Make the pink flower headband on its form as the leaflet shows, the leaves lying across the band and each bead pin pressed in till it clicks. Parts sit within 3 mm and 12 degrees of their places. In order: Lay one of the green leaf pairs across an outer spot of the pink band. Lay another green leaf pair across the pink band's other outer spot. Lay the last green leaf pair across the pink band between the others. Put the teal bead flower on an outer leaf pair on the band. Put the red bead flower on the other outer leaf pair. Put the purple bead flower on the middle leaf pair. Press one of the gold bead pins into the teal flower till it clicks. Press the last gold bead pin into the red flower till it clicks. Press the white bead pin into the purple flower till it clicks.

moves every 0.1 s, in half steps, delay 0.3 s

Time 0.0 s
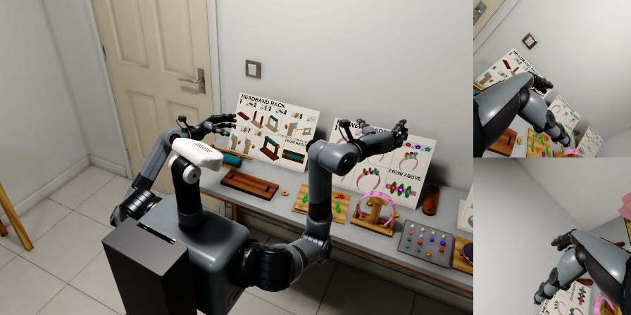C537 R603648487529504595595495471096t517487622i529606624m506607625r482607621e559738449 L490694557598503482482497402096t517513622i529394624m506393625r482393621e393753497

hold
R500496500 L500498500
R500490500e500490500 L500490500e500490500
R500480500e500480498 L500478500e500478500
R500470498e498470498 L500468498e500468498
R500460498e500460500 L500460498e500460500
R500452498e502452502 L500452500e500456504
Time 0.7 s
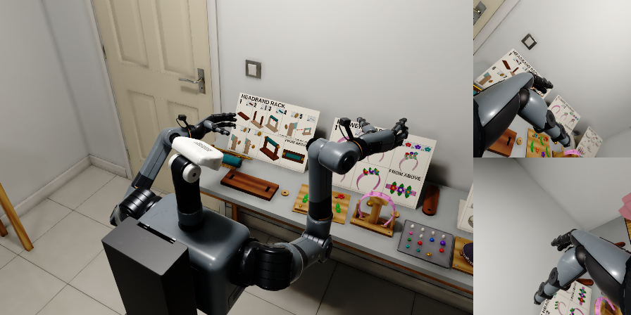C537 R603646487529505595595495471096t517487622i529606624m506607625r482607621e559735449 L490691557598503482482497402096t517513622i529394624m506393625r482393621e393751497

R500448500e504448506 L500448500e500452506
R500450500e502450504 L500452500e500454504
R498456500e500456500 L500456500e500458500
R500458500e500460498 L500458500e500458500
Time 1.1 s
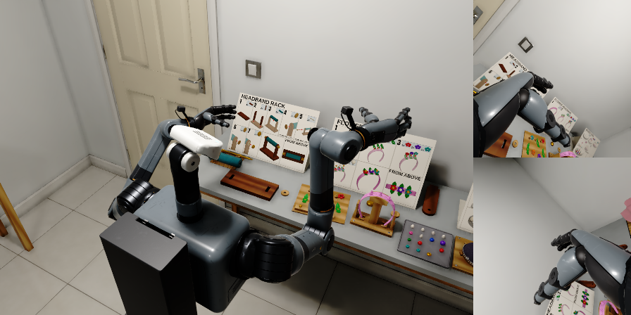C537 R603635487529505595595495471096t517487622i529606624m506607625r482607621e560725449 L490681557598503482482497402096t517513622i529394624m506393625r482393621e393741498

R500458498e500460500 L500458498e500458500
R500458498e500458502 L500458498e500458500
R500460500e500460500 L500460500e500460498
R500460500e500460500 L500460500e500460500
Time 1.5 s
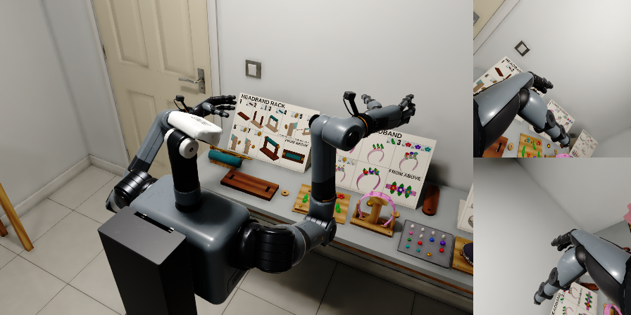C537 R603626487530504595595495471096t517487622i529606624m506607625r482607621e560715449 L490671557598503482482497402096t517513622i529394624m506393625r482393621e393732498

R500462500e500462500 L500462500e500462500
R500462500e500464500 L500462500e500462500
R500460500e500462500 L500460500e500460500
R500460500e500460500 L500458500e500460500
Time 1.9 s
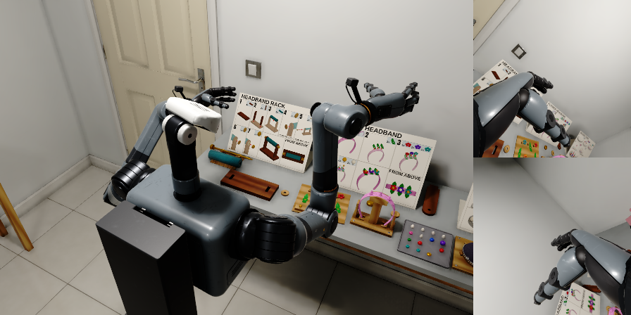C537 R603617487530505595595495471096t517487622i529606624m506607625r482607621e560707450 L490663557598503482482497402096t517513622i529394624m506393625r482393621e393723498

R500460500e500460500 L500460500e500460500
R500462500e500462500 L500462500e500462498
R500462498e500464498 L500464498e500462498
R500462498e500464498 L500462498e500462498
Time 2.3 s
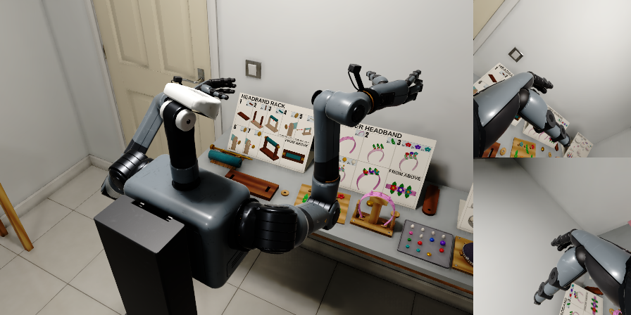C537 R603608487530505595595495471096t517487622i529606624m506607625r482607621e560698450 L490654557598503482482497402096t517513622i529394624m506393625r482393621e393714498

R500460500e500460500 L500458500e500460500
R500460500e498460500 L500460500e500460500
R498464500e498464498 L500464500e500462496
R498472500e496472494 L500472500e501466490
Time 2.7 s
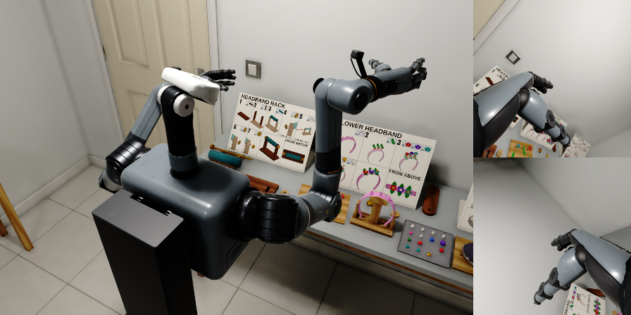C537 R603600487530505595595495471096t517487622i529606624m506607625r482607621e560689449 L490645557598503482482497402096t517513622i529394624m506393625r482393621e393706498

R500480500e496482496 L500482500e500478492
hold
L500498500
hold
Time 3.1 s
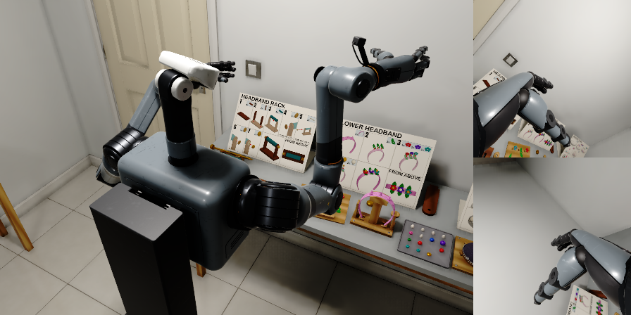C537 R603593487530504595595495471096t517487622i529606624m506607625r482607621e559683449 L490639557598503482482497402096t517513622i529394624m506393625r482393621e393698496

R500498500
hold
B499500501
B493500509
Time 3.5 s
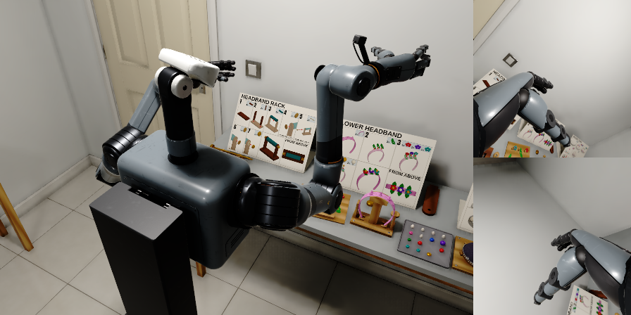C537 R603593487529505595595495471096t517487622i529606624m506607625r482607621e559683449 L490639557598503482482497402096t517513622i529394624m506393625r482393621e393699497

B483500525
R494496496 L492496496 B475499538
R486492491 B474499539
B483499525
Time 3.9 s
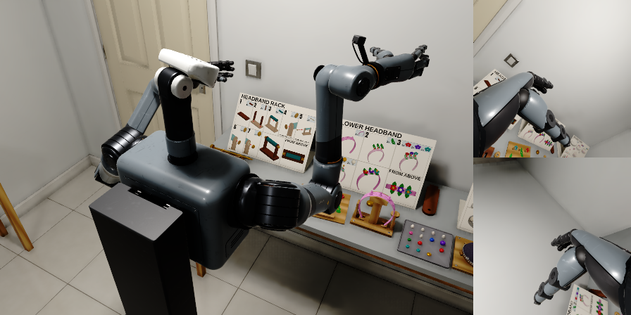C537 R601594489527505596596495474096t517487622i529606623m506607625r482607621e556683448 L486639556599503485485496401096t517513622i529394624m506393625r482393621e389698492

L502500500 B494500509
R519510513 L519506511 B502500508
L523508515 B506500519
L506504508 B509500534
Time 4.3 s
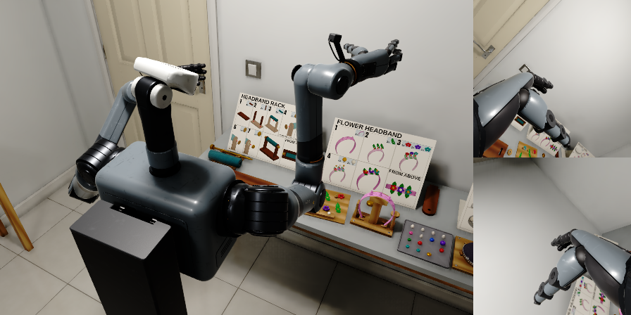C537 R585591491519504598598494482096t517487622i529606623m506607625r482607621e549683450 L465638548600502493494498400096t517513622i529394624m506393625r482393621e378698478

B511500547
R480490495 B512501558
R488496499 B514501566
L500500502 B515501570
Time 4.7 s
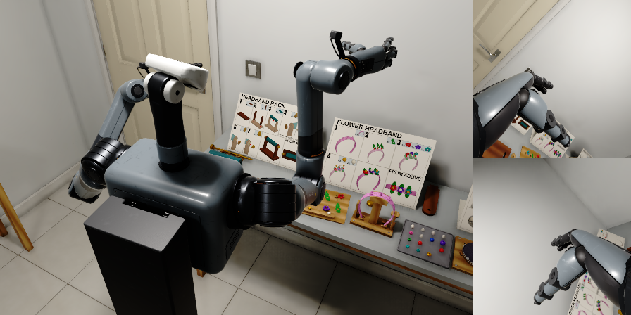C537 R583594508510505599599495491096t517487622i529606623m506607625r482607621e546683461 L457639553600503502502497400096t517513622i529394623m506393625r482393621e373698475

R508504506 B516501573
B517501576
B518501577
B517501576
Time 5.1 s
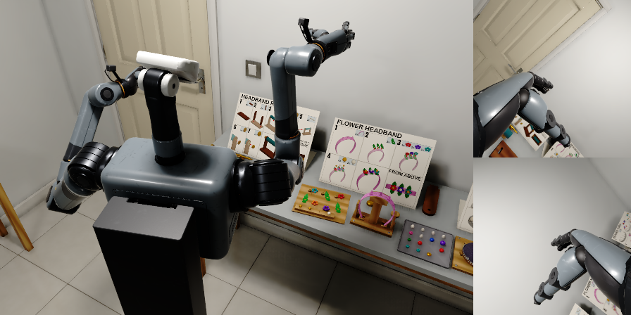C537 R559593538489505599599495511096t517487622i529606623m506607625r482607621e533683484 L427639556597503523523497403096t517513622i529394623m506393625r482393621e362698461

B516501574
B515501568
B514501560
B512501551
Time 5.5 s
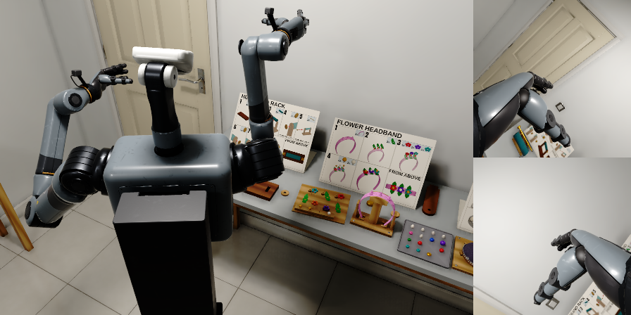C537 R531593562469505595595495531096t517487622i529606623m506607625r482607621e520683502 L398639553591503542542497409096t517513622i529394623m506393625r482393621e355698450

B510501542
B507500531
R504500496 L502498500 B504500519
L506498500
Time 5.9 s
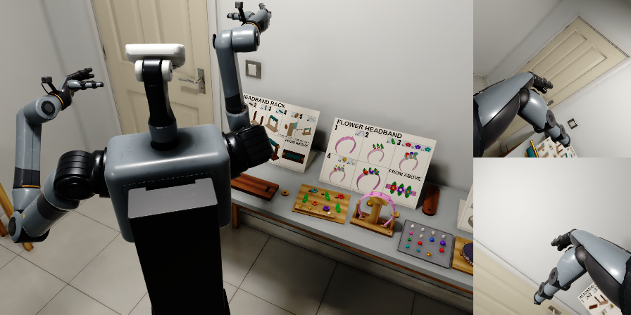C537 R501593579452505587587495549096t517487622i529606623m506607625r482607621e499683520 L373639545581503558558497419096t517513622i529394623m506393625r482393621e349698433

hold
hold
R502500500 L502500500
hold
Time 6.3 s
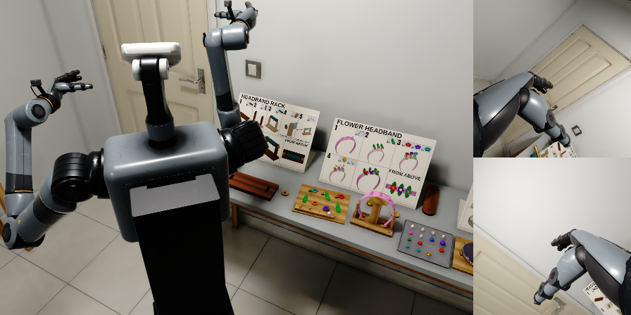C537 R496593581449504586585495552096t517487622i529606623m506607625r482607621e495683522 L369639543579503561561497421096t517513622i529394623m506393625r482393621e349698430

hold
hold
hold
hold
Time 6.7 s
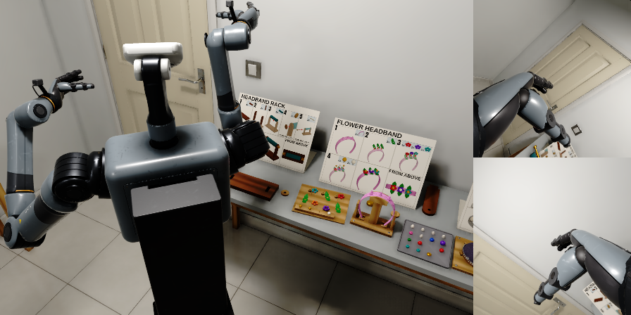C537 R497593581449504586586495552096t517487622i529606623m506607625r482607621e496683522 L369639543579503561561497421096t517513622i529394623m506393625r482393621e349698430

Rm500499500
Rm500485500r501492501
Rm500453486r503463497
Ri500499500m500444466r505438472
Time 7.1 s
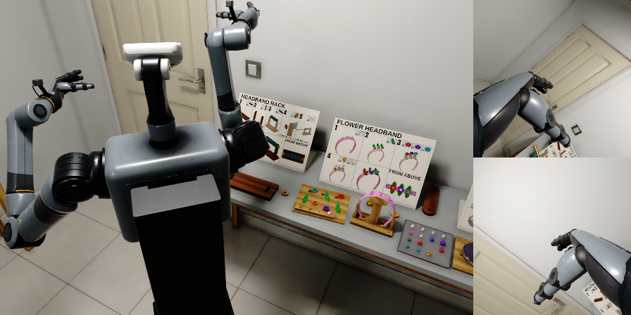C537 R497593581449504586586495551096t517487622i529606623m506607625r482607621e496683522 L369639543579503561561497421096t517513622i529394623m506393625r482393621e349698430

Rm500456454r504445451
Rm500480464r502470454
hold
Rm500499494r500499492
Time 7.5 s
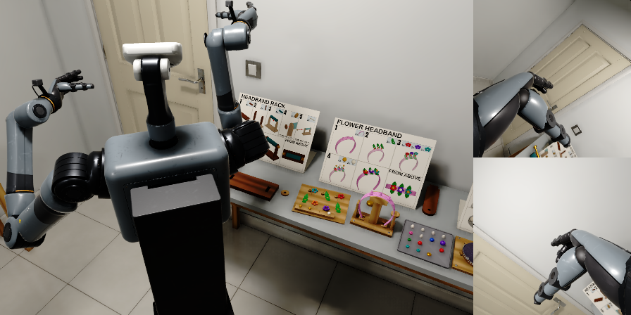C537 R497593581449504586586495552076t517487622i529605624m506555603r486556608e496683522 L369639543579503561561497421096t517513622i529394623m506393625r482393621e349698430

Rm500500498r500500495
R500502502r500501495
R500516508496502498500
R501540520488506495500
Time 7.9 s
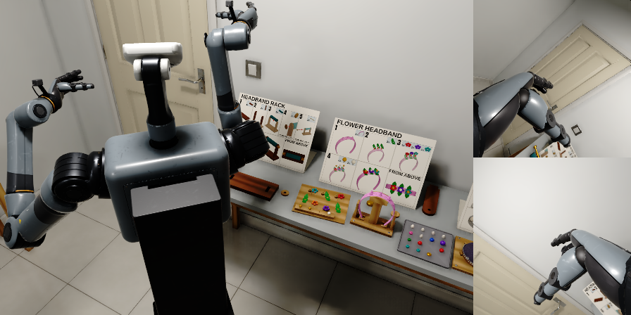C537 R497593581449504586586495552071t517487622i529605624m506544576r487539571e496683522 L369639543579503561561497421096t517513622i529394623m506393625r482393621e349698430

R502566532482510491500
R502596542475514489500
R503626548469518484500e522552463
R509652547463520480500e531560452
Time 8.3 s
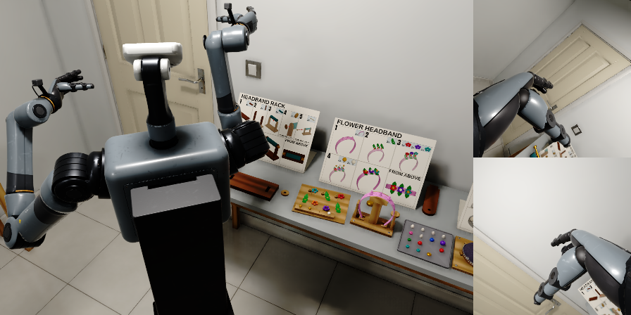C537 R497599584452511587587496549071t517487622i529605624m506544575r487540566e496685521 L369639543579503561561497421096t517513622i529394623m506393625r482393621e349698430

R516678539459522476500e529562440
R521698525456524471500e528566429
R528714508454526467500e531564420
R548718495454526463500e539558414
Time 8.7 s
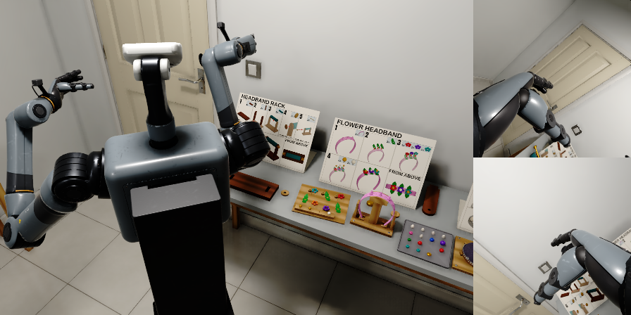C537 R499636595470542586593494536071t517487622i529605624m506544575r487540566e502699509 L369639543579503561561497421096t517513622i529394623m506393625r482393621e349698430

R575714482458524464500e549548409
R600708468460522464500
R615700450462520464500
R620686433464518464500
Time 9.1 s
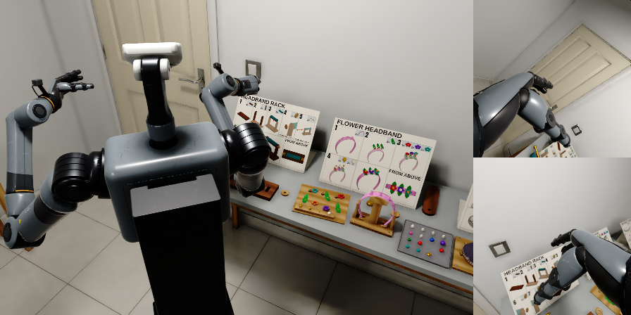C537 R511684594501572569595478522071t517487622i529605624m506544575r487540566e511712490 L369639543579503561561497421096t517513622i529394623m506393625r482393621e349698430

R615668418466514464500
R605648410468510466500
R595628405470508470500
R585606409473506474500
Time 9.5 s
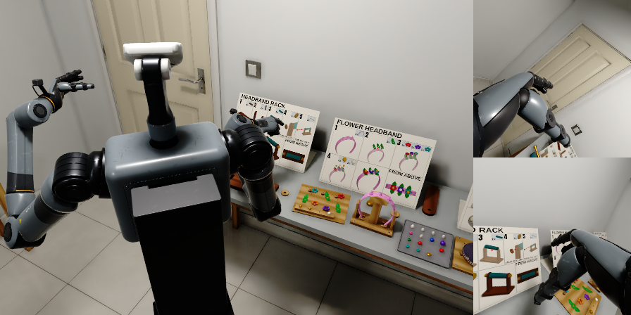C537 R538726580531584545589457518071t517487622i529605624m506544575r487540566e523717469 L369639543579503561561497421096t517513622i529394623m506393625r482393621e349698430

R571584418477502481500
R556564431481502485500
R539542450487502489500
R520522473492500494500
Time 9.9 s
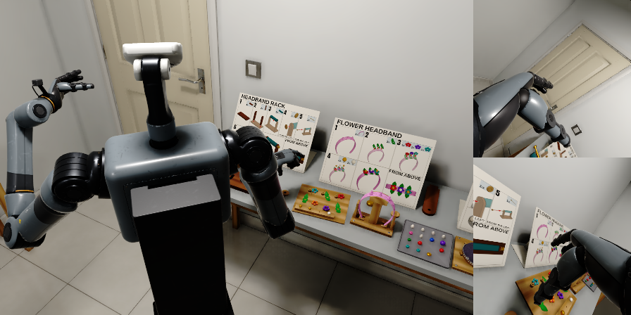C537 R557750559549583526580445525071t517487622i529605624m506544575r487540566e530716452 L369639543579503561561497421096t517513622i529394623m506393625r482393621e349698430

R507508490496500498500
hold
R500500500
hold
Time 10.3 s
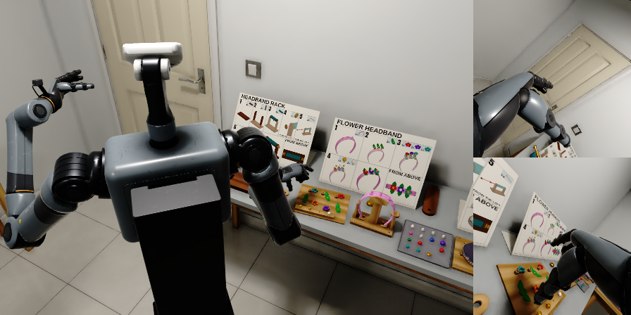C537 R563756552554582520577442528071t517487622i529605624m506544575r487540566e532715448 L369639543579503561561497421096t517513622i529394623m506393625r482393621e349698430

R500500500500502502500t500503501i499492502
R502502502498508508500t500508502i499487502
R504506502495514514500t500512502i499484499
R508516502495520518500t500510501i499489495
R512524505495524522500t500510498i499490489
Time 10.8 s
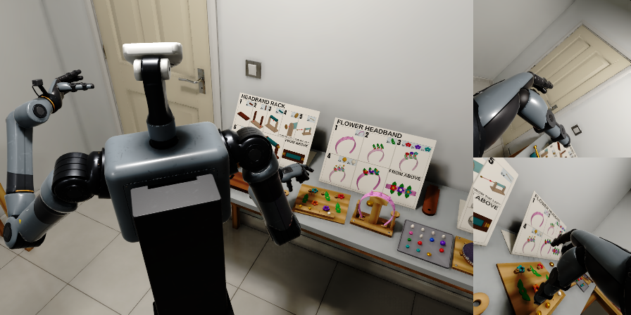C537 R563756552554582520577443528070t517487622i529604624m506544575r487540566e532715448 L369639543579503561561497421096t517513622i529394623m506393625r482393621e349698430

R516534505495524524500t500510493i499489486
R516540503497524524500t500511488i499489489
R516542503497524524500t500511486i499490494
R514542503499524524500t500510489i499492498
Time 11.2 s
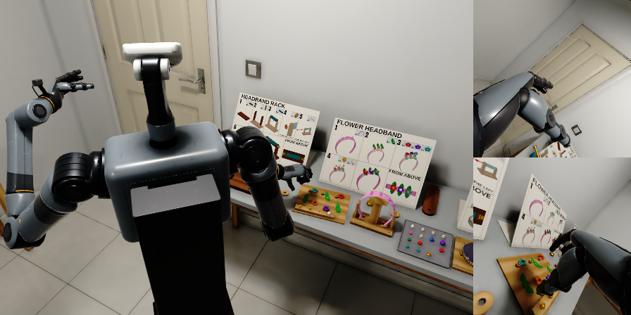C537 R565761552542590508589457516045t517502623i527583618m506544575r487540566e526717456 L369639543579503561561497421096t517513622i529394623m506393625r482393621e349698430

R508544500501524526500t500510495
R504544500501524524500t500505500i500499500
R504538500501526524500t500504499i499494498m500500498r500500499e500496534
R504534500503524524500t500500499i500499500m500500499r500500501e506494530
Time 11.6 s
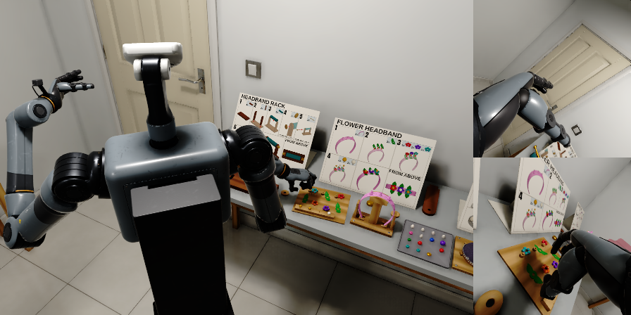C537 R567771553526597501597474500024t517516608i526571609m506544575r487540566e522718464 L369639543579503561561497421096t517513622i529394623m506393625r482393621e349698430

R504524500505522520500t500503499r500500501e507494522
R502518500503518516500t500503499i500498500r500499500e505496516
R502508500501510510500t501508498i500493497m500500497r500500497
Rt500501500i500501500m500500501r500500499
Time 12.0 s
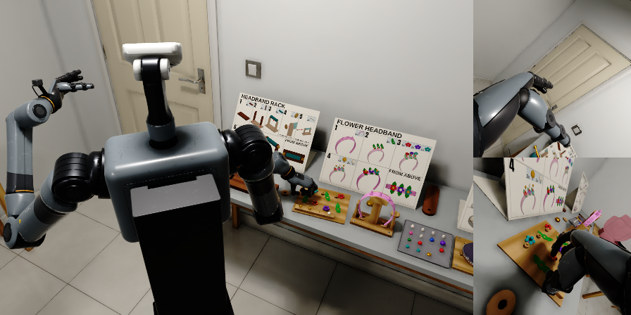C537 R568779553507600499598493481018t517521608i526567608m506544574r487540566e522717471 L369639543579503561561497421096t517513622i529394623m506393625r482393621e349698430

Rr500500501
hold
Ri500502501
R510504501
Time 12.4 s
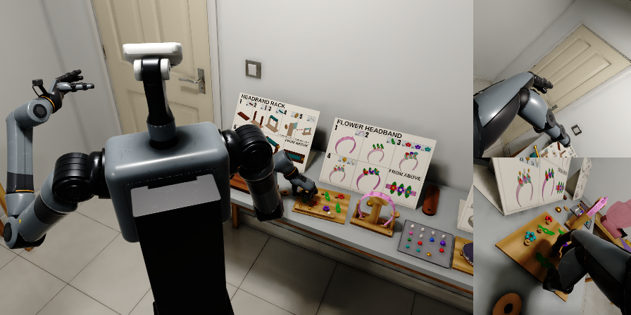C537 R568781553501600500597499475011t518526606i526563607m506544573r487540565e523716472 L369639543579503561561497421096t517513622i529394623m506393625r482393621e349698431

R518510503
R514514503
R504516500
R500516500
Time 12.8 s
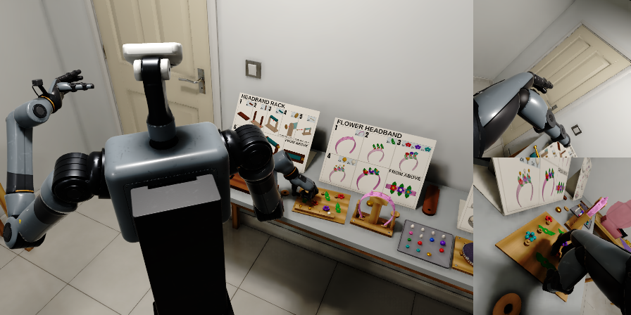C537 R569782553501600500597499475016t517524607i526569609m506544575r487540567e524716473 L369639543579503561561497421096t517513622i529394623m506393625r482393621e349698431

R498516500
R500512500
R500508500
hold
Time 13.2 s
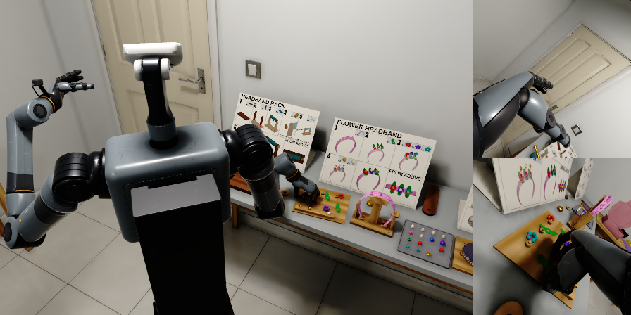C537 R570785553501600500597499475016t517524607i526569609m506544575r487540567e523716474 L369639543579503561561497421096t517513622i529394623m506393625r482393621e349698431

hold
R500504498
hold
hold
R500504500t500505500i500495500
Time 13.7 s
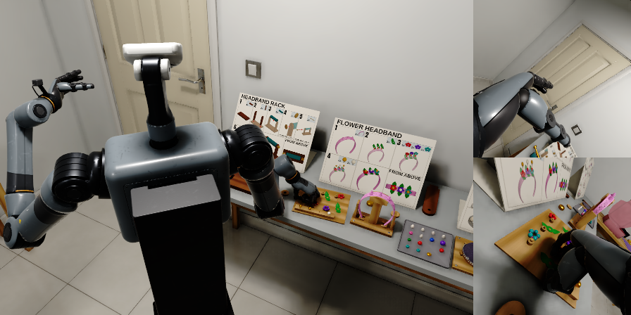C537 R570787553501600500597499475016t517524607i526569609m506544575r487540567e523716475 L369639543579503561561497421096t517513622i529394623m506393625r482393621e349698431

hold
hold
Ri500495500
Ri500495500
Rt500502500
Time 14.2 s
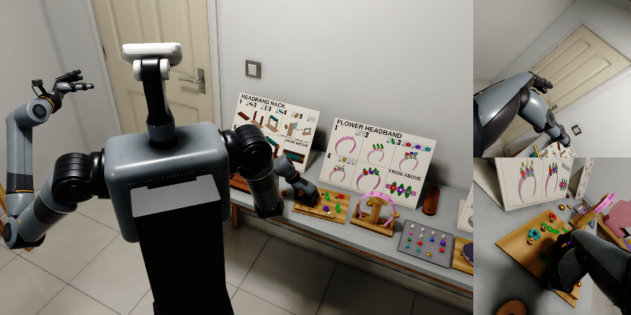C537 R570787553501600500597499475011t517527607i526565609m506544575r487540567e523716475 L369639543579503561561497421096t517513622i529394623m506393625r482393621e349698430

Rt500503500i500495500
Rt500504500i500495500
Rt500499500i500499500
Rt500502499i500498498m500500498r500500499
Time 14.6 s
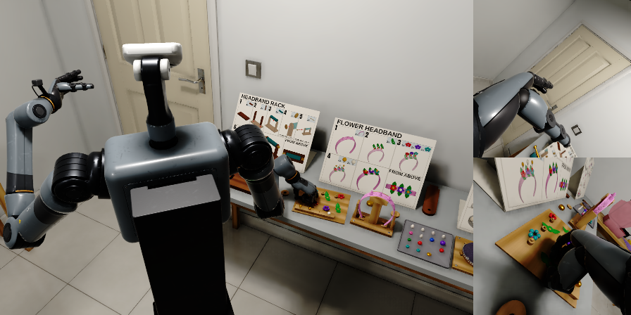C537 R570787553501600500597499475007t517529607i525560609m506544575r487540567e523716475 L369639543579503561561497421096t517513622i529394623m506393625r482393621e349698430

Rt501503498i500497497m500500497r500500497
Rt501504499i500496498
Rm500500497r500500497
Rt500503499m500500497r500500497
hold
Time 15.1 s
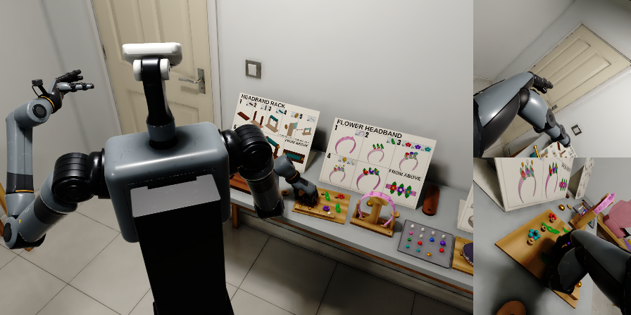C537 R570787553501600500597499475006t517529607i525560609m506544573r487540566e523716475 L369639543579503561561497421096t517513622i529394623m506393625r482393621e349698430

Rm500500497r500500497
hold
R500498498m500500497r500501498
R500488500
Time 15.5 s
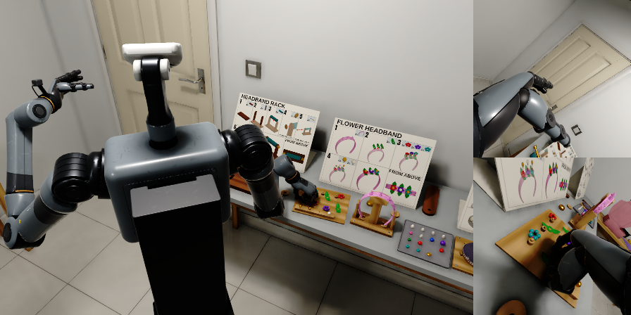C537 R570787553501600500597499475006t517529607i525560609m506544569r487540561e523716475 L369639543579503561561497421096t517513622i529394623m506393625r482393621e349698430

R500472502
R500456500m500501498r500501498
R502440498500502498500
R506424494
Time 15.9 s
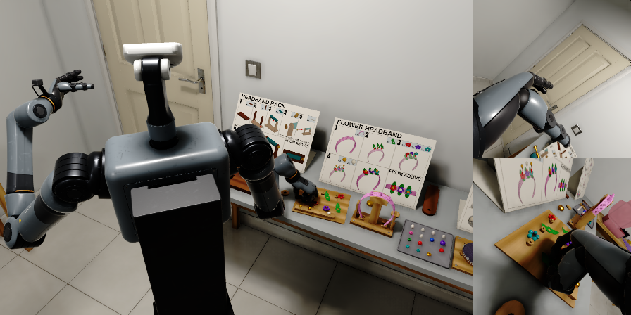C537 R570785553501600500597499475006t517529607i525560609m506544567r487541560e523716474 L369639543579503561561497421096t517513622i529394623m506393625r482393621e349698431

R525420483498502496500
R554426469496504494500
R575436456496504494500
R581446450496504494500e542490468
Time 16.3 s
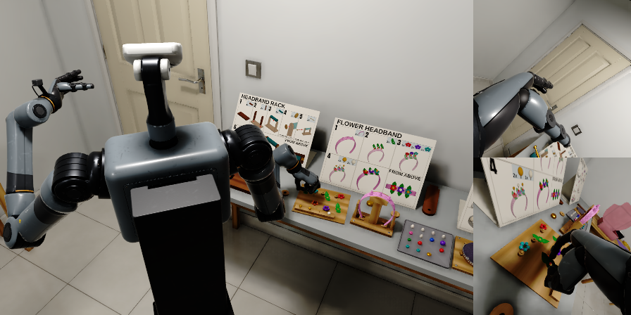C537 R572768552503600500597497474007t517529608i525560609m506545565r487542558e525716470 L369639543579503561561497421096t517513622i529394623m506393625r482393621e349698431

R583452449496504494500
R585454447496504496500
R585456445496504496500
R585458447498504494500
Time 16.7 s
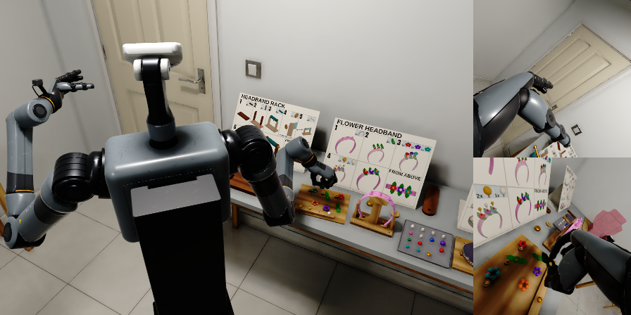C537 R590756541508600497595492471007t517529608i525560609m506545565r487542558e533715464 L369639543579503561561497421096t517513622i529394623m506393625r482393621e349698430

R587458447498504492500
R587460445496504494500
R581462448496504494500
R571466456496502494500e533480478
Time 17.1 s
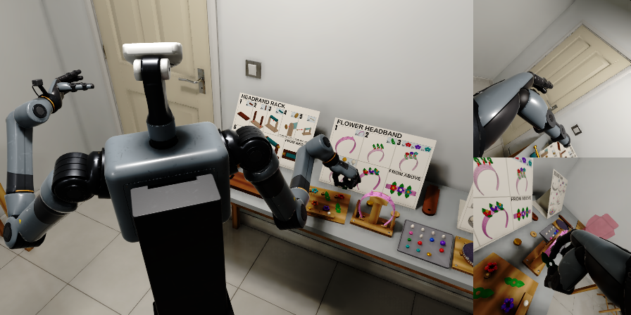C537 R609746529512599495594487469007t517529608i525560609m506545565r487542558e540712458 L369639543579503561561497421096t517513622i529394623m506393625r482393621e349698430

R552480467498502494500
R531500480498504494500
R513512491
hold
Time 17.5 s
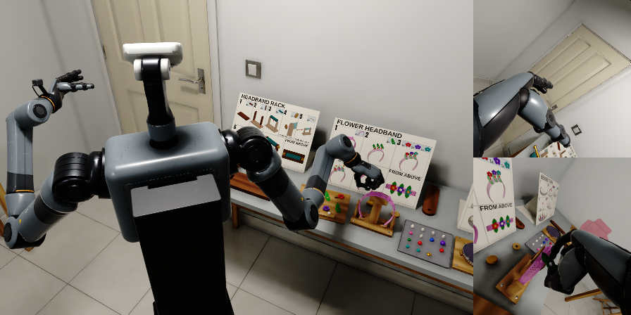C537 R623739520515599493593483467007t517529608i525560609m506545565r487542558e546709455 L369639543579503561561497421096t517513622i529394623m506393625r482393621e349698430

hold
hold
R500500500
R500504504500498502500
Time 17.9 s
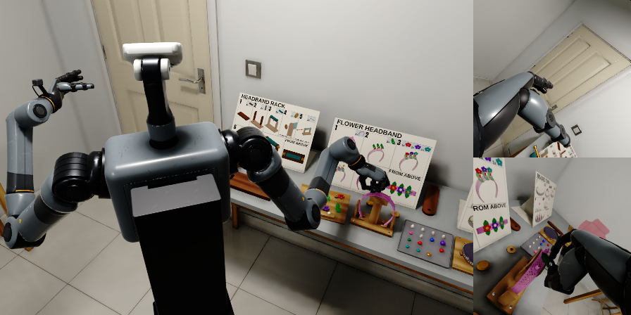C537 R626741518517598492592481466007t517529608i525560609m506545565r487542558e547708454 L369639543579503561561497421096t517513622i529394623m506393625r482393621e349698430

R499508514500494506500
R501512520502492508500
R501514520502492508500
R499512514502494506500
R500510506500496504500
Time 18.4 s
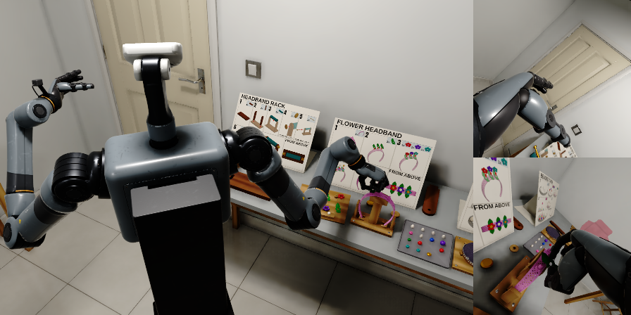C537 R626742520514599492594484469007t517529608i525560609m506545565r487542558e547708454 L369639543579503561561497421096t517513622i529394623m506393625r482393621e349698430

R500508500
R502508498
R502512498
R500514500
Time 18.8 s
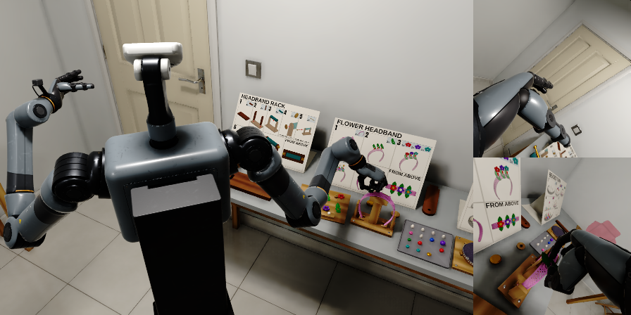C537 R626745523511599493595488472007t517529608i525560609m506545565r487542558e548707456 L369639543579503561561497421096t517513622i529394623m506393625r482393621e349698430

R498510500
R498504500
hold
R500500500
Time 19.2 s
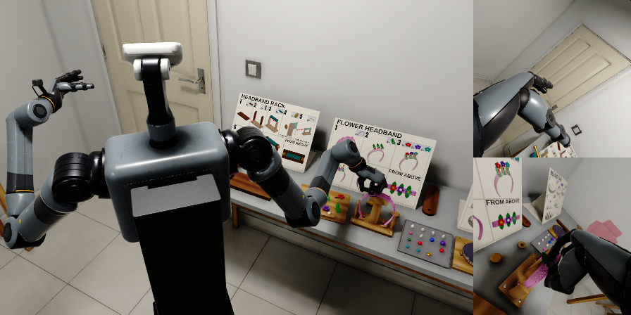C537 R626747522511599493595488472007t517529608i525560609m506545565r487542558e547708456 L369639543579503561561497421096t517513622i529394623m506393625r482393621e349698430

hold
Rt500502499i500498499
Rt500501500i500499500
Rt500499500i500501500
Rt500498500i500502500
Rt500497500i500503500
Rt500496500i501507500m500499504r500499503
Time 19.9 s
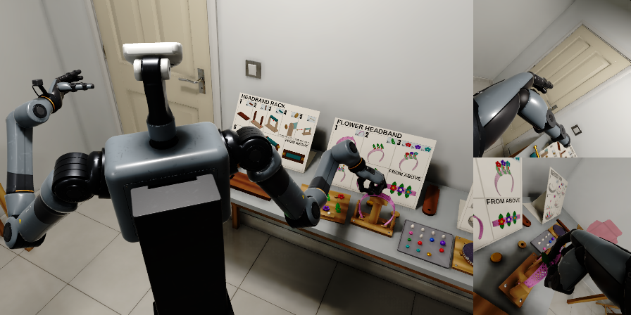C537 R626748522511599493595488472007t517529608i525560609m506545565r487542558e547708456 L369639543579503561561497421096t517513622i529394623m506393625r482393621e349698430

Rt500498500m500500506r500499505
Rm500500506r500498506
Ri500501500m500500505r500499506
Rm500499504r500500504
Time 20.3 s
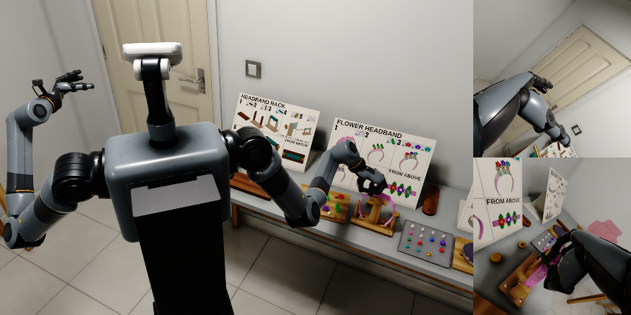C537 R626748522511599493595488472012t517525607i526565609m506544567r487541559e547708456 L369639543579503561561497421096t517513622i529394623m506393625r482393621e349698430

Rm500499503
hold
Rm500500501r500500501
hold
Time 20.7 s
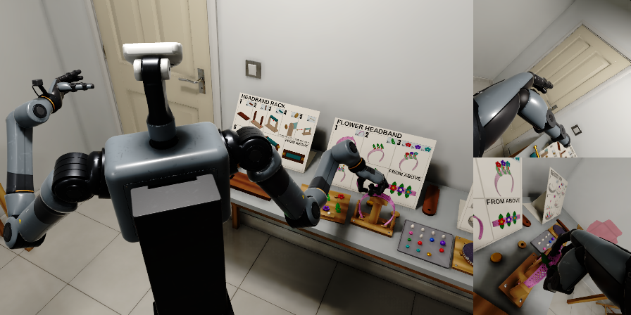C537 R626748522511599493595488472014t517525607i526567609m506544573r487540565e547708456 L369639543579503561561497421096t517513622i529394623m506393625r482393621e349698430

hold
R500486500t500499500i500502500
R498476504
R483484517502494500500
R464500536502486502500
R445514555502480504500e490506507
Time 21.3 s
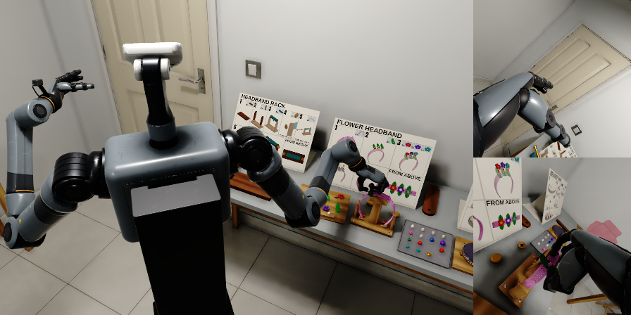C537 R626745523511599493595488472015t517525607i526568609m506544575r487540567e548707457 L369639543579503561561497421096t517513622i529394623m506393625r482393621e349698430

R432524570502478504500e487508515
R428532574502478504500
R428536572502478504500
R430542570502476504500
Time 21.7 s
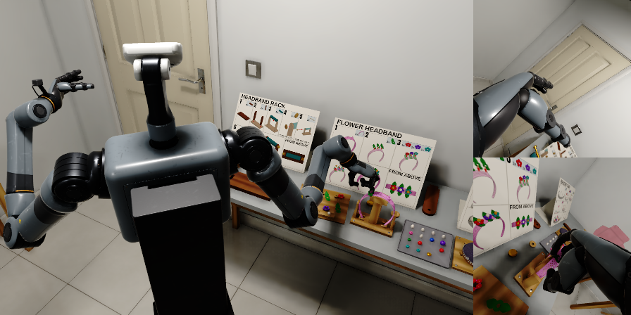C537 R615747534509599496598490485015t517524607i526569609m506544575r487540567e545709458 L369639543579503561561497421096t517513622i529394623m506393625r482393621e349698430

R434550566502476504500
R447568551504476506500
R464584536504476506500
R481588517502476506500e498500500
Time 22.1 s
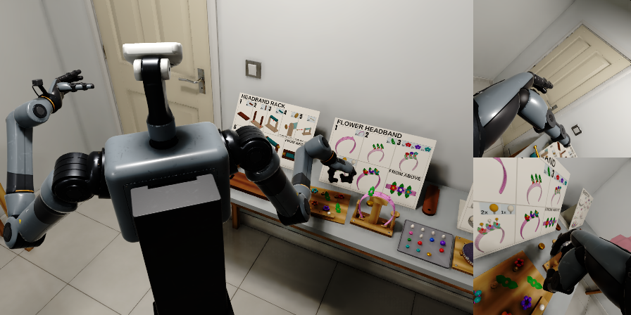C537 R599757550507600498600493503015t517524607i526569609m506544575r487540567e540711464 L369639543579503561561497421096t517513622i529394623m506393625r482393621e349698430

R496582504502478504500e506498494
R504564498502480504500
R504544496502484504500
R502522498502490502500
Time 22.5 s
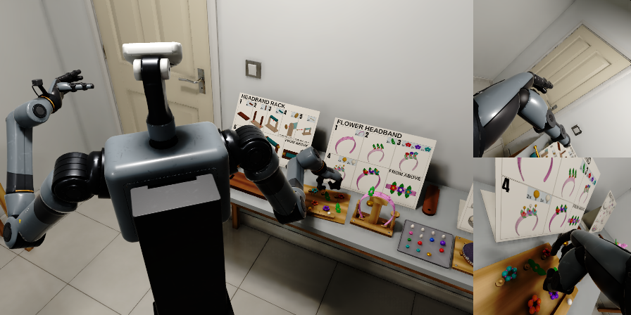C537 R594775555503600500598497520015t517524607i526569609m506544575r487540567e539712465 L369639543579503561561497421096t517513622i529394623m506393625r482393621e349698430

R500506498
R500500498
hold
hold
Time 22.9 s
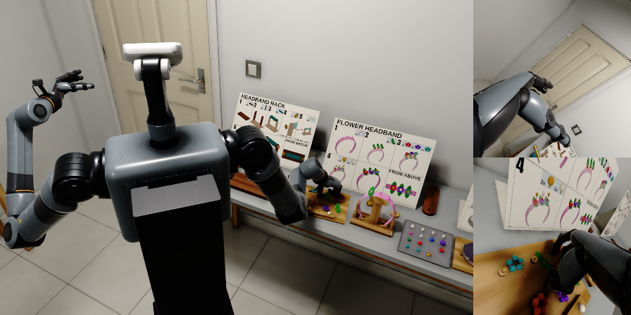C537 R594781555501600501596498528015t517524607i526569609m506544575r487540567e540712465 L369639543579503561561497421096t517513622i529394623m506393625r482393621e349698430

hold
R508504508
R511510515500498500500
R507512510
R504514502
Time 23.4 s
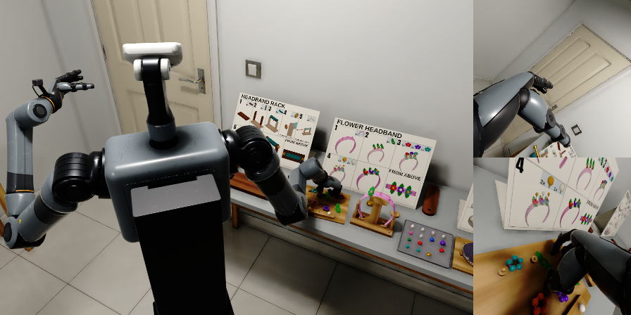C537 R595782555501600501596498528015t517524607i526569609m506544575r487540567e540711465 L369639543579503561561497421096t517513622i529394623m506393625r482393621e349698430

R502516500
R500516500
R500512500
R498508500
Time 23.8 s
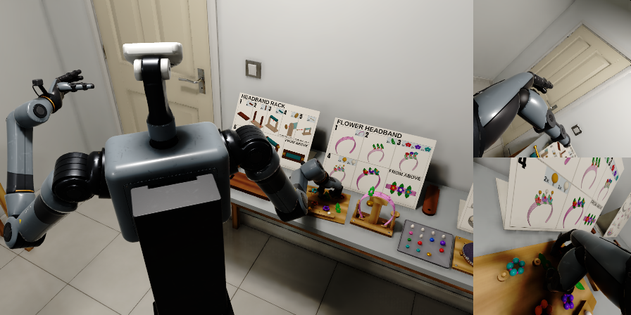C537 R596784557501600501596499529015t517524607i526569609m506544575r487540567e540711468 L369639543579503561561497421096t517513622i529394623m506393625r482393621e349698430

R500504500
hold
hold
Ri500499500
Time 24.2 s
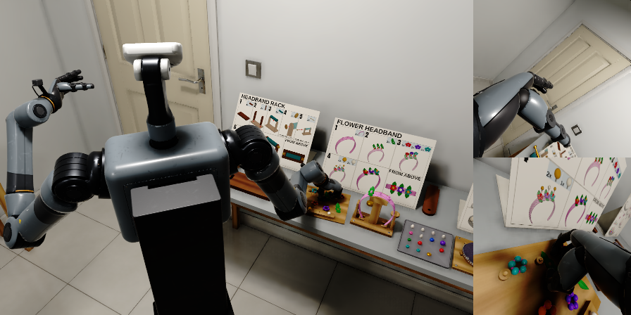C537 R596787557501600501596498529015t517524607i526569609m506544575r487540567e539711469 L369639543579503561561497421096t517513622i529394623m506393625r482393621e349698430

Rt501502500i500497500
Rt500505500i499495500
hold
Ri500495500
Ri499495500
Ri499495500
R500502500t500502500i499495500
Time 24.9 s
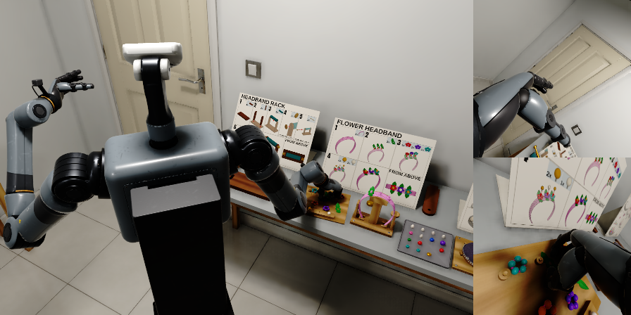C537 R596787557501600501596498529009t517528607i526564609m506544575r487540567e539711469 L369639543579503561561497421096t517513622i529394623m506393625r482393621e349698430

Rt500503500i499495500
Rt501500500i500498499r500500499
Rt501503498i500497497m500500497r500500497
Ri500497497
Rt501504499i500495498m500500497r500500497
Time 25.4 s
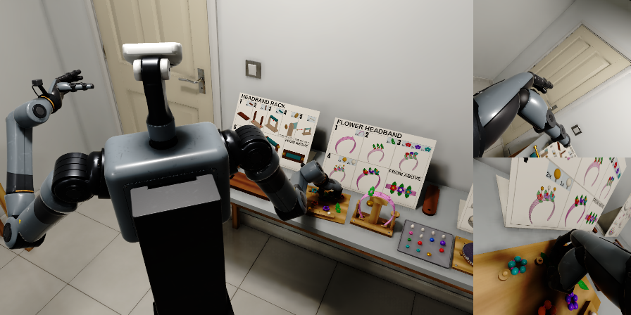C537 R596786557501600501596498529006t517529608i525560610m506544575r487540567e539711469 L369639543579503561561497421096t517513622i529394623m506393625r482393621e349698430

Rt500504499m500500497r500500497
hold
Rm500500497r500500497
R500500500
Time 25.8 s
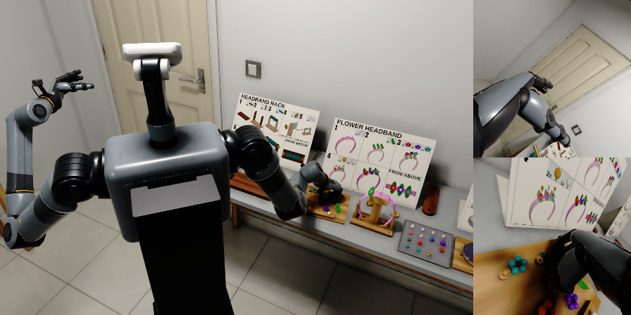C537 R596787557501600501596498529006t517529607i525560609m506544571r487540563e539711469 L369639543579503561561497421096t517513622i529394623m506393625r482393621e349698430

R500492500m500500497r500501497
R500480500
R498464504
R496448506m500501498r500501499
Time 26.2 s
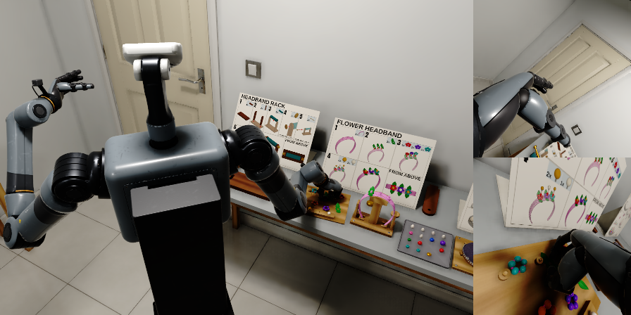C537 R596786557501600501596499529006t517529608i525560609m506544568r487540560e539711469 L369639543579503561561497421096t517513622i529394623m506393625r482393621e349698430

R491432510500506500500
R491418512500510502500
R508410496500512502500
R530410474500516502500e521490483
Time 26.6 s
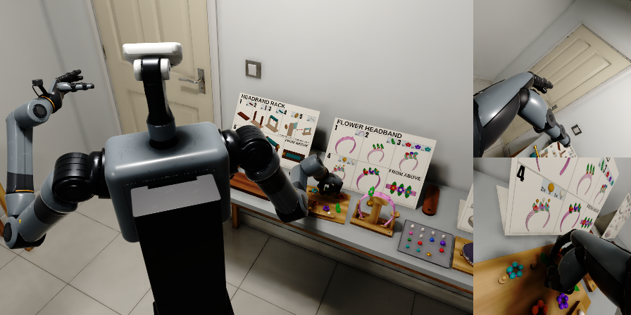C537 R595775558501600501596498527007t517529608i525560609m506545565r487542558e540711466 L369639543579503561561497421096t517513622i529394623m506393625r482393621e349698430

R549420453500516504500
R562434437500516504500
R568446430500516504500
R570454428500516502500
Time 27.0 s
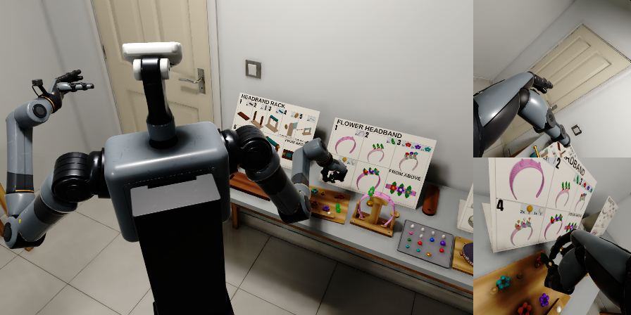C537 R600756553500600502599500517007t517529608i525560609m506545565r487542558e544710463 L369639543579503561561497421096t517513622i529394623m506393625r482393621e349698430

R570458426500516502500
R572460424500516502500
R572462424500516502500e526480471
R572466424500516504500e528478474
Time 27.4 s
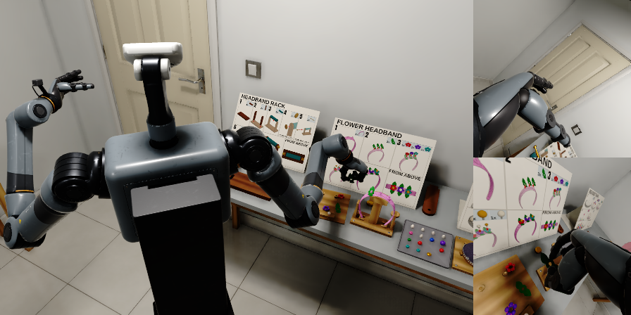C537 R613747539498600502600502506007t517529608i525560609m506545565r487542558e547708457 L369639543579503561561497421096t517513622i529394623m506393625r482393621e349698430

R574468424500516502500
R570474424500516502500
R558490437500516502500
R543512452500516502500
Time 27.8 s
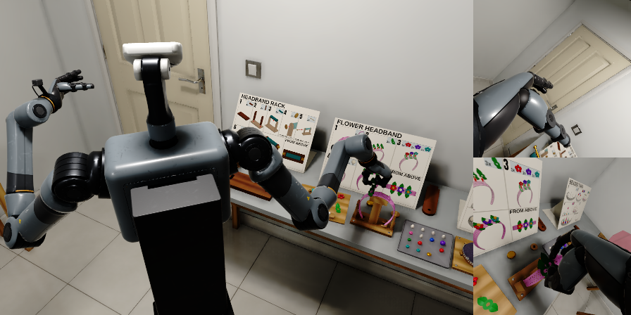C537 R631738520496600503600504493007t517529608i525560609m506545565r487542558e553703449 L369639543579503561561497421096t517513622i529394623m506393625r482393621e349698430

R523528475500514500500
R508534494500512500500
R500524500
hold
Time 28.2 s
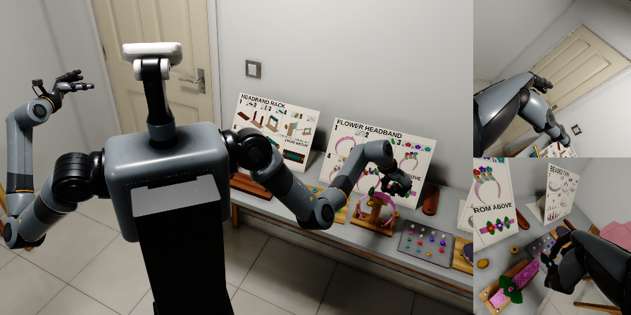C537 R641739509494600504598506481007t517529608i525560609m506545565r487542558e555701449 L369639543579503561561497421096t517513622i529394623m506393625r482393621e349698430

hold
hold
hold
R499504510504508506500
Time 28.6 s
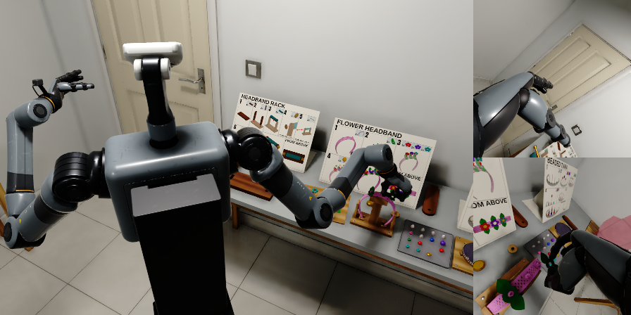C537 R641742510494600504597506478007t517529608i525560609m506545565r487542558e554702450 L369639543579503561561497421096t517513622i529394623m506393625r482393621e349698430

R499508520507514514500
R499508522507516516500
R499508520507514514500
R499508512506510508500
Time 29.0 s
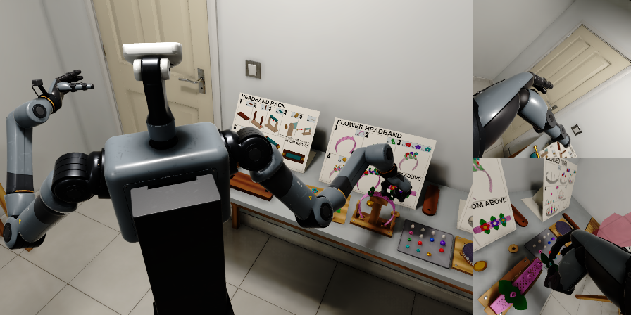C537 R641743512490599507596512473007t517529608i525560609m506545565r487542558e555702453 L369639543579503561561497421096t517513622i529394623m506393625r482393621e349698430

R500506504
R500508498
R500510498
R500510498
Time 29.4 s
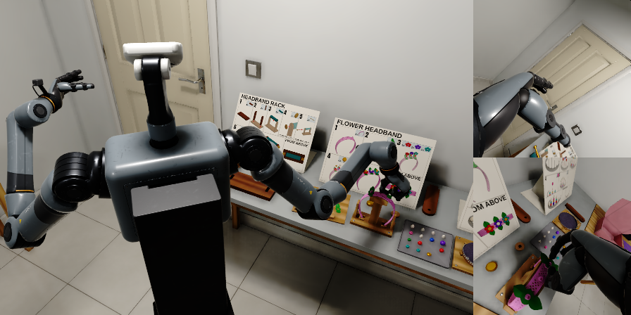C537 R640745515483598512592520467007t517529608i525560609m506545565r487542558e556701458 L369639543579503561561497421096t517513622i529394623m506393625r482393621e349698430

R500510500
hold
hold
hold
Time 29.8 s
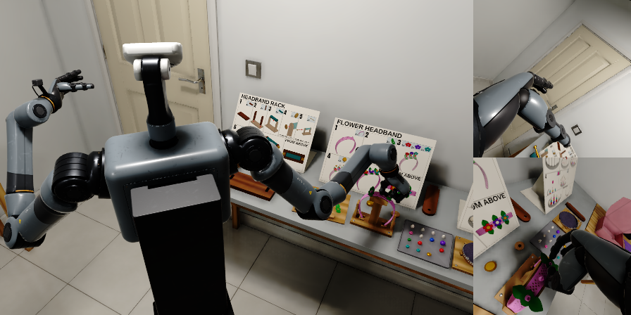C537 R641747514483598512592520467007t517529608i525560609m506545565r487542558e556701458 L369639543579503561561497421096t517513622i529394623m506393625r482393621e349698430

Rt501502499i500498499
Rt501500500i500499500
Rt500499500i500501500
Rt499498500i500502500
Rt499497500i500503500
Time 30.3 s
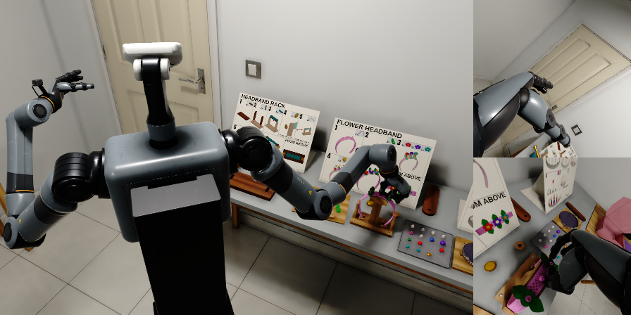C537 R641747514484598512592520467007t517529608i525560609m506545565r487542558e556701458 L369639543579503561561497421096t517513622i529394623m506393625r482393621e349698430

Rt500496500i501507500m500499504r500499504
Rt501498500m500499507r500499505
Rt501500500m500499507r500498506
Ri500501500m500500505r500499505
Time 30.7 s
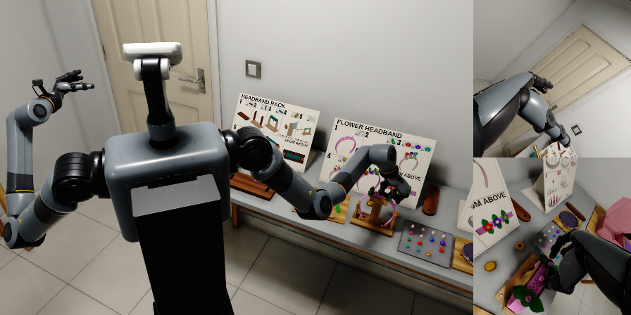C537 R641747514484598512592520467011t517526608i525563609m506545566r487542559e555701458 L369639543579503561561497421096t517513622i529394623m506393625r482393621e349698430

Rm500500503
Rm500500502r500500502
hold
Rm500500501r500500501
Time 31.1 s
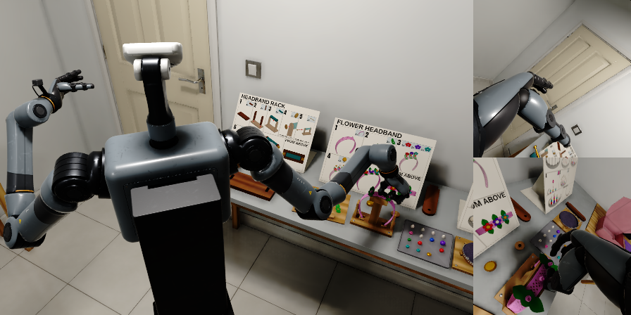C537 R641747514484598512592520467013t517526608i526567609m506544573r487540565e555701458 L369639543579503561561497421096t517513622i529394623m506393625r482393621e349698430

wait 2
R500488500t500498500i500502500
R498474502
R488466507498504498500
R473466517496506496500e496504498
R446480533496510496500e484514503
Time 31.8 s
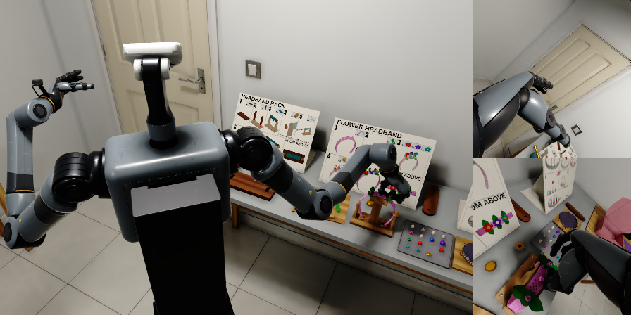C537 R640745515484598512592520467015t517525608i526568609m506544575r487540567e556701458 L369639543579503561561497421096t517513622i529394623m506393625r482393621e349698430

R423498546496512496500
R413508553496512496500
R413510555494512496500
R413514555494512496500
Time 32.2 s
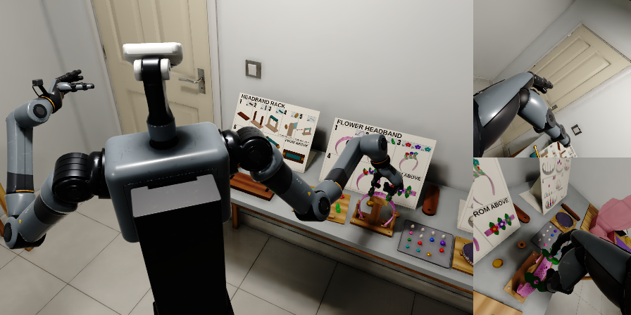C537 R630740521488599511590516460016t517524608i526569609m506544575r487540567e552704459 L369639543579503561561497421096t517513622i529394623m506393625r482393621e349698431

R415520553496512496500
R417528549496512496500
R423540546494512496500
R440562537494512496500e472508530
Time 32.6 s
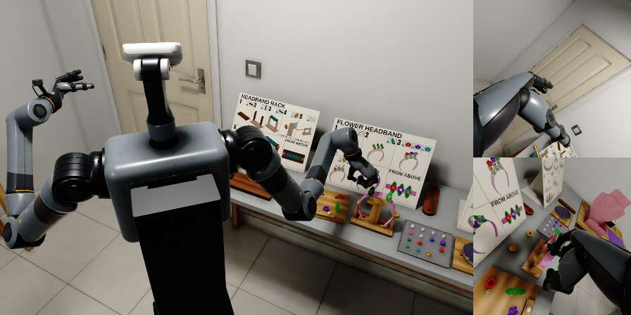C537 R613743531492599509587511452016t517524608i526569609m506544575r487540567e546708464 L369639543579503561561497421096t517513622i529394623m506393625r482393621e349698430

R458580526494512496500e477506525
R483592509494514496500e483502523
R502596498496514498500
R510586493496512498500
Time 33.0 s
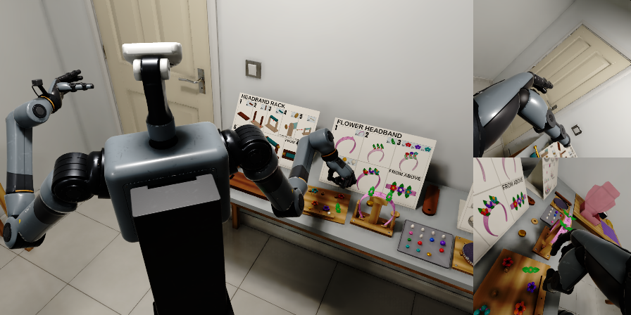C537 R598754540497600505583506444016t517524608i526569609m506544575r487540567e538711471 L369639543579503561561497421096t517513622i529394623m506393625r482393621e349698430

R510574493496510496500
R506556496496510496500
R502538496496510496500
R502518498
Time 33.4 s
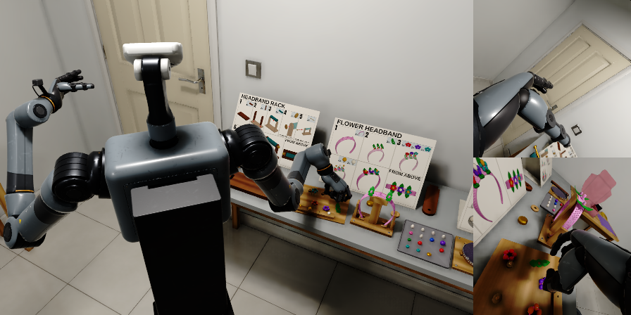C537 R598774540499600501577502436016t517524608i526569609m506544575r487540567e535711477 L369639543579503561561497421096t517513622i529394623m506393625r482393621e349698430

hold
hold
hold
R510506495
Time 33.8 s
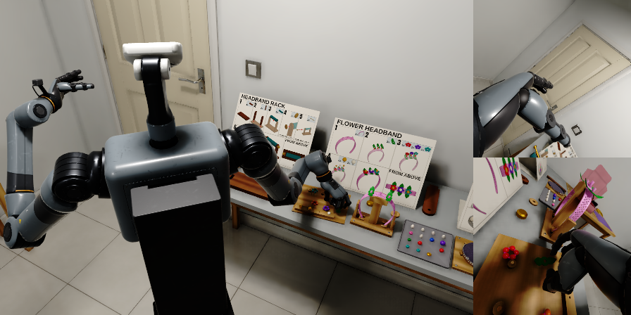C537 R599781539502600499573498432016t517524608i526569609m506544575r487540567e535709482 L369639543579503561561497421096t517513622i529394623m506393625r482393621e349698430

R521512491
R516514493
R506516498
R500516500
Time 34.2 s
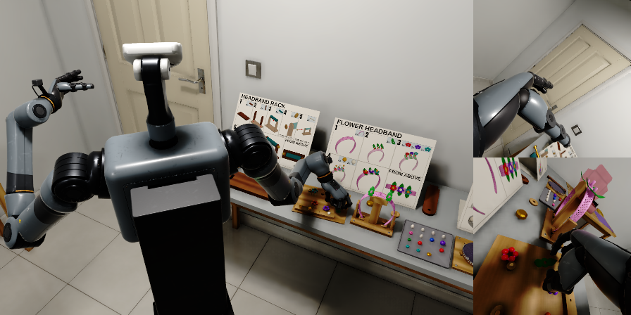C537 R601782539502600499573498432016t517524608i526569609m506544575r487540567e535709482 L369639543579503561561497421096t517513622i529394623m506393625r482393621e349698430

R500516500
R500512500
R500508500
R500504500
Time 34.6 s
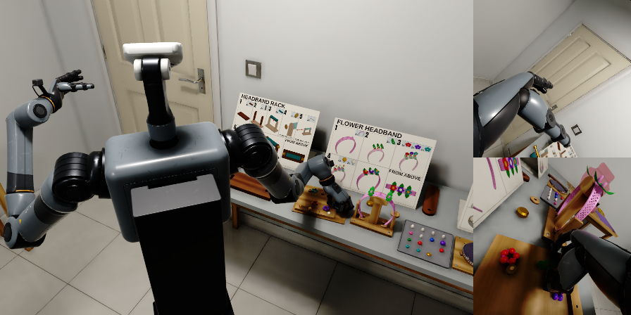C537 R602786538501600499573499432016t517524608i526569609m506544575r487540567e536708484 L369639543579503561561497421096t517513622i529394623m506393625r482393621e349698430

hold
hold
hold
Rt500505500i500495500
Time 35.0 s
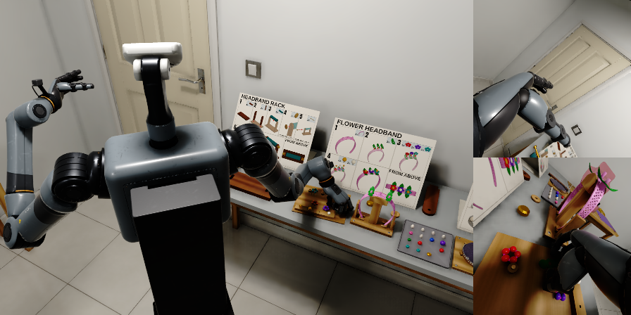C537 R602787538502600500573499432016t517524608i526569609m506544575r487540567e536708485 L369639543579503561561497421096t517513622i529394623m506393625r482393621e349698430

hold
Ri500495500
Ri500495500
Ri500495500
Rt500502500i500495500
Rt500503500i500495500
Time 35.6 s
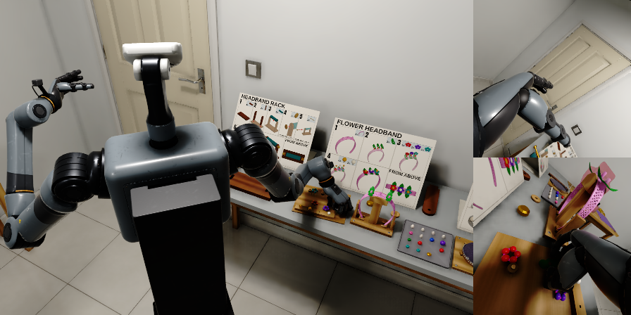C537 R602787538502600499573499432010t517528607i526565609m506544575r487540567e536708485 L369639543579503561561497421096t517513622i529394623m506393625r482393621e349698430

Rt500503500i500495500
Rt500499500i500498499
Rt500502498i500497497m500500498r500500498
Rt501503498i500496497m500500497r500500497
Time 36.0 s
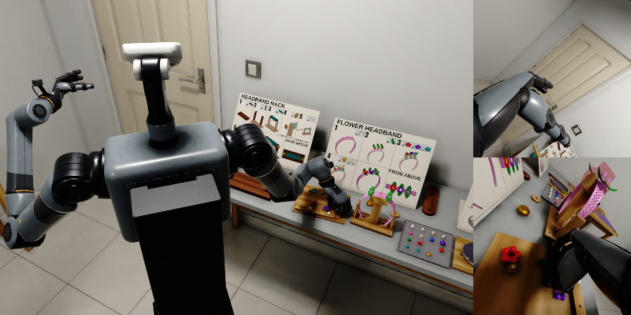C537 R602786538502600499573498432006t517529608i525560610m506544575r487540567e536708485 L369639543579503561561497421096t517513622i529394623m506393625r482393621e349698430

Rt500505499
Rt500504499m500500497r500500497
Rm500500497r500500497
hold
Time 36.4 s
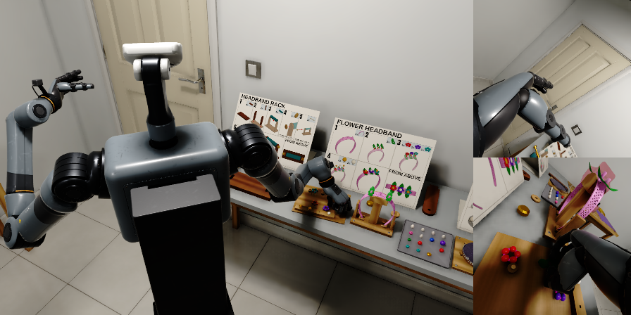C537 R602787538501600499573499432006t517529607i525560609m506544573r487540565e536708485 L369639543579503561561497421096t517513622i529394623m506393625r482393621e349698430

R500498500m500500497r500500497
R500488500
R500474500m500500497r500501498
R500458500
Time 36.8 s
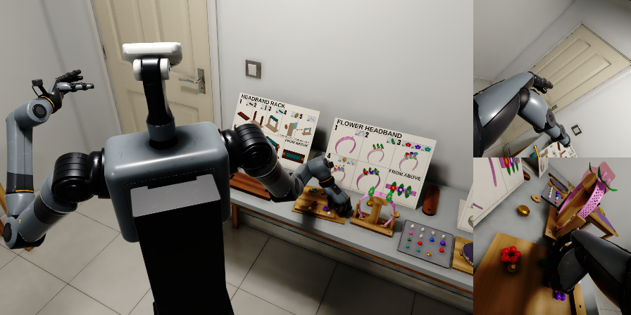C537 R602786538501600499573499432006t517529608i525560609m506544569r487540561e536708485 L369639543579503561561497421096t517513622i529394623m506393625r482393621e349698430

R500444500500502500500
R500428500500506500500m500501498r500501499
R500416502500512500500
R502406500500514500500
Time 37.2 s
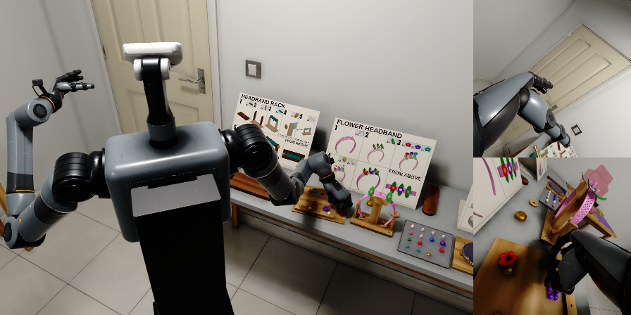C537 R602778538502600500573498431006t517529608i525560609m506544566r487541559e536709481 L369639543579503561561497421096t517513622i529394623m506393625r482393621e349698430

R510402493498516500500
R523404481498516502500e524488501
R538416470500516502500e532484496
R555434455500516500500
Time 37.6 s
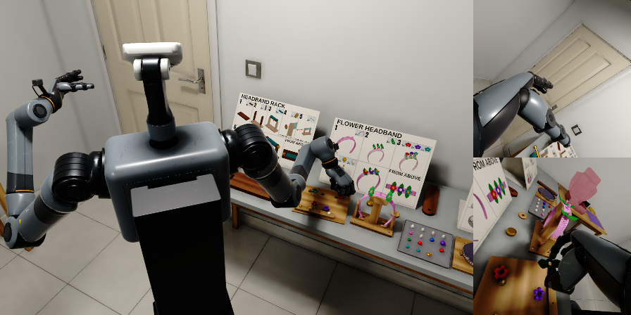C537 R602761538502600500567499426006t517529608i525560609m506545565r487542558e537709480 L369639543579503561561497421096t517513622i529394623m506393625r482393621e349698430

R567450446500516500500
R574466438498516500500
R569476440498516500500
R563480447500516500500
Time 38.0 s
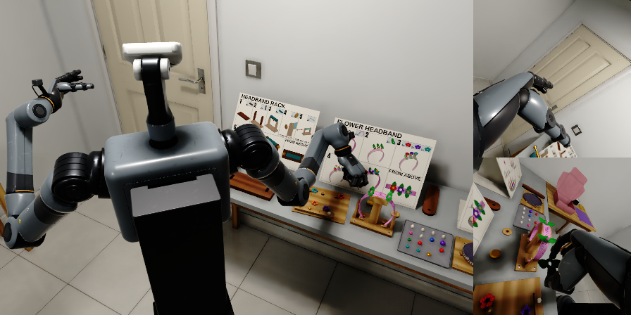C537 R612744530501600500557499418006t517529608i525559609m506545565r487542558e543707479 L369639543579503561561497421096t517513622i529394623m506393625r482393621e349698430

R546492461500514500500
R525508477500512498500
R509514490500508498500
R502506498
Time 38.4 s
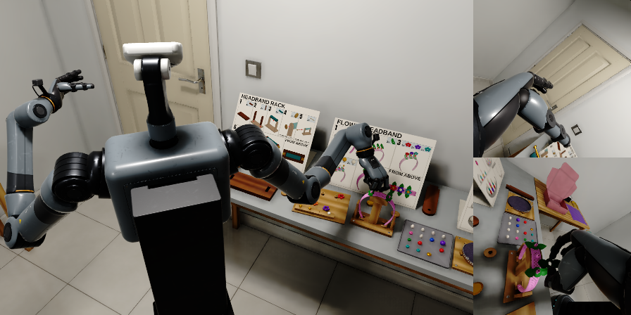C537 R627739517501600499546499411006t517529608i525560609m506545565r487542558e551701477 L369639543579503561561497421096t517513622i529394623m506393625r482393621e349698430

hold
R500500500
hold
R504502502
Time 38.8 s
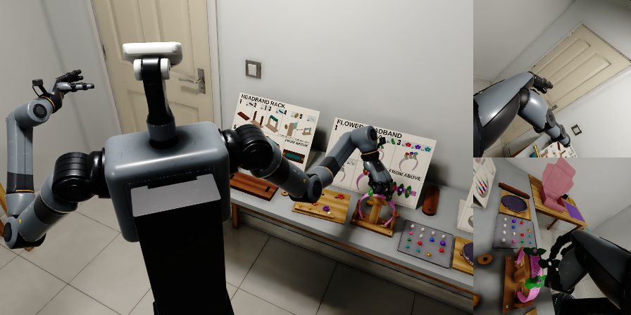C537 R629741516501600499543499410006t517529608i525560609m506545565r487542558e551701477 L369639543579503561561497421096t517513622i529394623m506393625r482393621e349698430

R510506509500494498500
R515508513500490498500
R515510513500490498500
R512508509502494498500
R506508502
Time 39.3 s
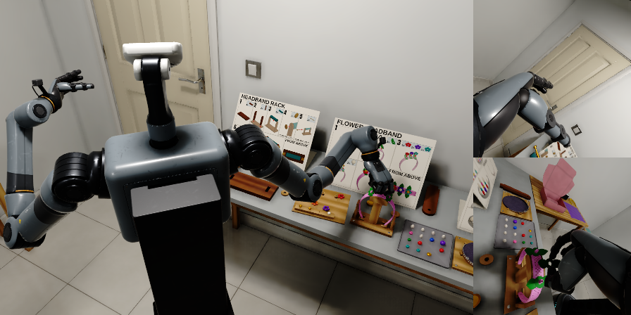C537 R630741516502600500544499410006t517529608i525560609m506545565r487542558e552701478 L369639543579503561561497421096t517513622i529394623m506393625r482393621e349698430

R502508500
R500508498
R500510498
R500514500
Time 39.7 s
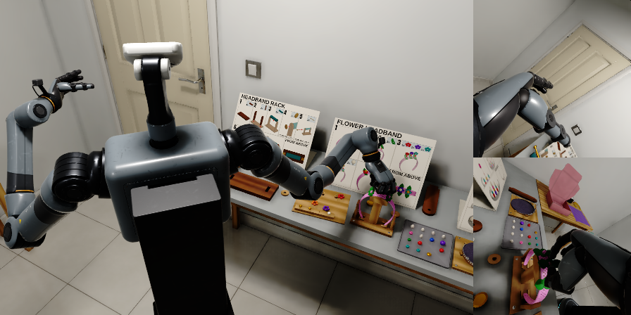C537 R632744518503600500549499413006t517529608i525560609m506545565r487542558e552700479 L369639543579503561561497421096t517513622i529394623m506393625r482393621e349698430

R500512500
R500506500
hold
hold
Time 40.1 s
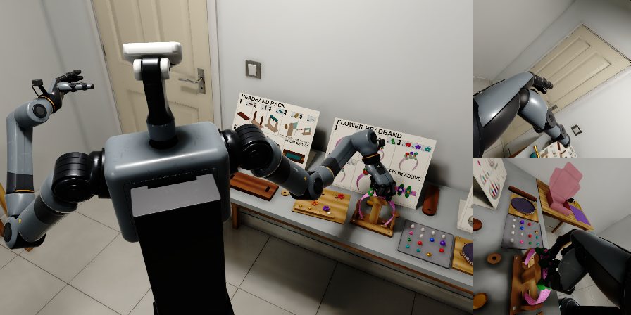C537 R632746518503600500549499413006t517529608i525560609m506545565r487542558e552700479 L369639543579503561561497421096t517513622i529394623m506393625r482393621e349698430

Rt501503499i500497499
Rt500501500i500499500
Rt500499500i500501500
Rt500498500i500502500
Rt500497500i500503500
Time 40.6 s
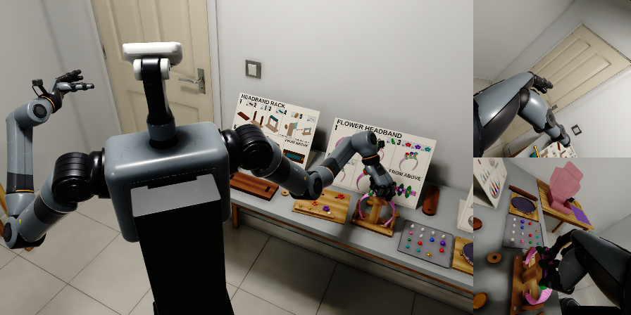C537 R632746518503600500549499413006t517529608i525560609m506545565r487542558e552700479 L369639543579503561561497421096t517513622i529394623m506393625r482393621e349698430

Rt500495500i501507500m500499504r500499503
Rt500498500m500499507r500499505
Rm500499507r500499506
Ri500501500m500500506r500499505
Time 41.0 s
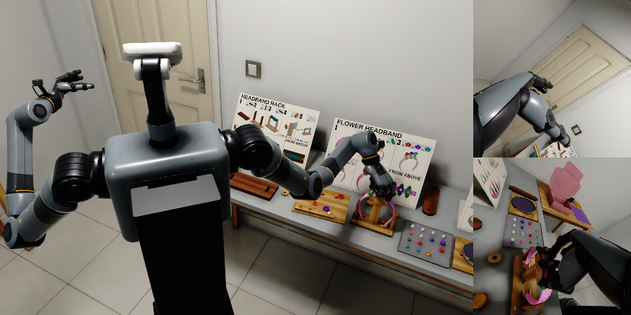C537 R632746518503600500549499413009t517527608i525561609m506545565r487542558e552700479 L369639543579503561561497421096t517513622i529394623m506393625r482393621e349698430

hold
Rr500500502
Rm500500501
Rm500500501
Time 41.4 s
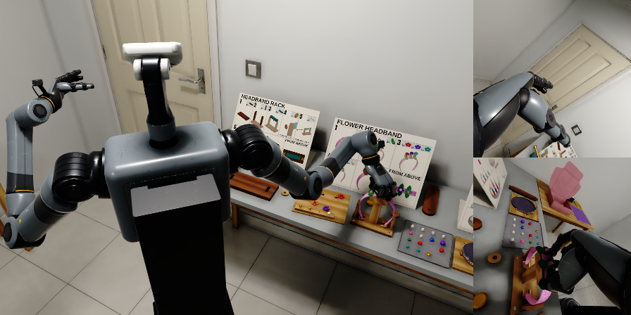C537 R632746518503600500549499413013t517525608i526567609m506543573r487540565e552700479 L369639543579503561561497421096t517513622i529394623m506393625r482393621e349698430

R500498500t500499500i500502500
R500490500
R498480502500498500500
R485480511500488500500t500499500
R471484524502478498500
R454496539502470498500e481524475
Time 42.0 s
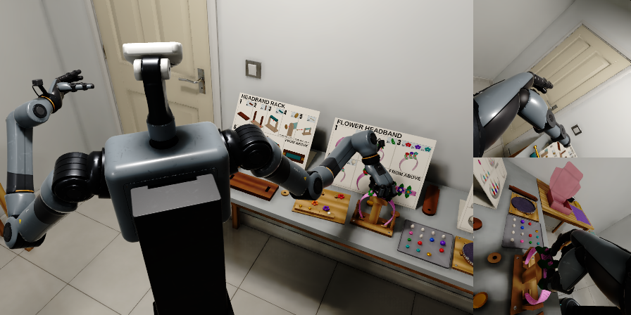C537 R632746518503600500549499413014t517525608i526568609m506544575r487540566e552700479 L369639543579503561561497421096t517513622i529394623m506393625r482393621e349698430

R441504553502466498500
R435508556504464498500
R435508558504464498500
R435510558504464500500
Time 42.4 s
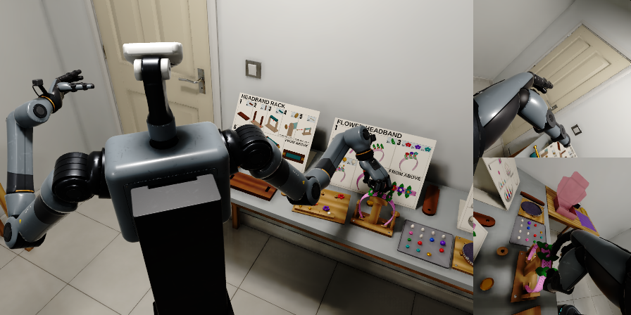C537 R625743525504600502564499423015t517524608i526569609m506544575r487540566e548705474 L369639543579503561561497421096t517513622i529394623m506393625r482393621e349698430

R435510558504462500500
R435510556504462500500
R437512557504464500500e487510489
R437516557504464500500e490506491
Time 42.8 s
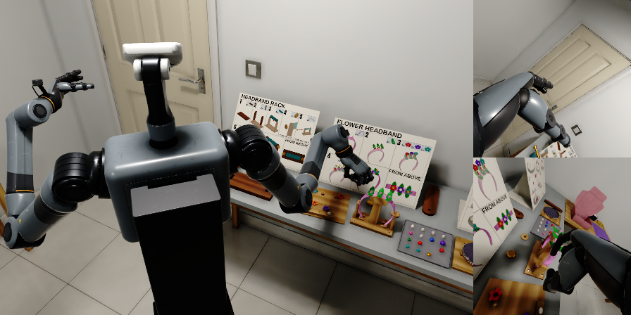C537 R610745538504600506583500444015t517524608i526569609m506544575r487540566e542709471 L369639543579503561561497421096t517513622i529394623m506393625r482393621e349698430

R437520557504464500500
R439528555504464502500
R443536553506462502500
R451552543506462500500
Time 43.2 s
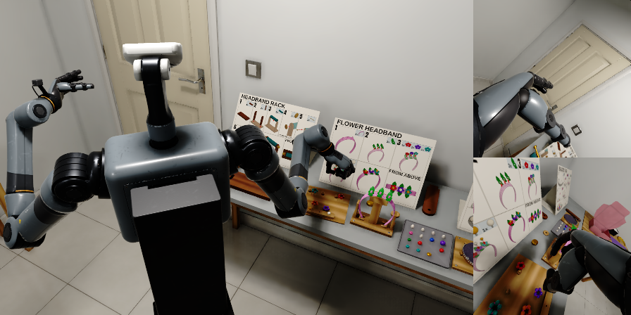C537 R597747549503600509594500465015t517524608i526569609m506544575r487540566e540711470 L369639543579503561561497421096t517513622i529394623m506393625r482393621e349698430

R462566532504464500500
R479578517504464502500
R494584506504464502500
R502578498506464502500e518496471
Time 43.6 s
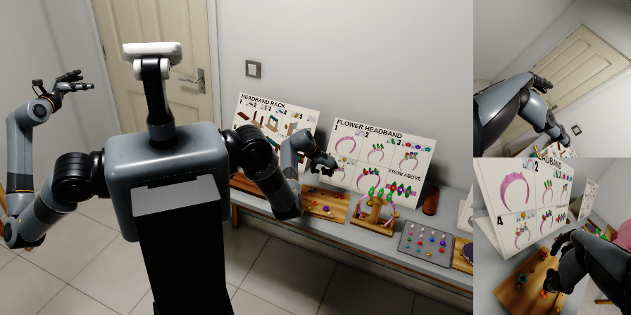C537 R584757562499599512600501497015t517524608i526569609m506544575r487540566e537712468 L369639543579503561561497421096t517513622i529394623m506393625r482393621e349698430

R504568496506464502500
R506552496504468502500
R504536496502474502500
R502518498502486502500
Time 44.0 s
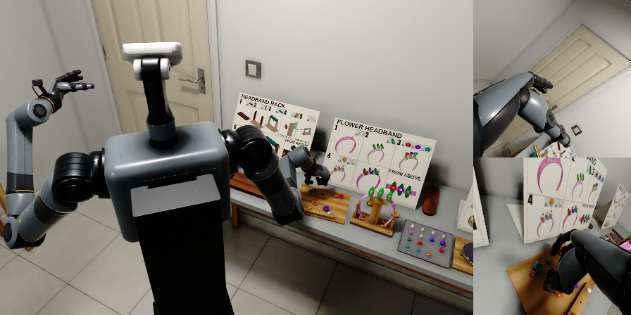C537 R581774563494599513597502524015t517524608i526569609m506544575r487540566e539712463 L369639543579503561561497421096t517513622i529394623m506393625r482393621e349698430

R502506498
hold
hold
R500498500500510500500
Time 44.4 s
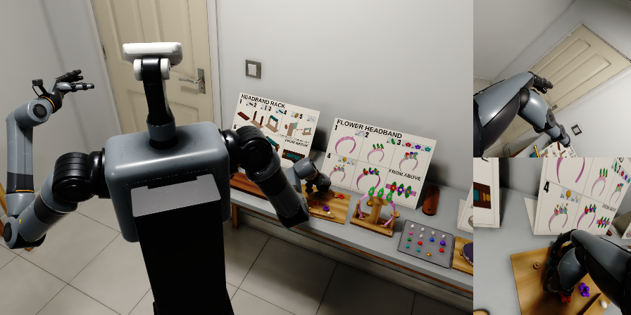C537 R582781563491599514592503539015t517524608i526569609m506544575r487540566e541711462 L369639543579503561561497421096t517513622i529394623m506393625r482393621e349698430

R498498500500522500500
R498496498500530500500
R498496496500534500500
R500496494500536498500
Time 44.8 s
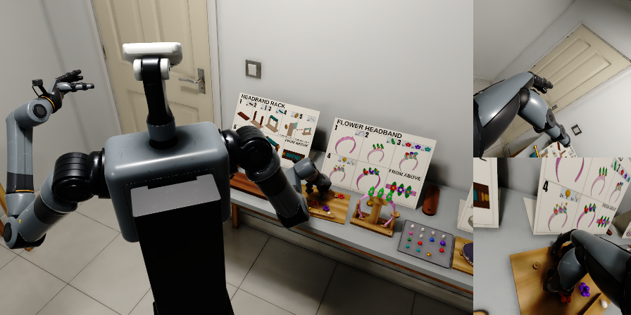C537 R582781563491599514594503534015t517524608i526569609m506544575r487540566e539712463 L369639543579503561561497421096t517513622i529394623m506393625r482393621e349698430

R501500490500536498500
R503500488500536500500
R501500488500536500500
R503500488498536500500
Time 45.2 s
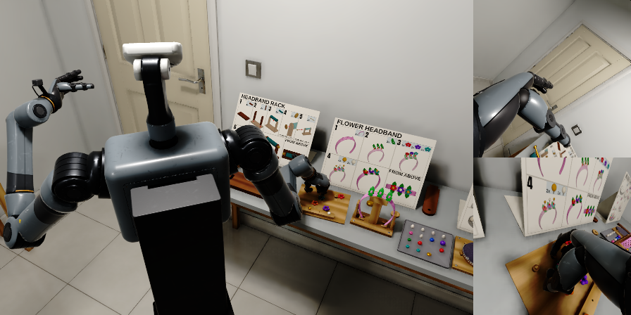C537 R582780562496599516600503509015t517524608i526569609m506544575r487540566e534714467 L369639543579503561561497421096t517513622i529394623m506393625r482393621e349698430

R501500490498536500500
R501500490500536500500
R503498490500536498500
R501500490498534498500
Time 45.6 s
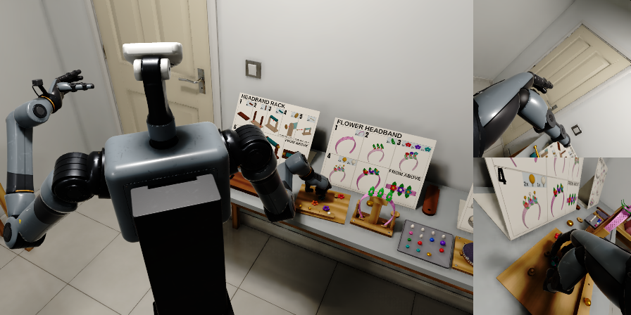C537 R583780559500599517598503481015t517524608i526569609m506544575r487540566e530714472 L369639543579503561561497421096t517513622i529394623m506393625r482393621e349698430

R501500490498534500500
R501500490500536500500
R500502494500536500500
R500504498500530500500
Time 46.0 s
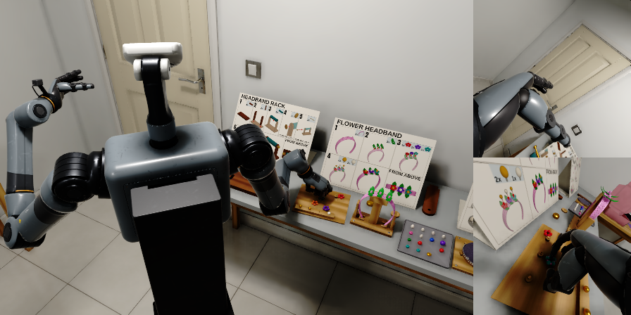C537 R583780557505599516590503456015t517524608i526569609m506544575r487540566e527714478 L369639543579503561561497421096t517513622i529394623m506393625r482393621e349698430

R500502500500524500500
R500500498498514500500
R500500500
hold
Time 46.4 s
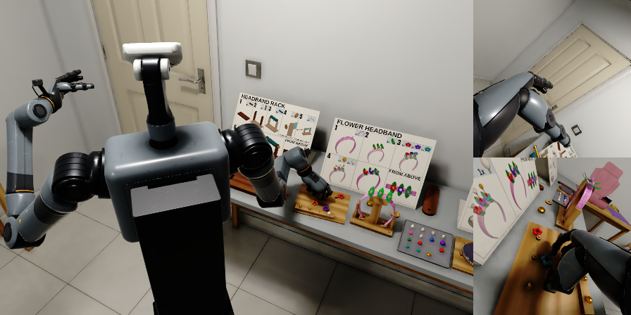C537 R583781556508599515576503435015t517524608i526569609m506544575r487540566e525712485 L369639543579503561561497421096t517513622i529394623m506393625r482393621e349698430

hold
R508502494500498500500
R515504491500494500500
R517504489502494500500
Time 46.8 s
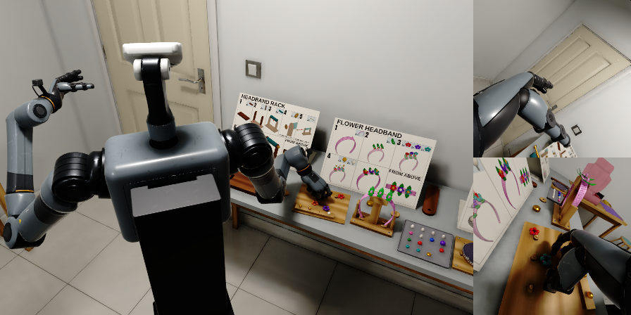C537 R583781556509599514573503432015t517524608i526569609m506544575r487540566e525711487 L369639543579503561561497421096t517513622i529394623m506393625r482393621e349698430

R517506491502494500500
R510512493500496500500
R504516498
R500518500
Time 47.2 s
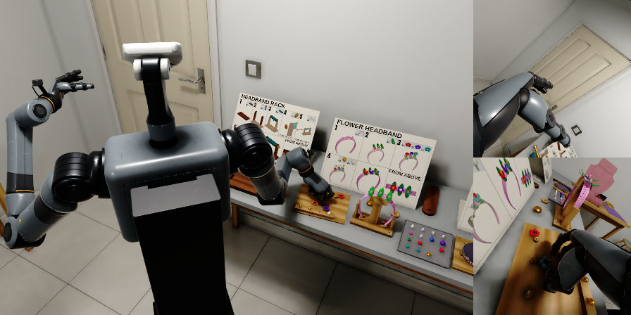C537 R586782554509599515576503435015t517524608i526569609m506544575r487540566e527712484 L369639543579503561561497421096t517513622i529394623m506393625r482393621e349698430

R498518500
R498514500
R500508498
hold
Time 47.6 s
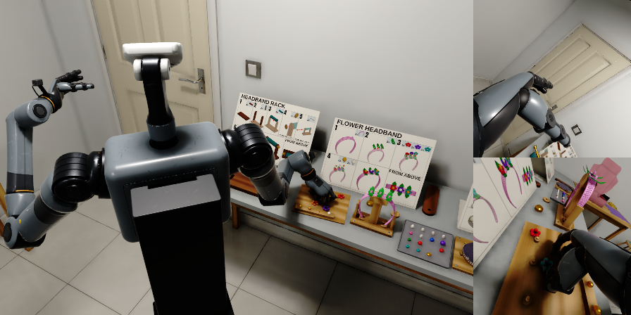C537 R587785554508599515576503436015t517524608i526569609m506544575r487540566e527711485 L369639543579503561561497421096t517513622i529394623m506393625r482393621e349698430

R500502500
hold
hold
Rt500505500i499495500
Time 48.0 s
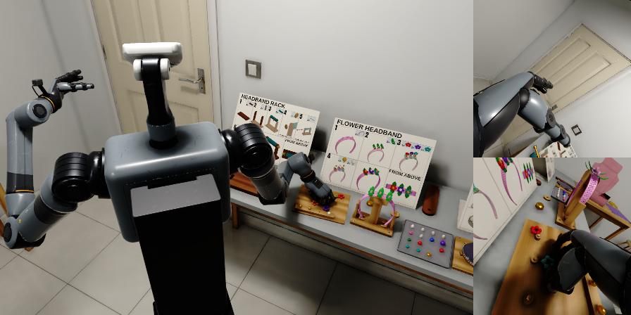C537 R587787553508599515576503436015t517524608i526568609m506544575r487540566e527711485 L369639543579503561561497421096t517513622i529394623m506393625r482393621e349698430

hold
hold
Ri499495500
Ri499495500
Rt500497500i500499500
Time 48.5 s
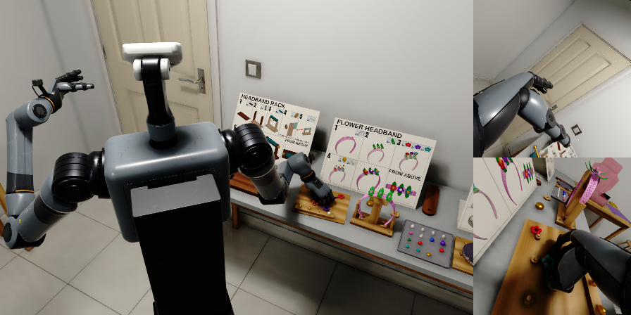C537 R587787553508599515576503436009t517528608i526564609m506544575r487540566e527711485 L369639543579503561561497421096t517513622i529394623m506393625r482393621e349698430

Rt501500499i500499499m500500499
Rt501503498i500497498m500500497r500500497
Rt501505498i500496498
Rm500500497r500500497
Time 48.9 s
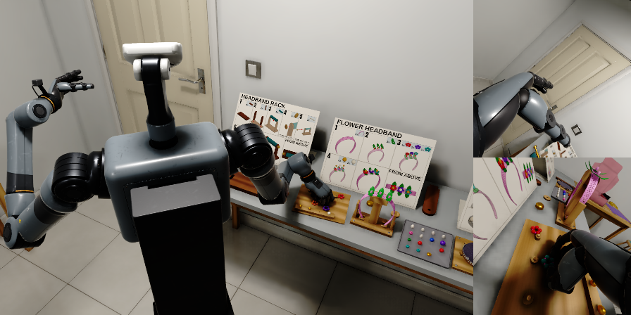C537 R587787553508599515576503436009t517527607i525562609m506544575r487540566e527711485 L369639543579503561561497421096t517513622i529394623m506393625r482393621e349698430

Rt500505499i499494498m500500497r500500497
Rm500500497r500500497
Rm500500497
Rt501506498m500500497r500500497
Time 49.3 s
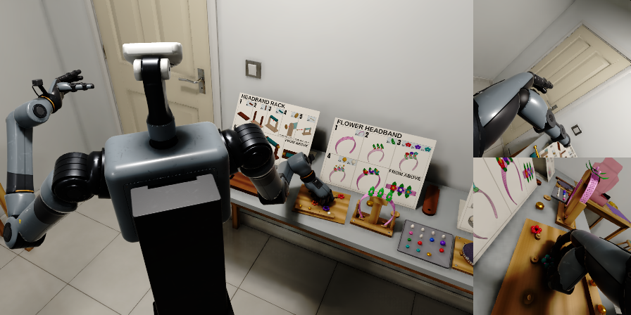C537 R587787554508599515576503436007t517529607i525561608m506544571r487540563e527711485 L369639543579503561561497421096t517513622i529394623m506393625r482393621e349698430

Rm500500497
R500496500m500500497r500501497
R500488498
R502476498m500501498
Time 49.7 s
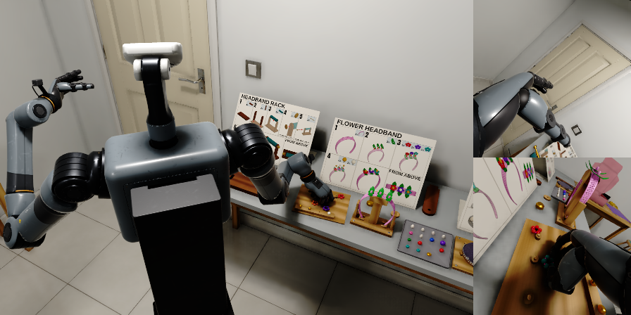C537 R587787554508599515576503436006t517529607i525561609m506544567r487541559e527711485 L369639543579503561561497421096t517513622i529394623m506393625r482393621e349698430

R502462498m500501498r500501499e507504482
R500444500500496500500e509506476
R500428500500488500500
R504418498500482500500
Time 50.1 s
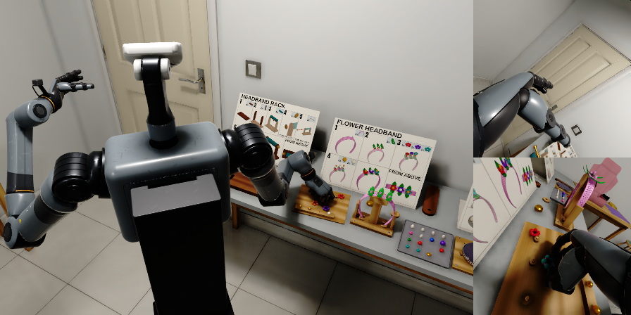C537 R587782553508599515576503436007t517529607i525561609m506545564r487542557e527712483 L369639543579503561561497421096t517513622i529394623m506393625r482393621e349698430

R510410493500478500500
R527412481500476500500
R546424467498474500500
R561440453498474500500
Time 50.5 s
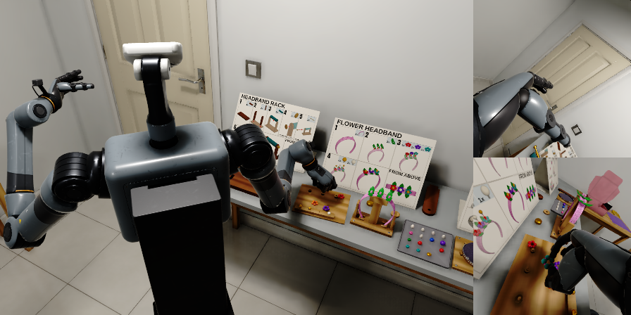C537 R588764553507598516584503446007t517530607i525561609m506545563r487542557e529714475 L369639543579503561561497421096t517513622i529394623m506393625r482393621e349698430

R571452446500474502500e544490436
R575460444500474502500e546486436
R577466442500474500500e540484438
R577472440502474500500e533480440
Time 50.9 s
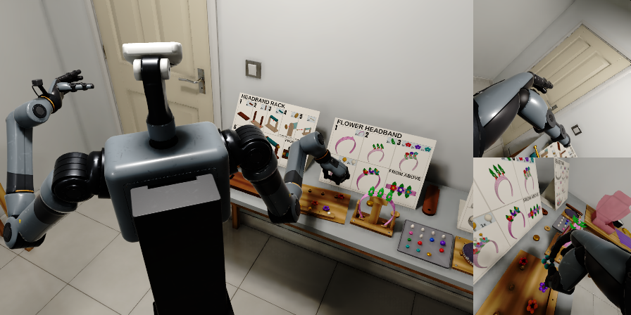C537 R600750543503599516593503463007t517530607i525561609m506545563r487542557e537713463 L369639543579503561561497421096t517513622i529394623m506393625r482393621e349698430

R577476440502476500500e531476442
R577478440500476500500
R577478440500474500500
R580480438500474500500
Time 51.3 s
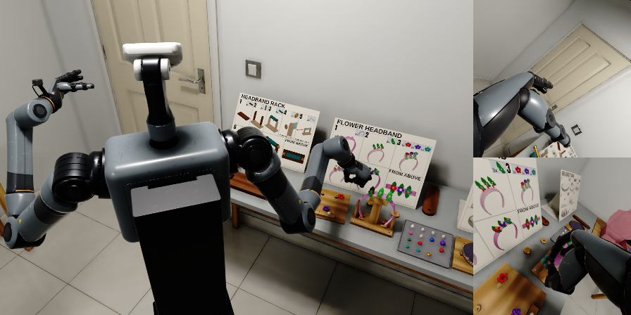C537 R617743530500599517598503482007t517530607i525561609m506545563r487542557e545708450 L369639543579503561561497421096t517513622i529394623m506393625r482393621e349698430

R580480438502476498500
R573486442502476498500
R561494451500474500500
R542508466500476500500
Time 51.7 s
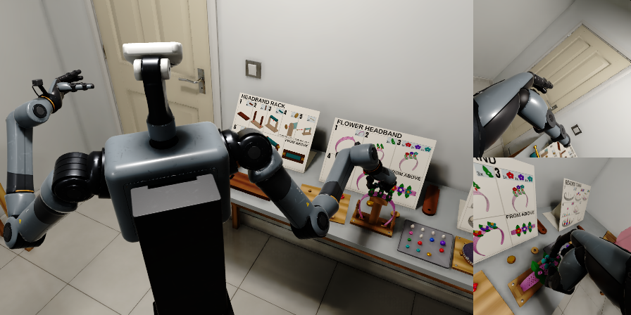C537 R632740519497599516600503500007t516530607i525561609m506545563r487542557e550704442 L369639543579503561561497421096t517513622i529394623m506393625r482393621e349698430

R519524485500480500500
R504526496500486498500
R500514500
hold
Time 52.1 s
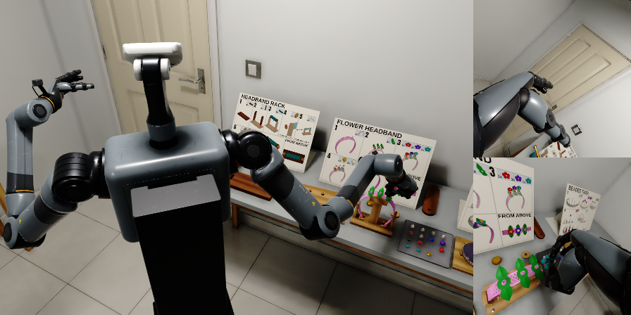C537 R644741510493599515598503520007t516530607i525561609m506545563r487542557e556697436 L369639543579503561561497421096t517513622i529394623m506393625r482393621e349698430

hold
hold
R496504508498502504500e508496504
R491506516496504508500
R489506517495504510500
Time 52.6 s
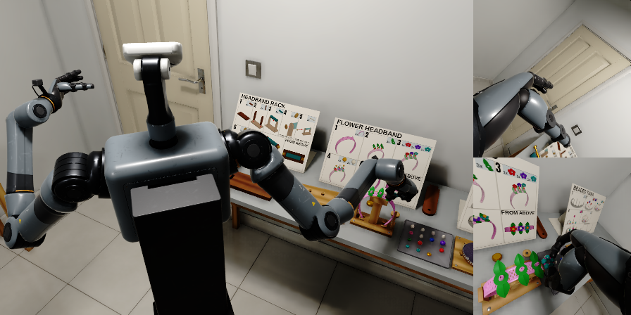C537 R644743510494599515597502523007t516530607i525561609m506545563r487542557e555697435 L369639543579503561561497421096t517513622i529394623m506393625r482393621e349698430

R489508517495502510500
R495512510
R498514502
R500512498
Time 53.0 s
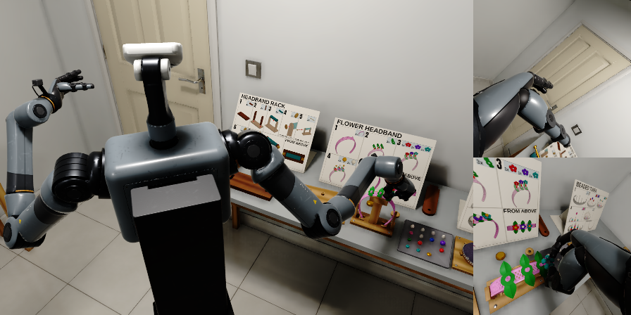C537 R642744512489599513598508520007t516530607i525561609m506545563r487542557e557697438 L369639543579503561561497421096t517513622i529394623m506393625r482393621e349698430

R500508498
R500504500
hold
hold
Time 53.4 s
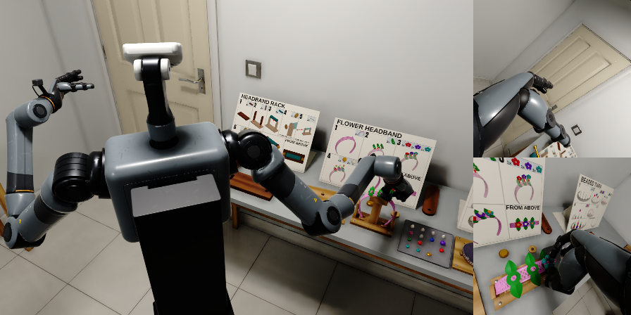C537 R641746513487598512597510520007t516530607i525561609m506545563r487542557e558697440 L369639543579503561561497421096t517513622i529394623m506393625r482393621e349698430

R500500500
Rt501504499
Rt501501500i500498499
Rt500499500i500501500
Rt500499500
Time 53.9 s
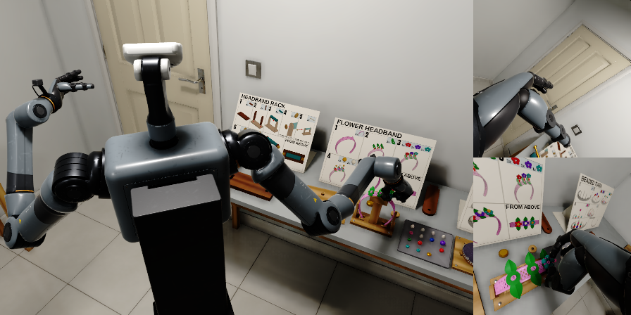C537 R641747513487598512597510520007t516529607i525561609m506545563r487542557e557697440 L369639543579503561561497421096t517513622i529394623m506393625r482393621e349698430

Rt500498500i500502500
Rt500497500i500502500
Rt500495501i501504500
Rt500497500i500505500m500499502r500499502
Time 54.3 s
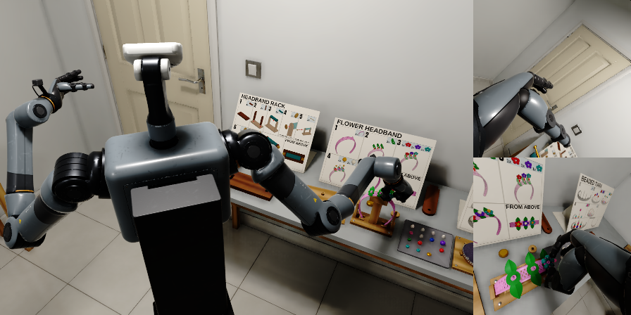C537 R641747513487598512597510520009t516528607i525562609m506545563r487542557e557697440 L369639543579503561561497421096t517513622i529394623m506393625r482393621e349698430

Rm500500506r500499505
Rt501501500m500498507r500499505
Rm500499507r500499506
Rm500500506r500499505
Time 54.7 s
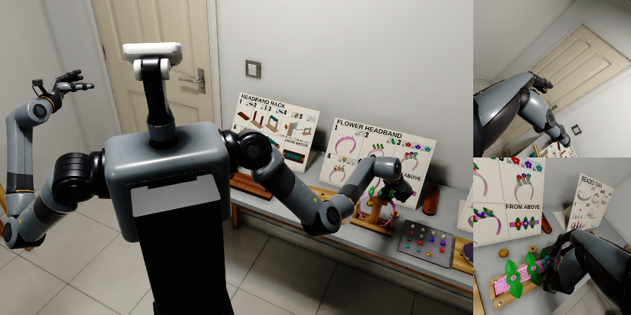C537 R641747513487598512597510520015t516524608i526567609m506544564r487542558e557697440 L369639543579503561561497421096t517513622i529394623m506393625r482393621e349698430

hold
Rr500500502
Rr500500501
R500498500t500499500r500500501
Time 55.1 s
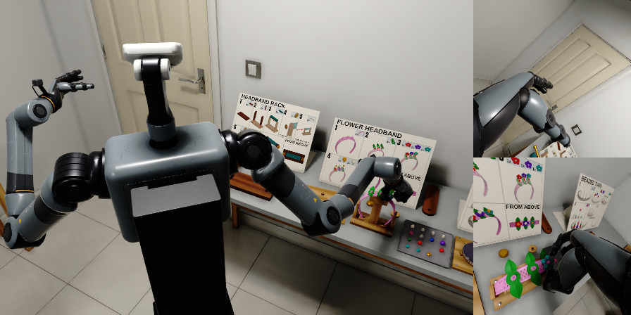C537 R641747513487598512597510520014t517525608i526568609m506543574r487540565e557697440 L369639543579503561561497421096t517513622i529394623m506393625r482393621e349698430

R500488500
R498476502
R491468510
R481466523500498500500
R463480548500494498500
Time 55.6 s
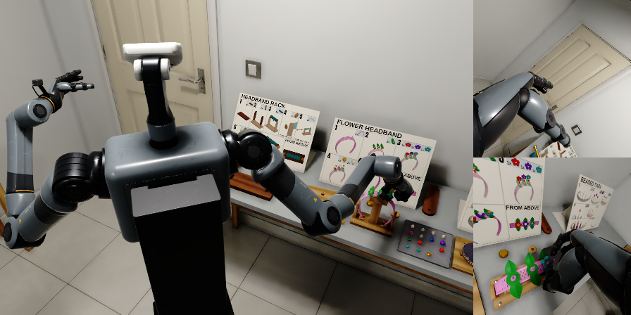C537 R641745513487598512597510520015t517524608i526568609m506544574r487540566e558697440 L369639543579503561561497421096t517513622i529394623m506393625r482393621e349698430

R446498571502494498500
R439508579502494498500
R439512579500492498500e492514532
R440514577500492498500e492512534
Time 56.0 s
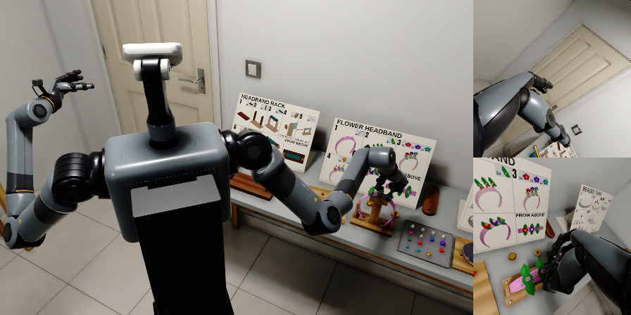C537 R635740521488599512597509523015t517524608i526568609m506544574r487540567e558697440 L369639543579503561561497421096t517513622i529394623m506393625r482393621e349698431

R440520575502494498500e490514537
R442532573502494500500
R446544569502494498500
R455560558502494498500
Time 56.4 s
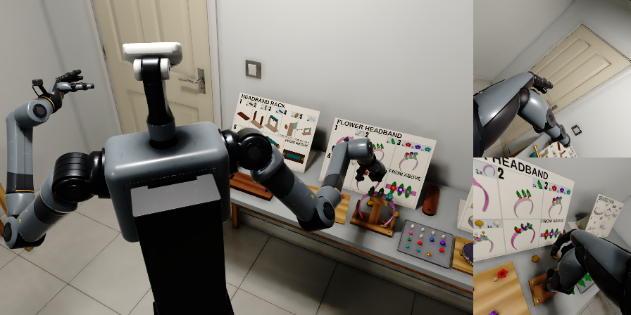C537 R622743538489599512596507528015t517524608i526568609m506544574r487540567e555701447 L369639543579503561561497421096t517513622i529394623m506393625r482393621e349698430

R466576542502494498500
R481588521502492498500
R494594506502492498500
R500588500502494498500
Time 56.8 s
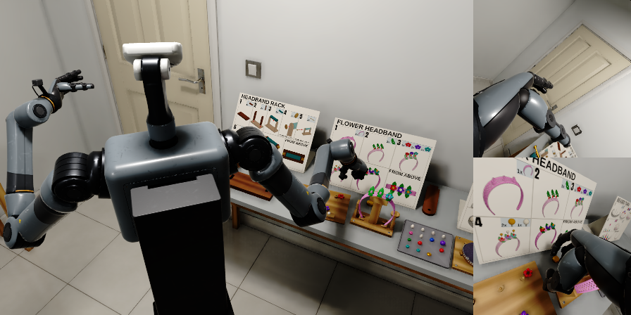C537 R611754552489599513595506532015t517524608i526568609m506544574r487540567e551705456 L369639543579503561561497421096t517513622i529394623m506393625r482393621e349698430

R500576498502494498500
R498558498502494498500
R500540496502496498500
R500520498502498498500
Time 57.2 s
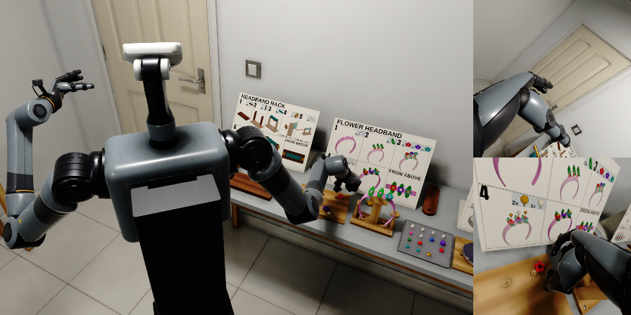C537 R609773554490599513593505537015t517524608i526568609m506544574r487540567e547707461 L369639543579503561561497421096t517513622i529394623m506393625r482393621e349698430

hold
hold
R502500498
R502502500
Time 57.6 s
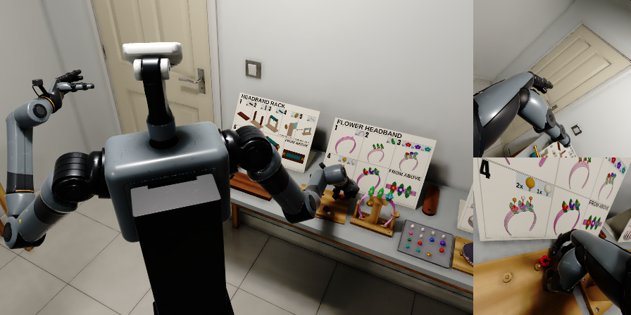C537 R609781554490599514592503540015t517524608i526568609m506544574r487540567e546708463 L369639543579503561561497421096t517513622i529394623m506393625r482393621e349698430

R510506509
R515508513500502500500
R509512511
R502516504
R500516500
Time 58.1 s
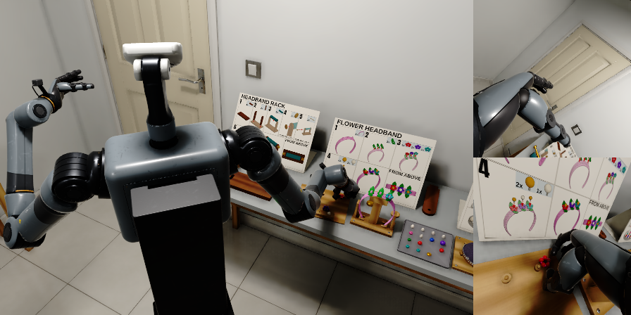C537 R611782555491599514592503540015t517524608i526568609m506544574r487540567e546708466 L369639543579503561561497421096t517513622i529394623m506393625r482393621e349698430

R500516498
R500514498
R500508500
R500504500
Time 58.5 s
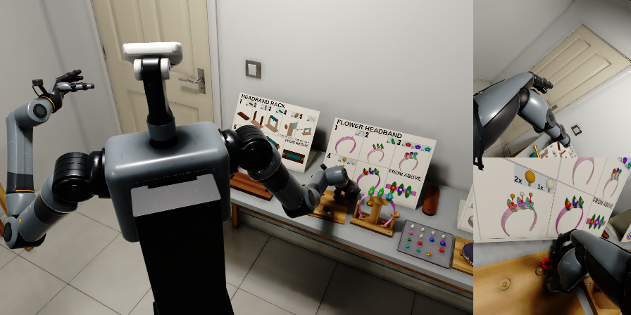C537 R611785556490599514592503539015t517524608i526568609m506544574r487540567e545708469 L369639543579503561561497421096t517513622i529394623m506393625r482393621e349698430

Ri500501500
hold
hold
Rt500505500i500496501
hold
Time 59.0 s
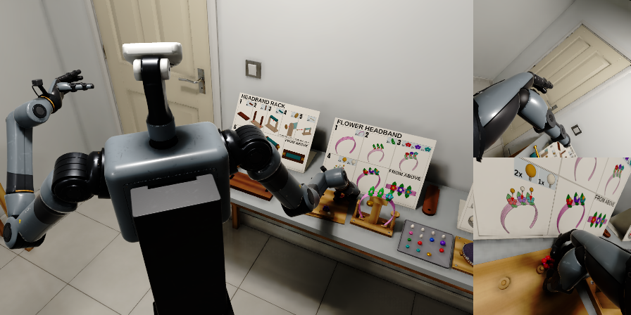C537 R611787556491599514592503539015t517524608i526568608m506544574r487540567e545708470 L369639543579503561561497421096t517513622i529394623m506393625r482393621e349698430

Ri500495500
Ri499495500
Rt500501500i500495500
Ri500500501
Rt500499499i500499499
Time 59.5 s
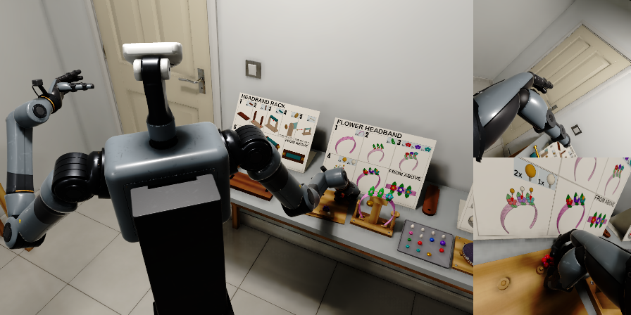C537 R611787556491599514592503539009t517529608i526564609m506544574r487540567e545708470 L369639543579503561561497421096t517513622i529394623m506393625r482393621e349698430

Rt501502498i500497498m500500498r500500498
Rt501504498i500495497m500500497r500500497
hold
Rt500505499i499494499m500500497r500500497
Rm500500497r500500497
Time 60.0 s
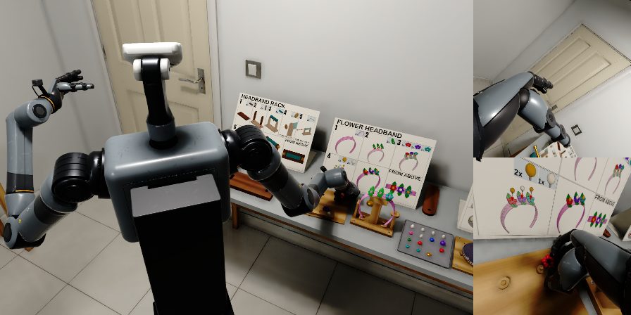C537 R611787556491599514592503539008t517529607i525562608m506544573r487540566e545708470 L369639543579503561561497421096t517513622i529394623m506393625r482393621e349698430

Rm500500497
Rt501506498m500500497r500500497
Ri499494497m500500497
R500496500
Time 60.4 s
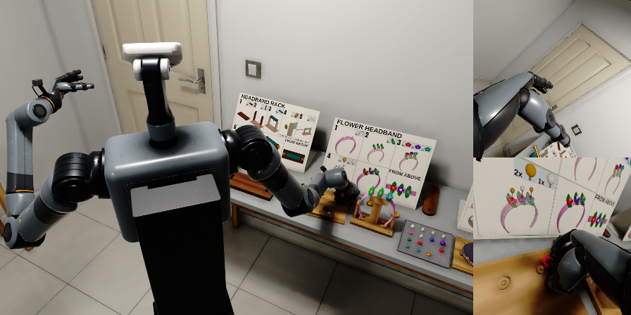C537 R611787556491599514592503539007t517529607i525561609m506544569r487540561e545708470 L369639543579503561561497421096t517513622i529394623m506393625r482393621e349698430

R500488500m500500497r500501498
R502472500
R502456500e513496475
R500440500500502500500m500501498r500501498e518494469
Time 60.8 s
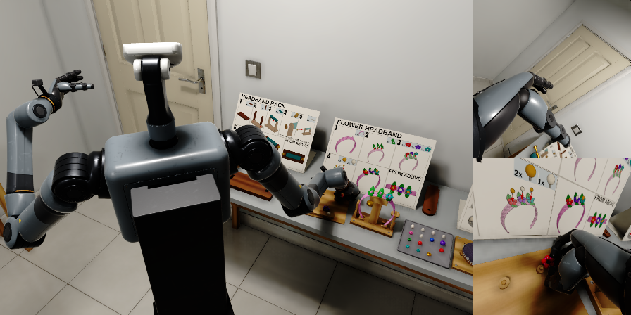C537 R611786556491599514592503539006t517530607i525561609m506544566r487540559e545708469 L369639543579503561561497421096t517513622i529394623m506393625r482393621e349698430

R500422500500504500500t502504499i500496498
R502408498500506500500i500495498r500501499
R502398496500508500500t501505499
R509398480500510500500t501506498i500494497r500501500
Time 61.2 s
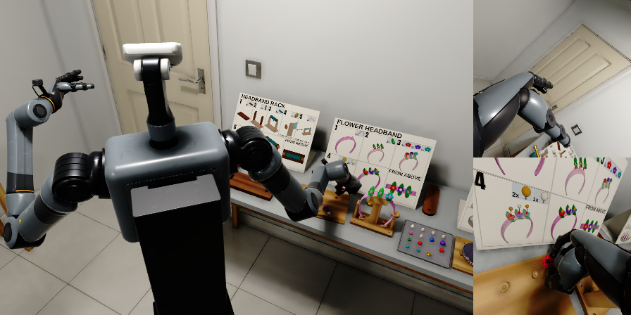C537 R611773556491599515593503537007t517530607i525561609m506545563r487542557e548707462 L369639543579503561561497421096t517513622i529394623m506393625r482393621e349698431

R520404459498510502500
R530422436498510502500
R537442418500510502500t501507498
R541462406500510500500e508484432
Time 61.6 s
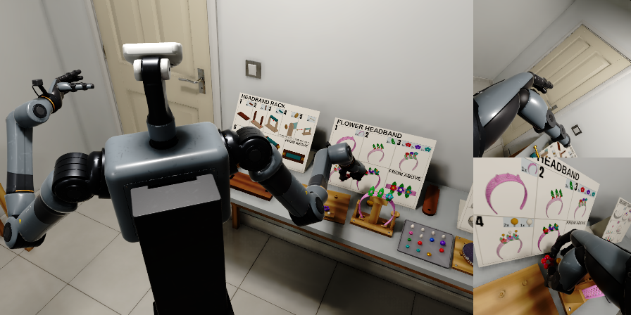C537 R613754553492599515595502532007t517529608i525561609m506545563r486543557e550706458 L369639543579503561561497421096t517513622i529394623m506393625r482393621e349698430

R544472402500510500500
R541478408500510500500t502505498i500494498
R537484418500508502500t502503499i500496499m500500501
R527494439498508500500i500497499m500500502r500499501
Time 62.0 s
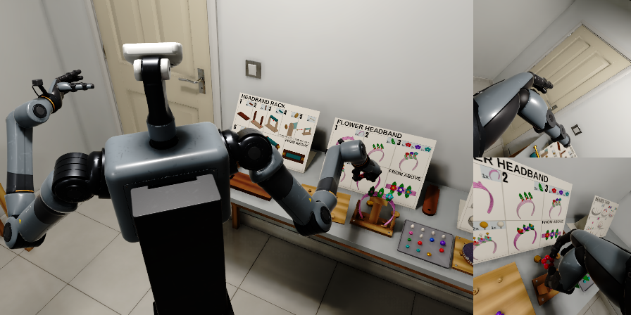C537 R621742534493599516597503524006t516530608i525561609m506545563r486543556e553703445 L369639543579503561561497421096t517513622i529394623m506393625r482393621e349698431

R516510465498508500500t501503499m500499503r500499502
R507514484500506500500m500499503r500499503
hold
hold
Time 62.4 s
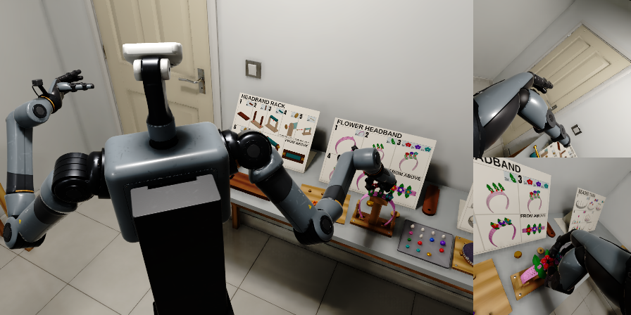C537 R628740518494599516598503517007t517529608i525561609m506545565r487542557e551701434 L369639543579503561561497421096t517513622i529394623m506393625r482393621e349698430

Rm500500501
hold
R498504504498502500500
R495510512496504498500
R493514516494504494500
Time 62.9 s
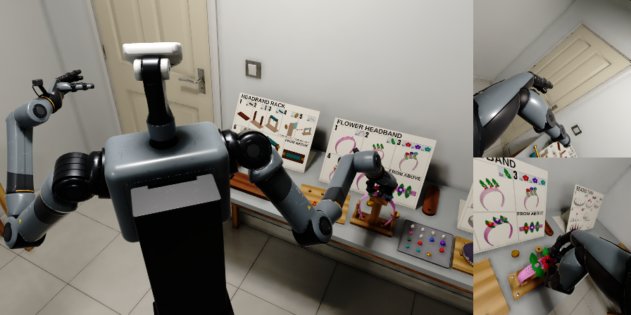C537 R628741517494598516599503516007t517529608i525561609m506544567r487542560e551701434 L369639543579503561561497421096t517513622i529394623m506393625r482393621e349698430

R491514516494504494500
R491514514496504496500
R496512506
R498510500
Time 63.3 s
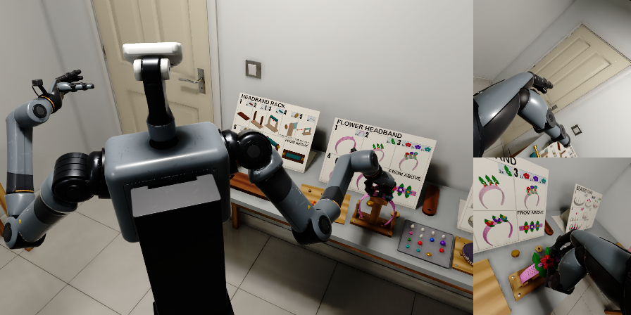C537 R627743520497599513599501514007t517529608i525561609m506544567r487542560e550703437 L369639543579503561561497421096t517513622i529394623m506393625r482393621e349698430

R500508500
R500506500
hold
hold
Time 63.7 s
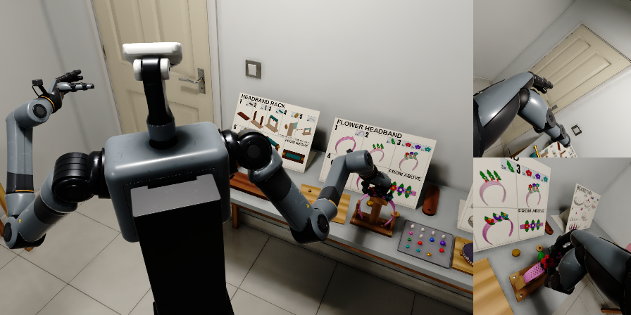C537 R626746521499599512599500512007t517529608i525561609m506544567r487542560e550703438 L369639543579503561561497421096t517513622i529394623m506393625r482393621e349698430

hold
Rt500502499i500498499
Rt500501500i500499500
Rt500499500i500501500
Rt500498500i500502500
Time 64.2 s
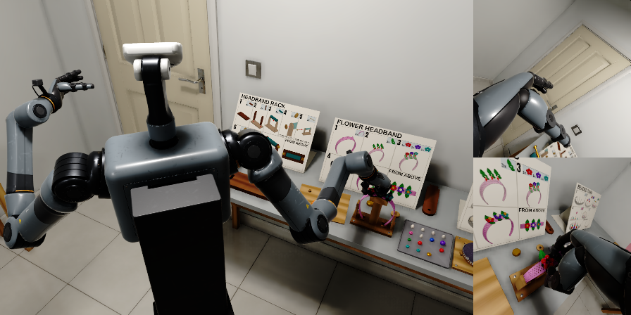C537 R626746521499599512599500512007t517529608i525561609m506544567r487542560e549703438 L369639543579503561561497421096t517513622i529394623m506393625r482393621e349698430

Rt500497500i500503499
Rt500497500i500503500
Rt500497500i500505500m500500502r500500501
Rt500499500m500500504r500499504
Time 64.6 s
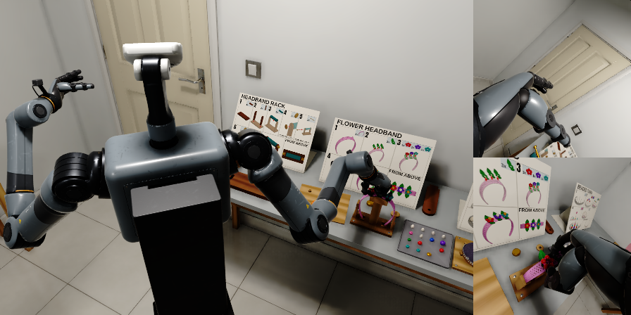C537 R626746521499599512599500512009t517527608i525563609m506544567r487542560e549703438 L369639543579503561561497421096t517513622i529394623m506393625r482393621e349698430

Rm500500505r500499505
Rm500500505r500499505
Rt501500500
Rm500500502r500500502
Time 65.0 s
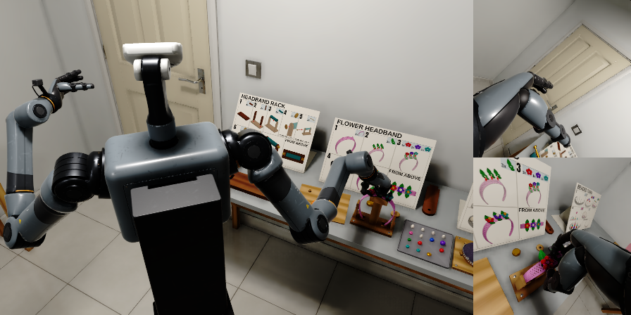C537 R626746521499599512599500512015t517525608i526568609m506544570r487541562e549703438 L369639543579503561561497421096t517513622i529394623m506393625r482393621e349698430

Rm500500501
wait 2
R500488500
R496476502
R475480509498506498500
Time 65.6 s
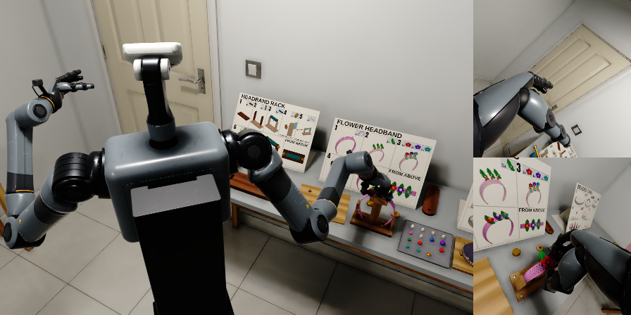C537 R626746521499599512599500512015t518525608i526568609m506544574r487541566e549703438 L369639543579503561561497421096t517513622i529394623m506393625r482393621e349698430

R449494517498512498500e486512505
R422506528496516496500
R406514535494518496500
R398518538494520496500
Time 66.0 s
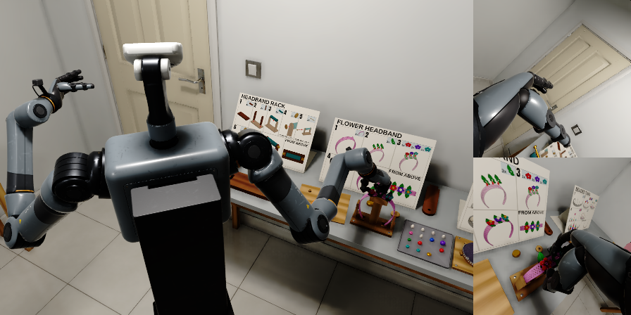C537 R624743521499599512599499510015t518525608i526568609m506544575r487541566e549704438 L369639543579503561561497421096t517513622i529394623m506393625r482393621e349698430

R398520540494520496500
R398522538494520498500e462526540
R398526536494520498500e462522542
R400530536494520496500e457522548
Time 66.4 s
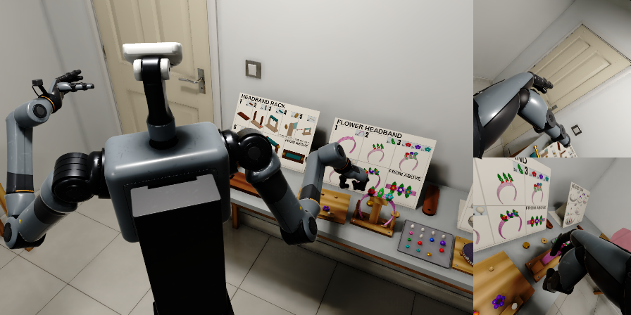C537 R602746529505600508600496495015t518525608i526568609m506544575r487541566e539711444 L369639543579503561561497421096t517513622i529394623m506393625r482393621e349698430

R402536537494520498500e453520551
R412550533494520498500e455516550
R428566528494520498500
R459576516494520498500
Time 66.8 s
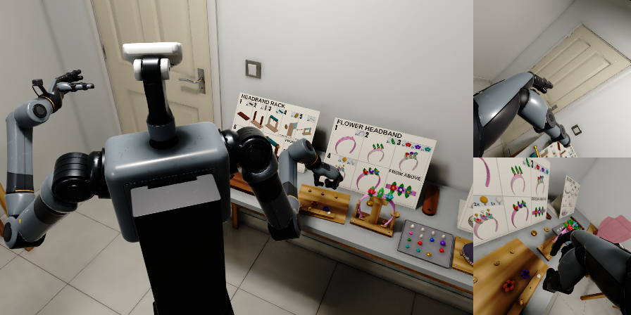C537 R580752537509600504598492480015t518525608i526568609m506544575r487541566e530716454 L369639543579503561561497421096t517513622i529394623m506393625r482393621e349698430

R486576505494520498500
R500562500496516498500
R502544500498514500500
R500522500
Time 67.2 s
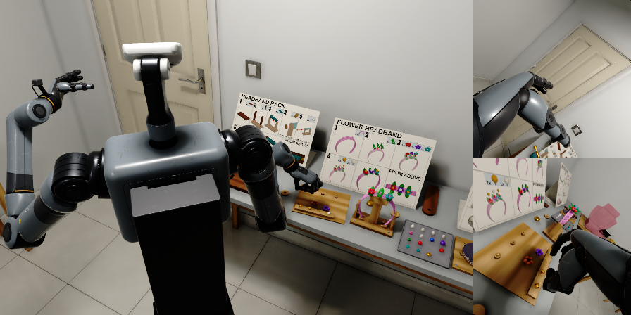C537 R568764542510599498594490467015t518525608i526568609m506544575r487541566e523718462 L369639543579503561561497421096t517513622i529394623m506393625r482393621e349698430

hold
R500500498500500500500
R500500498
hold
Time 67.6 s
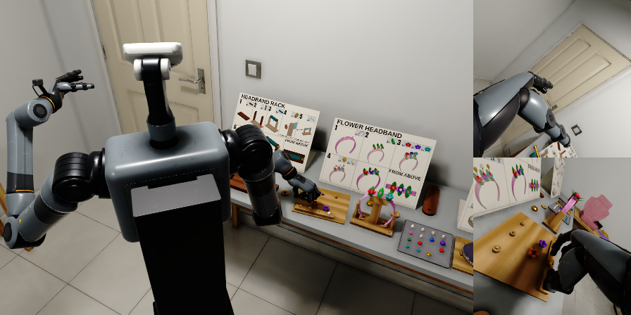C537 R568775542511599495590488458015t518525608i526568609m506544575r487541566e521717468 L369639543579503561561497421096t517513622i529394623m506393625r482393621e349698430

Rt513507503i501508503m500500506r500499502
Rt534523501i503533508m500511531r500499516
Rt546542490i505557500m500553550r499526547
Rt538556475i506560487m500597529r494577546
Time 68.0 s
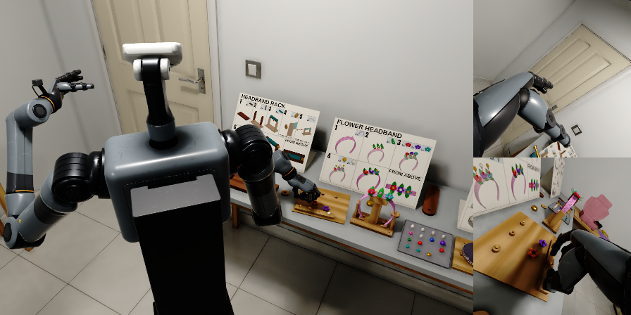C537 R568775542511599495590488457015t518525608i526568609m506544575r487541566e521717468 L369639543579503561561497421096t517513622i529394623m506393625r482393621e349698430

Rt509559465m500598496r492597518
Rt494540474r493576489
Rt488521486i501506494m500513491
Rt492505499i500499501m500493505r499510492
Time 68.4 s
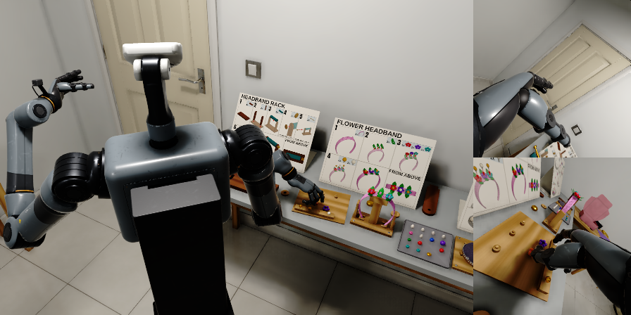C537 R568775542511599495590488457034t571571596i532630608m506613626r484585621e521717468 L369639543579503561561497421096t517513622i529394623m506393625r482393621e349698430

Rt494494509i499491509m500445521r502481512
Rt490485515i497477517m500404494r507425511
Rt481480516i498479515m500406456r508400475
Rt480483512i498481511m500445440r506425446
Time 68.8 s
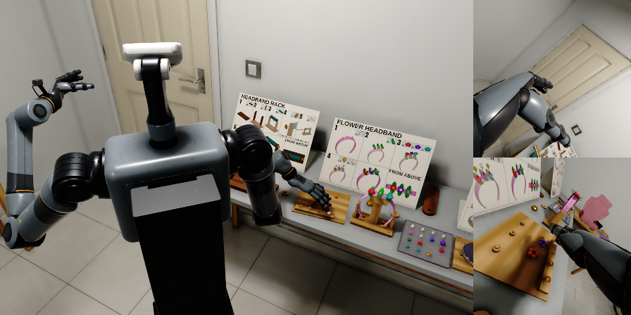C537 R568775542511599495590488457023t560601576i533638601m506642612r479639603e521717468 L369639543579503561561497421096t517513622i529394623m506393625r482393621e349698430

Rt486490505i499490505r502470445
Rt494494502
Rt497497501m500500495
R500502502t498499500
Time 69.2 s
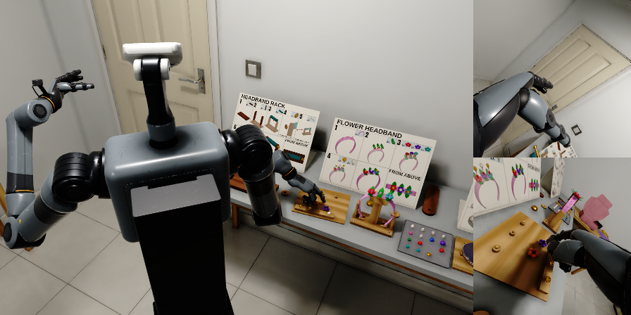C537 R568775542511599495590488457000t540581594i530614619m506540573r487537576e521717468 L369639543579503561561497421096t517513622i529394623m506393625r482393621e349698430

R504504508t499499501
R509508517500502500500t499500499
R511510521500504500500
R509510519500504500500
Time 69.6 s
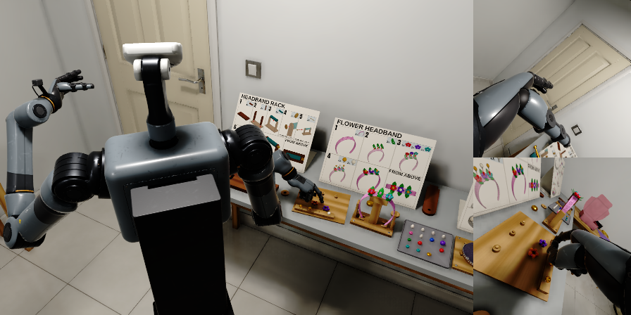C537 R568775542511599495590488458000t536577595i530610620m506540565r487537560e521717469 L369639543579503561561497421096t517513622i529394623m506393625r482393621e349698430

R505512510
R502516502
R500518498
R500516500
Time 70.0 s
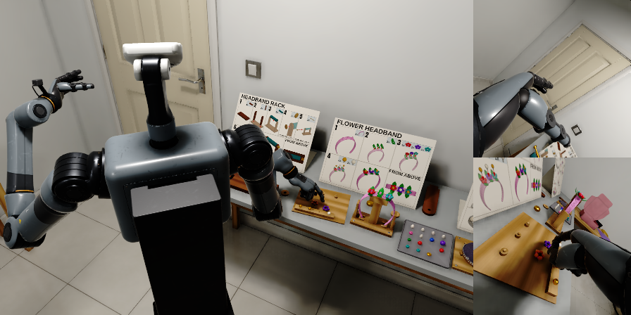C537 R570777546511599494589488455000t535577594i530610620m506540564r487537560e522716474 L369639543579503561561497421096t517513622i529394623m506393625r482393621e349698430

R500518500
R500518500
R500518500
R500516500
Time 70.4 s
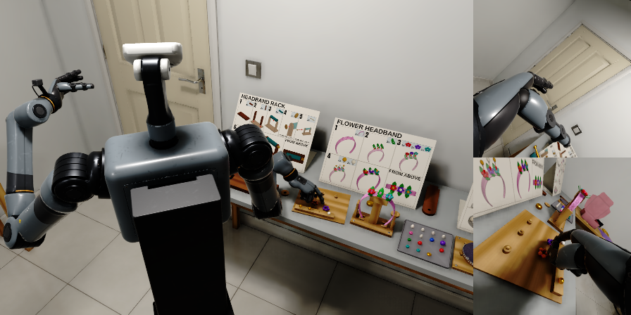C537 R570781546511599495589488455000t535577594i530610620m506540564r487537560e521716475 L369639543579503561561497421096t517513622i529394623m506393625r482393621e349698430

R500512500
R500508500
hold
hold
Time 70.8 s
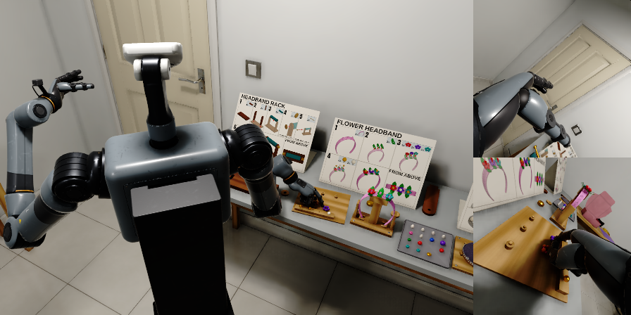C537 R570785546511599494589488455000t535577594i530610620m506540564r487537560e521716476 L369639543579503561561497421096t517513622i529394623m506393625r482393621e349698430

hold
R502500498
R508500496
R514500493
R519500489
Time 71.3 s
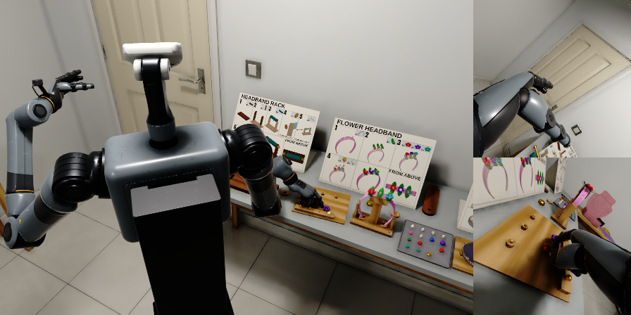C537 R570786546511599495589488455000t535577594i530610620m506540564r487537560e521716476 L369639543579503561561497421096t517513622i529394623m506393625r482393621e349698430

R523500485
R527500483
R527500483
R523498487
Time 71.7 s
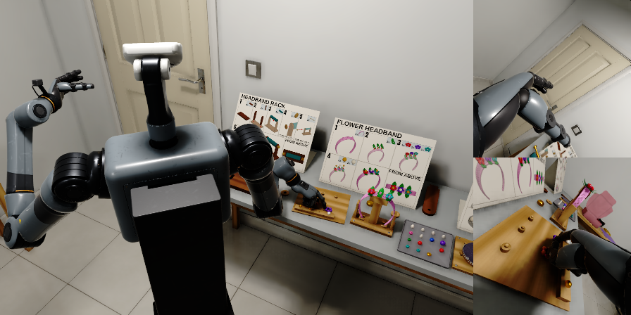C537 R574786544511599495589488455000t535577594i530610620m506540564r487537560e523716474 L369639543579503561561497421096t517513622i529394623m506393625r482393621e349698430

R517498491
R510500493
R506500496
R502498500
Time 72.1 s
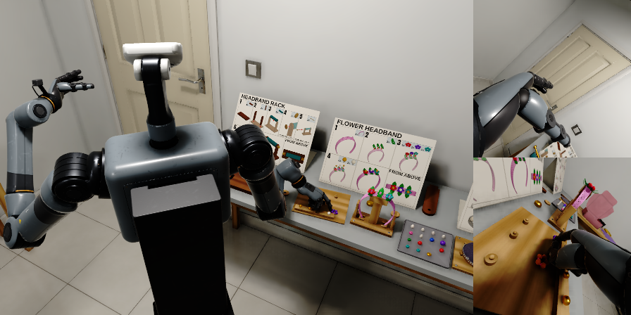C537 R579786541511599495589488455000t535577594i530610620m506540564r487537560e525716473 L369639543579503561561497421096t517513622i529394623m506393625r482393621e349698430

R500488500
R500476500
R500460500e509500488
R500450500
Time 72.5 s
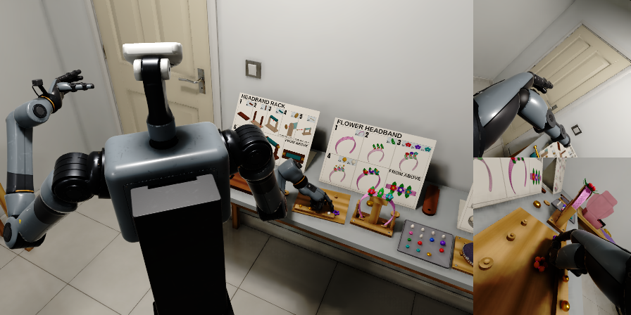C537 R580784541511599495589488455000t535577594i530610620m506540564r487537560e525716472 L369639543579503561561497421096t517513622i529394623m506393625r482393621e349698430

R500466500
hold
R500500500
hold
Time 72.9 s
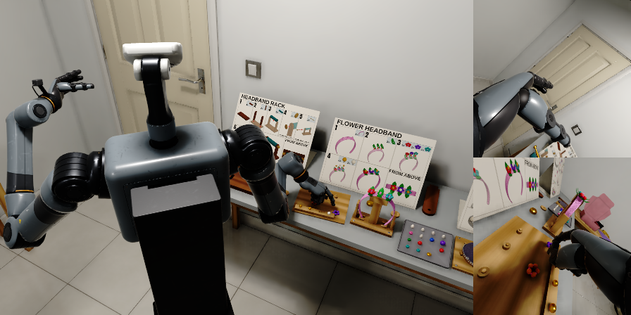C537 R580776540511599495589488455000t535577594i530610620m506540564r487537560e526716469 L369639543579503561561497421096t517513622i529394623m506393625r482393621e349698430

hold
Rt500493508i500499501m500500501
Rt498473523i500498502m500501503r500501501
Rt489436531i499496503m500502507r500502503
Rt486424522i500496503m500501506r500502506
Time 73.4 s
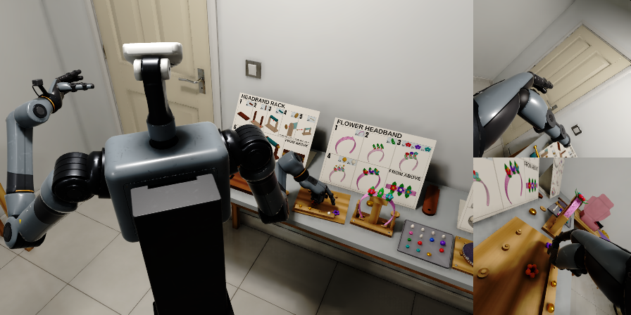C537 R580776540511599495589488455000t535577594i530610620m506540564r487537560e526716469 L369639543579503561561497421096t517513622i529394623m506393625r482393621e349698430

Rt486441508m500503507r500502506
Rt490464496
Rt494483496m500502503
hold
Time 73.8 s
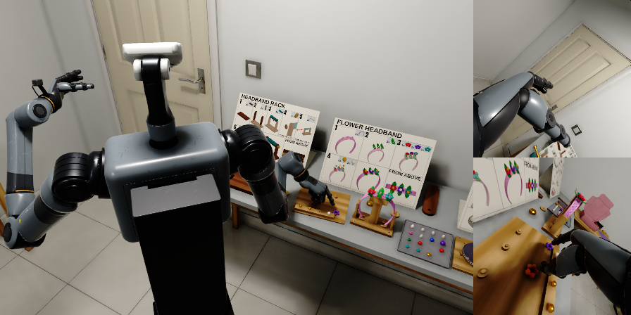C537 R580776541511599495589488455045t525513627i529607623m506541571r487539564e526716469 L369639543579503561561497421096t517513622i529394623m506393625r482393621e349698430

hold
hold
R504498498502500500500t500502501i500497501
R508496496506500500500t500507502i499492501
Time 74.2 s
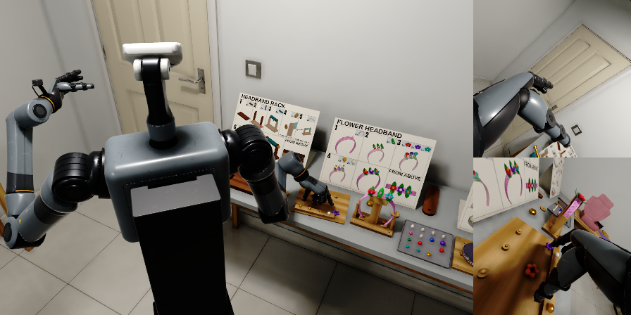C537 R580776541511599495589488455069t517488622i529604624m506544575r487540567e526716469 L369639543579503561561497421096t517513622i529394623m506393625r482393621e349698430

R517496491508500502500t500511502i499489501
R523498487508500502500t500513501i499490500
R531498486508500502500
R537498482510500503500i500494494
R541498482510500503500t500503496i500491488
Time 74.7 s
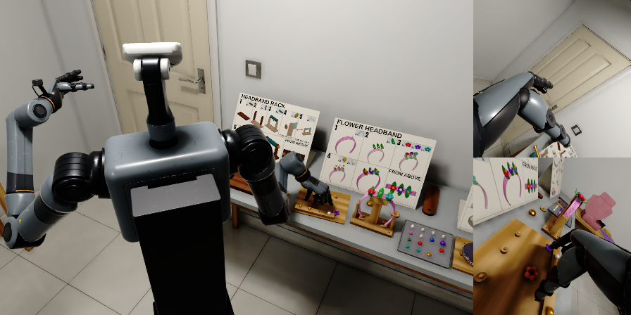C537 R582775539510600499589491455057t517495624i528593627m506544575r487540567e527716466 L369639543579503561561497421096t517513622i529394623m506393625r482393621e349698430

R539498482508500502500t500507490i499489484
R537502482508500502500t500511484i499490488
R533508484510502503500t500510486i499490494
R521518489510500503500t500510492i499491499
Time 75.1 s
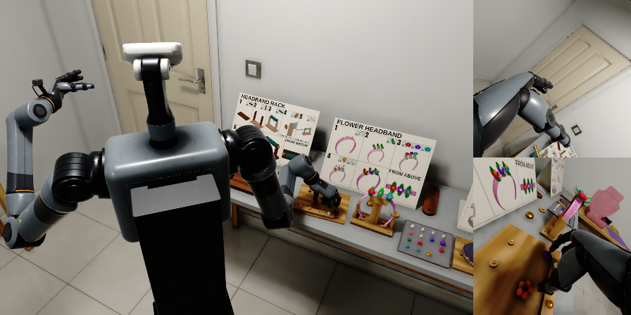C537 R591775536508600505589496455042t517505623i527582618m506544575r487540567e530716462 L369639543579503561561497421096t517513622i529394623m506393625r482393621e349698430

R506526496508500502500t500510498i500495500
R500524498508500500500t500502499i500498499
R500516500508500500500t500506498i499493497m500500498r500500498
R500510498t500501500i500499500m500500501r500501500
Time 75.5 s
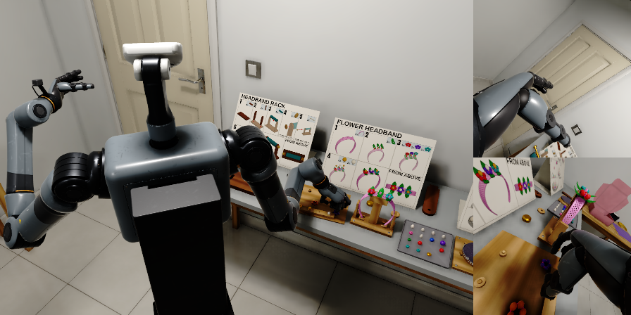C537 R596778533505599512589501454023t517518608i526570609m506544575r487540567e531715459 L369639543579503561561497421096t517513622i529394623m506393625r482393621e349698430

Rt500502500m500500501r500500501
Rt500501500i500500501m500500501r500500501
Rt500501500i500502501
R500500500500502500500
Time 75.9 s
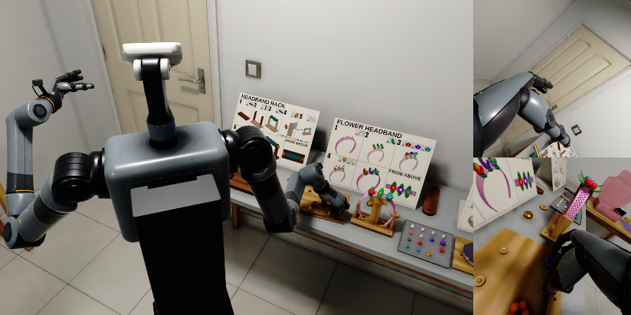C537 R596781533505599516589503454015t517523607i526566608m506544574r487540566e531716458 L369639543579503561561497421096t517513622i529394623m506393625r482393621e349698430

R506502498500512500500
R512504499500520500500
R516504501500524500500
R514506501500524500500
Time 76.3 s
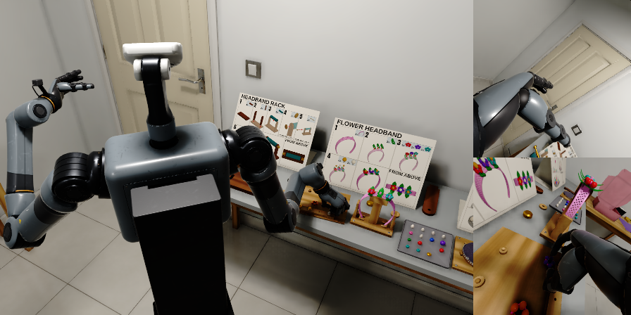C537 R597781533506599516587503451015t517524607i526569609m506544575r487540567e531716459 L369639543579503561561497421096t517513622i529394623m506393625r482393621e349698430

R508510498498516500500
R504514498
R502516500
R500516500
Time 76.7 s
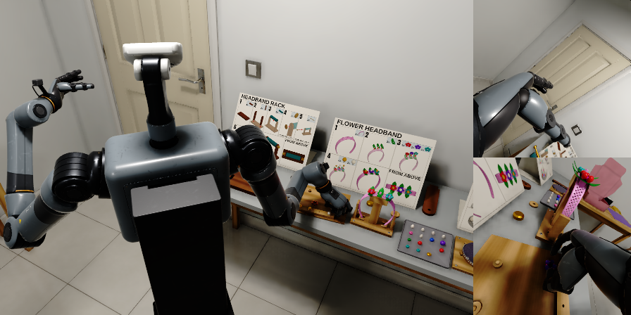C537 R599783533508599515578503438016t517524607i526569609m506544575r487540567e531715466 L369639543579503561561497421096t517513622i529394623m506393625r482393621e349698430

R498512500
R498508500
R500504500
R500502500
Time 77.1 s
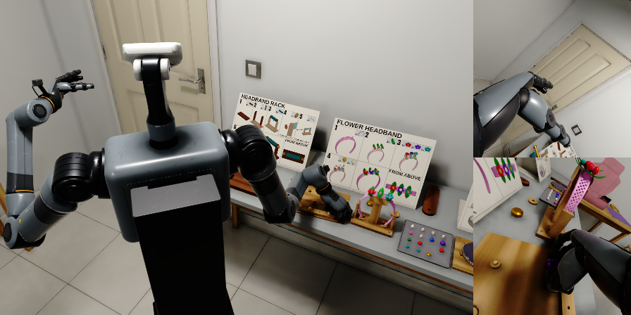C537 R600786533508599514578503437016t517524607i526569609m506544575r487540567e531715467 L369639543579503561561497421096t517513622i529394623m506393625r482393621e349698430

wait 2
Rt500503500i500497500
Rt500505500i500495500
hold
Ri500495500
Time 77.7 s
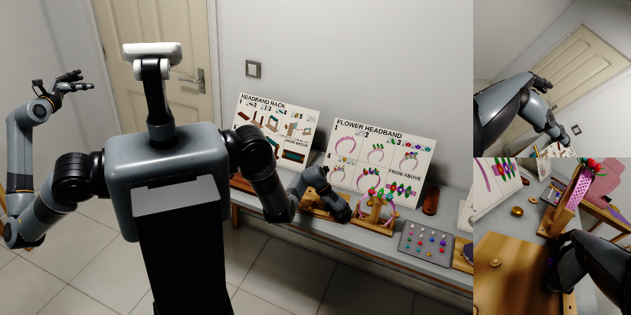C537 R600787533508599514578503437015t517524607i526569609m506544575r487540567e531715468 L369639543579503561561497421096t517513622i529394623m506393625r482393621e349698430

Ri500495500
Rt500501500i500498500
Rt500499499i500499499
Rt501501498i500497498m500500498r500500498
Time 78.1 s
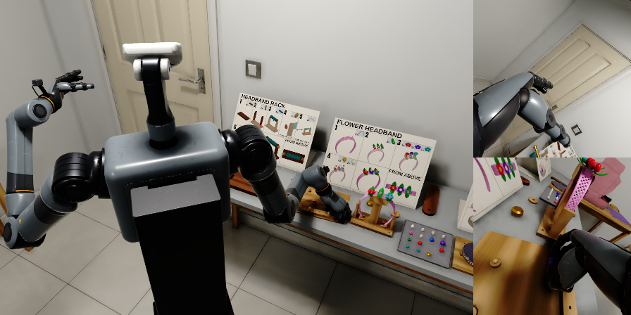C537 R600787533508599514578503437008t517529608i525563609m506544575r487540567e531715468 L369639543579503561561497421096t517513622i529394623m506393625r482393621e349698430

Rt501504498i500495497m500500497r500500497
Ri500496498m500500497
Rt500505499i499495499m500500497r500500497
Rm500500497r500500497
Rt500505499m500500497
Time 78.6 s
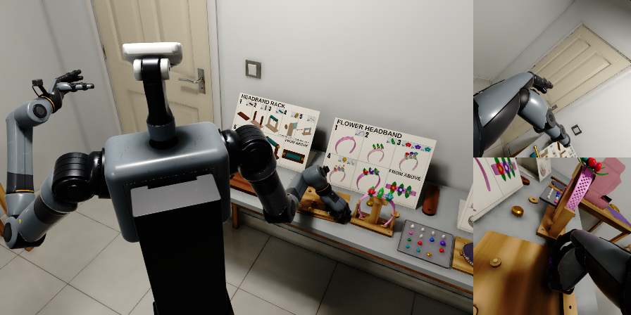C537 R600787533508599514578503437007t518529606i525562608m506544573r487540564e531715468 L369639543579503561561497421096t517513622i529394623m506393625r482393621e349698430

R500498500t501506499i500494498m500500497r500500497
R500492500m500500497
R498482500
R496466500t501504498i499496498m500500497r500501498e505500484
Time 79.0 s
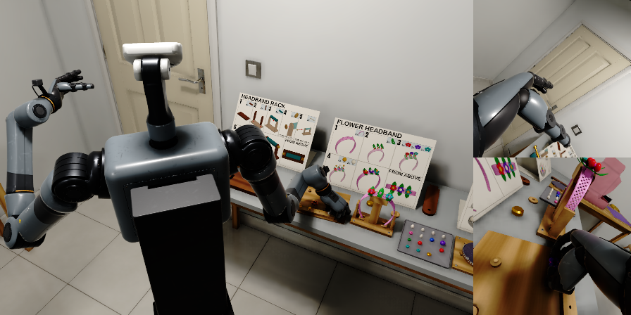C537 R600787533508599514578503437007t517529607i525561609m506544569r487540562e531715468 L369639543579503561561497421096t517513622i529394623m506393625r482393621e349698430

R496450502t501502499i500497499m500501498
R494432504500496500500t501503499m500500499r500502499
R490418505500494500500r500501500
R490404503500494500500t501505499i499495498
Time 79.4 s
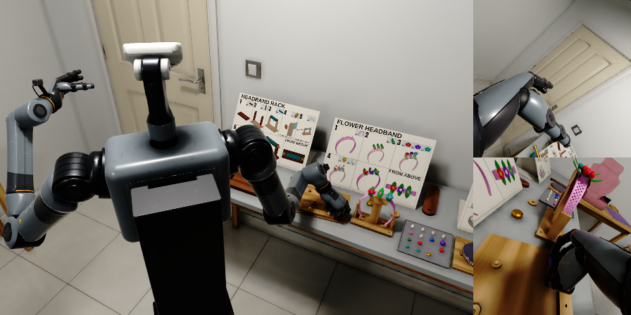C537 R599781533508599514578503438006t517529607i525561609m506544566r487541559e531715465 L369639543579503561561497421096t517513622i529394623m506393625r482393621e349698430

R494396502500492500500t501505498m500500499r500500499
R517400491500490500500t502506498i500494497m500501499e523492483
R543410476498490500500r500501499e537488480
R568432464498490502500m500501499r500501499e541484480
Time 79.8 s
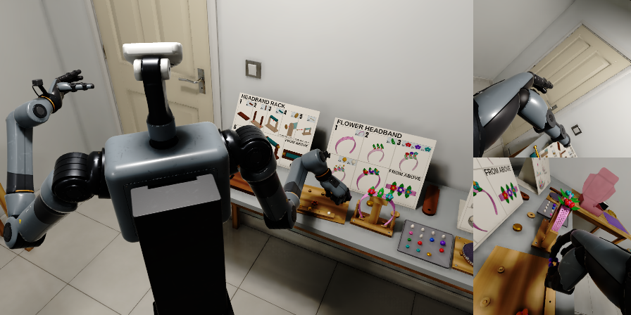C537 R597762534508599515581503441007t517529608i525561609m506544565r487542558e531715461 L369639543579503561561497421096t517513622i529394623m506393625r482393621e349698430

R587454457500492502500t501504499i500496498e543480478
R595468453500492500500t501503499i500497499m500500501r500500501
R595476453500490500500m500499502r500499502
R587482457500490500500
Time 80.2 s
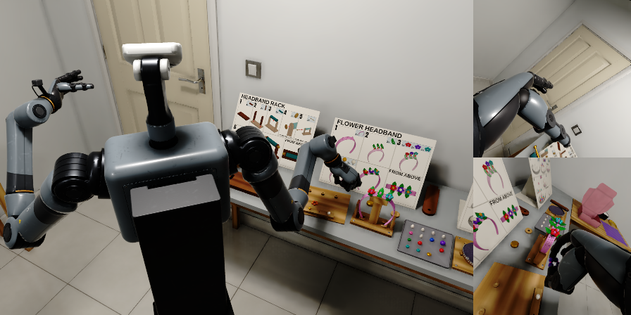C537 R608745528506599515585503447007t517529607i525561609m506545564r486543557e540712456 L369639543579503561561497421096t517513622i529394623m506393625r482393621e349698430

R572486464500492498500t501504499i500496498
R547500477500492498500t501505498i500495497m500500499r500500499
R523514485500494498500t501506498
R508512494t501505498r500501498
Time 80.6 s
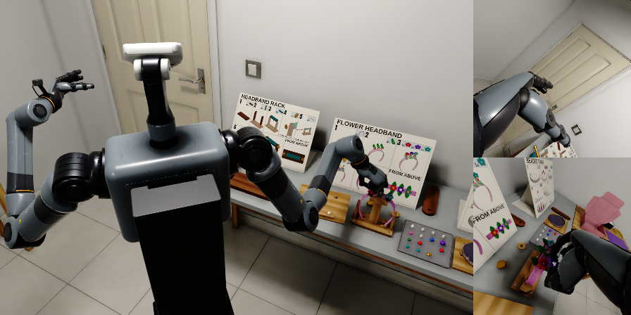C537 R625740519505599515588503453007t517529608i525561609m506544565r487542558e546708453 L369639543579503561561497421096t517513622i529394623m506393625r482393621e349698430

Rt501503499i500498499r500500499
Rm500500501r500500501
Rm500500502r500499502
R500500502i500497499r500499502
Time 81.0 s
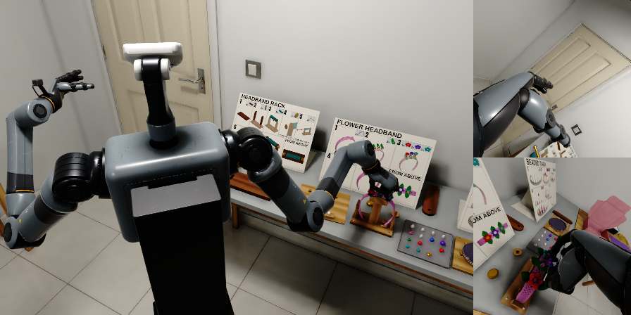C537 R632741516505599515590502456007t517529607i525561609m506544565r486543557e549707451 L369639543579503561561497421096t517513622i529394623m506393625r482393621e349698430

R502504508502498502500
R503506516504496506500
R505506518504496506500
R505508516504496506500
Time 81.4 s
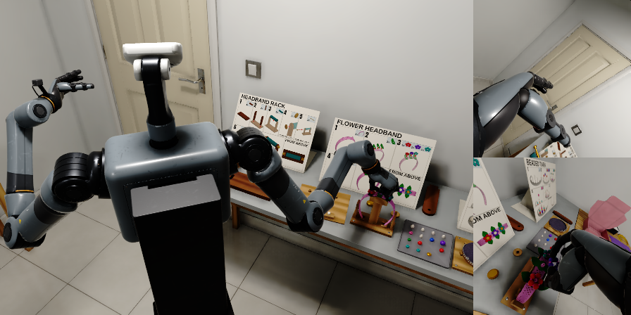C537 R632741516505599515590502456007t517529607i525561609m506544566r487542559e549707451 L369639543579503561561497421096t517513622i529394623m506393625r482393621e349698430

R501510510
R500510504
R500508500
R500506500
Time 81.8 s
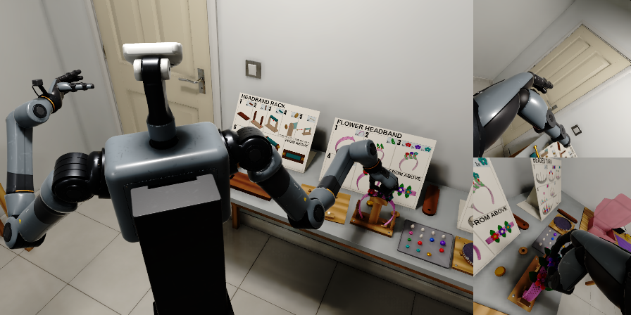C537 R633743520500598518591508459007t517529607i525561609m506544566r487541559e550706454 L369639543579503561561497421096t517513622i529394623m506393625r482393621e349698430

R500504500
hold
hold
hold
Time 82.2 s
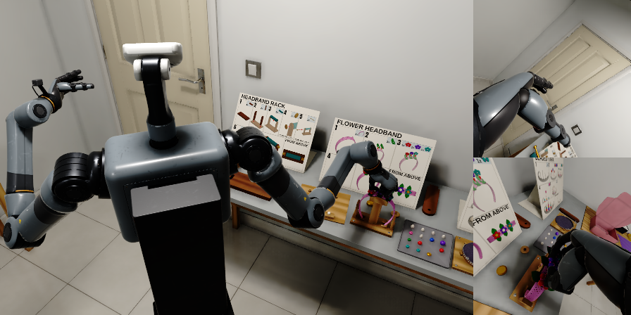C537 R633745520500598518591508460007t517529607i525561609m506544566r487541559e549706454 L369639543579503561561497421096t517513622i529394623m506393625r482393621e349698430

Rt500501499i500498499
Rt501500500i500499500
Rt500499500i500501500
Rt500498500i500502500
Rt499497500i500503499
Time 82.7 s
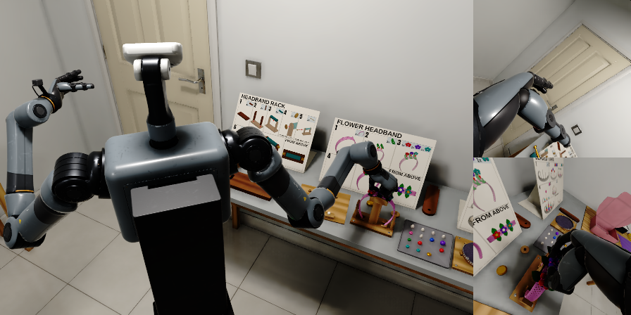C537 R633745520500598518591508460007t517529607i525561609m506544566r487541559e549706454 L369639543579503561561497421096t517513622i529394623m506393625r482393621e349698430

Rt500497501i500503500
Rt500497500i500505500m500500502r500500502
Rm500499505r500499505
Rm500500506r500499505
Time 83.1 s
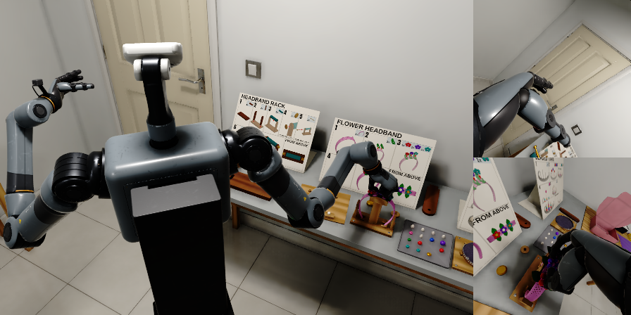C537 R633745520500598518591508460012t517526608i526564609m506544566r487541559e549706454 L369639543579503561561497421096t517513622i529394623m506393625r482393621e349698430

Rm500500505r500499505
Rm500500504
Rt500501500r500500502
hold
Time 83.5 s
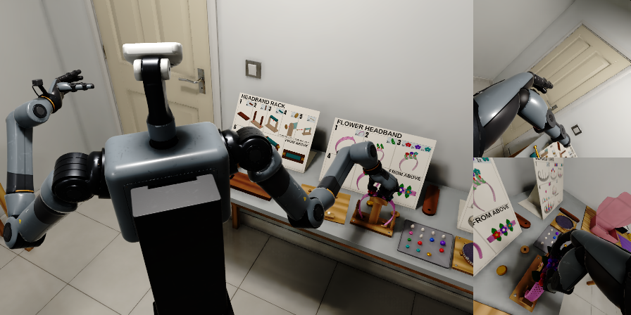C537 R633745520500598518591508460015t517524607i526568609m506544572r487540564e549706454 L369639543579503561561497421096t517513622i529394623m506393625r482393621e349698430

Rr500500501
hold
R500494500t500501500i500499500
R500480500t501504499i500496498m500500499r500500499
R490470501500498500500t500502500i500498500m500500501r500501500e506496492
R474468505500496500500t500502499i500497499m500501500r500500499
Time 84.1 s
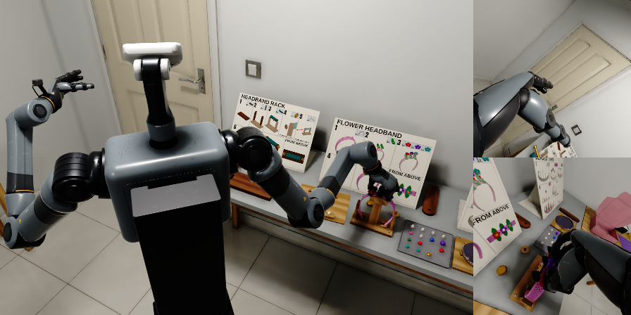C537 R633745520500598518591508460014t517525607i526568609m506544575r487540567e549706454 L369639543579503561561497421096t517513622i529394623m506393625r482393621e349698430

R449478511498494502500t501506498i500494498m500500498r500500498
R419496517498492502500t500499500i500499500m500500499r500500501
R401512522498492502500t500503499i500497499m500500499r500500499
R396518524498492502500t499498502i500503502m500500502r500500502e459522484
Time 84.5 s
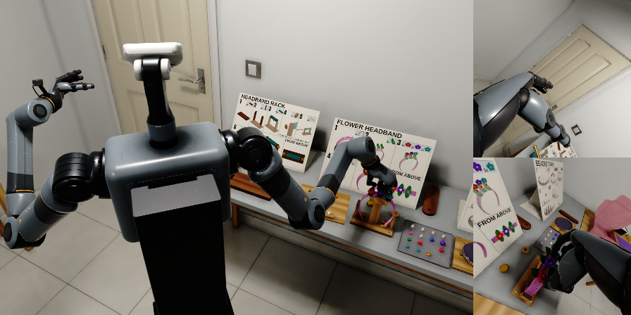C537 R627739521499598518592508462009t517528606i526564608m506544574r487540566e549707452 L369639543579503561561497421096t517513622i529394623m506393625r482393621e349698431

R396520524498492502500r500500501e461518484
R399522522498492502500m500500501
R399526522498492502500
R399528522498492502500
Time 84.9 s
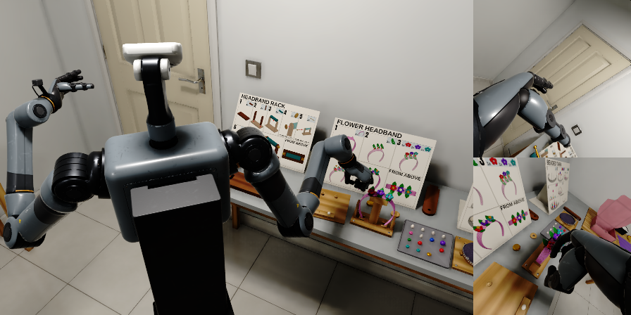C537 R605742526498599517594508468008t517529607i526564609m506544575r487540566e539712449 L369639543579503561561497421096t517513622i529394623m506393625r482393621e349698430

R401534522498492502500
R407544523498492502500e481504487
R423562518498490502500e501498482
R447582511500490504500e497500486
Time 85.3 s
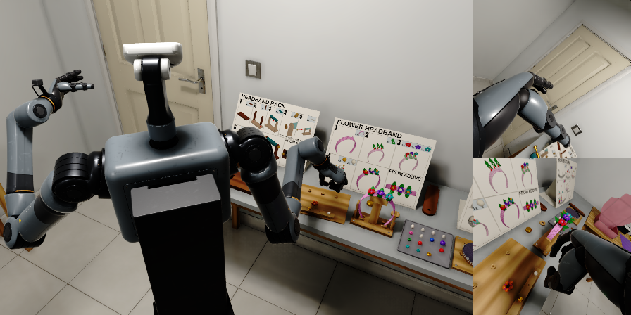C537 R585747531496599515596508472009t517528608i526565609m506544575r487540567e532715447 L369639543579503561561497421096t517513622i529394623m506393625r482393621e349698430

R470590506500492504500e490502493
R488584501498492502500
R498570500498492502500
R500554500500494502500
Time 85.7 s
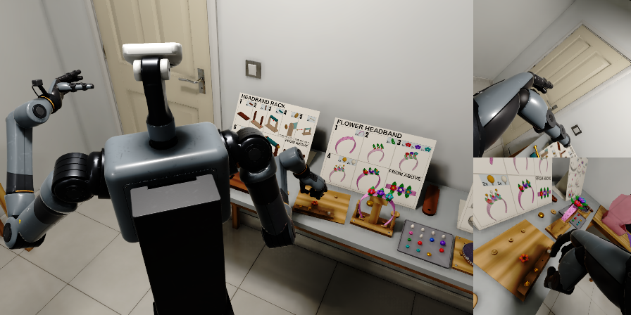C537 R570762534494599514597509479009t517528608i526565609m506544575r487540567e529715444 L369639543579503561561497421096t517513622i529394623m506393625r482393621e349699430

R502532500500496500500
R502512498
R500502500
hold
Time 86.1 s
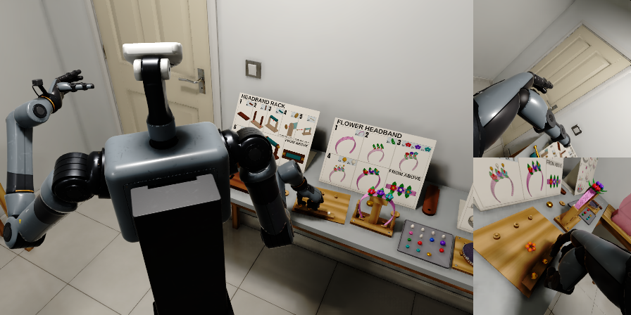C537 R569776534492599512598510484009t517528608i526565609m506544575r487540567e528716445 L369639543579503561561497421096t517513622i529394623m506393625r482393621e349698430

hold
R510504505
R520508507
R516512507
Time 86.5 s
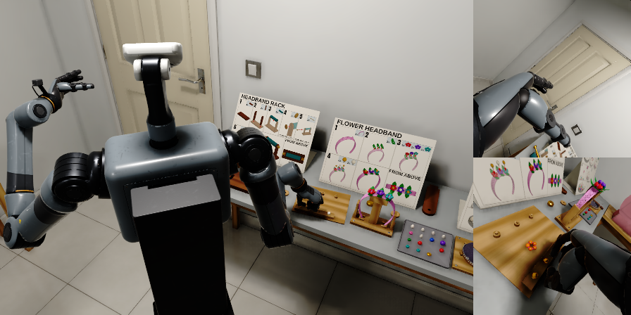C537 R569777534492599512598510484009t517528608i526565609m506544575r487540567e528716445 L369639543579503561561497421096t517513622i529394623m506393625r482393621e349698430

R504516502
R498516500
R498514500
R500512500
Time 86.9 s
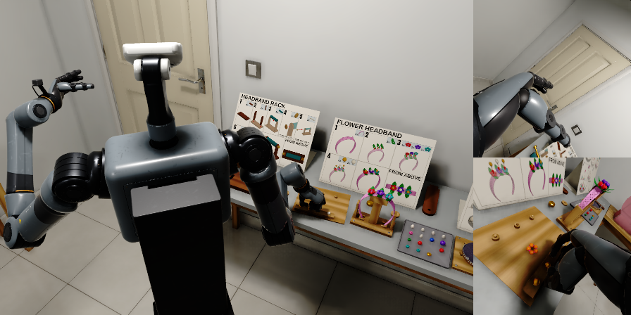C537 R572780535492599512598510484009t517528608i526565609m506544575r487540567e528716447 L369639543579503561561497421096t517513622i529394623m506393625r482393621e349698430

R500508500
R500504500
hold
hold
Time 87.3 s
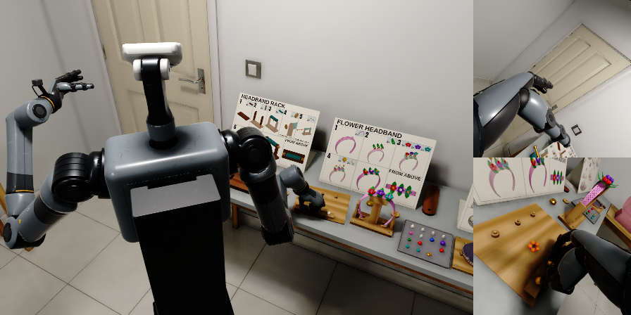C537 R572782536492599512598510484009t517528608i526565609m506544575r487540567e528716447 L369639543579503561561497421096t517513622i529394623m506393625r482393621e349698430

Rt501503500i500497500
Rt500506500i499495500
hold
Rt500503500i500495500
Ri499495500
Rt500501500i499495500
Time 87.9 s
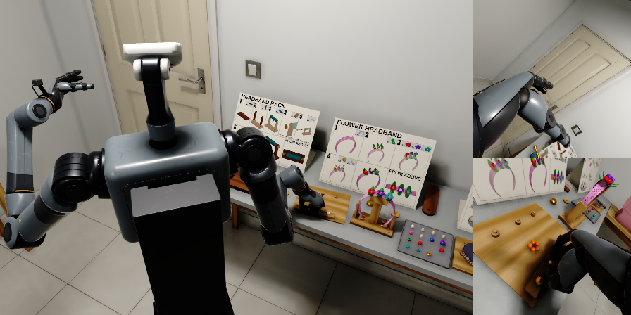C537 R572783536492599512598510484004t517532608i525561609m506544575r487540567e528716447 L369639543579503561561497421096t517513622i529394623m506393625r482393621e349698430

Rt500502500i499495500
Rt500500499i500499499
Rt501502498i500497498m500500499r500500499
Rt501504497i500496496m500500497r500500497
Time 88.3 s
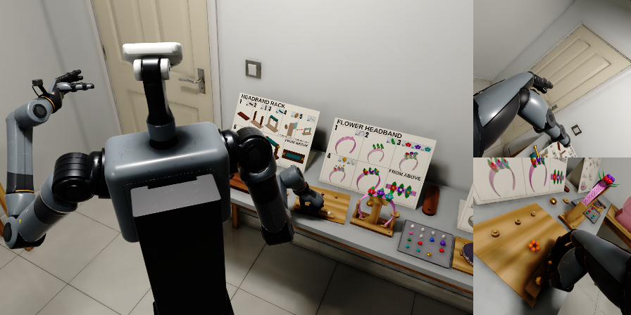C537 R572783535492599512598510484000t517534608i525557609m506544575r487540567e528716447 L369639543579503561561497421096t517513622i529394623m506393625r482393621e349698430

Rt501505497i500495496
Rt501506498i500494497m500500497r500500497
Rm500500497r500500497
Rm500500497r500500497
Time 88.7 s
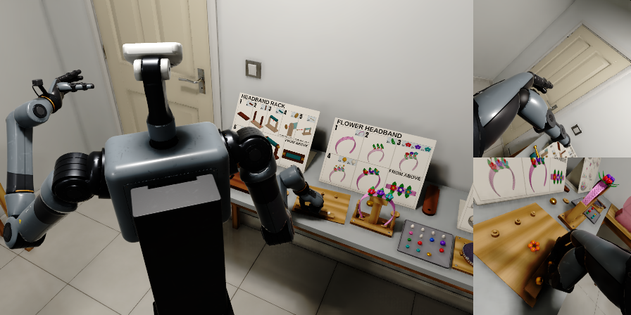C537 R572783535492599512598510484000t517534607i525556609m506544573r487540565e528716447 L369639543579503561561497421096t517513622i529394623m506393625r482393621e349698430

Rm500500497r500500497
hold
R500492500m500500497r500500497
R500482500
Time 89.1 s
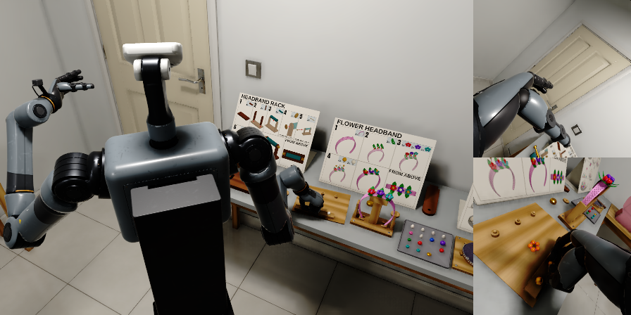C537 R572783535492599512598510484000t517534608i525556609m506544569r487540561e528716447 L369639543579503561561497421096t517513622i529394623m506393625r482393621e349698430

R500466500e509496490
R500452500m500500497r500501498
R500436500
R500424498
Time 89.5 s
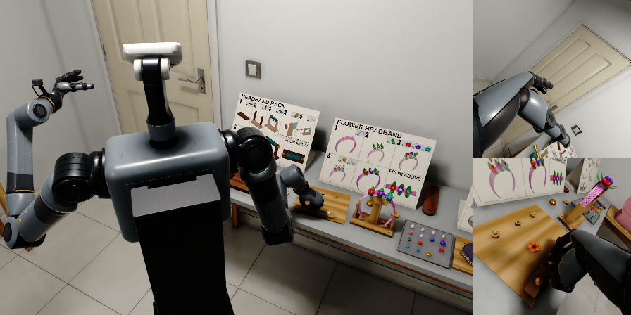C537 R572781536492599512598510484000t517534608i525556609m506544567r487541559e528716447 L369639543579503561561497421096t517513622i529394623m506393625r482393621e349698430

R504412498500498500500i499493496m500501499r500502499
R512406497e520492497
R535414490
R559428481500498502500
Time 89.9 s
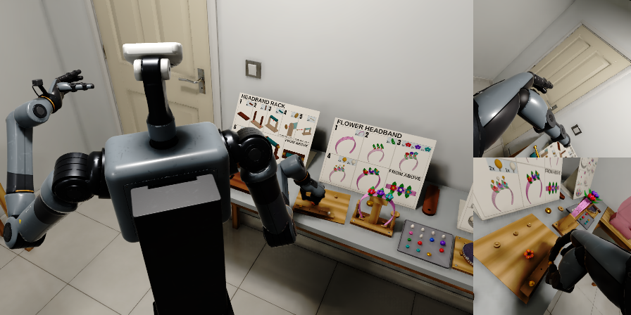C537 R572765535492599512598510484000t517534608i525556609m506544564r487541557e530715445 L369639543579503561561497421096t517513622i529394623m506393625r482393621e349698430

R578444474
R586458471
R592468469
R594476467498498498500e539478488
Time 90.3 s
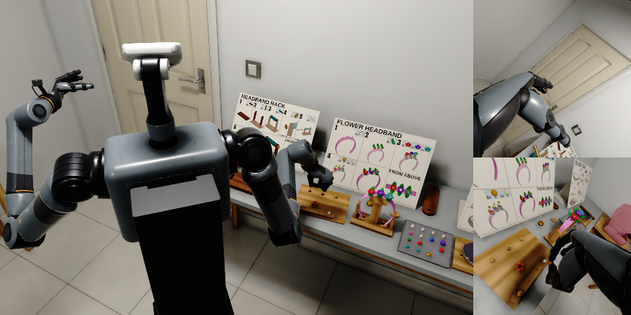C537 R581747532492599512599510486000t517534608i525555609m506545563r486543556e536712443 L369639543579503561561497421096t517513622i529394623m506393625r482393621e349698430

R594484469e539476486
R594486467e535476490
R596488467502498500500e532478494
R596488467e532476498
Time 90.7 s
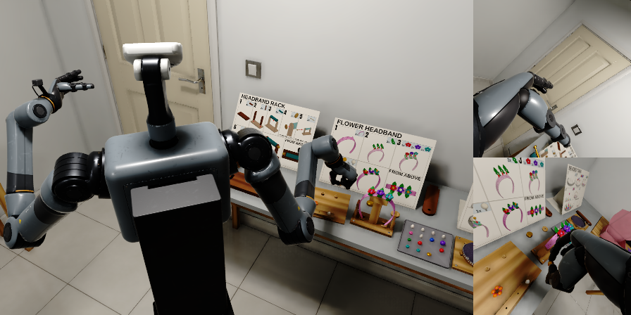C537 R599741526492599512599510487000t517534608i525555609m506545563r486543556e542709442 L369639543579503561561497421096t517513622i529394623m506393625r482393621e349698430

R594490467e534474502
R592490469500500498500
R584492471500498498500
R569494476
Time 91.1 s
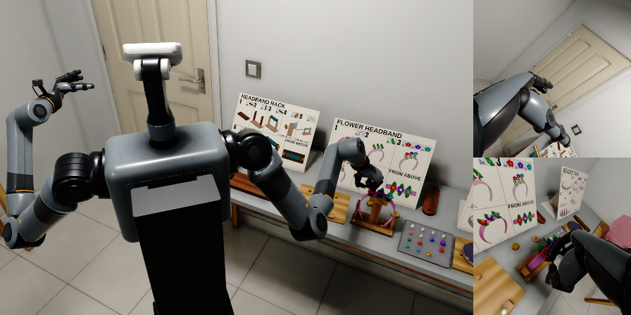C537 R622738518491599512599510488000t517534608i525555609m506545563r486543556e552702441 L369639543579503561561497421096t517513622i529394623m506393625r482393621e349698430

R545506485
R522516493500500498500
R506514496
R500504500
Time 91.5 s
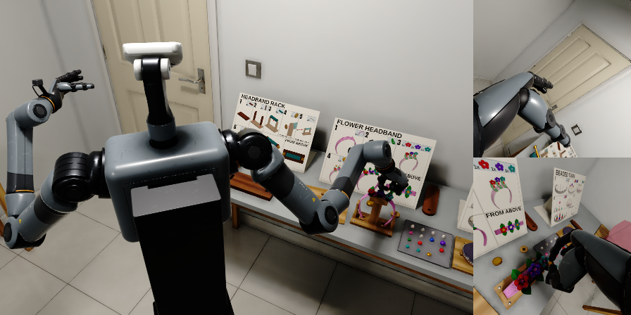C537 R638737513491599512599510489000t517534608i525555609m506545563r486543556e557698443 L369639543579503561561497421096t517513622i529394623m506393625r482393621e349698430

hold
hold
R497508512
R495514520
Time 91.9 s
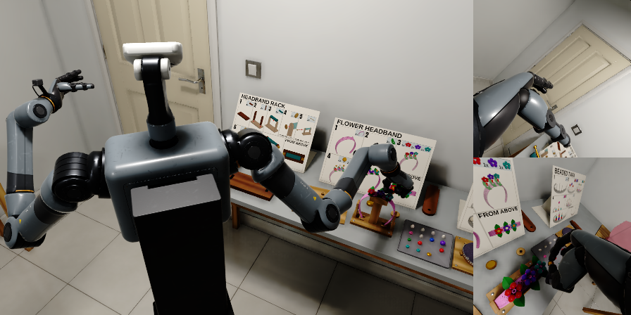C537 R641739512492599512599509489000t517534608i525555609m506545563r486543556e557698443 L369639543579503561561497421096t517513622i529394623m506393625r482393621e349698430

R497516516
R500514506
R500508500
R500506498
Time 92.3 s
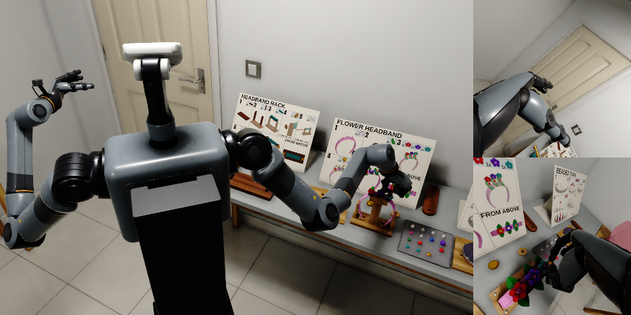C537 R641741514492599512599509489000t517534608i525555609m506545563r486543556e557699445 L369639543579503561561497421096t517513622i529394623m506393625r482393621e349698430

hold
hold
hold
R498504502
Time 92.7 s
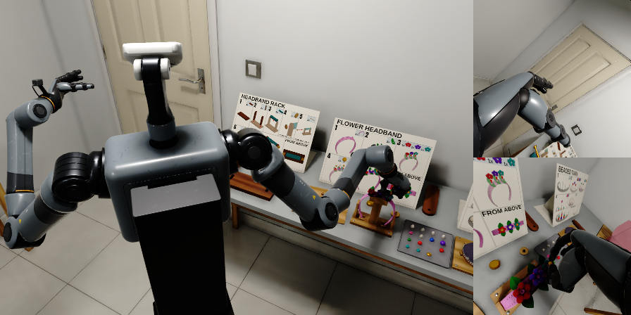C537 R641743515492599512599509489000t517534608i525555609m506545563r486543556e557699446 L369639543579503561561497421096t517513622i529394623m506393625r482393621e349698430

R498508500
hold
R500508500
hold
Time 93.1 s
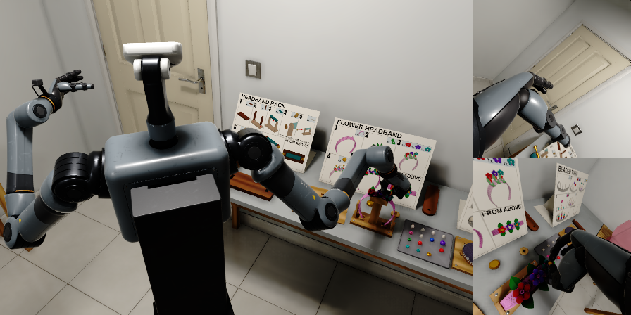C537 R641743515492599512599509489000t517534608i525555609m506545563r486543556e557699446 L369639543579503561561497421096t517513622i529394623m506393625r482393621e349698430

hold
R498508500t502508497i499492496
R500512500t503511495i499489493r500500501
R500516500t503512495
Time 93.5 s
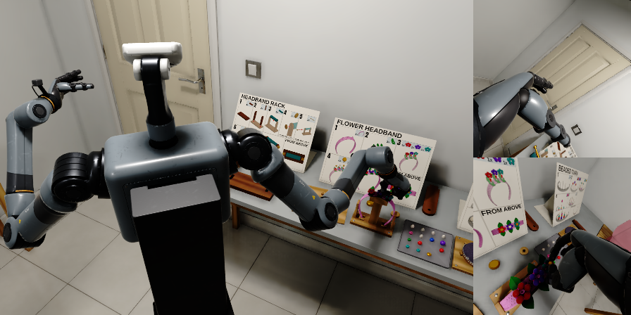C537 R641744515492599512599509489000t517534607i525555609m506545563r486543556e557699446 L369639543579503561561497421096t517513622i529394623m506393625r482393621e349698430

R500518500
R500522500
R500522500
hold
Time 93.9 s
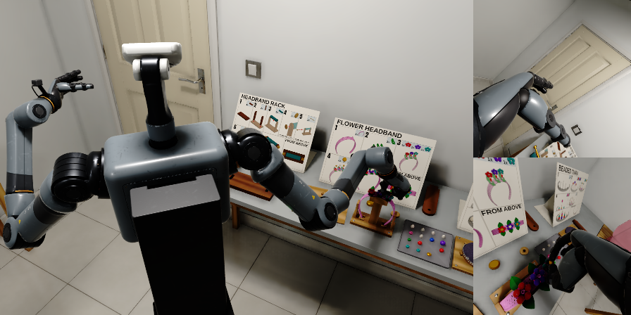C537 R641744515493599512599509489000t516534607i525555608m506545563r486543557e557699446 L369639543579503561561497421096t517513622i529394623m506393625r482393621e349698430

hold
R498522498t505516493i499485491
R498524500t505517492i499484490
Rr500500499
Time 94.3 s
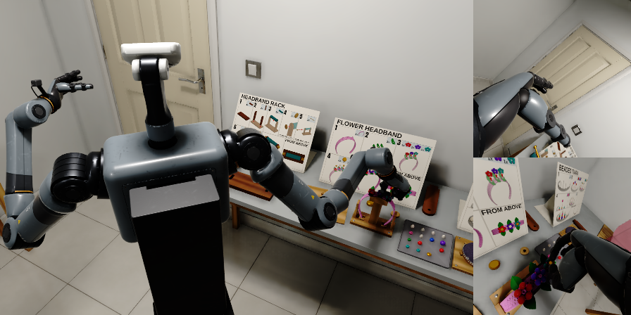C537 R641745515493599512599508489000t516535607i525555608m506545563r486543557e557699446 L369639543579503561561497421096t517513622i529394623m506393625r482393621e349698430

hold
R498520500
hold
hold
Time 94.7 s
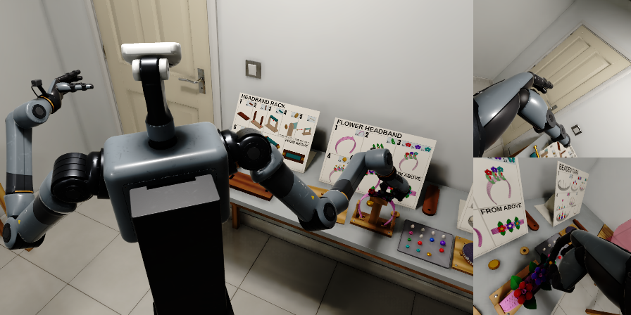C537 R641746515493599512599508489000t516535607i525555608m506545563r486543556e556700446 L369639543579503561561497421096t517513622i529394623m506393625r482393621e349698430

hold
R498508500t502509496i499491495
R498498500t500501500i500499500
R498496500t500499500i500501500
R498496500t500498500i500502500
R498492500t500497500i500502500
R500490500t500496500i500503499
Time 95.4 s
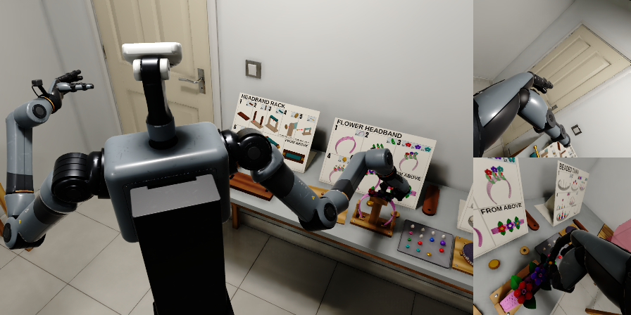C537 R641745515492599512599509489000t516535607i525555609m506545563r486543556e556700446 L369639543579503561561497421096t517513622i529394623m506393625r482393621e349698430

Rt501494501i501507500m500499504r500498504
R502498500t501497500m500498507r500497506
Rt501498500m500498507r500498507
Ri500502500m500500507r500499506
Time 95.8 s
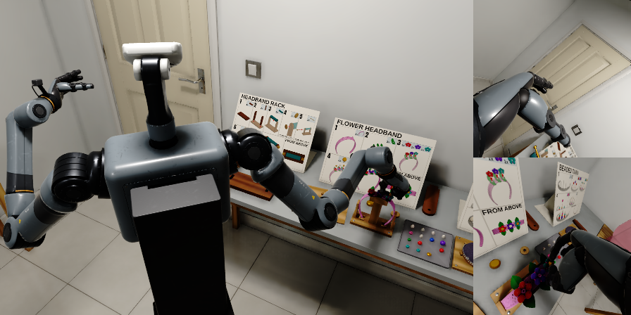C537 R640744515492599512599509489004t516531607i525558608m506545563r486543556e557699446 L369639543579503561561497421096t517513622i529394623m506393625r482393621e349698430

Rm500501505r500500505
hold
R498492500
R494482502m500500501
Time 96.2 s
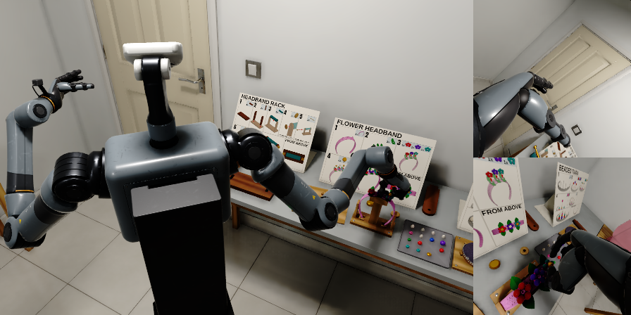C537 R641744515492599512599509489009t517528607i526564609m506543572r487540564e557699446 L369639543579503561561497421096t517513622i529394623m506393625r482393621e349698430

R480472505e503498488
R461466512
R437476516
R413502523500502500500
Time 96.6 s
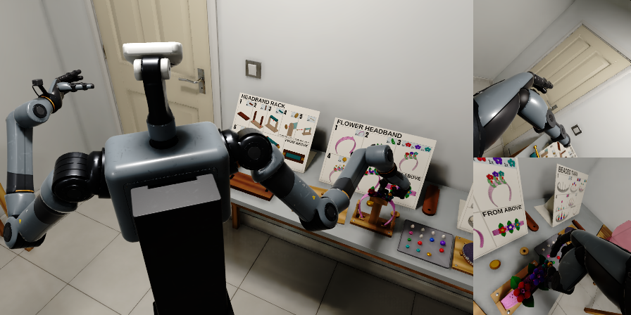C537 R640741515492599512599509489009t517528607i526564609m506544575r487540566e557699445 L369639543579503561561497421096t517513622i529394623m506393625r482393621e349698430

R400522528
R398530530
R396530530e460524494
R396528530500502502500e462522498
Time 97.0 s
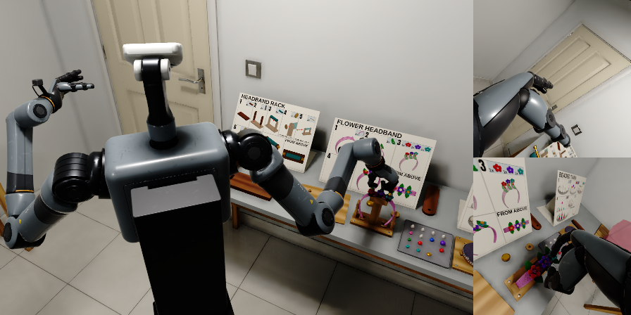C537 R624738519493599512599509488009t517528607i526564609m506544575r487540566e550704442 L369639543579503561561497421096t517513622i529394623m506393625r482393621e349698431

R396528528e462522502
R396528528e462522506
R396528528e461520508
R396528530498502502500e461520512
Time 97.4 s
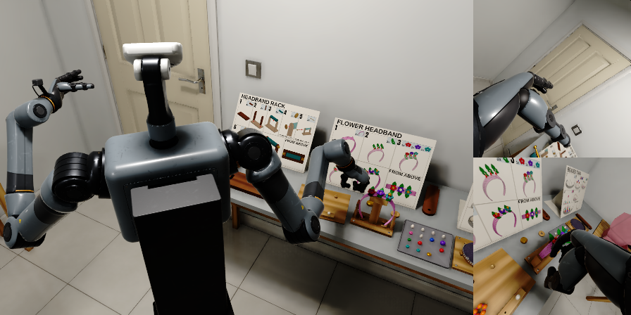C537 R604744525493599512599509487009t517528607i526564609m506544575r487540566e544708441 L369639543579503561561497421096t517513622i529394623m506393625r482393621e349698430

R398528530
R398530528
R408542527500500500500e467514512
R427564522500502500500e494504506
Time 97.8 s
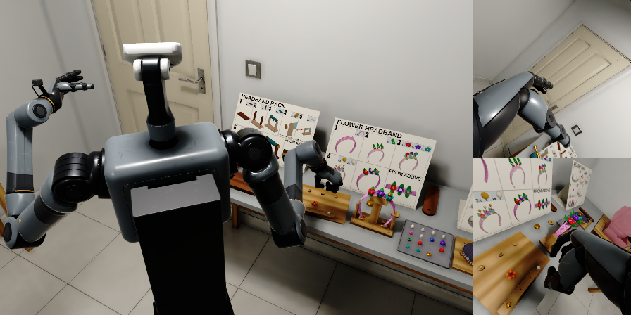C537 R581750531492599512599509486009t517528607i526564609m506544575r487540566e535713443 L369639543579503561561497421096t517513622i529394623m506393625r482393621e349698430

R453580513e502500504
R486584505e498500504
R502572500e496502504
R504554498502502502500e496502504
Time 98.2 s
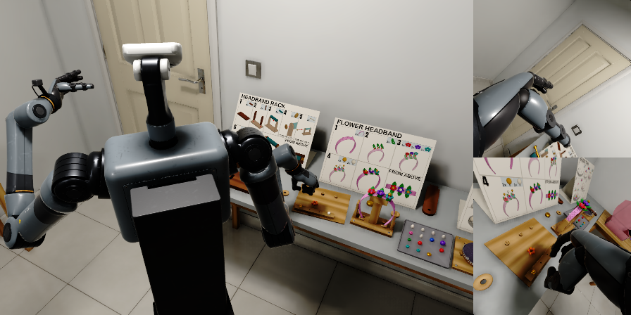C537 R561760537493599512599509485009t517528607i526564609m506544575r487540566e529716445 L369639543579503561561497421096t517513622i529394623m506393625r482393621e349698430

R500534498
hold
R500502500
hold
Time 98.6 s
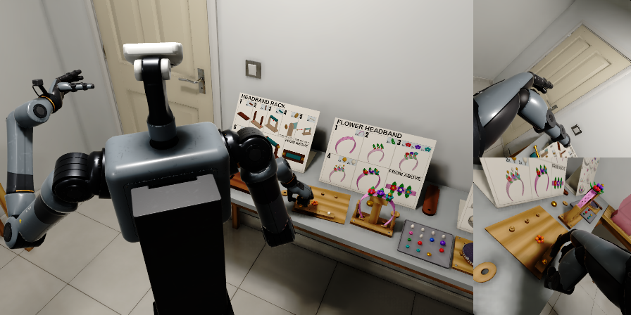C537 R560776538492599512598510484009t517528607i526564609m506544575r487540566e528716447 L369639543579503561561497421096t517513622i529394623m506393625r482393621e349698430

hold
R512504503
R520508505
R516512505500498500500
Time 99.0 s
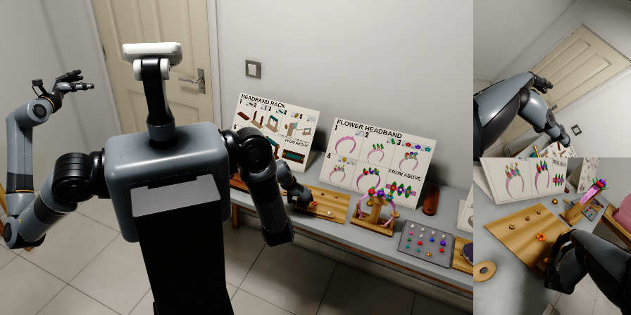C537 R560777538492599512598510484009t517528607i526564609m506544575r487540566e528716447 L369639543579503561561497421096t517513622i529394623m506393625r482393621e349698430

R506516502
R500516500
R500516500
R500512500
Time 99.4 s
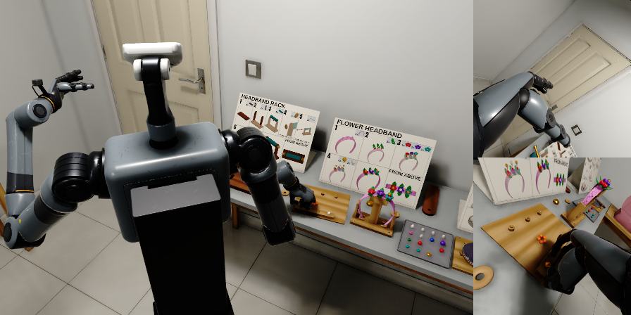C537 R562780539492599512598510485009t517528607i526564609m506544575r487540566e529716448 L369639543579503561561497421096t517513622i529394623m506393625r482393621e349698430

R500508500
hold
hold
hold
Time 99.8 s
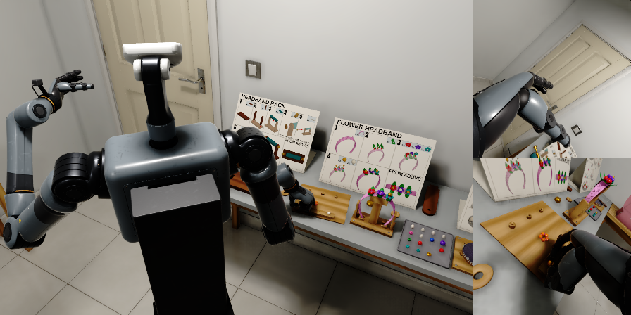C537 R562783539492599512598510485009t517528607i526564609m506544575r487540566e529716449 L369639543579503561561497421096t517513622i529394623m506393625r482393621e349698430

Rt501505500i500495500
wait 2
Ri500495500
Ri500495500
Rt500501500i500495500
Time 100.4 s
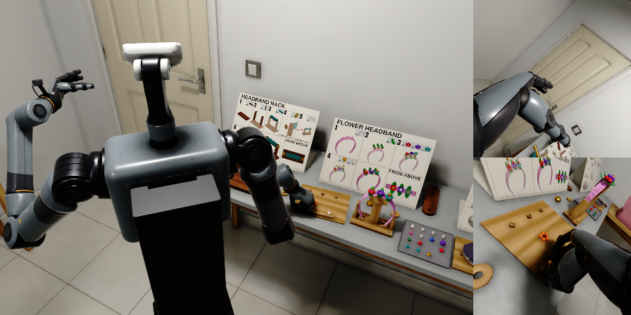C537 R562783539492599512598510485003t517532607i525560609m506544575r487540566e529716449 L369639543579503561561497421096t517513622i529394623m506393625r482393621e349698430

Rt500503500i500495500
Rt500500499i500499499
Rt500502499i500497498m500500498r500500499
Rt501505497i500495496m500500497r500500497
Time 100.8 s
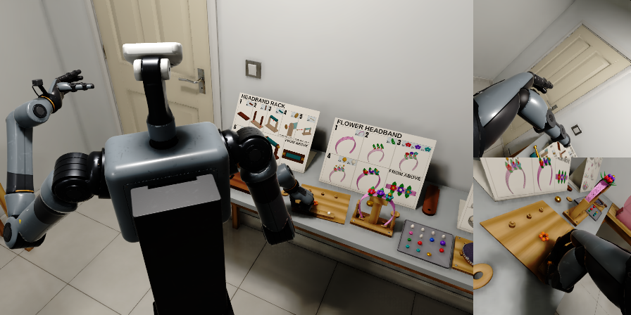C537 R562783539492599512598510485000t518533607i525556609m506544575r487540566e529716449 L369639543579503561561497421096t517513622i529394623m506393625r482393621e349698430

hold
Rt501507498i499494497m500500497r500500497
Rm500500497r500500497
Rt501506498i499495498m500500497
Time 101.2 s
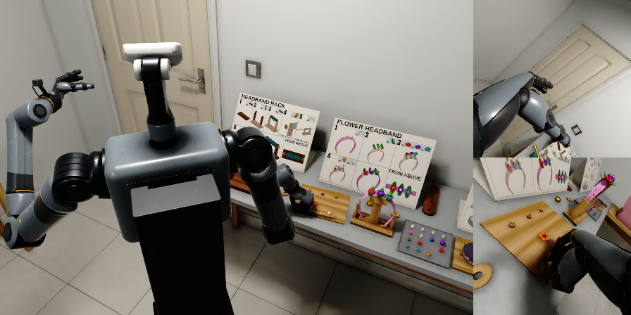C537 R562783539492599512598510485000t517533607i525555609m506544573r487540565e529716448 L369639543579503561561497421096t517513622i529394623m506393625r482393621e349698430

Rt501503498i500497498m500500497r500500497
R500496500t501502499m500500497
R498488500i500497498r500501498
R498472500
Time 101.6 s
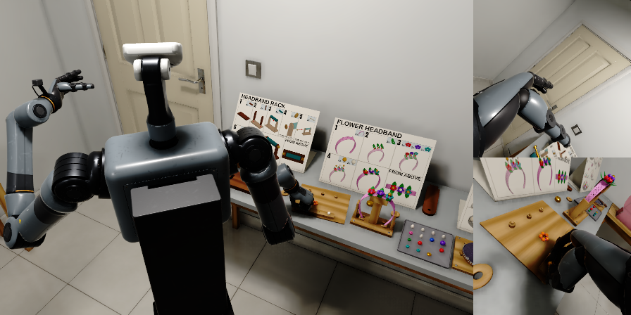C537 R562783539492599512598510485000t517534608i525555609m506544569r487541561e529716449 L369639543579503561561497421096t517513622i529394623m506393625r482393621e349698430

R500456500r500501500
R504442498
R512428497e517494491
R533424490t501503499m500500501
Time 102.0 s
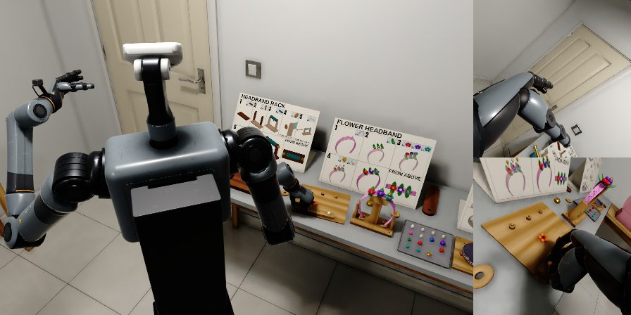C537 R562780539492599512598510485000t517533607i525555609m506544567r487541559e529716448 L369639543579503561561497421096t517513622i529394623m506393625r482393621e349698430

R563430482498498500500t501504498i499496498m500501500
R583440477t501503499m500500499r500500499
R594448471500498500500i500497499m500500499
R596454471m500499500r500500501e541476482
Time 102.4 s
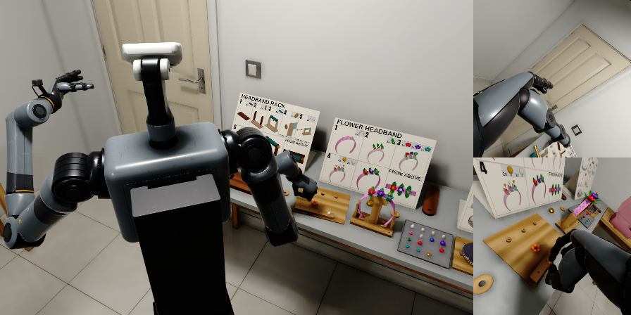C537 R567763537492599512598510485000t517533608i525555609m506544567r487542560e533714445 L369639543579503561561497421096t517513622i529394623m506393625r482393621e349698430

R596458471m500500501r500500501e543474484
R598458471500498500500
R600460470
R600460470
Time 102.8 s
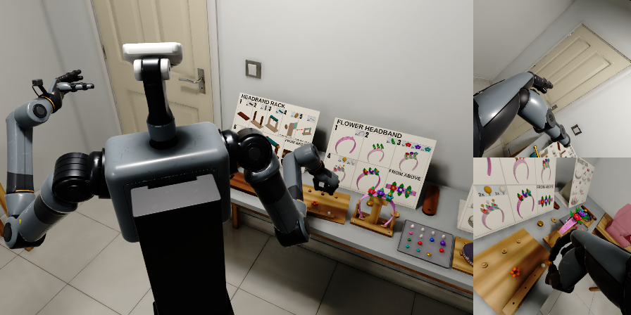C537 R588752531492599512599510487000t517533608i525555609m506544566r487542559e542709441 L369639543579503561561497421096t517513622i529394623m506393625r482393621e349698430

R598462469500498498500
R592464471e538470496
R582468475
R561482481
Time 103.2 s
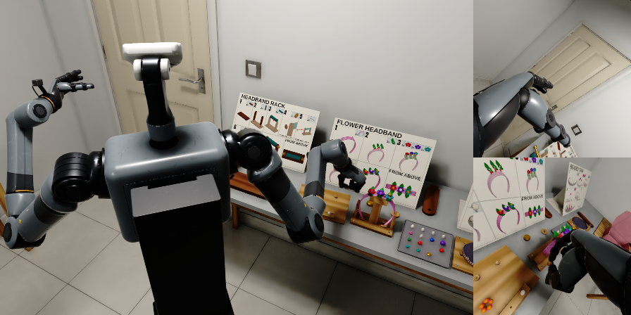C537 R607744525491599512599510488000t517533608i525555609m506544567r487542560e548705441 L369639543579503561561497421096t517513622i529394623m506393625r482393621e349698430

R535502490502498500500
R514510495
R504506498500500498500
Ri500497498
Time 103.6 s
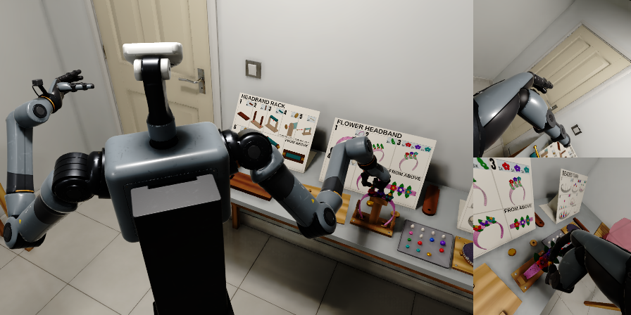C537 R626738520491599512599510489000t517533608i525555609m506544567r487542560e555700441 L369639543579503561561497421096t517513622i529394623m506393625r482393621e349698430

hold
hold
R497508512
R495516522
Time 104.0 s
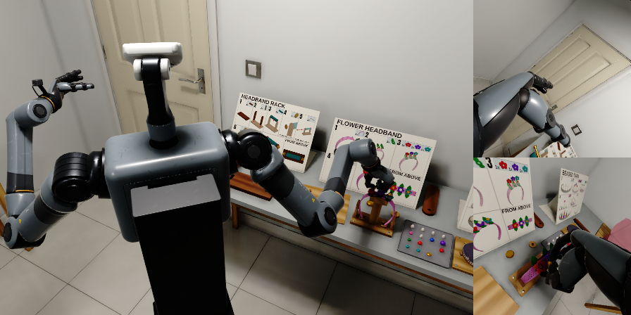C537 R627739519492599512599509489000t517533608i525555609m506544567r487542560e555700441 L369639543579503561561497421096t517513622i529394623m506393625r482393621e349698430

R497516516
R498512506
R498508502
R500506498
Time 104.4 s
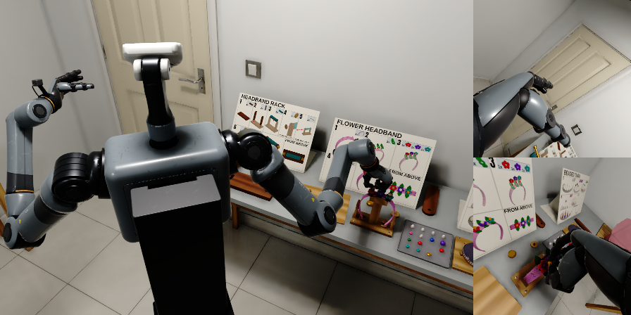C537 R626741522492599512599509489000t517533608i525555609m506544567r487542560e555700443 L369639543579503561561497421096t517513622i529394623m506393625r482393621e349698430

hold
hold
hold
hold
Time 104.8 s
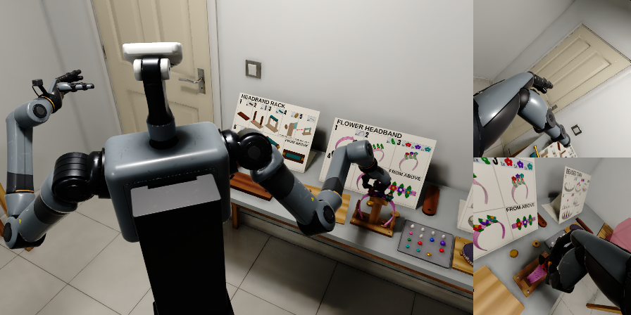C537 R626743523492599512599509489000t517533608i525555609m506544567r487542560e555701443 L369639543579503561561497421096t517513622i529394623m506393625r482393621e349698430

R500502500
R500504500
hold
hold
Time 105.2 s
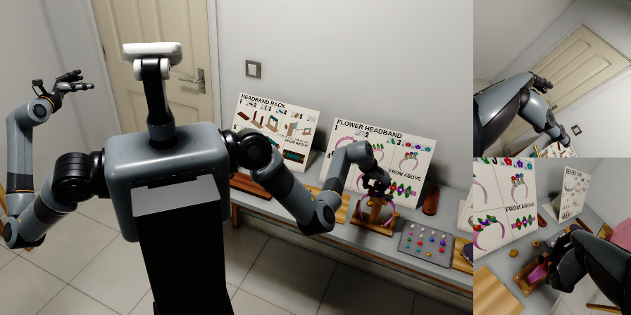C537 R626743523492599512599509489000t517533608i525555609m506544567r487542560e555701443 L369639543579503561561497421096t517513622i529394623m506393625r482393621e349698430

R500506500
R500508500
R500508500t502504498
R500508500i500496498m500500499r500500499
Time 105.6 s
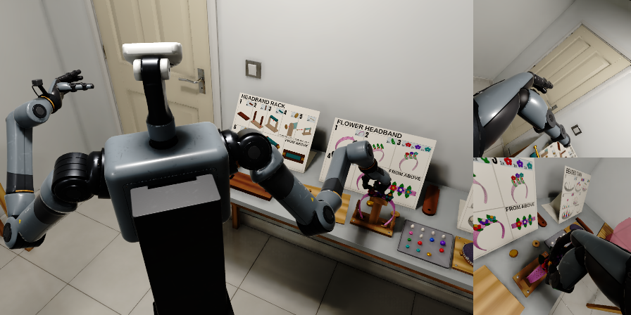C537 R626743523492599512599509489000t517533608i525555609m506544567r487542560e555701443 L369639543579503561561497421096t517513622i529394623m506393625r482393621e349698430

R500508500t502505498m500500498r500500498
Ri500495498m500500497r500501498
Rt501506498r500501498
Ri499494497m500501498
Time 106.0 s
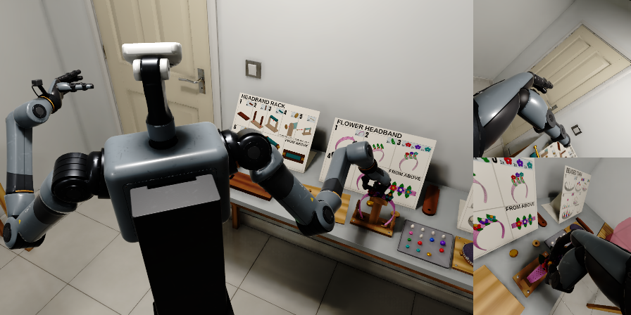C537 R626744522492599512599509489000t518533607i525555608m506544567r487542559e554701443 L369639543579503561561497421096t517513622i529394623m506393625r482393621e349698430

Rt501508497i499493496
R500510502t502511495i499490494
R500514502
R500516502t503512495
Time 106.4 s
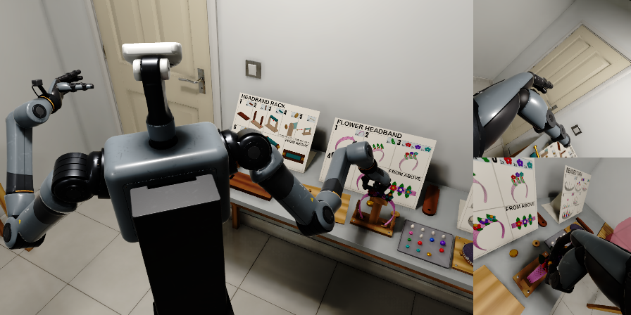C537 R626744522492599512599509489000t517534607i525555609m506544564r486543557e554701443 L369639543579503561561497421096t517513622i529394623m506393625r482393621e349698430

R500518500t503511496i499490495r500500499
R500520500
R500522500
hold
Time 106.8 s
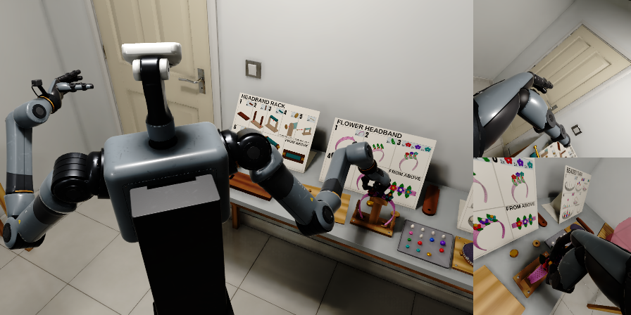C537 R626745523493599512599509489000t517534606i525555608m506545563r486543557e554701444 L369639543579503561561497421096t517513622i529394623m506393625r482393621e349698430

hold
hold
hold
hold
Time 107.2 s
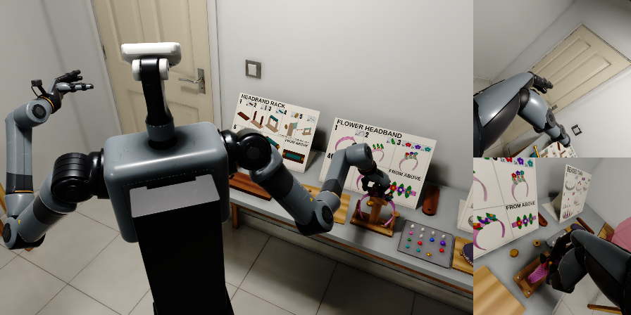C537 R626746523493599513599509489000t517534607i525555608m506545563r486543556e554701444 L369639543579503561561497421096t517513622i529394623m506393625r482393621e349698430

hold
R500506500t502506498i500495498
R500500500t500500499i500499500
R500498500t500499500i500501500
R500496500t500498500i500502500
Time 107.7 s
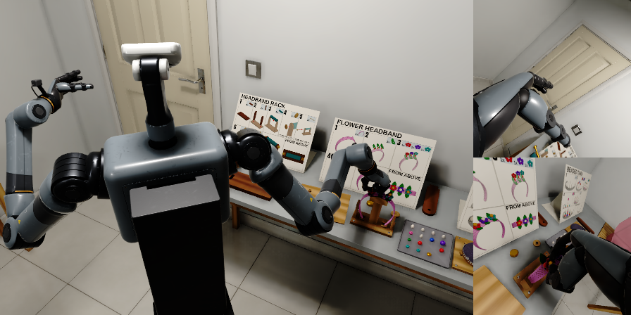C537 R626746523493599513599509489000t517534607i525555608m506545563r486543556e554701444 L369639543579503561561497421096t517513622i529394623m506393625r482393621e349698430

R500492500t500498500i500503500
R500490500t500497500i500503499
R500492500t501495500i501507500m500499504r500499504
Rt501497501m500498507r500499505
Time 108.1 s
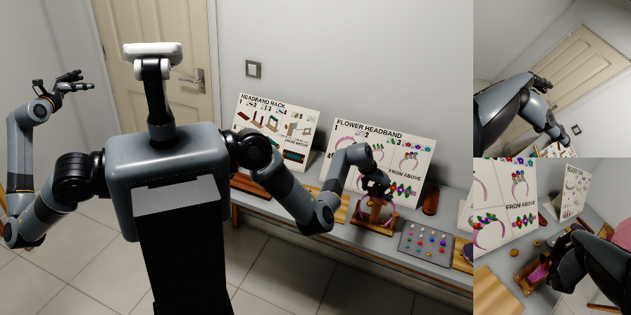C537 R626745523492599512599509489001t516533607i525556608m506545563r486543556e554701444 L369639543579503561561497421096t517513622i529394623m506393625r482393621e349698430

Ri501505501m500498507r500500506
Rm500500507r500499506
R500498500r500499505
R498488500m500501503
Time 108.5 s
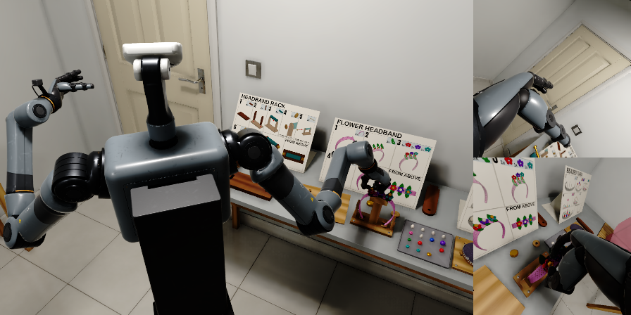C537 R626744523492599512599509489008t517528607i525562608m506544567r487542559e554701444 L369639543579503561561497421096t517513622i529394623m506393625r482393621e349698430

R496476500500502500500m500500502r500499502e508492494
R484472499500504500500e504496494
R468480504500504500500
R441506509500506500500
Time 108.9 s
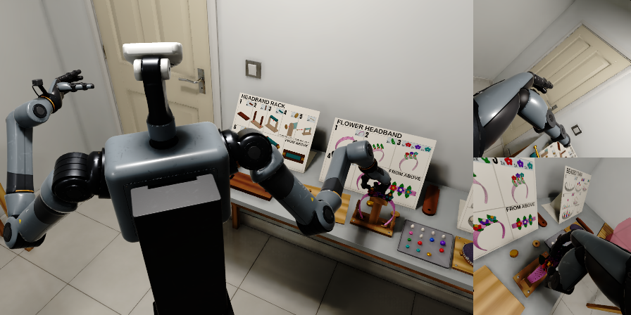C537 R626742523492599512599509489009t517528607i526564609m506544574r487541566e555700443 L369639543579503561561497421096t517513622i529394623m506393625r482393621e349698430

R419534511500508500500
R411548513498510500500
R411552511498510502500e460526496
R415556511500508502500e462522496
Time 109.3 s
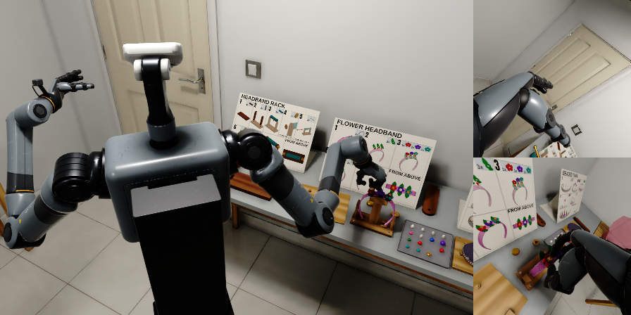C537 R616741524493599513598509485009t517528607i526564609m506544575r487540566e550704442 L369639543579503561561497421096t517513622i529394623m506393625r482393621e349698430

R421562510500508500500e460522498
R431572508500508500500
R446580507500508502500
R470580504500508502500
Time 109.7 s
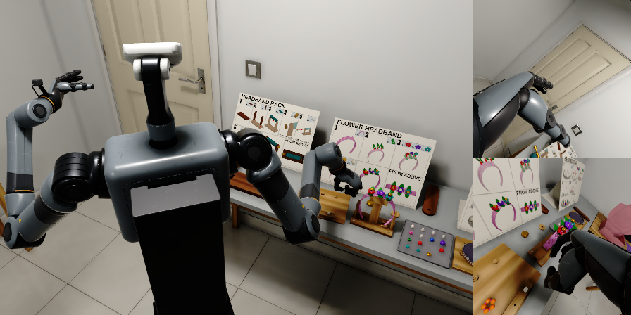C537 R597753526493599513597509478009t517528607i526564609m506544575r487540566e541709441 L369639543579503561561497421096t517513622i529394623m506393625r482393621e349698430

R492574502500508500500
R500560498500508500500
R500542498500508500500
R500522498
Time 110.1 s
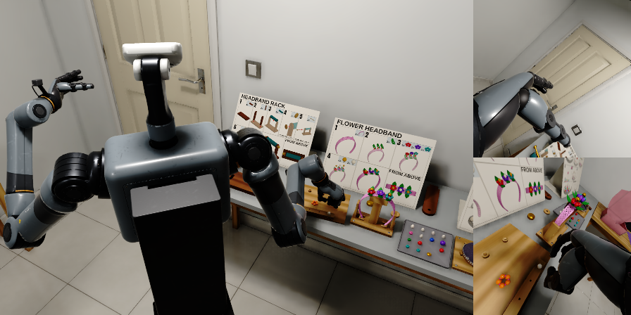C537 R587770528494599513595510472009t517528607i526564609m506544575r487540566e535713444 L369639543579503561561497421096t517513622i529394623m506393625r482393621e349698430

R500506500e506498498
hold
hold
R512504501
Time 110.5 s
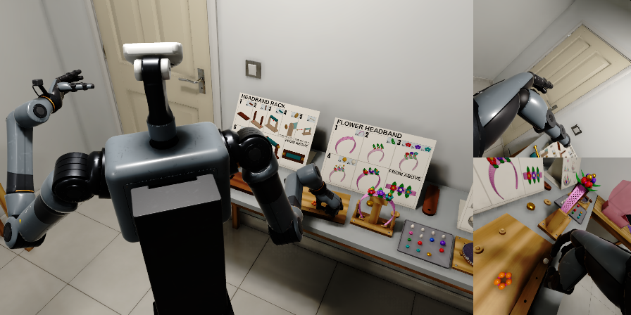C537 R588778527494599513594510468009t517528607i526564609m506544575r487540566e534714446 L369639543579503561561497421096t517513622i529394623m506393625r482393621e349698430

R520508503
R514512503
R504516502
R500516500
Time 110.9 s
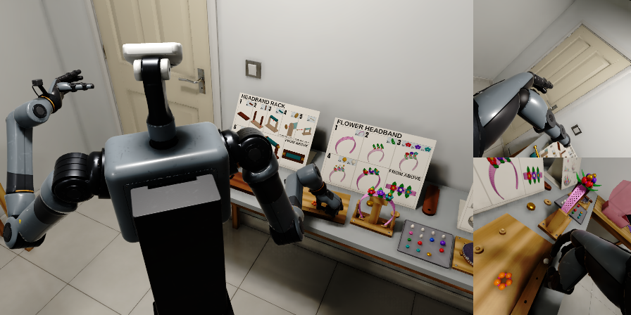C537 R589778528494599513594510468009t517528607i526564609m506544575r487540566e535713446 L369639543579503561561497421096t517513622i529394623m506393625r482393621e349698430

R500514500
R500512498
R500510500
hold
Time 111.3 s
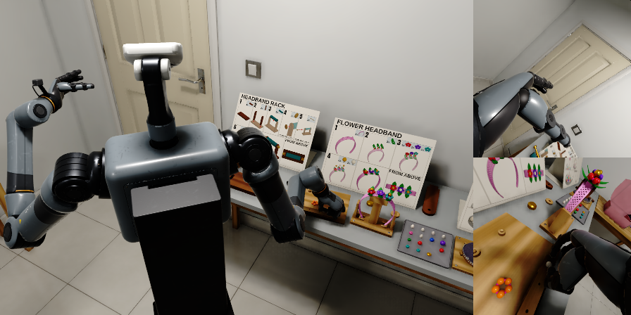C537 R591781528494599513594510468009t517528607i526564609m506544575r487540566e535713448 L369639543579503561561497421096t517513622i529394623m506393625r482393621e349698430

hold
hold
Rt500505500i500495500
hold
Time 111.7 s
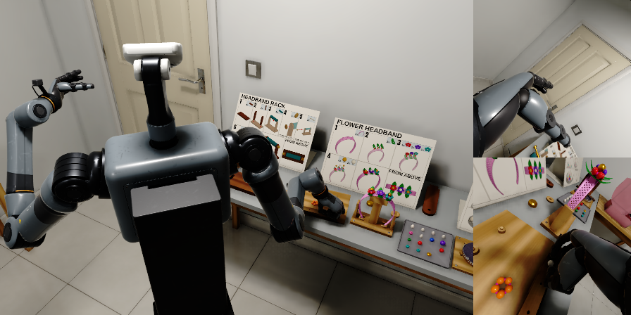C537 R591783528494599513594510468009t517528607i526564609m506544575r487540566e535714448 L369639543579503561561497421096t517513622i529394623m506393625r482393621e349698430

hold
Ri500495500
Rt500501500i500495500
Rt500502500i500495500
Rt500498500i500499500
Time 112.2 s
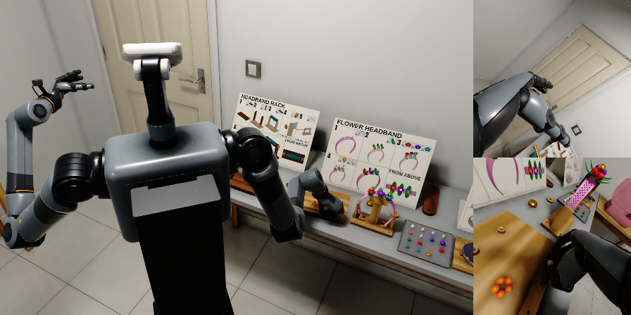C537 R591783528494599513594510468002t517533607i525559609m506544575r487540566e535714448 L369639543579503561561497421096t517513622i529394623m506393625r482393621e349698430

Rt500501499i500499499m500500499
Rt501504498i500497498m500500497r500500498
Rt501506497i500495497r500500497
Rm500500497
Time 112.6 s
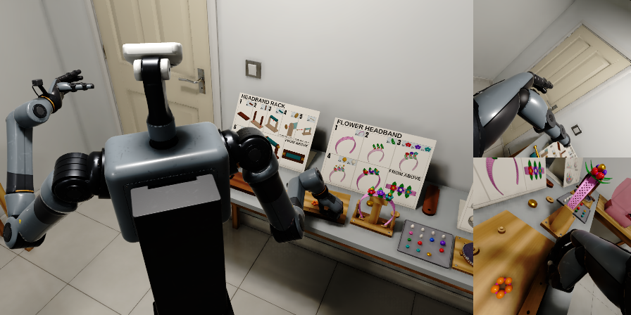C537 R591783528494599513594510468001t517532608i525556609m506544575r487540566e535714448 L369639543579503561561497421096t517513622i529394623m506393625r482393621e349698430

Rt501506498i500494497m500500497r500500497
Rm500500497r500500497
Rm500500497
Rm500500497r500500497
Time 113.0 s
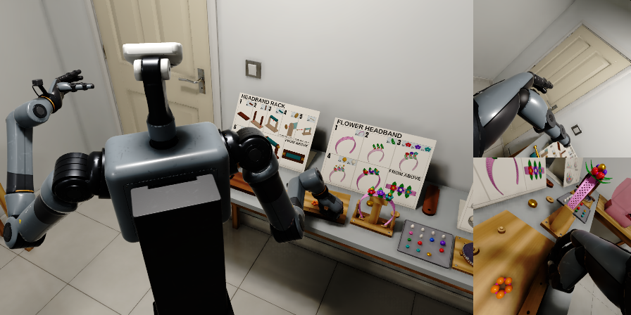C537 R591783528494599513594510468000t517534607i525556609m506544571r487540564e535714448 L369639543579503561561497421096t517513622i529394623m506393625r482393621e349698430

R500496498
R500488498m500500497r500501497
R500476498
R500464500
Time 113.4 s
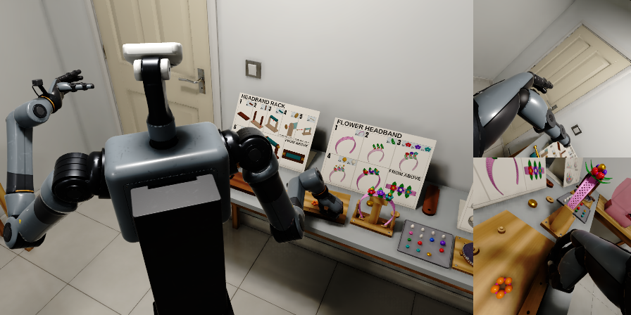C537 R591783528494599513594510468000t517534607i525555609m506544568r487540560e535714448 L369639543579503561561497421096t517513622i529394623m506393625r482393621e349698430

R500448500m500501498r500501499
R500432500
R500420500e513492487
R502410500500498500500r500501499e519490489
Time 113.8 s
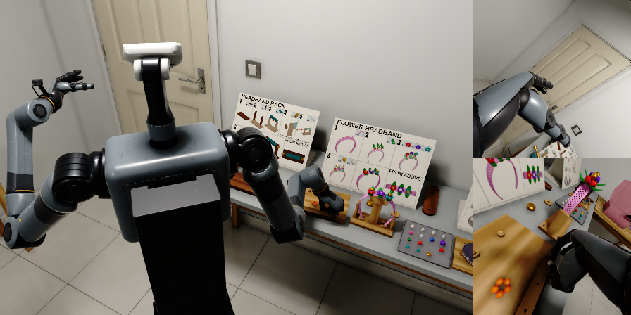C537 R590776528494599513594510468000t517534607i525555609m506544565r487541558e536713446 L369639543579503561561497421096t517513622i529394623m506393625r482393621e349698430

R512406497e520488495
R529410492e524486499
R549424487e530484500
R567438482500498500500
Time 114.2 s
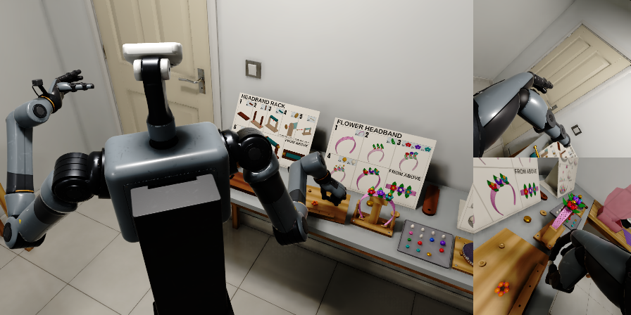C537 R591758528495599514594510469000t517534607i525555609m506545564r487542557e539711444 L369639543579503561561497421096t517513622i529394623m506393625r482393621e349698430

R579454478
R588468475500498500500
R592476473
R592480471500498500500
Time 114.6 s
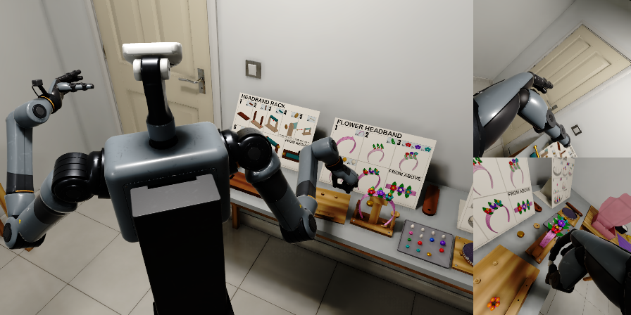C537 R603742524495599514595509469000t517534607i525555609m506545564r486543557e546707444 L369639543579503561561497421096t517513622i529394623m506393625r482393621e349698430

R586484473e536472500
R575486478
R555494483500498498500
R531510490
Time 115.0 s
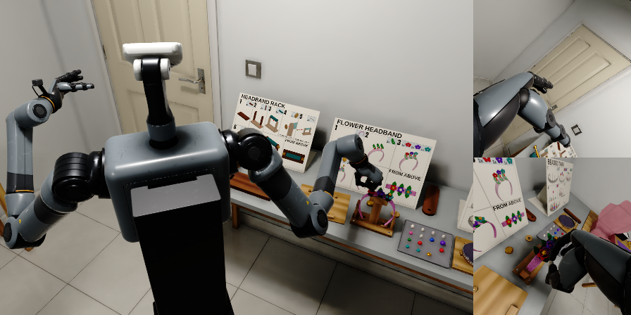C537 R622737518493599513595510471000t517534607i525555609m506545564r486543557e553702444 L369639543579503561561497421096t517513622i529394623m506393625r482393621e349698430

R510516497
R502508500
hold
hold
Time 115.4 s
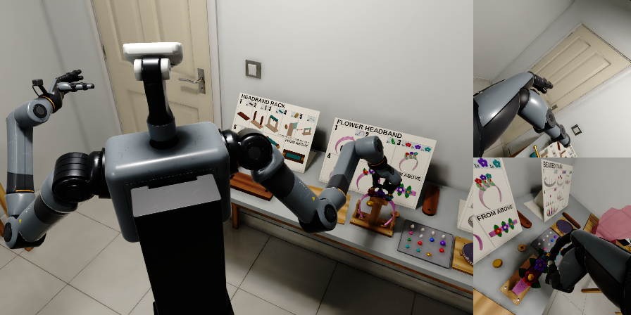C537 R633738515494599513595510472000t517534607i525555609m506545564r486543557e556700445 L369639543579503561561497421096t517513622i529394623m506393625r482393621e349698430

hold
R499502520
R498504540
R498510544
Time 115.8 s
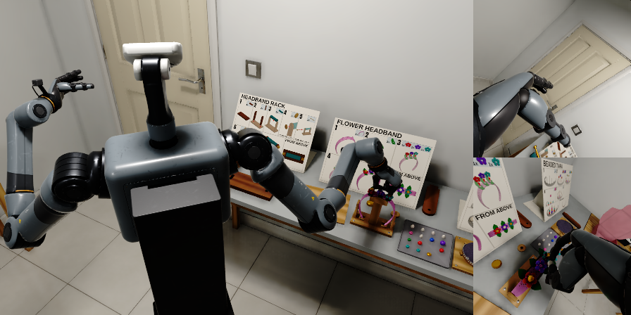C537 R633738515494599513595509472000t517534607i525555609m506545564r486543557e556700445 L369639543579503561561497421096t517513622i529394623m506393625r482393621e349698430

R498516536
R499520522
R500518508
R500514500
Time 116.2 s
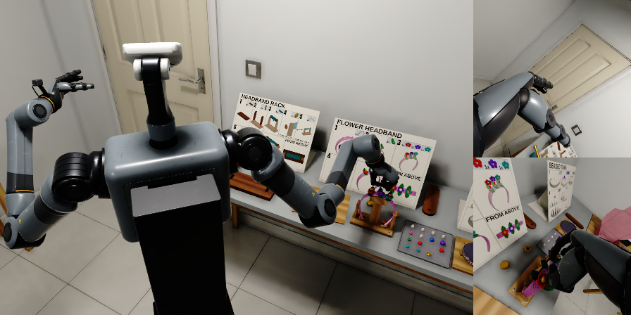C537 R632741524494599513595509472000t517534607i525555609m506545564r486543557e557700452 L369639543579503561561497421096t517513622i529394623m506393625r482393621e349698430

R500510498
R504504498
R506502496
R508500496
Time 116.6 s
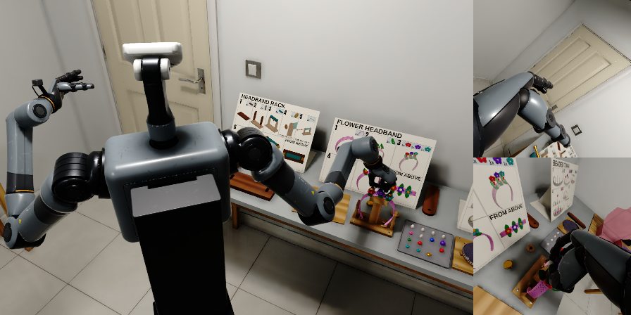C537 R633744525494599513595509472000t517534607i525555609m506545564r486543557e556701453 L369639543579503561561497421096t517513622i529394623m506393625r482393621e349698430

R508500494
hold
R500498498
R498492502
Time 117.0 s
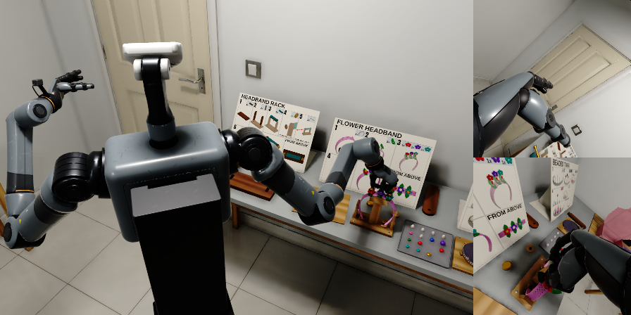C537 R634744524494599513595509472000t517534607i525555609m506545564r486543557e557700453 L369639543579503561561497421096t517513622i529394623m506393625r482393621e349698430

R496486500
R494478492
R495476480e503496476
R496480462
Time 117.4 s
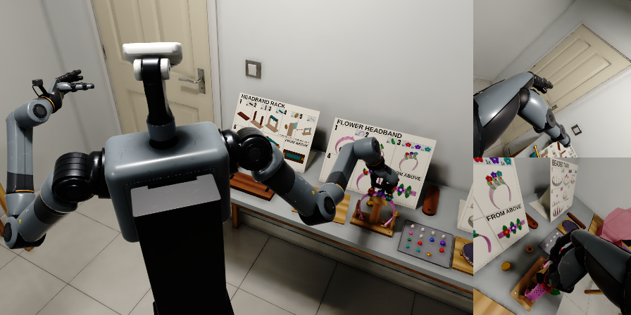C537 R634743524494599513595509472000t517534607i525555609m506545564r486543557e557700453 L369639543579503561561497421096t517513622i529394623m506393625r482393621e349698430

R497488454
R498496468
hold
R500500500
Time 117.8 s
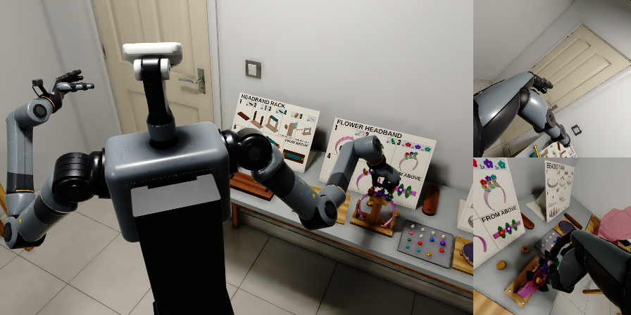C537 R633738517494599513595509472000t517534607i525555609m506545564r486543557e556700446 L369639543579503561561497421096t517513622i529394623m506393625r482393621e349698431

hold
R498500500
R486504499
R472510498
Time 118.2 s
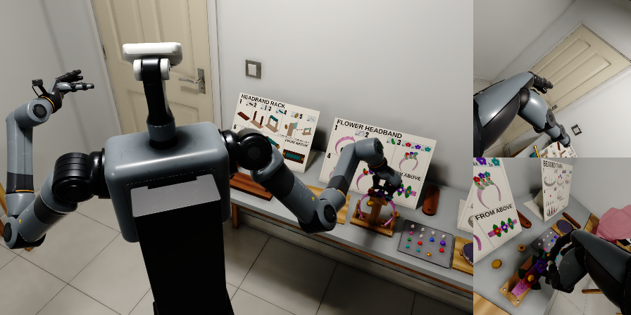C537 R633738515494599513595509472000t517534607i525555609m506545564r486543557e556700445 L369639543579503561561497421096t517513622i529394623m506393625r482393621e349698430

R470516500
R476520503
R488518503
R496516500
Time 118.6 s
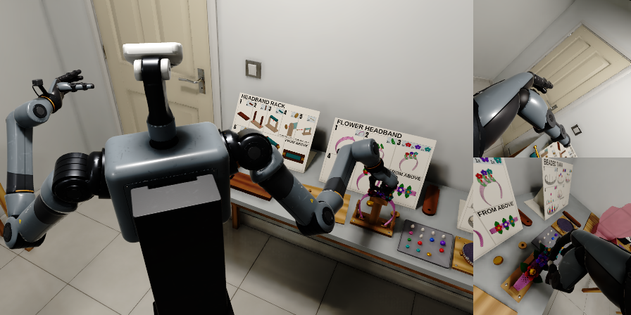C537 R628740515494599513595509472000t517534607i525555609m506545564r486543557e553702443 L369639543579503561561497421096t517513622i529394623m506393625r482393621e349698430

R502510498
R506504496
R508500496
R506500496
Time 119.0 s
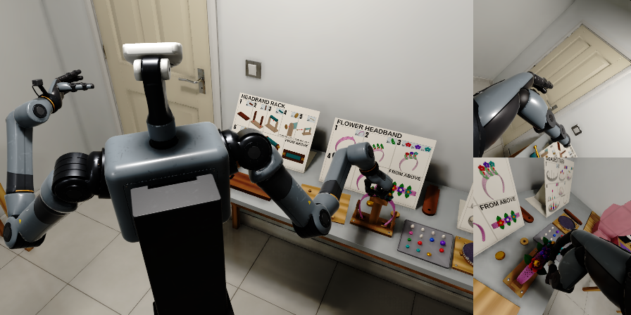C537 R627744515494599513595509472000t517534607i525555609m506545564r486543557e552703443 L369639543579503561561497421096t517513622i529394623m506393625r482393621e349698430

R504500498
R502498498
R500492500
R498488502
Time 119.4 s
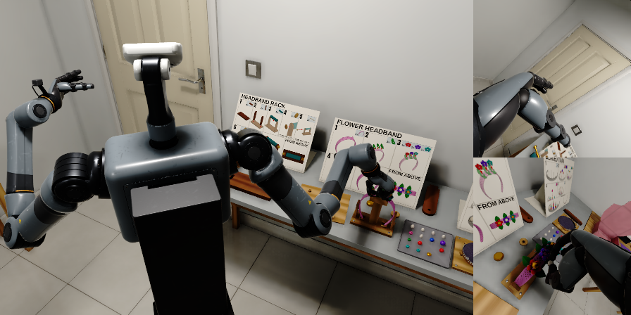C537 R628744515494599513595509472000t517534607i525555609m506545564r486543557e552703443 L369639543579503561561497421096t517513622i529394623m506393625r482393621e349698430

R508480502
R520476503
R522482503
R518492503
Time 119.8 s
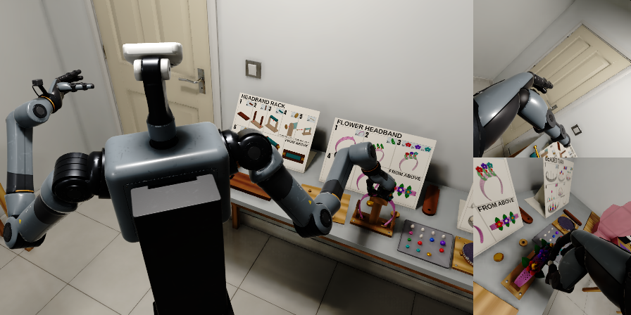C537 R628742515494599513595509472000t517534607i525555609m506545564r486543557e553702443 L369639543579503561561497421096t517513622i529394623m506393625r482393621e349698430

R510498501
Re506494496
hold
hold
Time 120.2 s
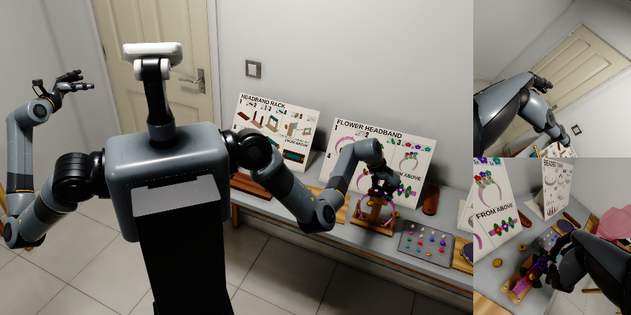C537 R633739516494599513595509472000t517534607i525555609m506545564r486543557e555701445 L369639543579503561561497421096t517513622i529394623m506393625r482393621e349698430

R501506510
R505512520500502500500
R503514516
R502512506
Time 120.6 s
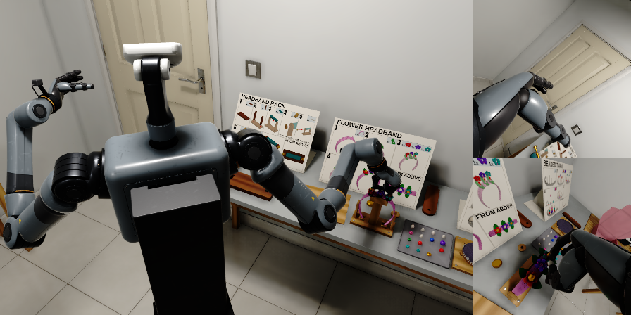C537 R633739516494599513595509472000t517534607i525555609m506545564r486543557e556700445 L369639543579503561561497421096t517513622i529394623m506393625r482393621e349698430

R500508500
R500506498
hold
hold
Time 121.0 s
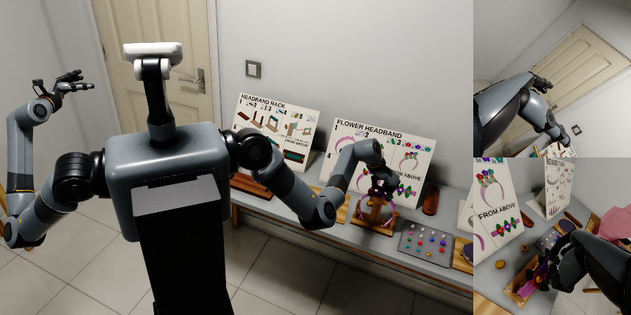C537 R633742519494599513595509471000t517534607i525555609m506545564r486543557e556700448 L369639543579503561561497421096t517513622i529394623m506393625r482393621e349698430

hold
hold
R500504500
R500508500
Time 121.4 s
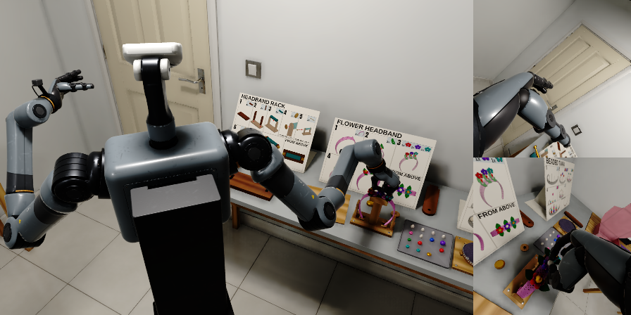C537 R633742518494599513595509471000t517534607i525555609m506545564r486543557e556700448 L369639543579503561561497421096t517513622i529394623m506393625r482393621e349698430

R500510500
hold
hold
R498510500t502507498i499493497
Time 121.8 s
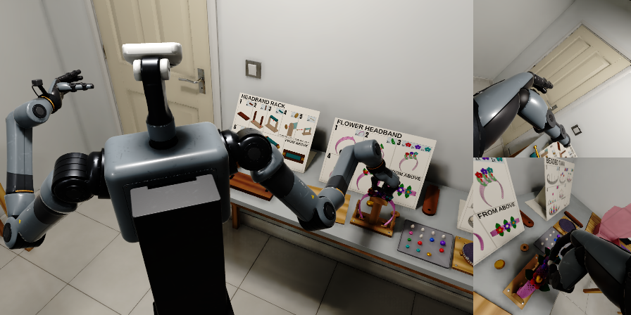C537 R633743518495599513595509471000t517534607i525555608m506545564r486543557e556700448 L369639543579503561561497421096t517513622i529394623m506393625r482393621e349698430

R498514500t503511496i499490494
R498518502i499489494
R498520502
R498522500
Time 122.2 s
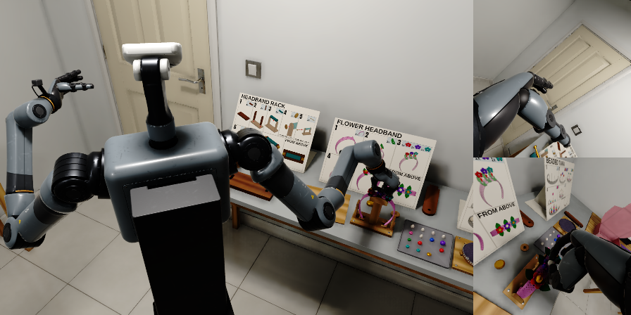C537 R633743518495599513595509471000t517534607i525555608m506545564r486543557e556701448 L369639543579503561561497421096t517513622i529394623m506393625r482393621e349698430

R498522500
R498520500498500502500
hold
hold
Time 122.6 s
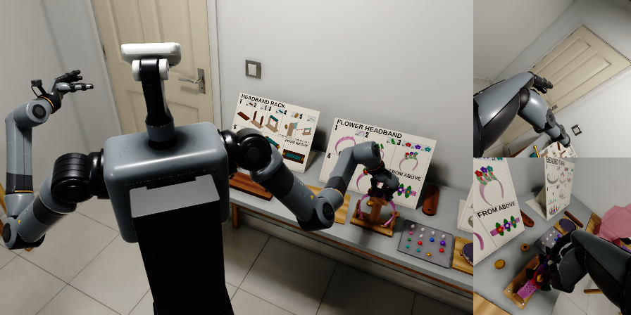C537 R633744518495599514595509471000t517534607i525554608m506545564r486543557e555701448 L369639543579503561561497421096t517513622i529394623m506393625r482393621e349698430

hold
R498508500t502506498i500495497
R498500500t501500500i500499500
R500498502t500499500i500501500
R500496502t500498500i500501500
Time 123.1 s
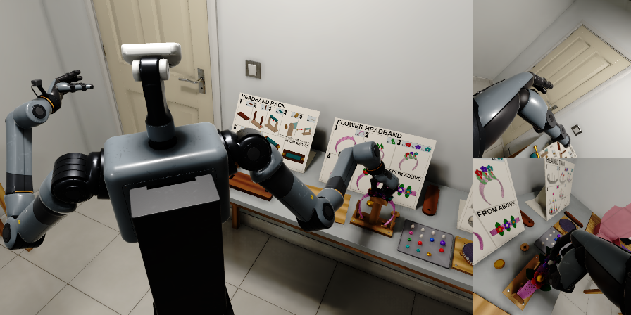C537 R633744518495599513595509471000t517534607i525555608m506545564r486543557e555701448 L369639543579503561561497421096t517513622i529394623m506393625r482393621e349698430

R498492500t500498500i500502500
R498490500t500497500i500503500
R500494500t500495500i501508500m500499504r500499504
Rt501497500m500499507r500498506
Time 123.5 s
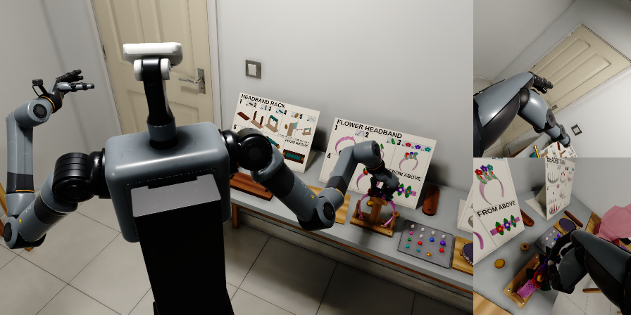C537 R633743518494599513595509471001t516533607i525556608m506545564r486543557e556701448 L369639543579503561561497421096t517513622i529394623m506393625r482393621e349698431

Rm500498508r500497507
Rm500500506r500499505
R500498500t500497501i500503501m500500504r500500504
R500494500t500491501i501509501m500501503
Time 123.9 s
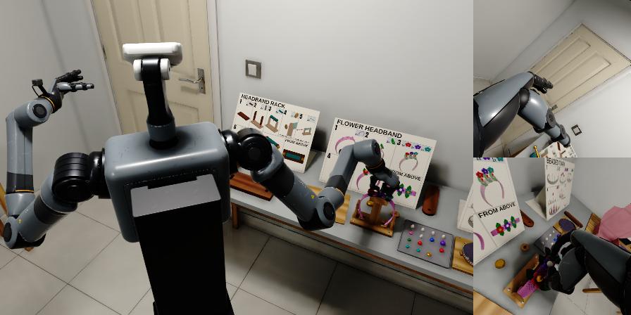C537 R633742518494599513595509471008t517529607i526564608m506543570r487540562e556701448 L369639543579503561561497421096t517513622i529394623m506393625r482393621e349698430

R500490500t500488501i501514501r500500502
R500486500t500488501i501512501
R500480500500498498500
R500472500496494492500t500496501
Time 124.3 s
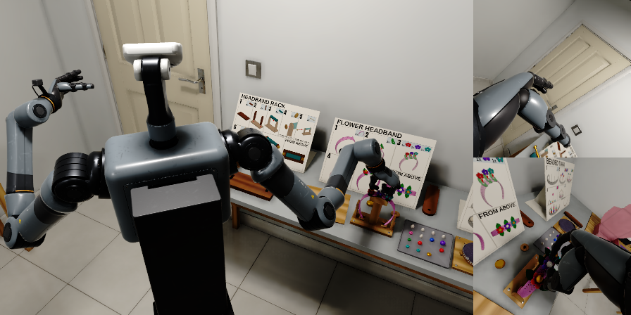C537 R633741518494599513595509471020t517521608i526572610m506544574r487540566e556701448 L369639543579503561561497421096t517513622i529394623m506393625r482393621e349698430

R498466500493488486500
R496464500493482480500
R496466500493478476500e504486464
R494468498491478473500e502486458
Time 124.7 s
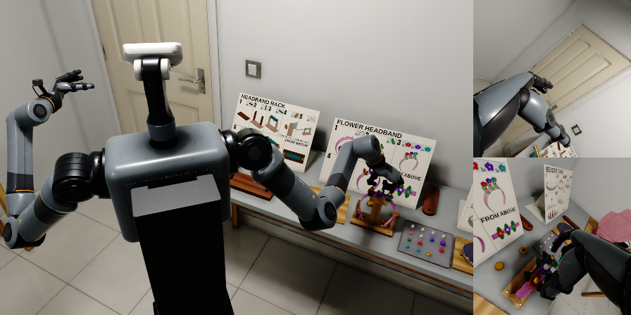C537 R633735518500599510597503475031t517514609i527579610m506544575r487540566e557700446 L369639543579503561561497421096t517513622i529394623m506393625r482393621e349698430

R488470495493478474500e498490456
R478478493495478474500
R473484488495478474500
R469488486497478474500
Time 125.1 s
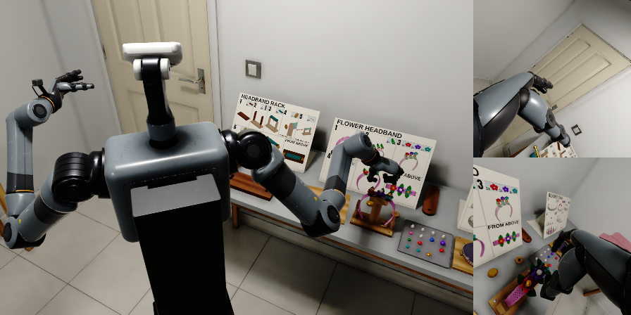C537 R632729518516599506598485490031t517514609i527579610m506544575r487540566e557697439 L369639543579503561561497421096t517513622i529394623m506393625r482393621e349698430

R467492484499478474500
R467494482502478472500
R467496482502478472500
R467500484503478474500e467484446
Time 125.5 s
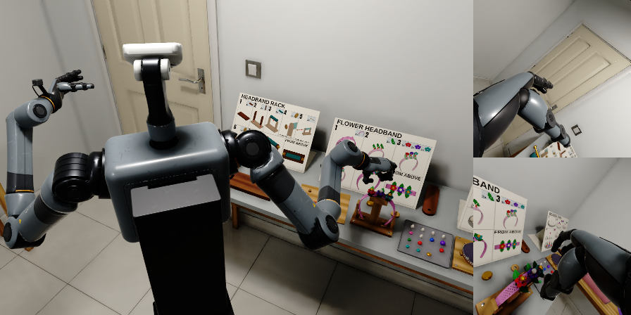C537 R627725516534594508593465507031t517514609i527579610m506544575r487540566e554696428 L369639543579503561561497421096t517513622i529394623m506393625r482393621e349699431

R467500484503478474500e467484448
R471500484506478472500e465488454
R475502487507478474500
R481504489507480478500
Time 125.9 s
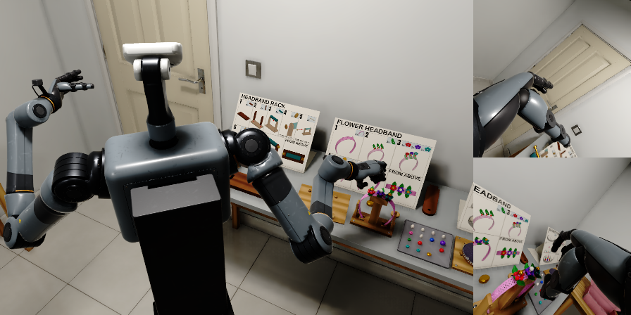C537 R619724512553583517580444522031t517514609i527579610m506544575r487540567e545693413 L369639543579503561561497421096t517513622i529394623m506393625r482393621e349698430

R486502491505484482500
R494502496503492490500
hold
hold
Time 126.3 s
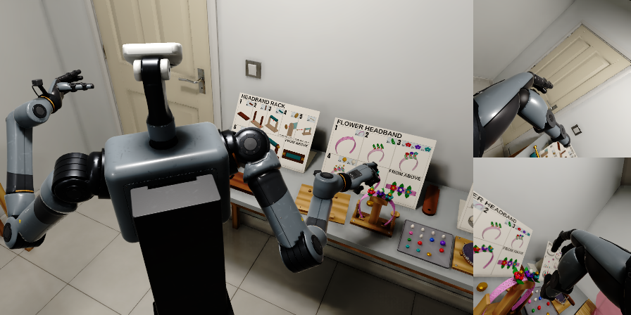C537 R614723510563572529565431530031t517514609i527579610m506544575r487540567e538691405 L369639543579503561561497421096t517513622i529394623m506393625r482393621e349698431

hold
hold
hold
hold
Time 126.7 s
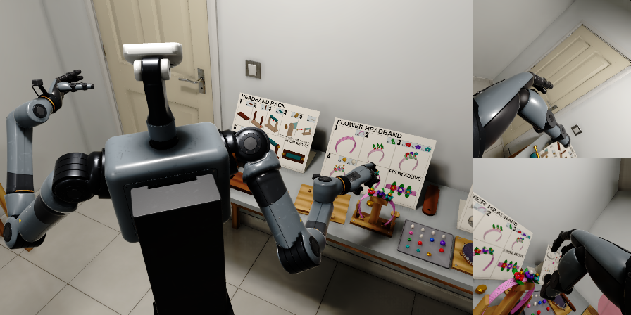C537 R614724510564571530564430530031t517514609i527579610m506544575r487540567e537691405 L369639543579503561561497421096t517513622i529394623m506393625r482393621e349698431

hold
hold
hold
hold
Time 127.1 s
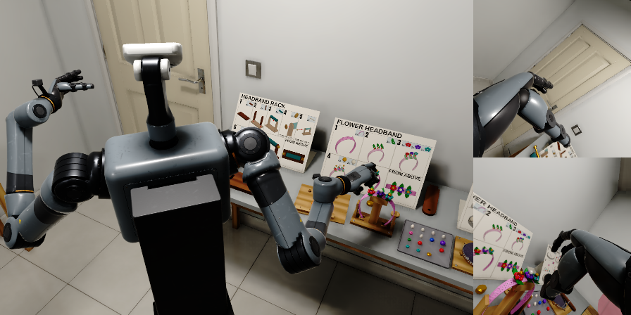C537 R614724510564571530564430530031t517514609i527579610m506544575r487540567e537691405 L369639543579503561561497421096t517513622i529394623m506393625r482393621e349698431

hold
hold
hold
hold
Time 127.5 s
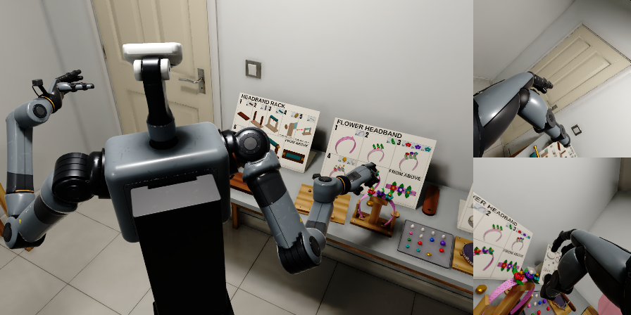C537 R614724510564571530564430530031t517514609i527579610m506544575r487540567e537691405 L369639543579503561561497421096t517513622i529394623m506393625r482393621e349698431

done
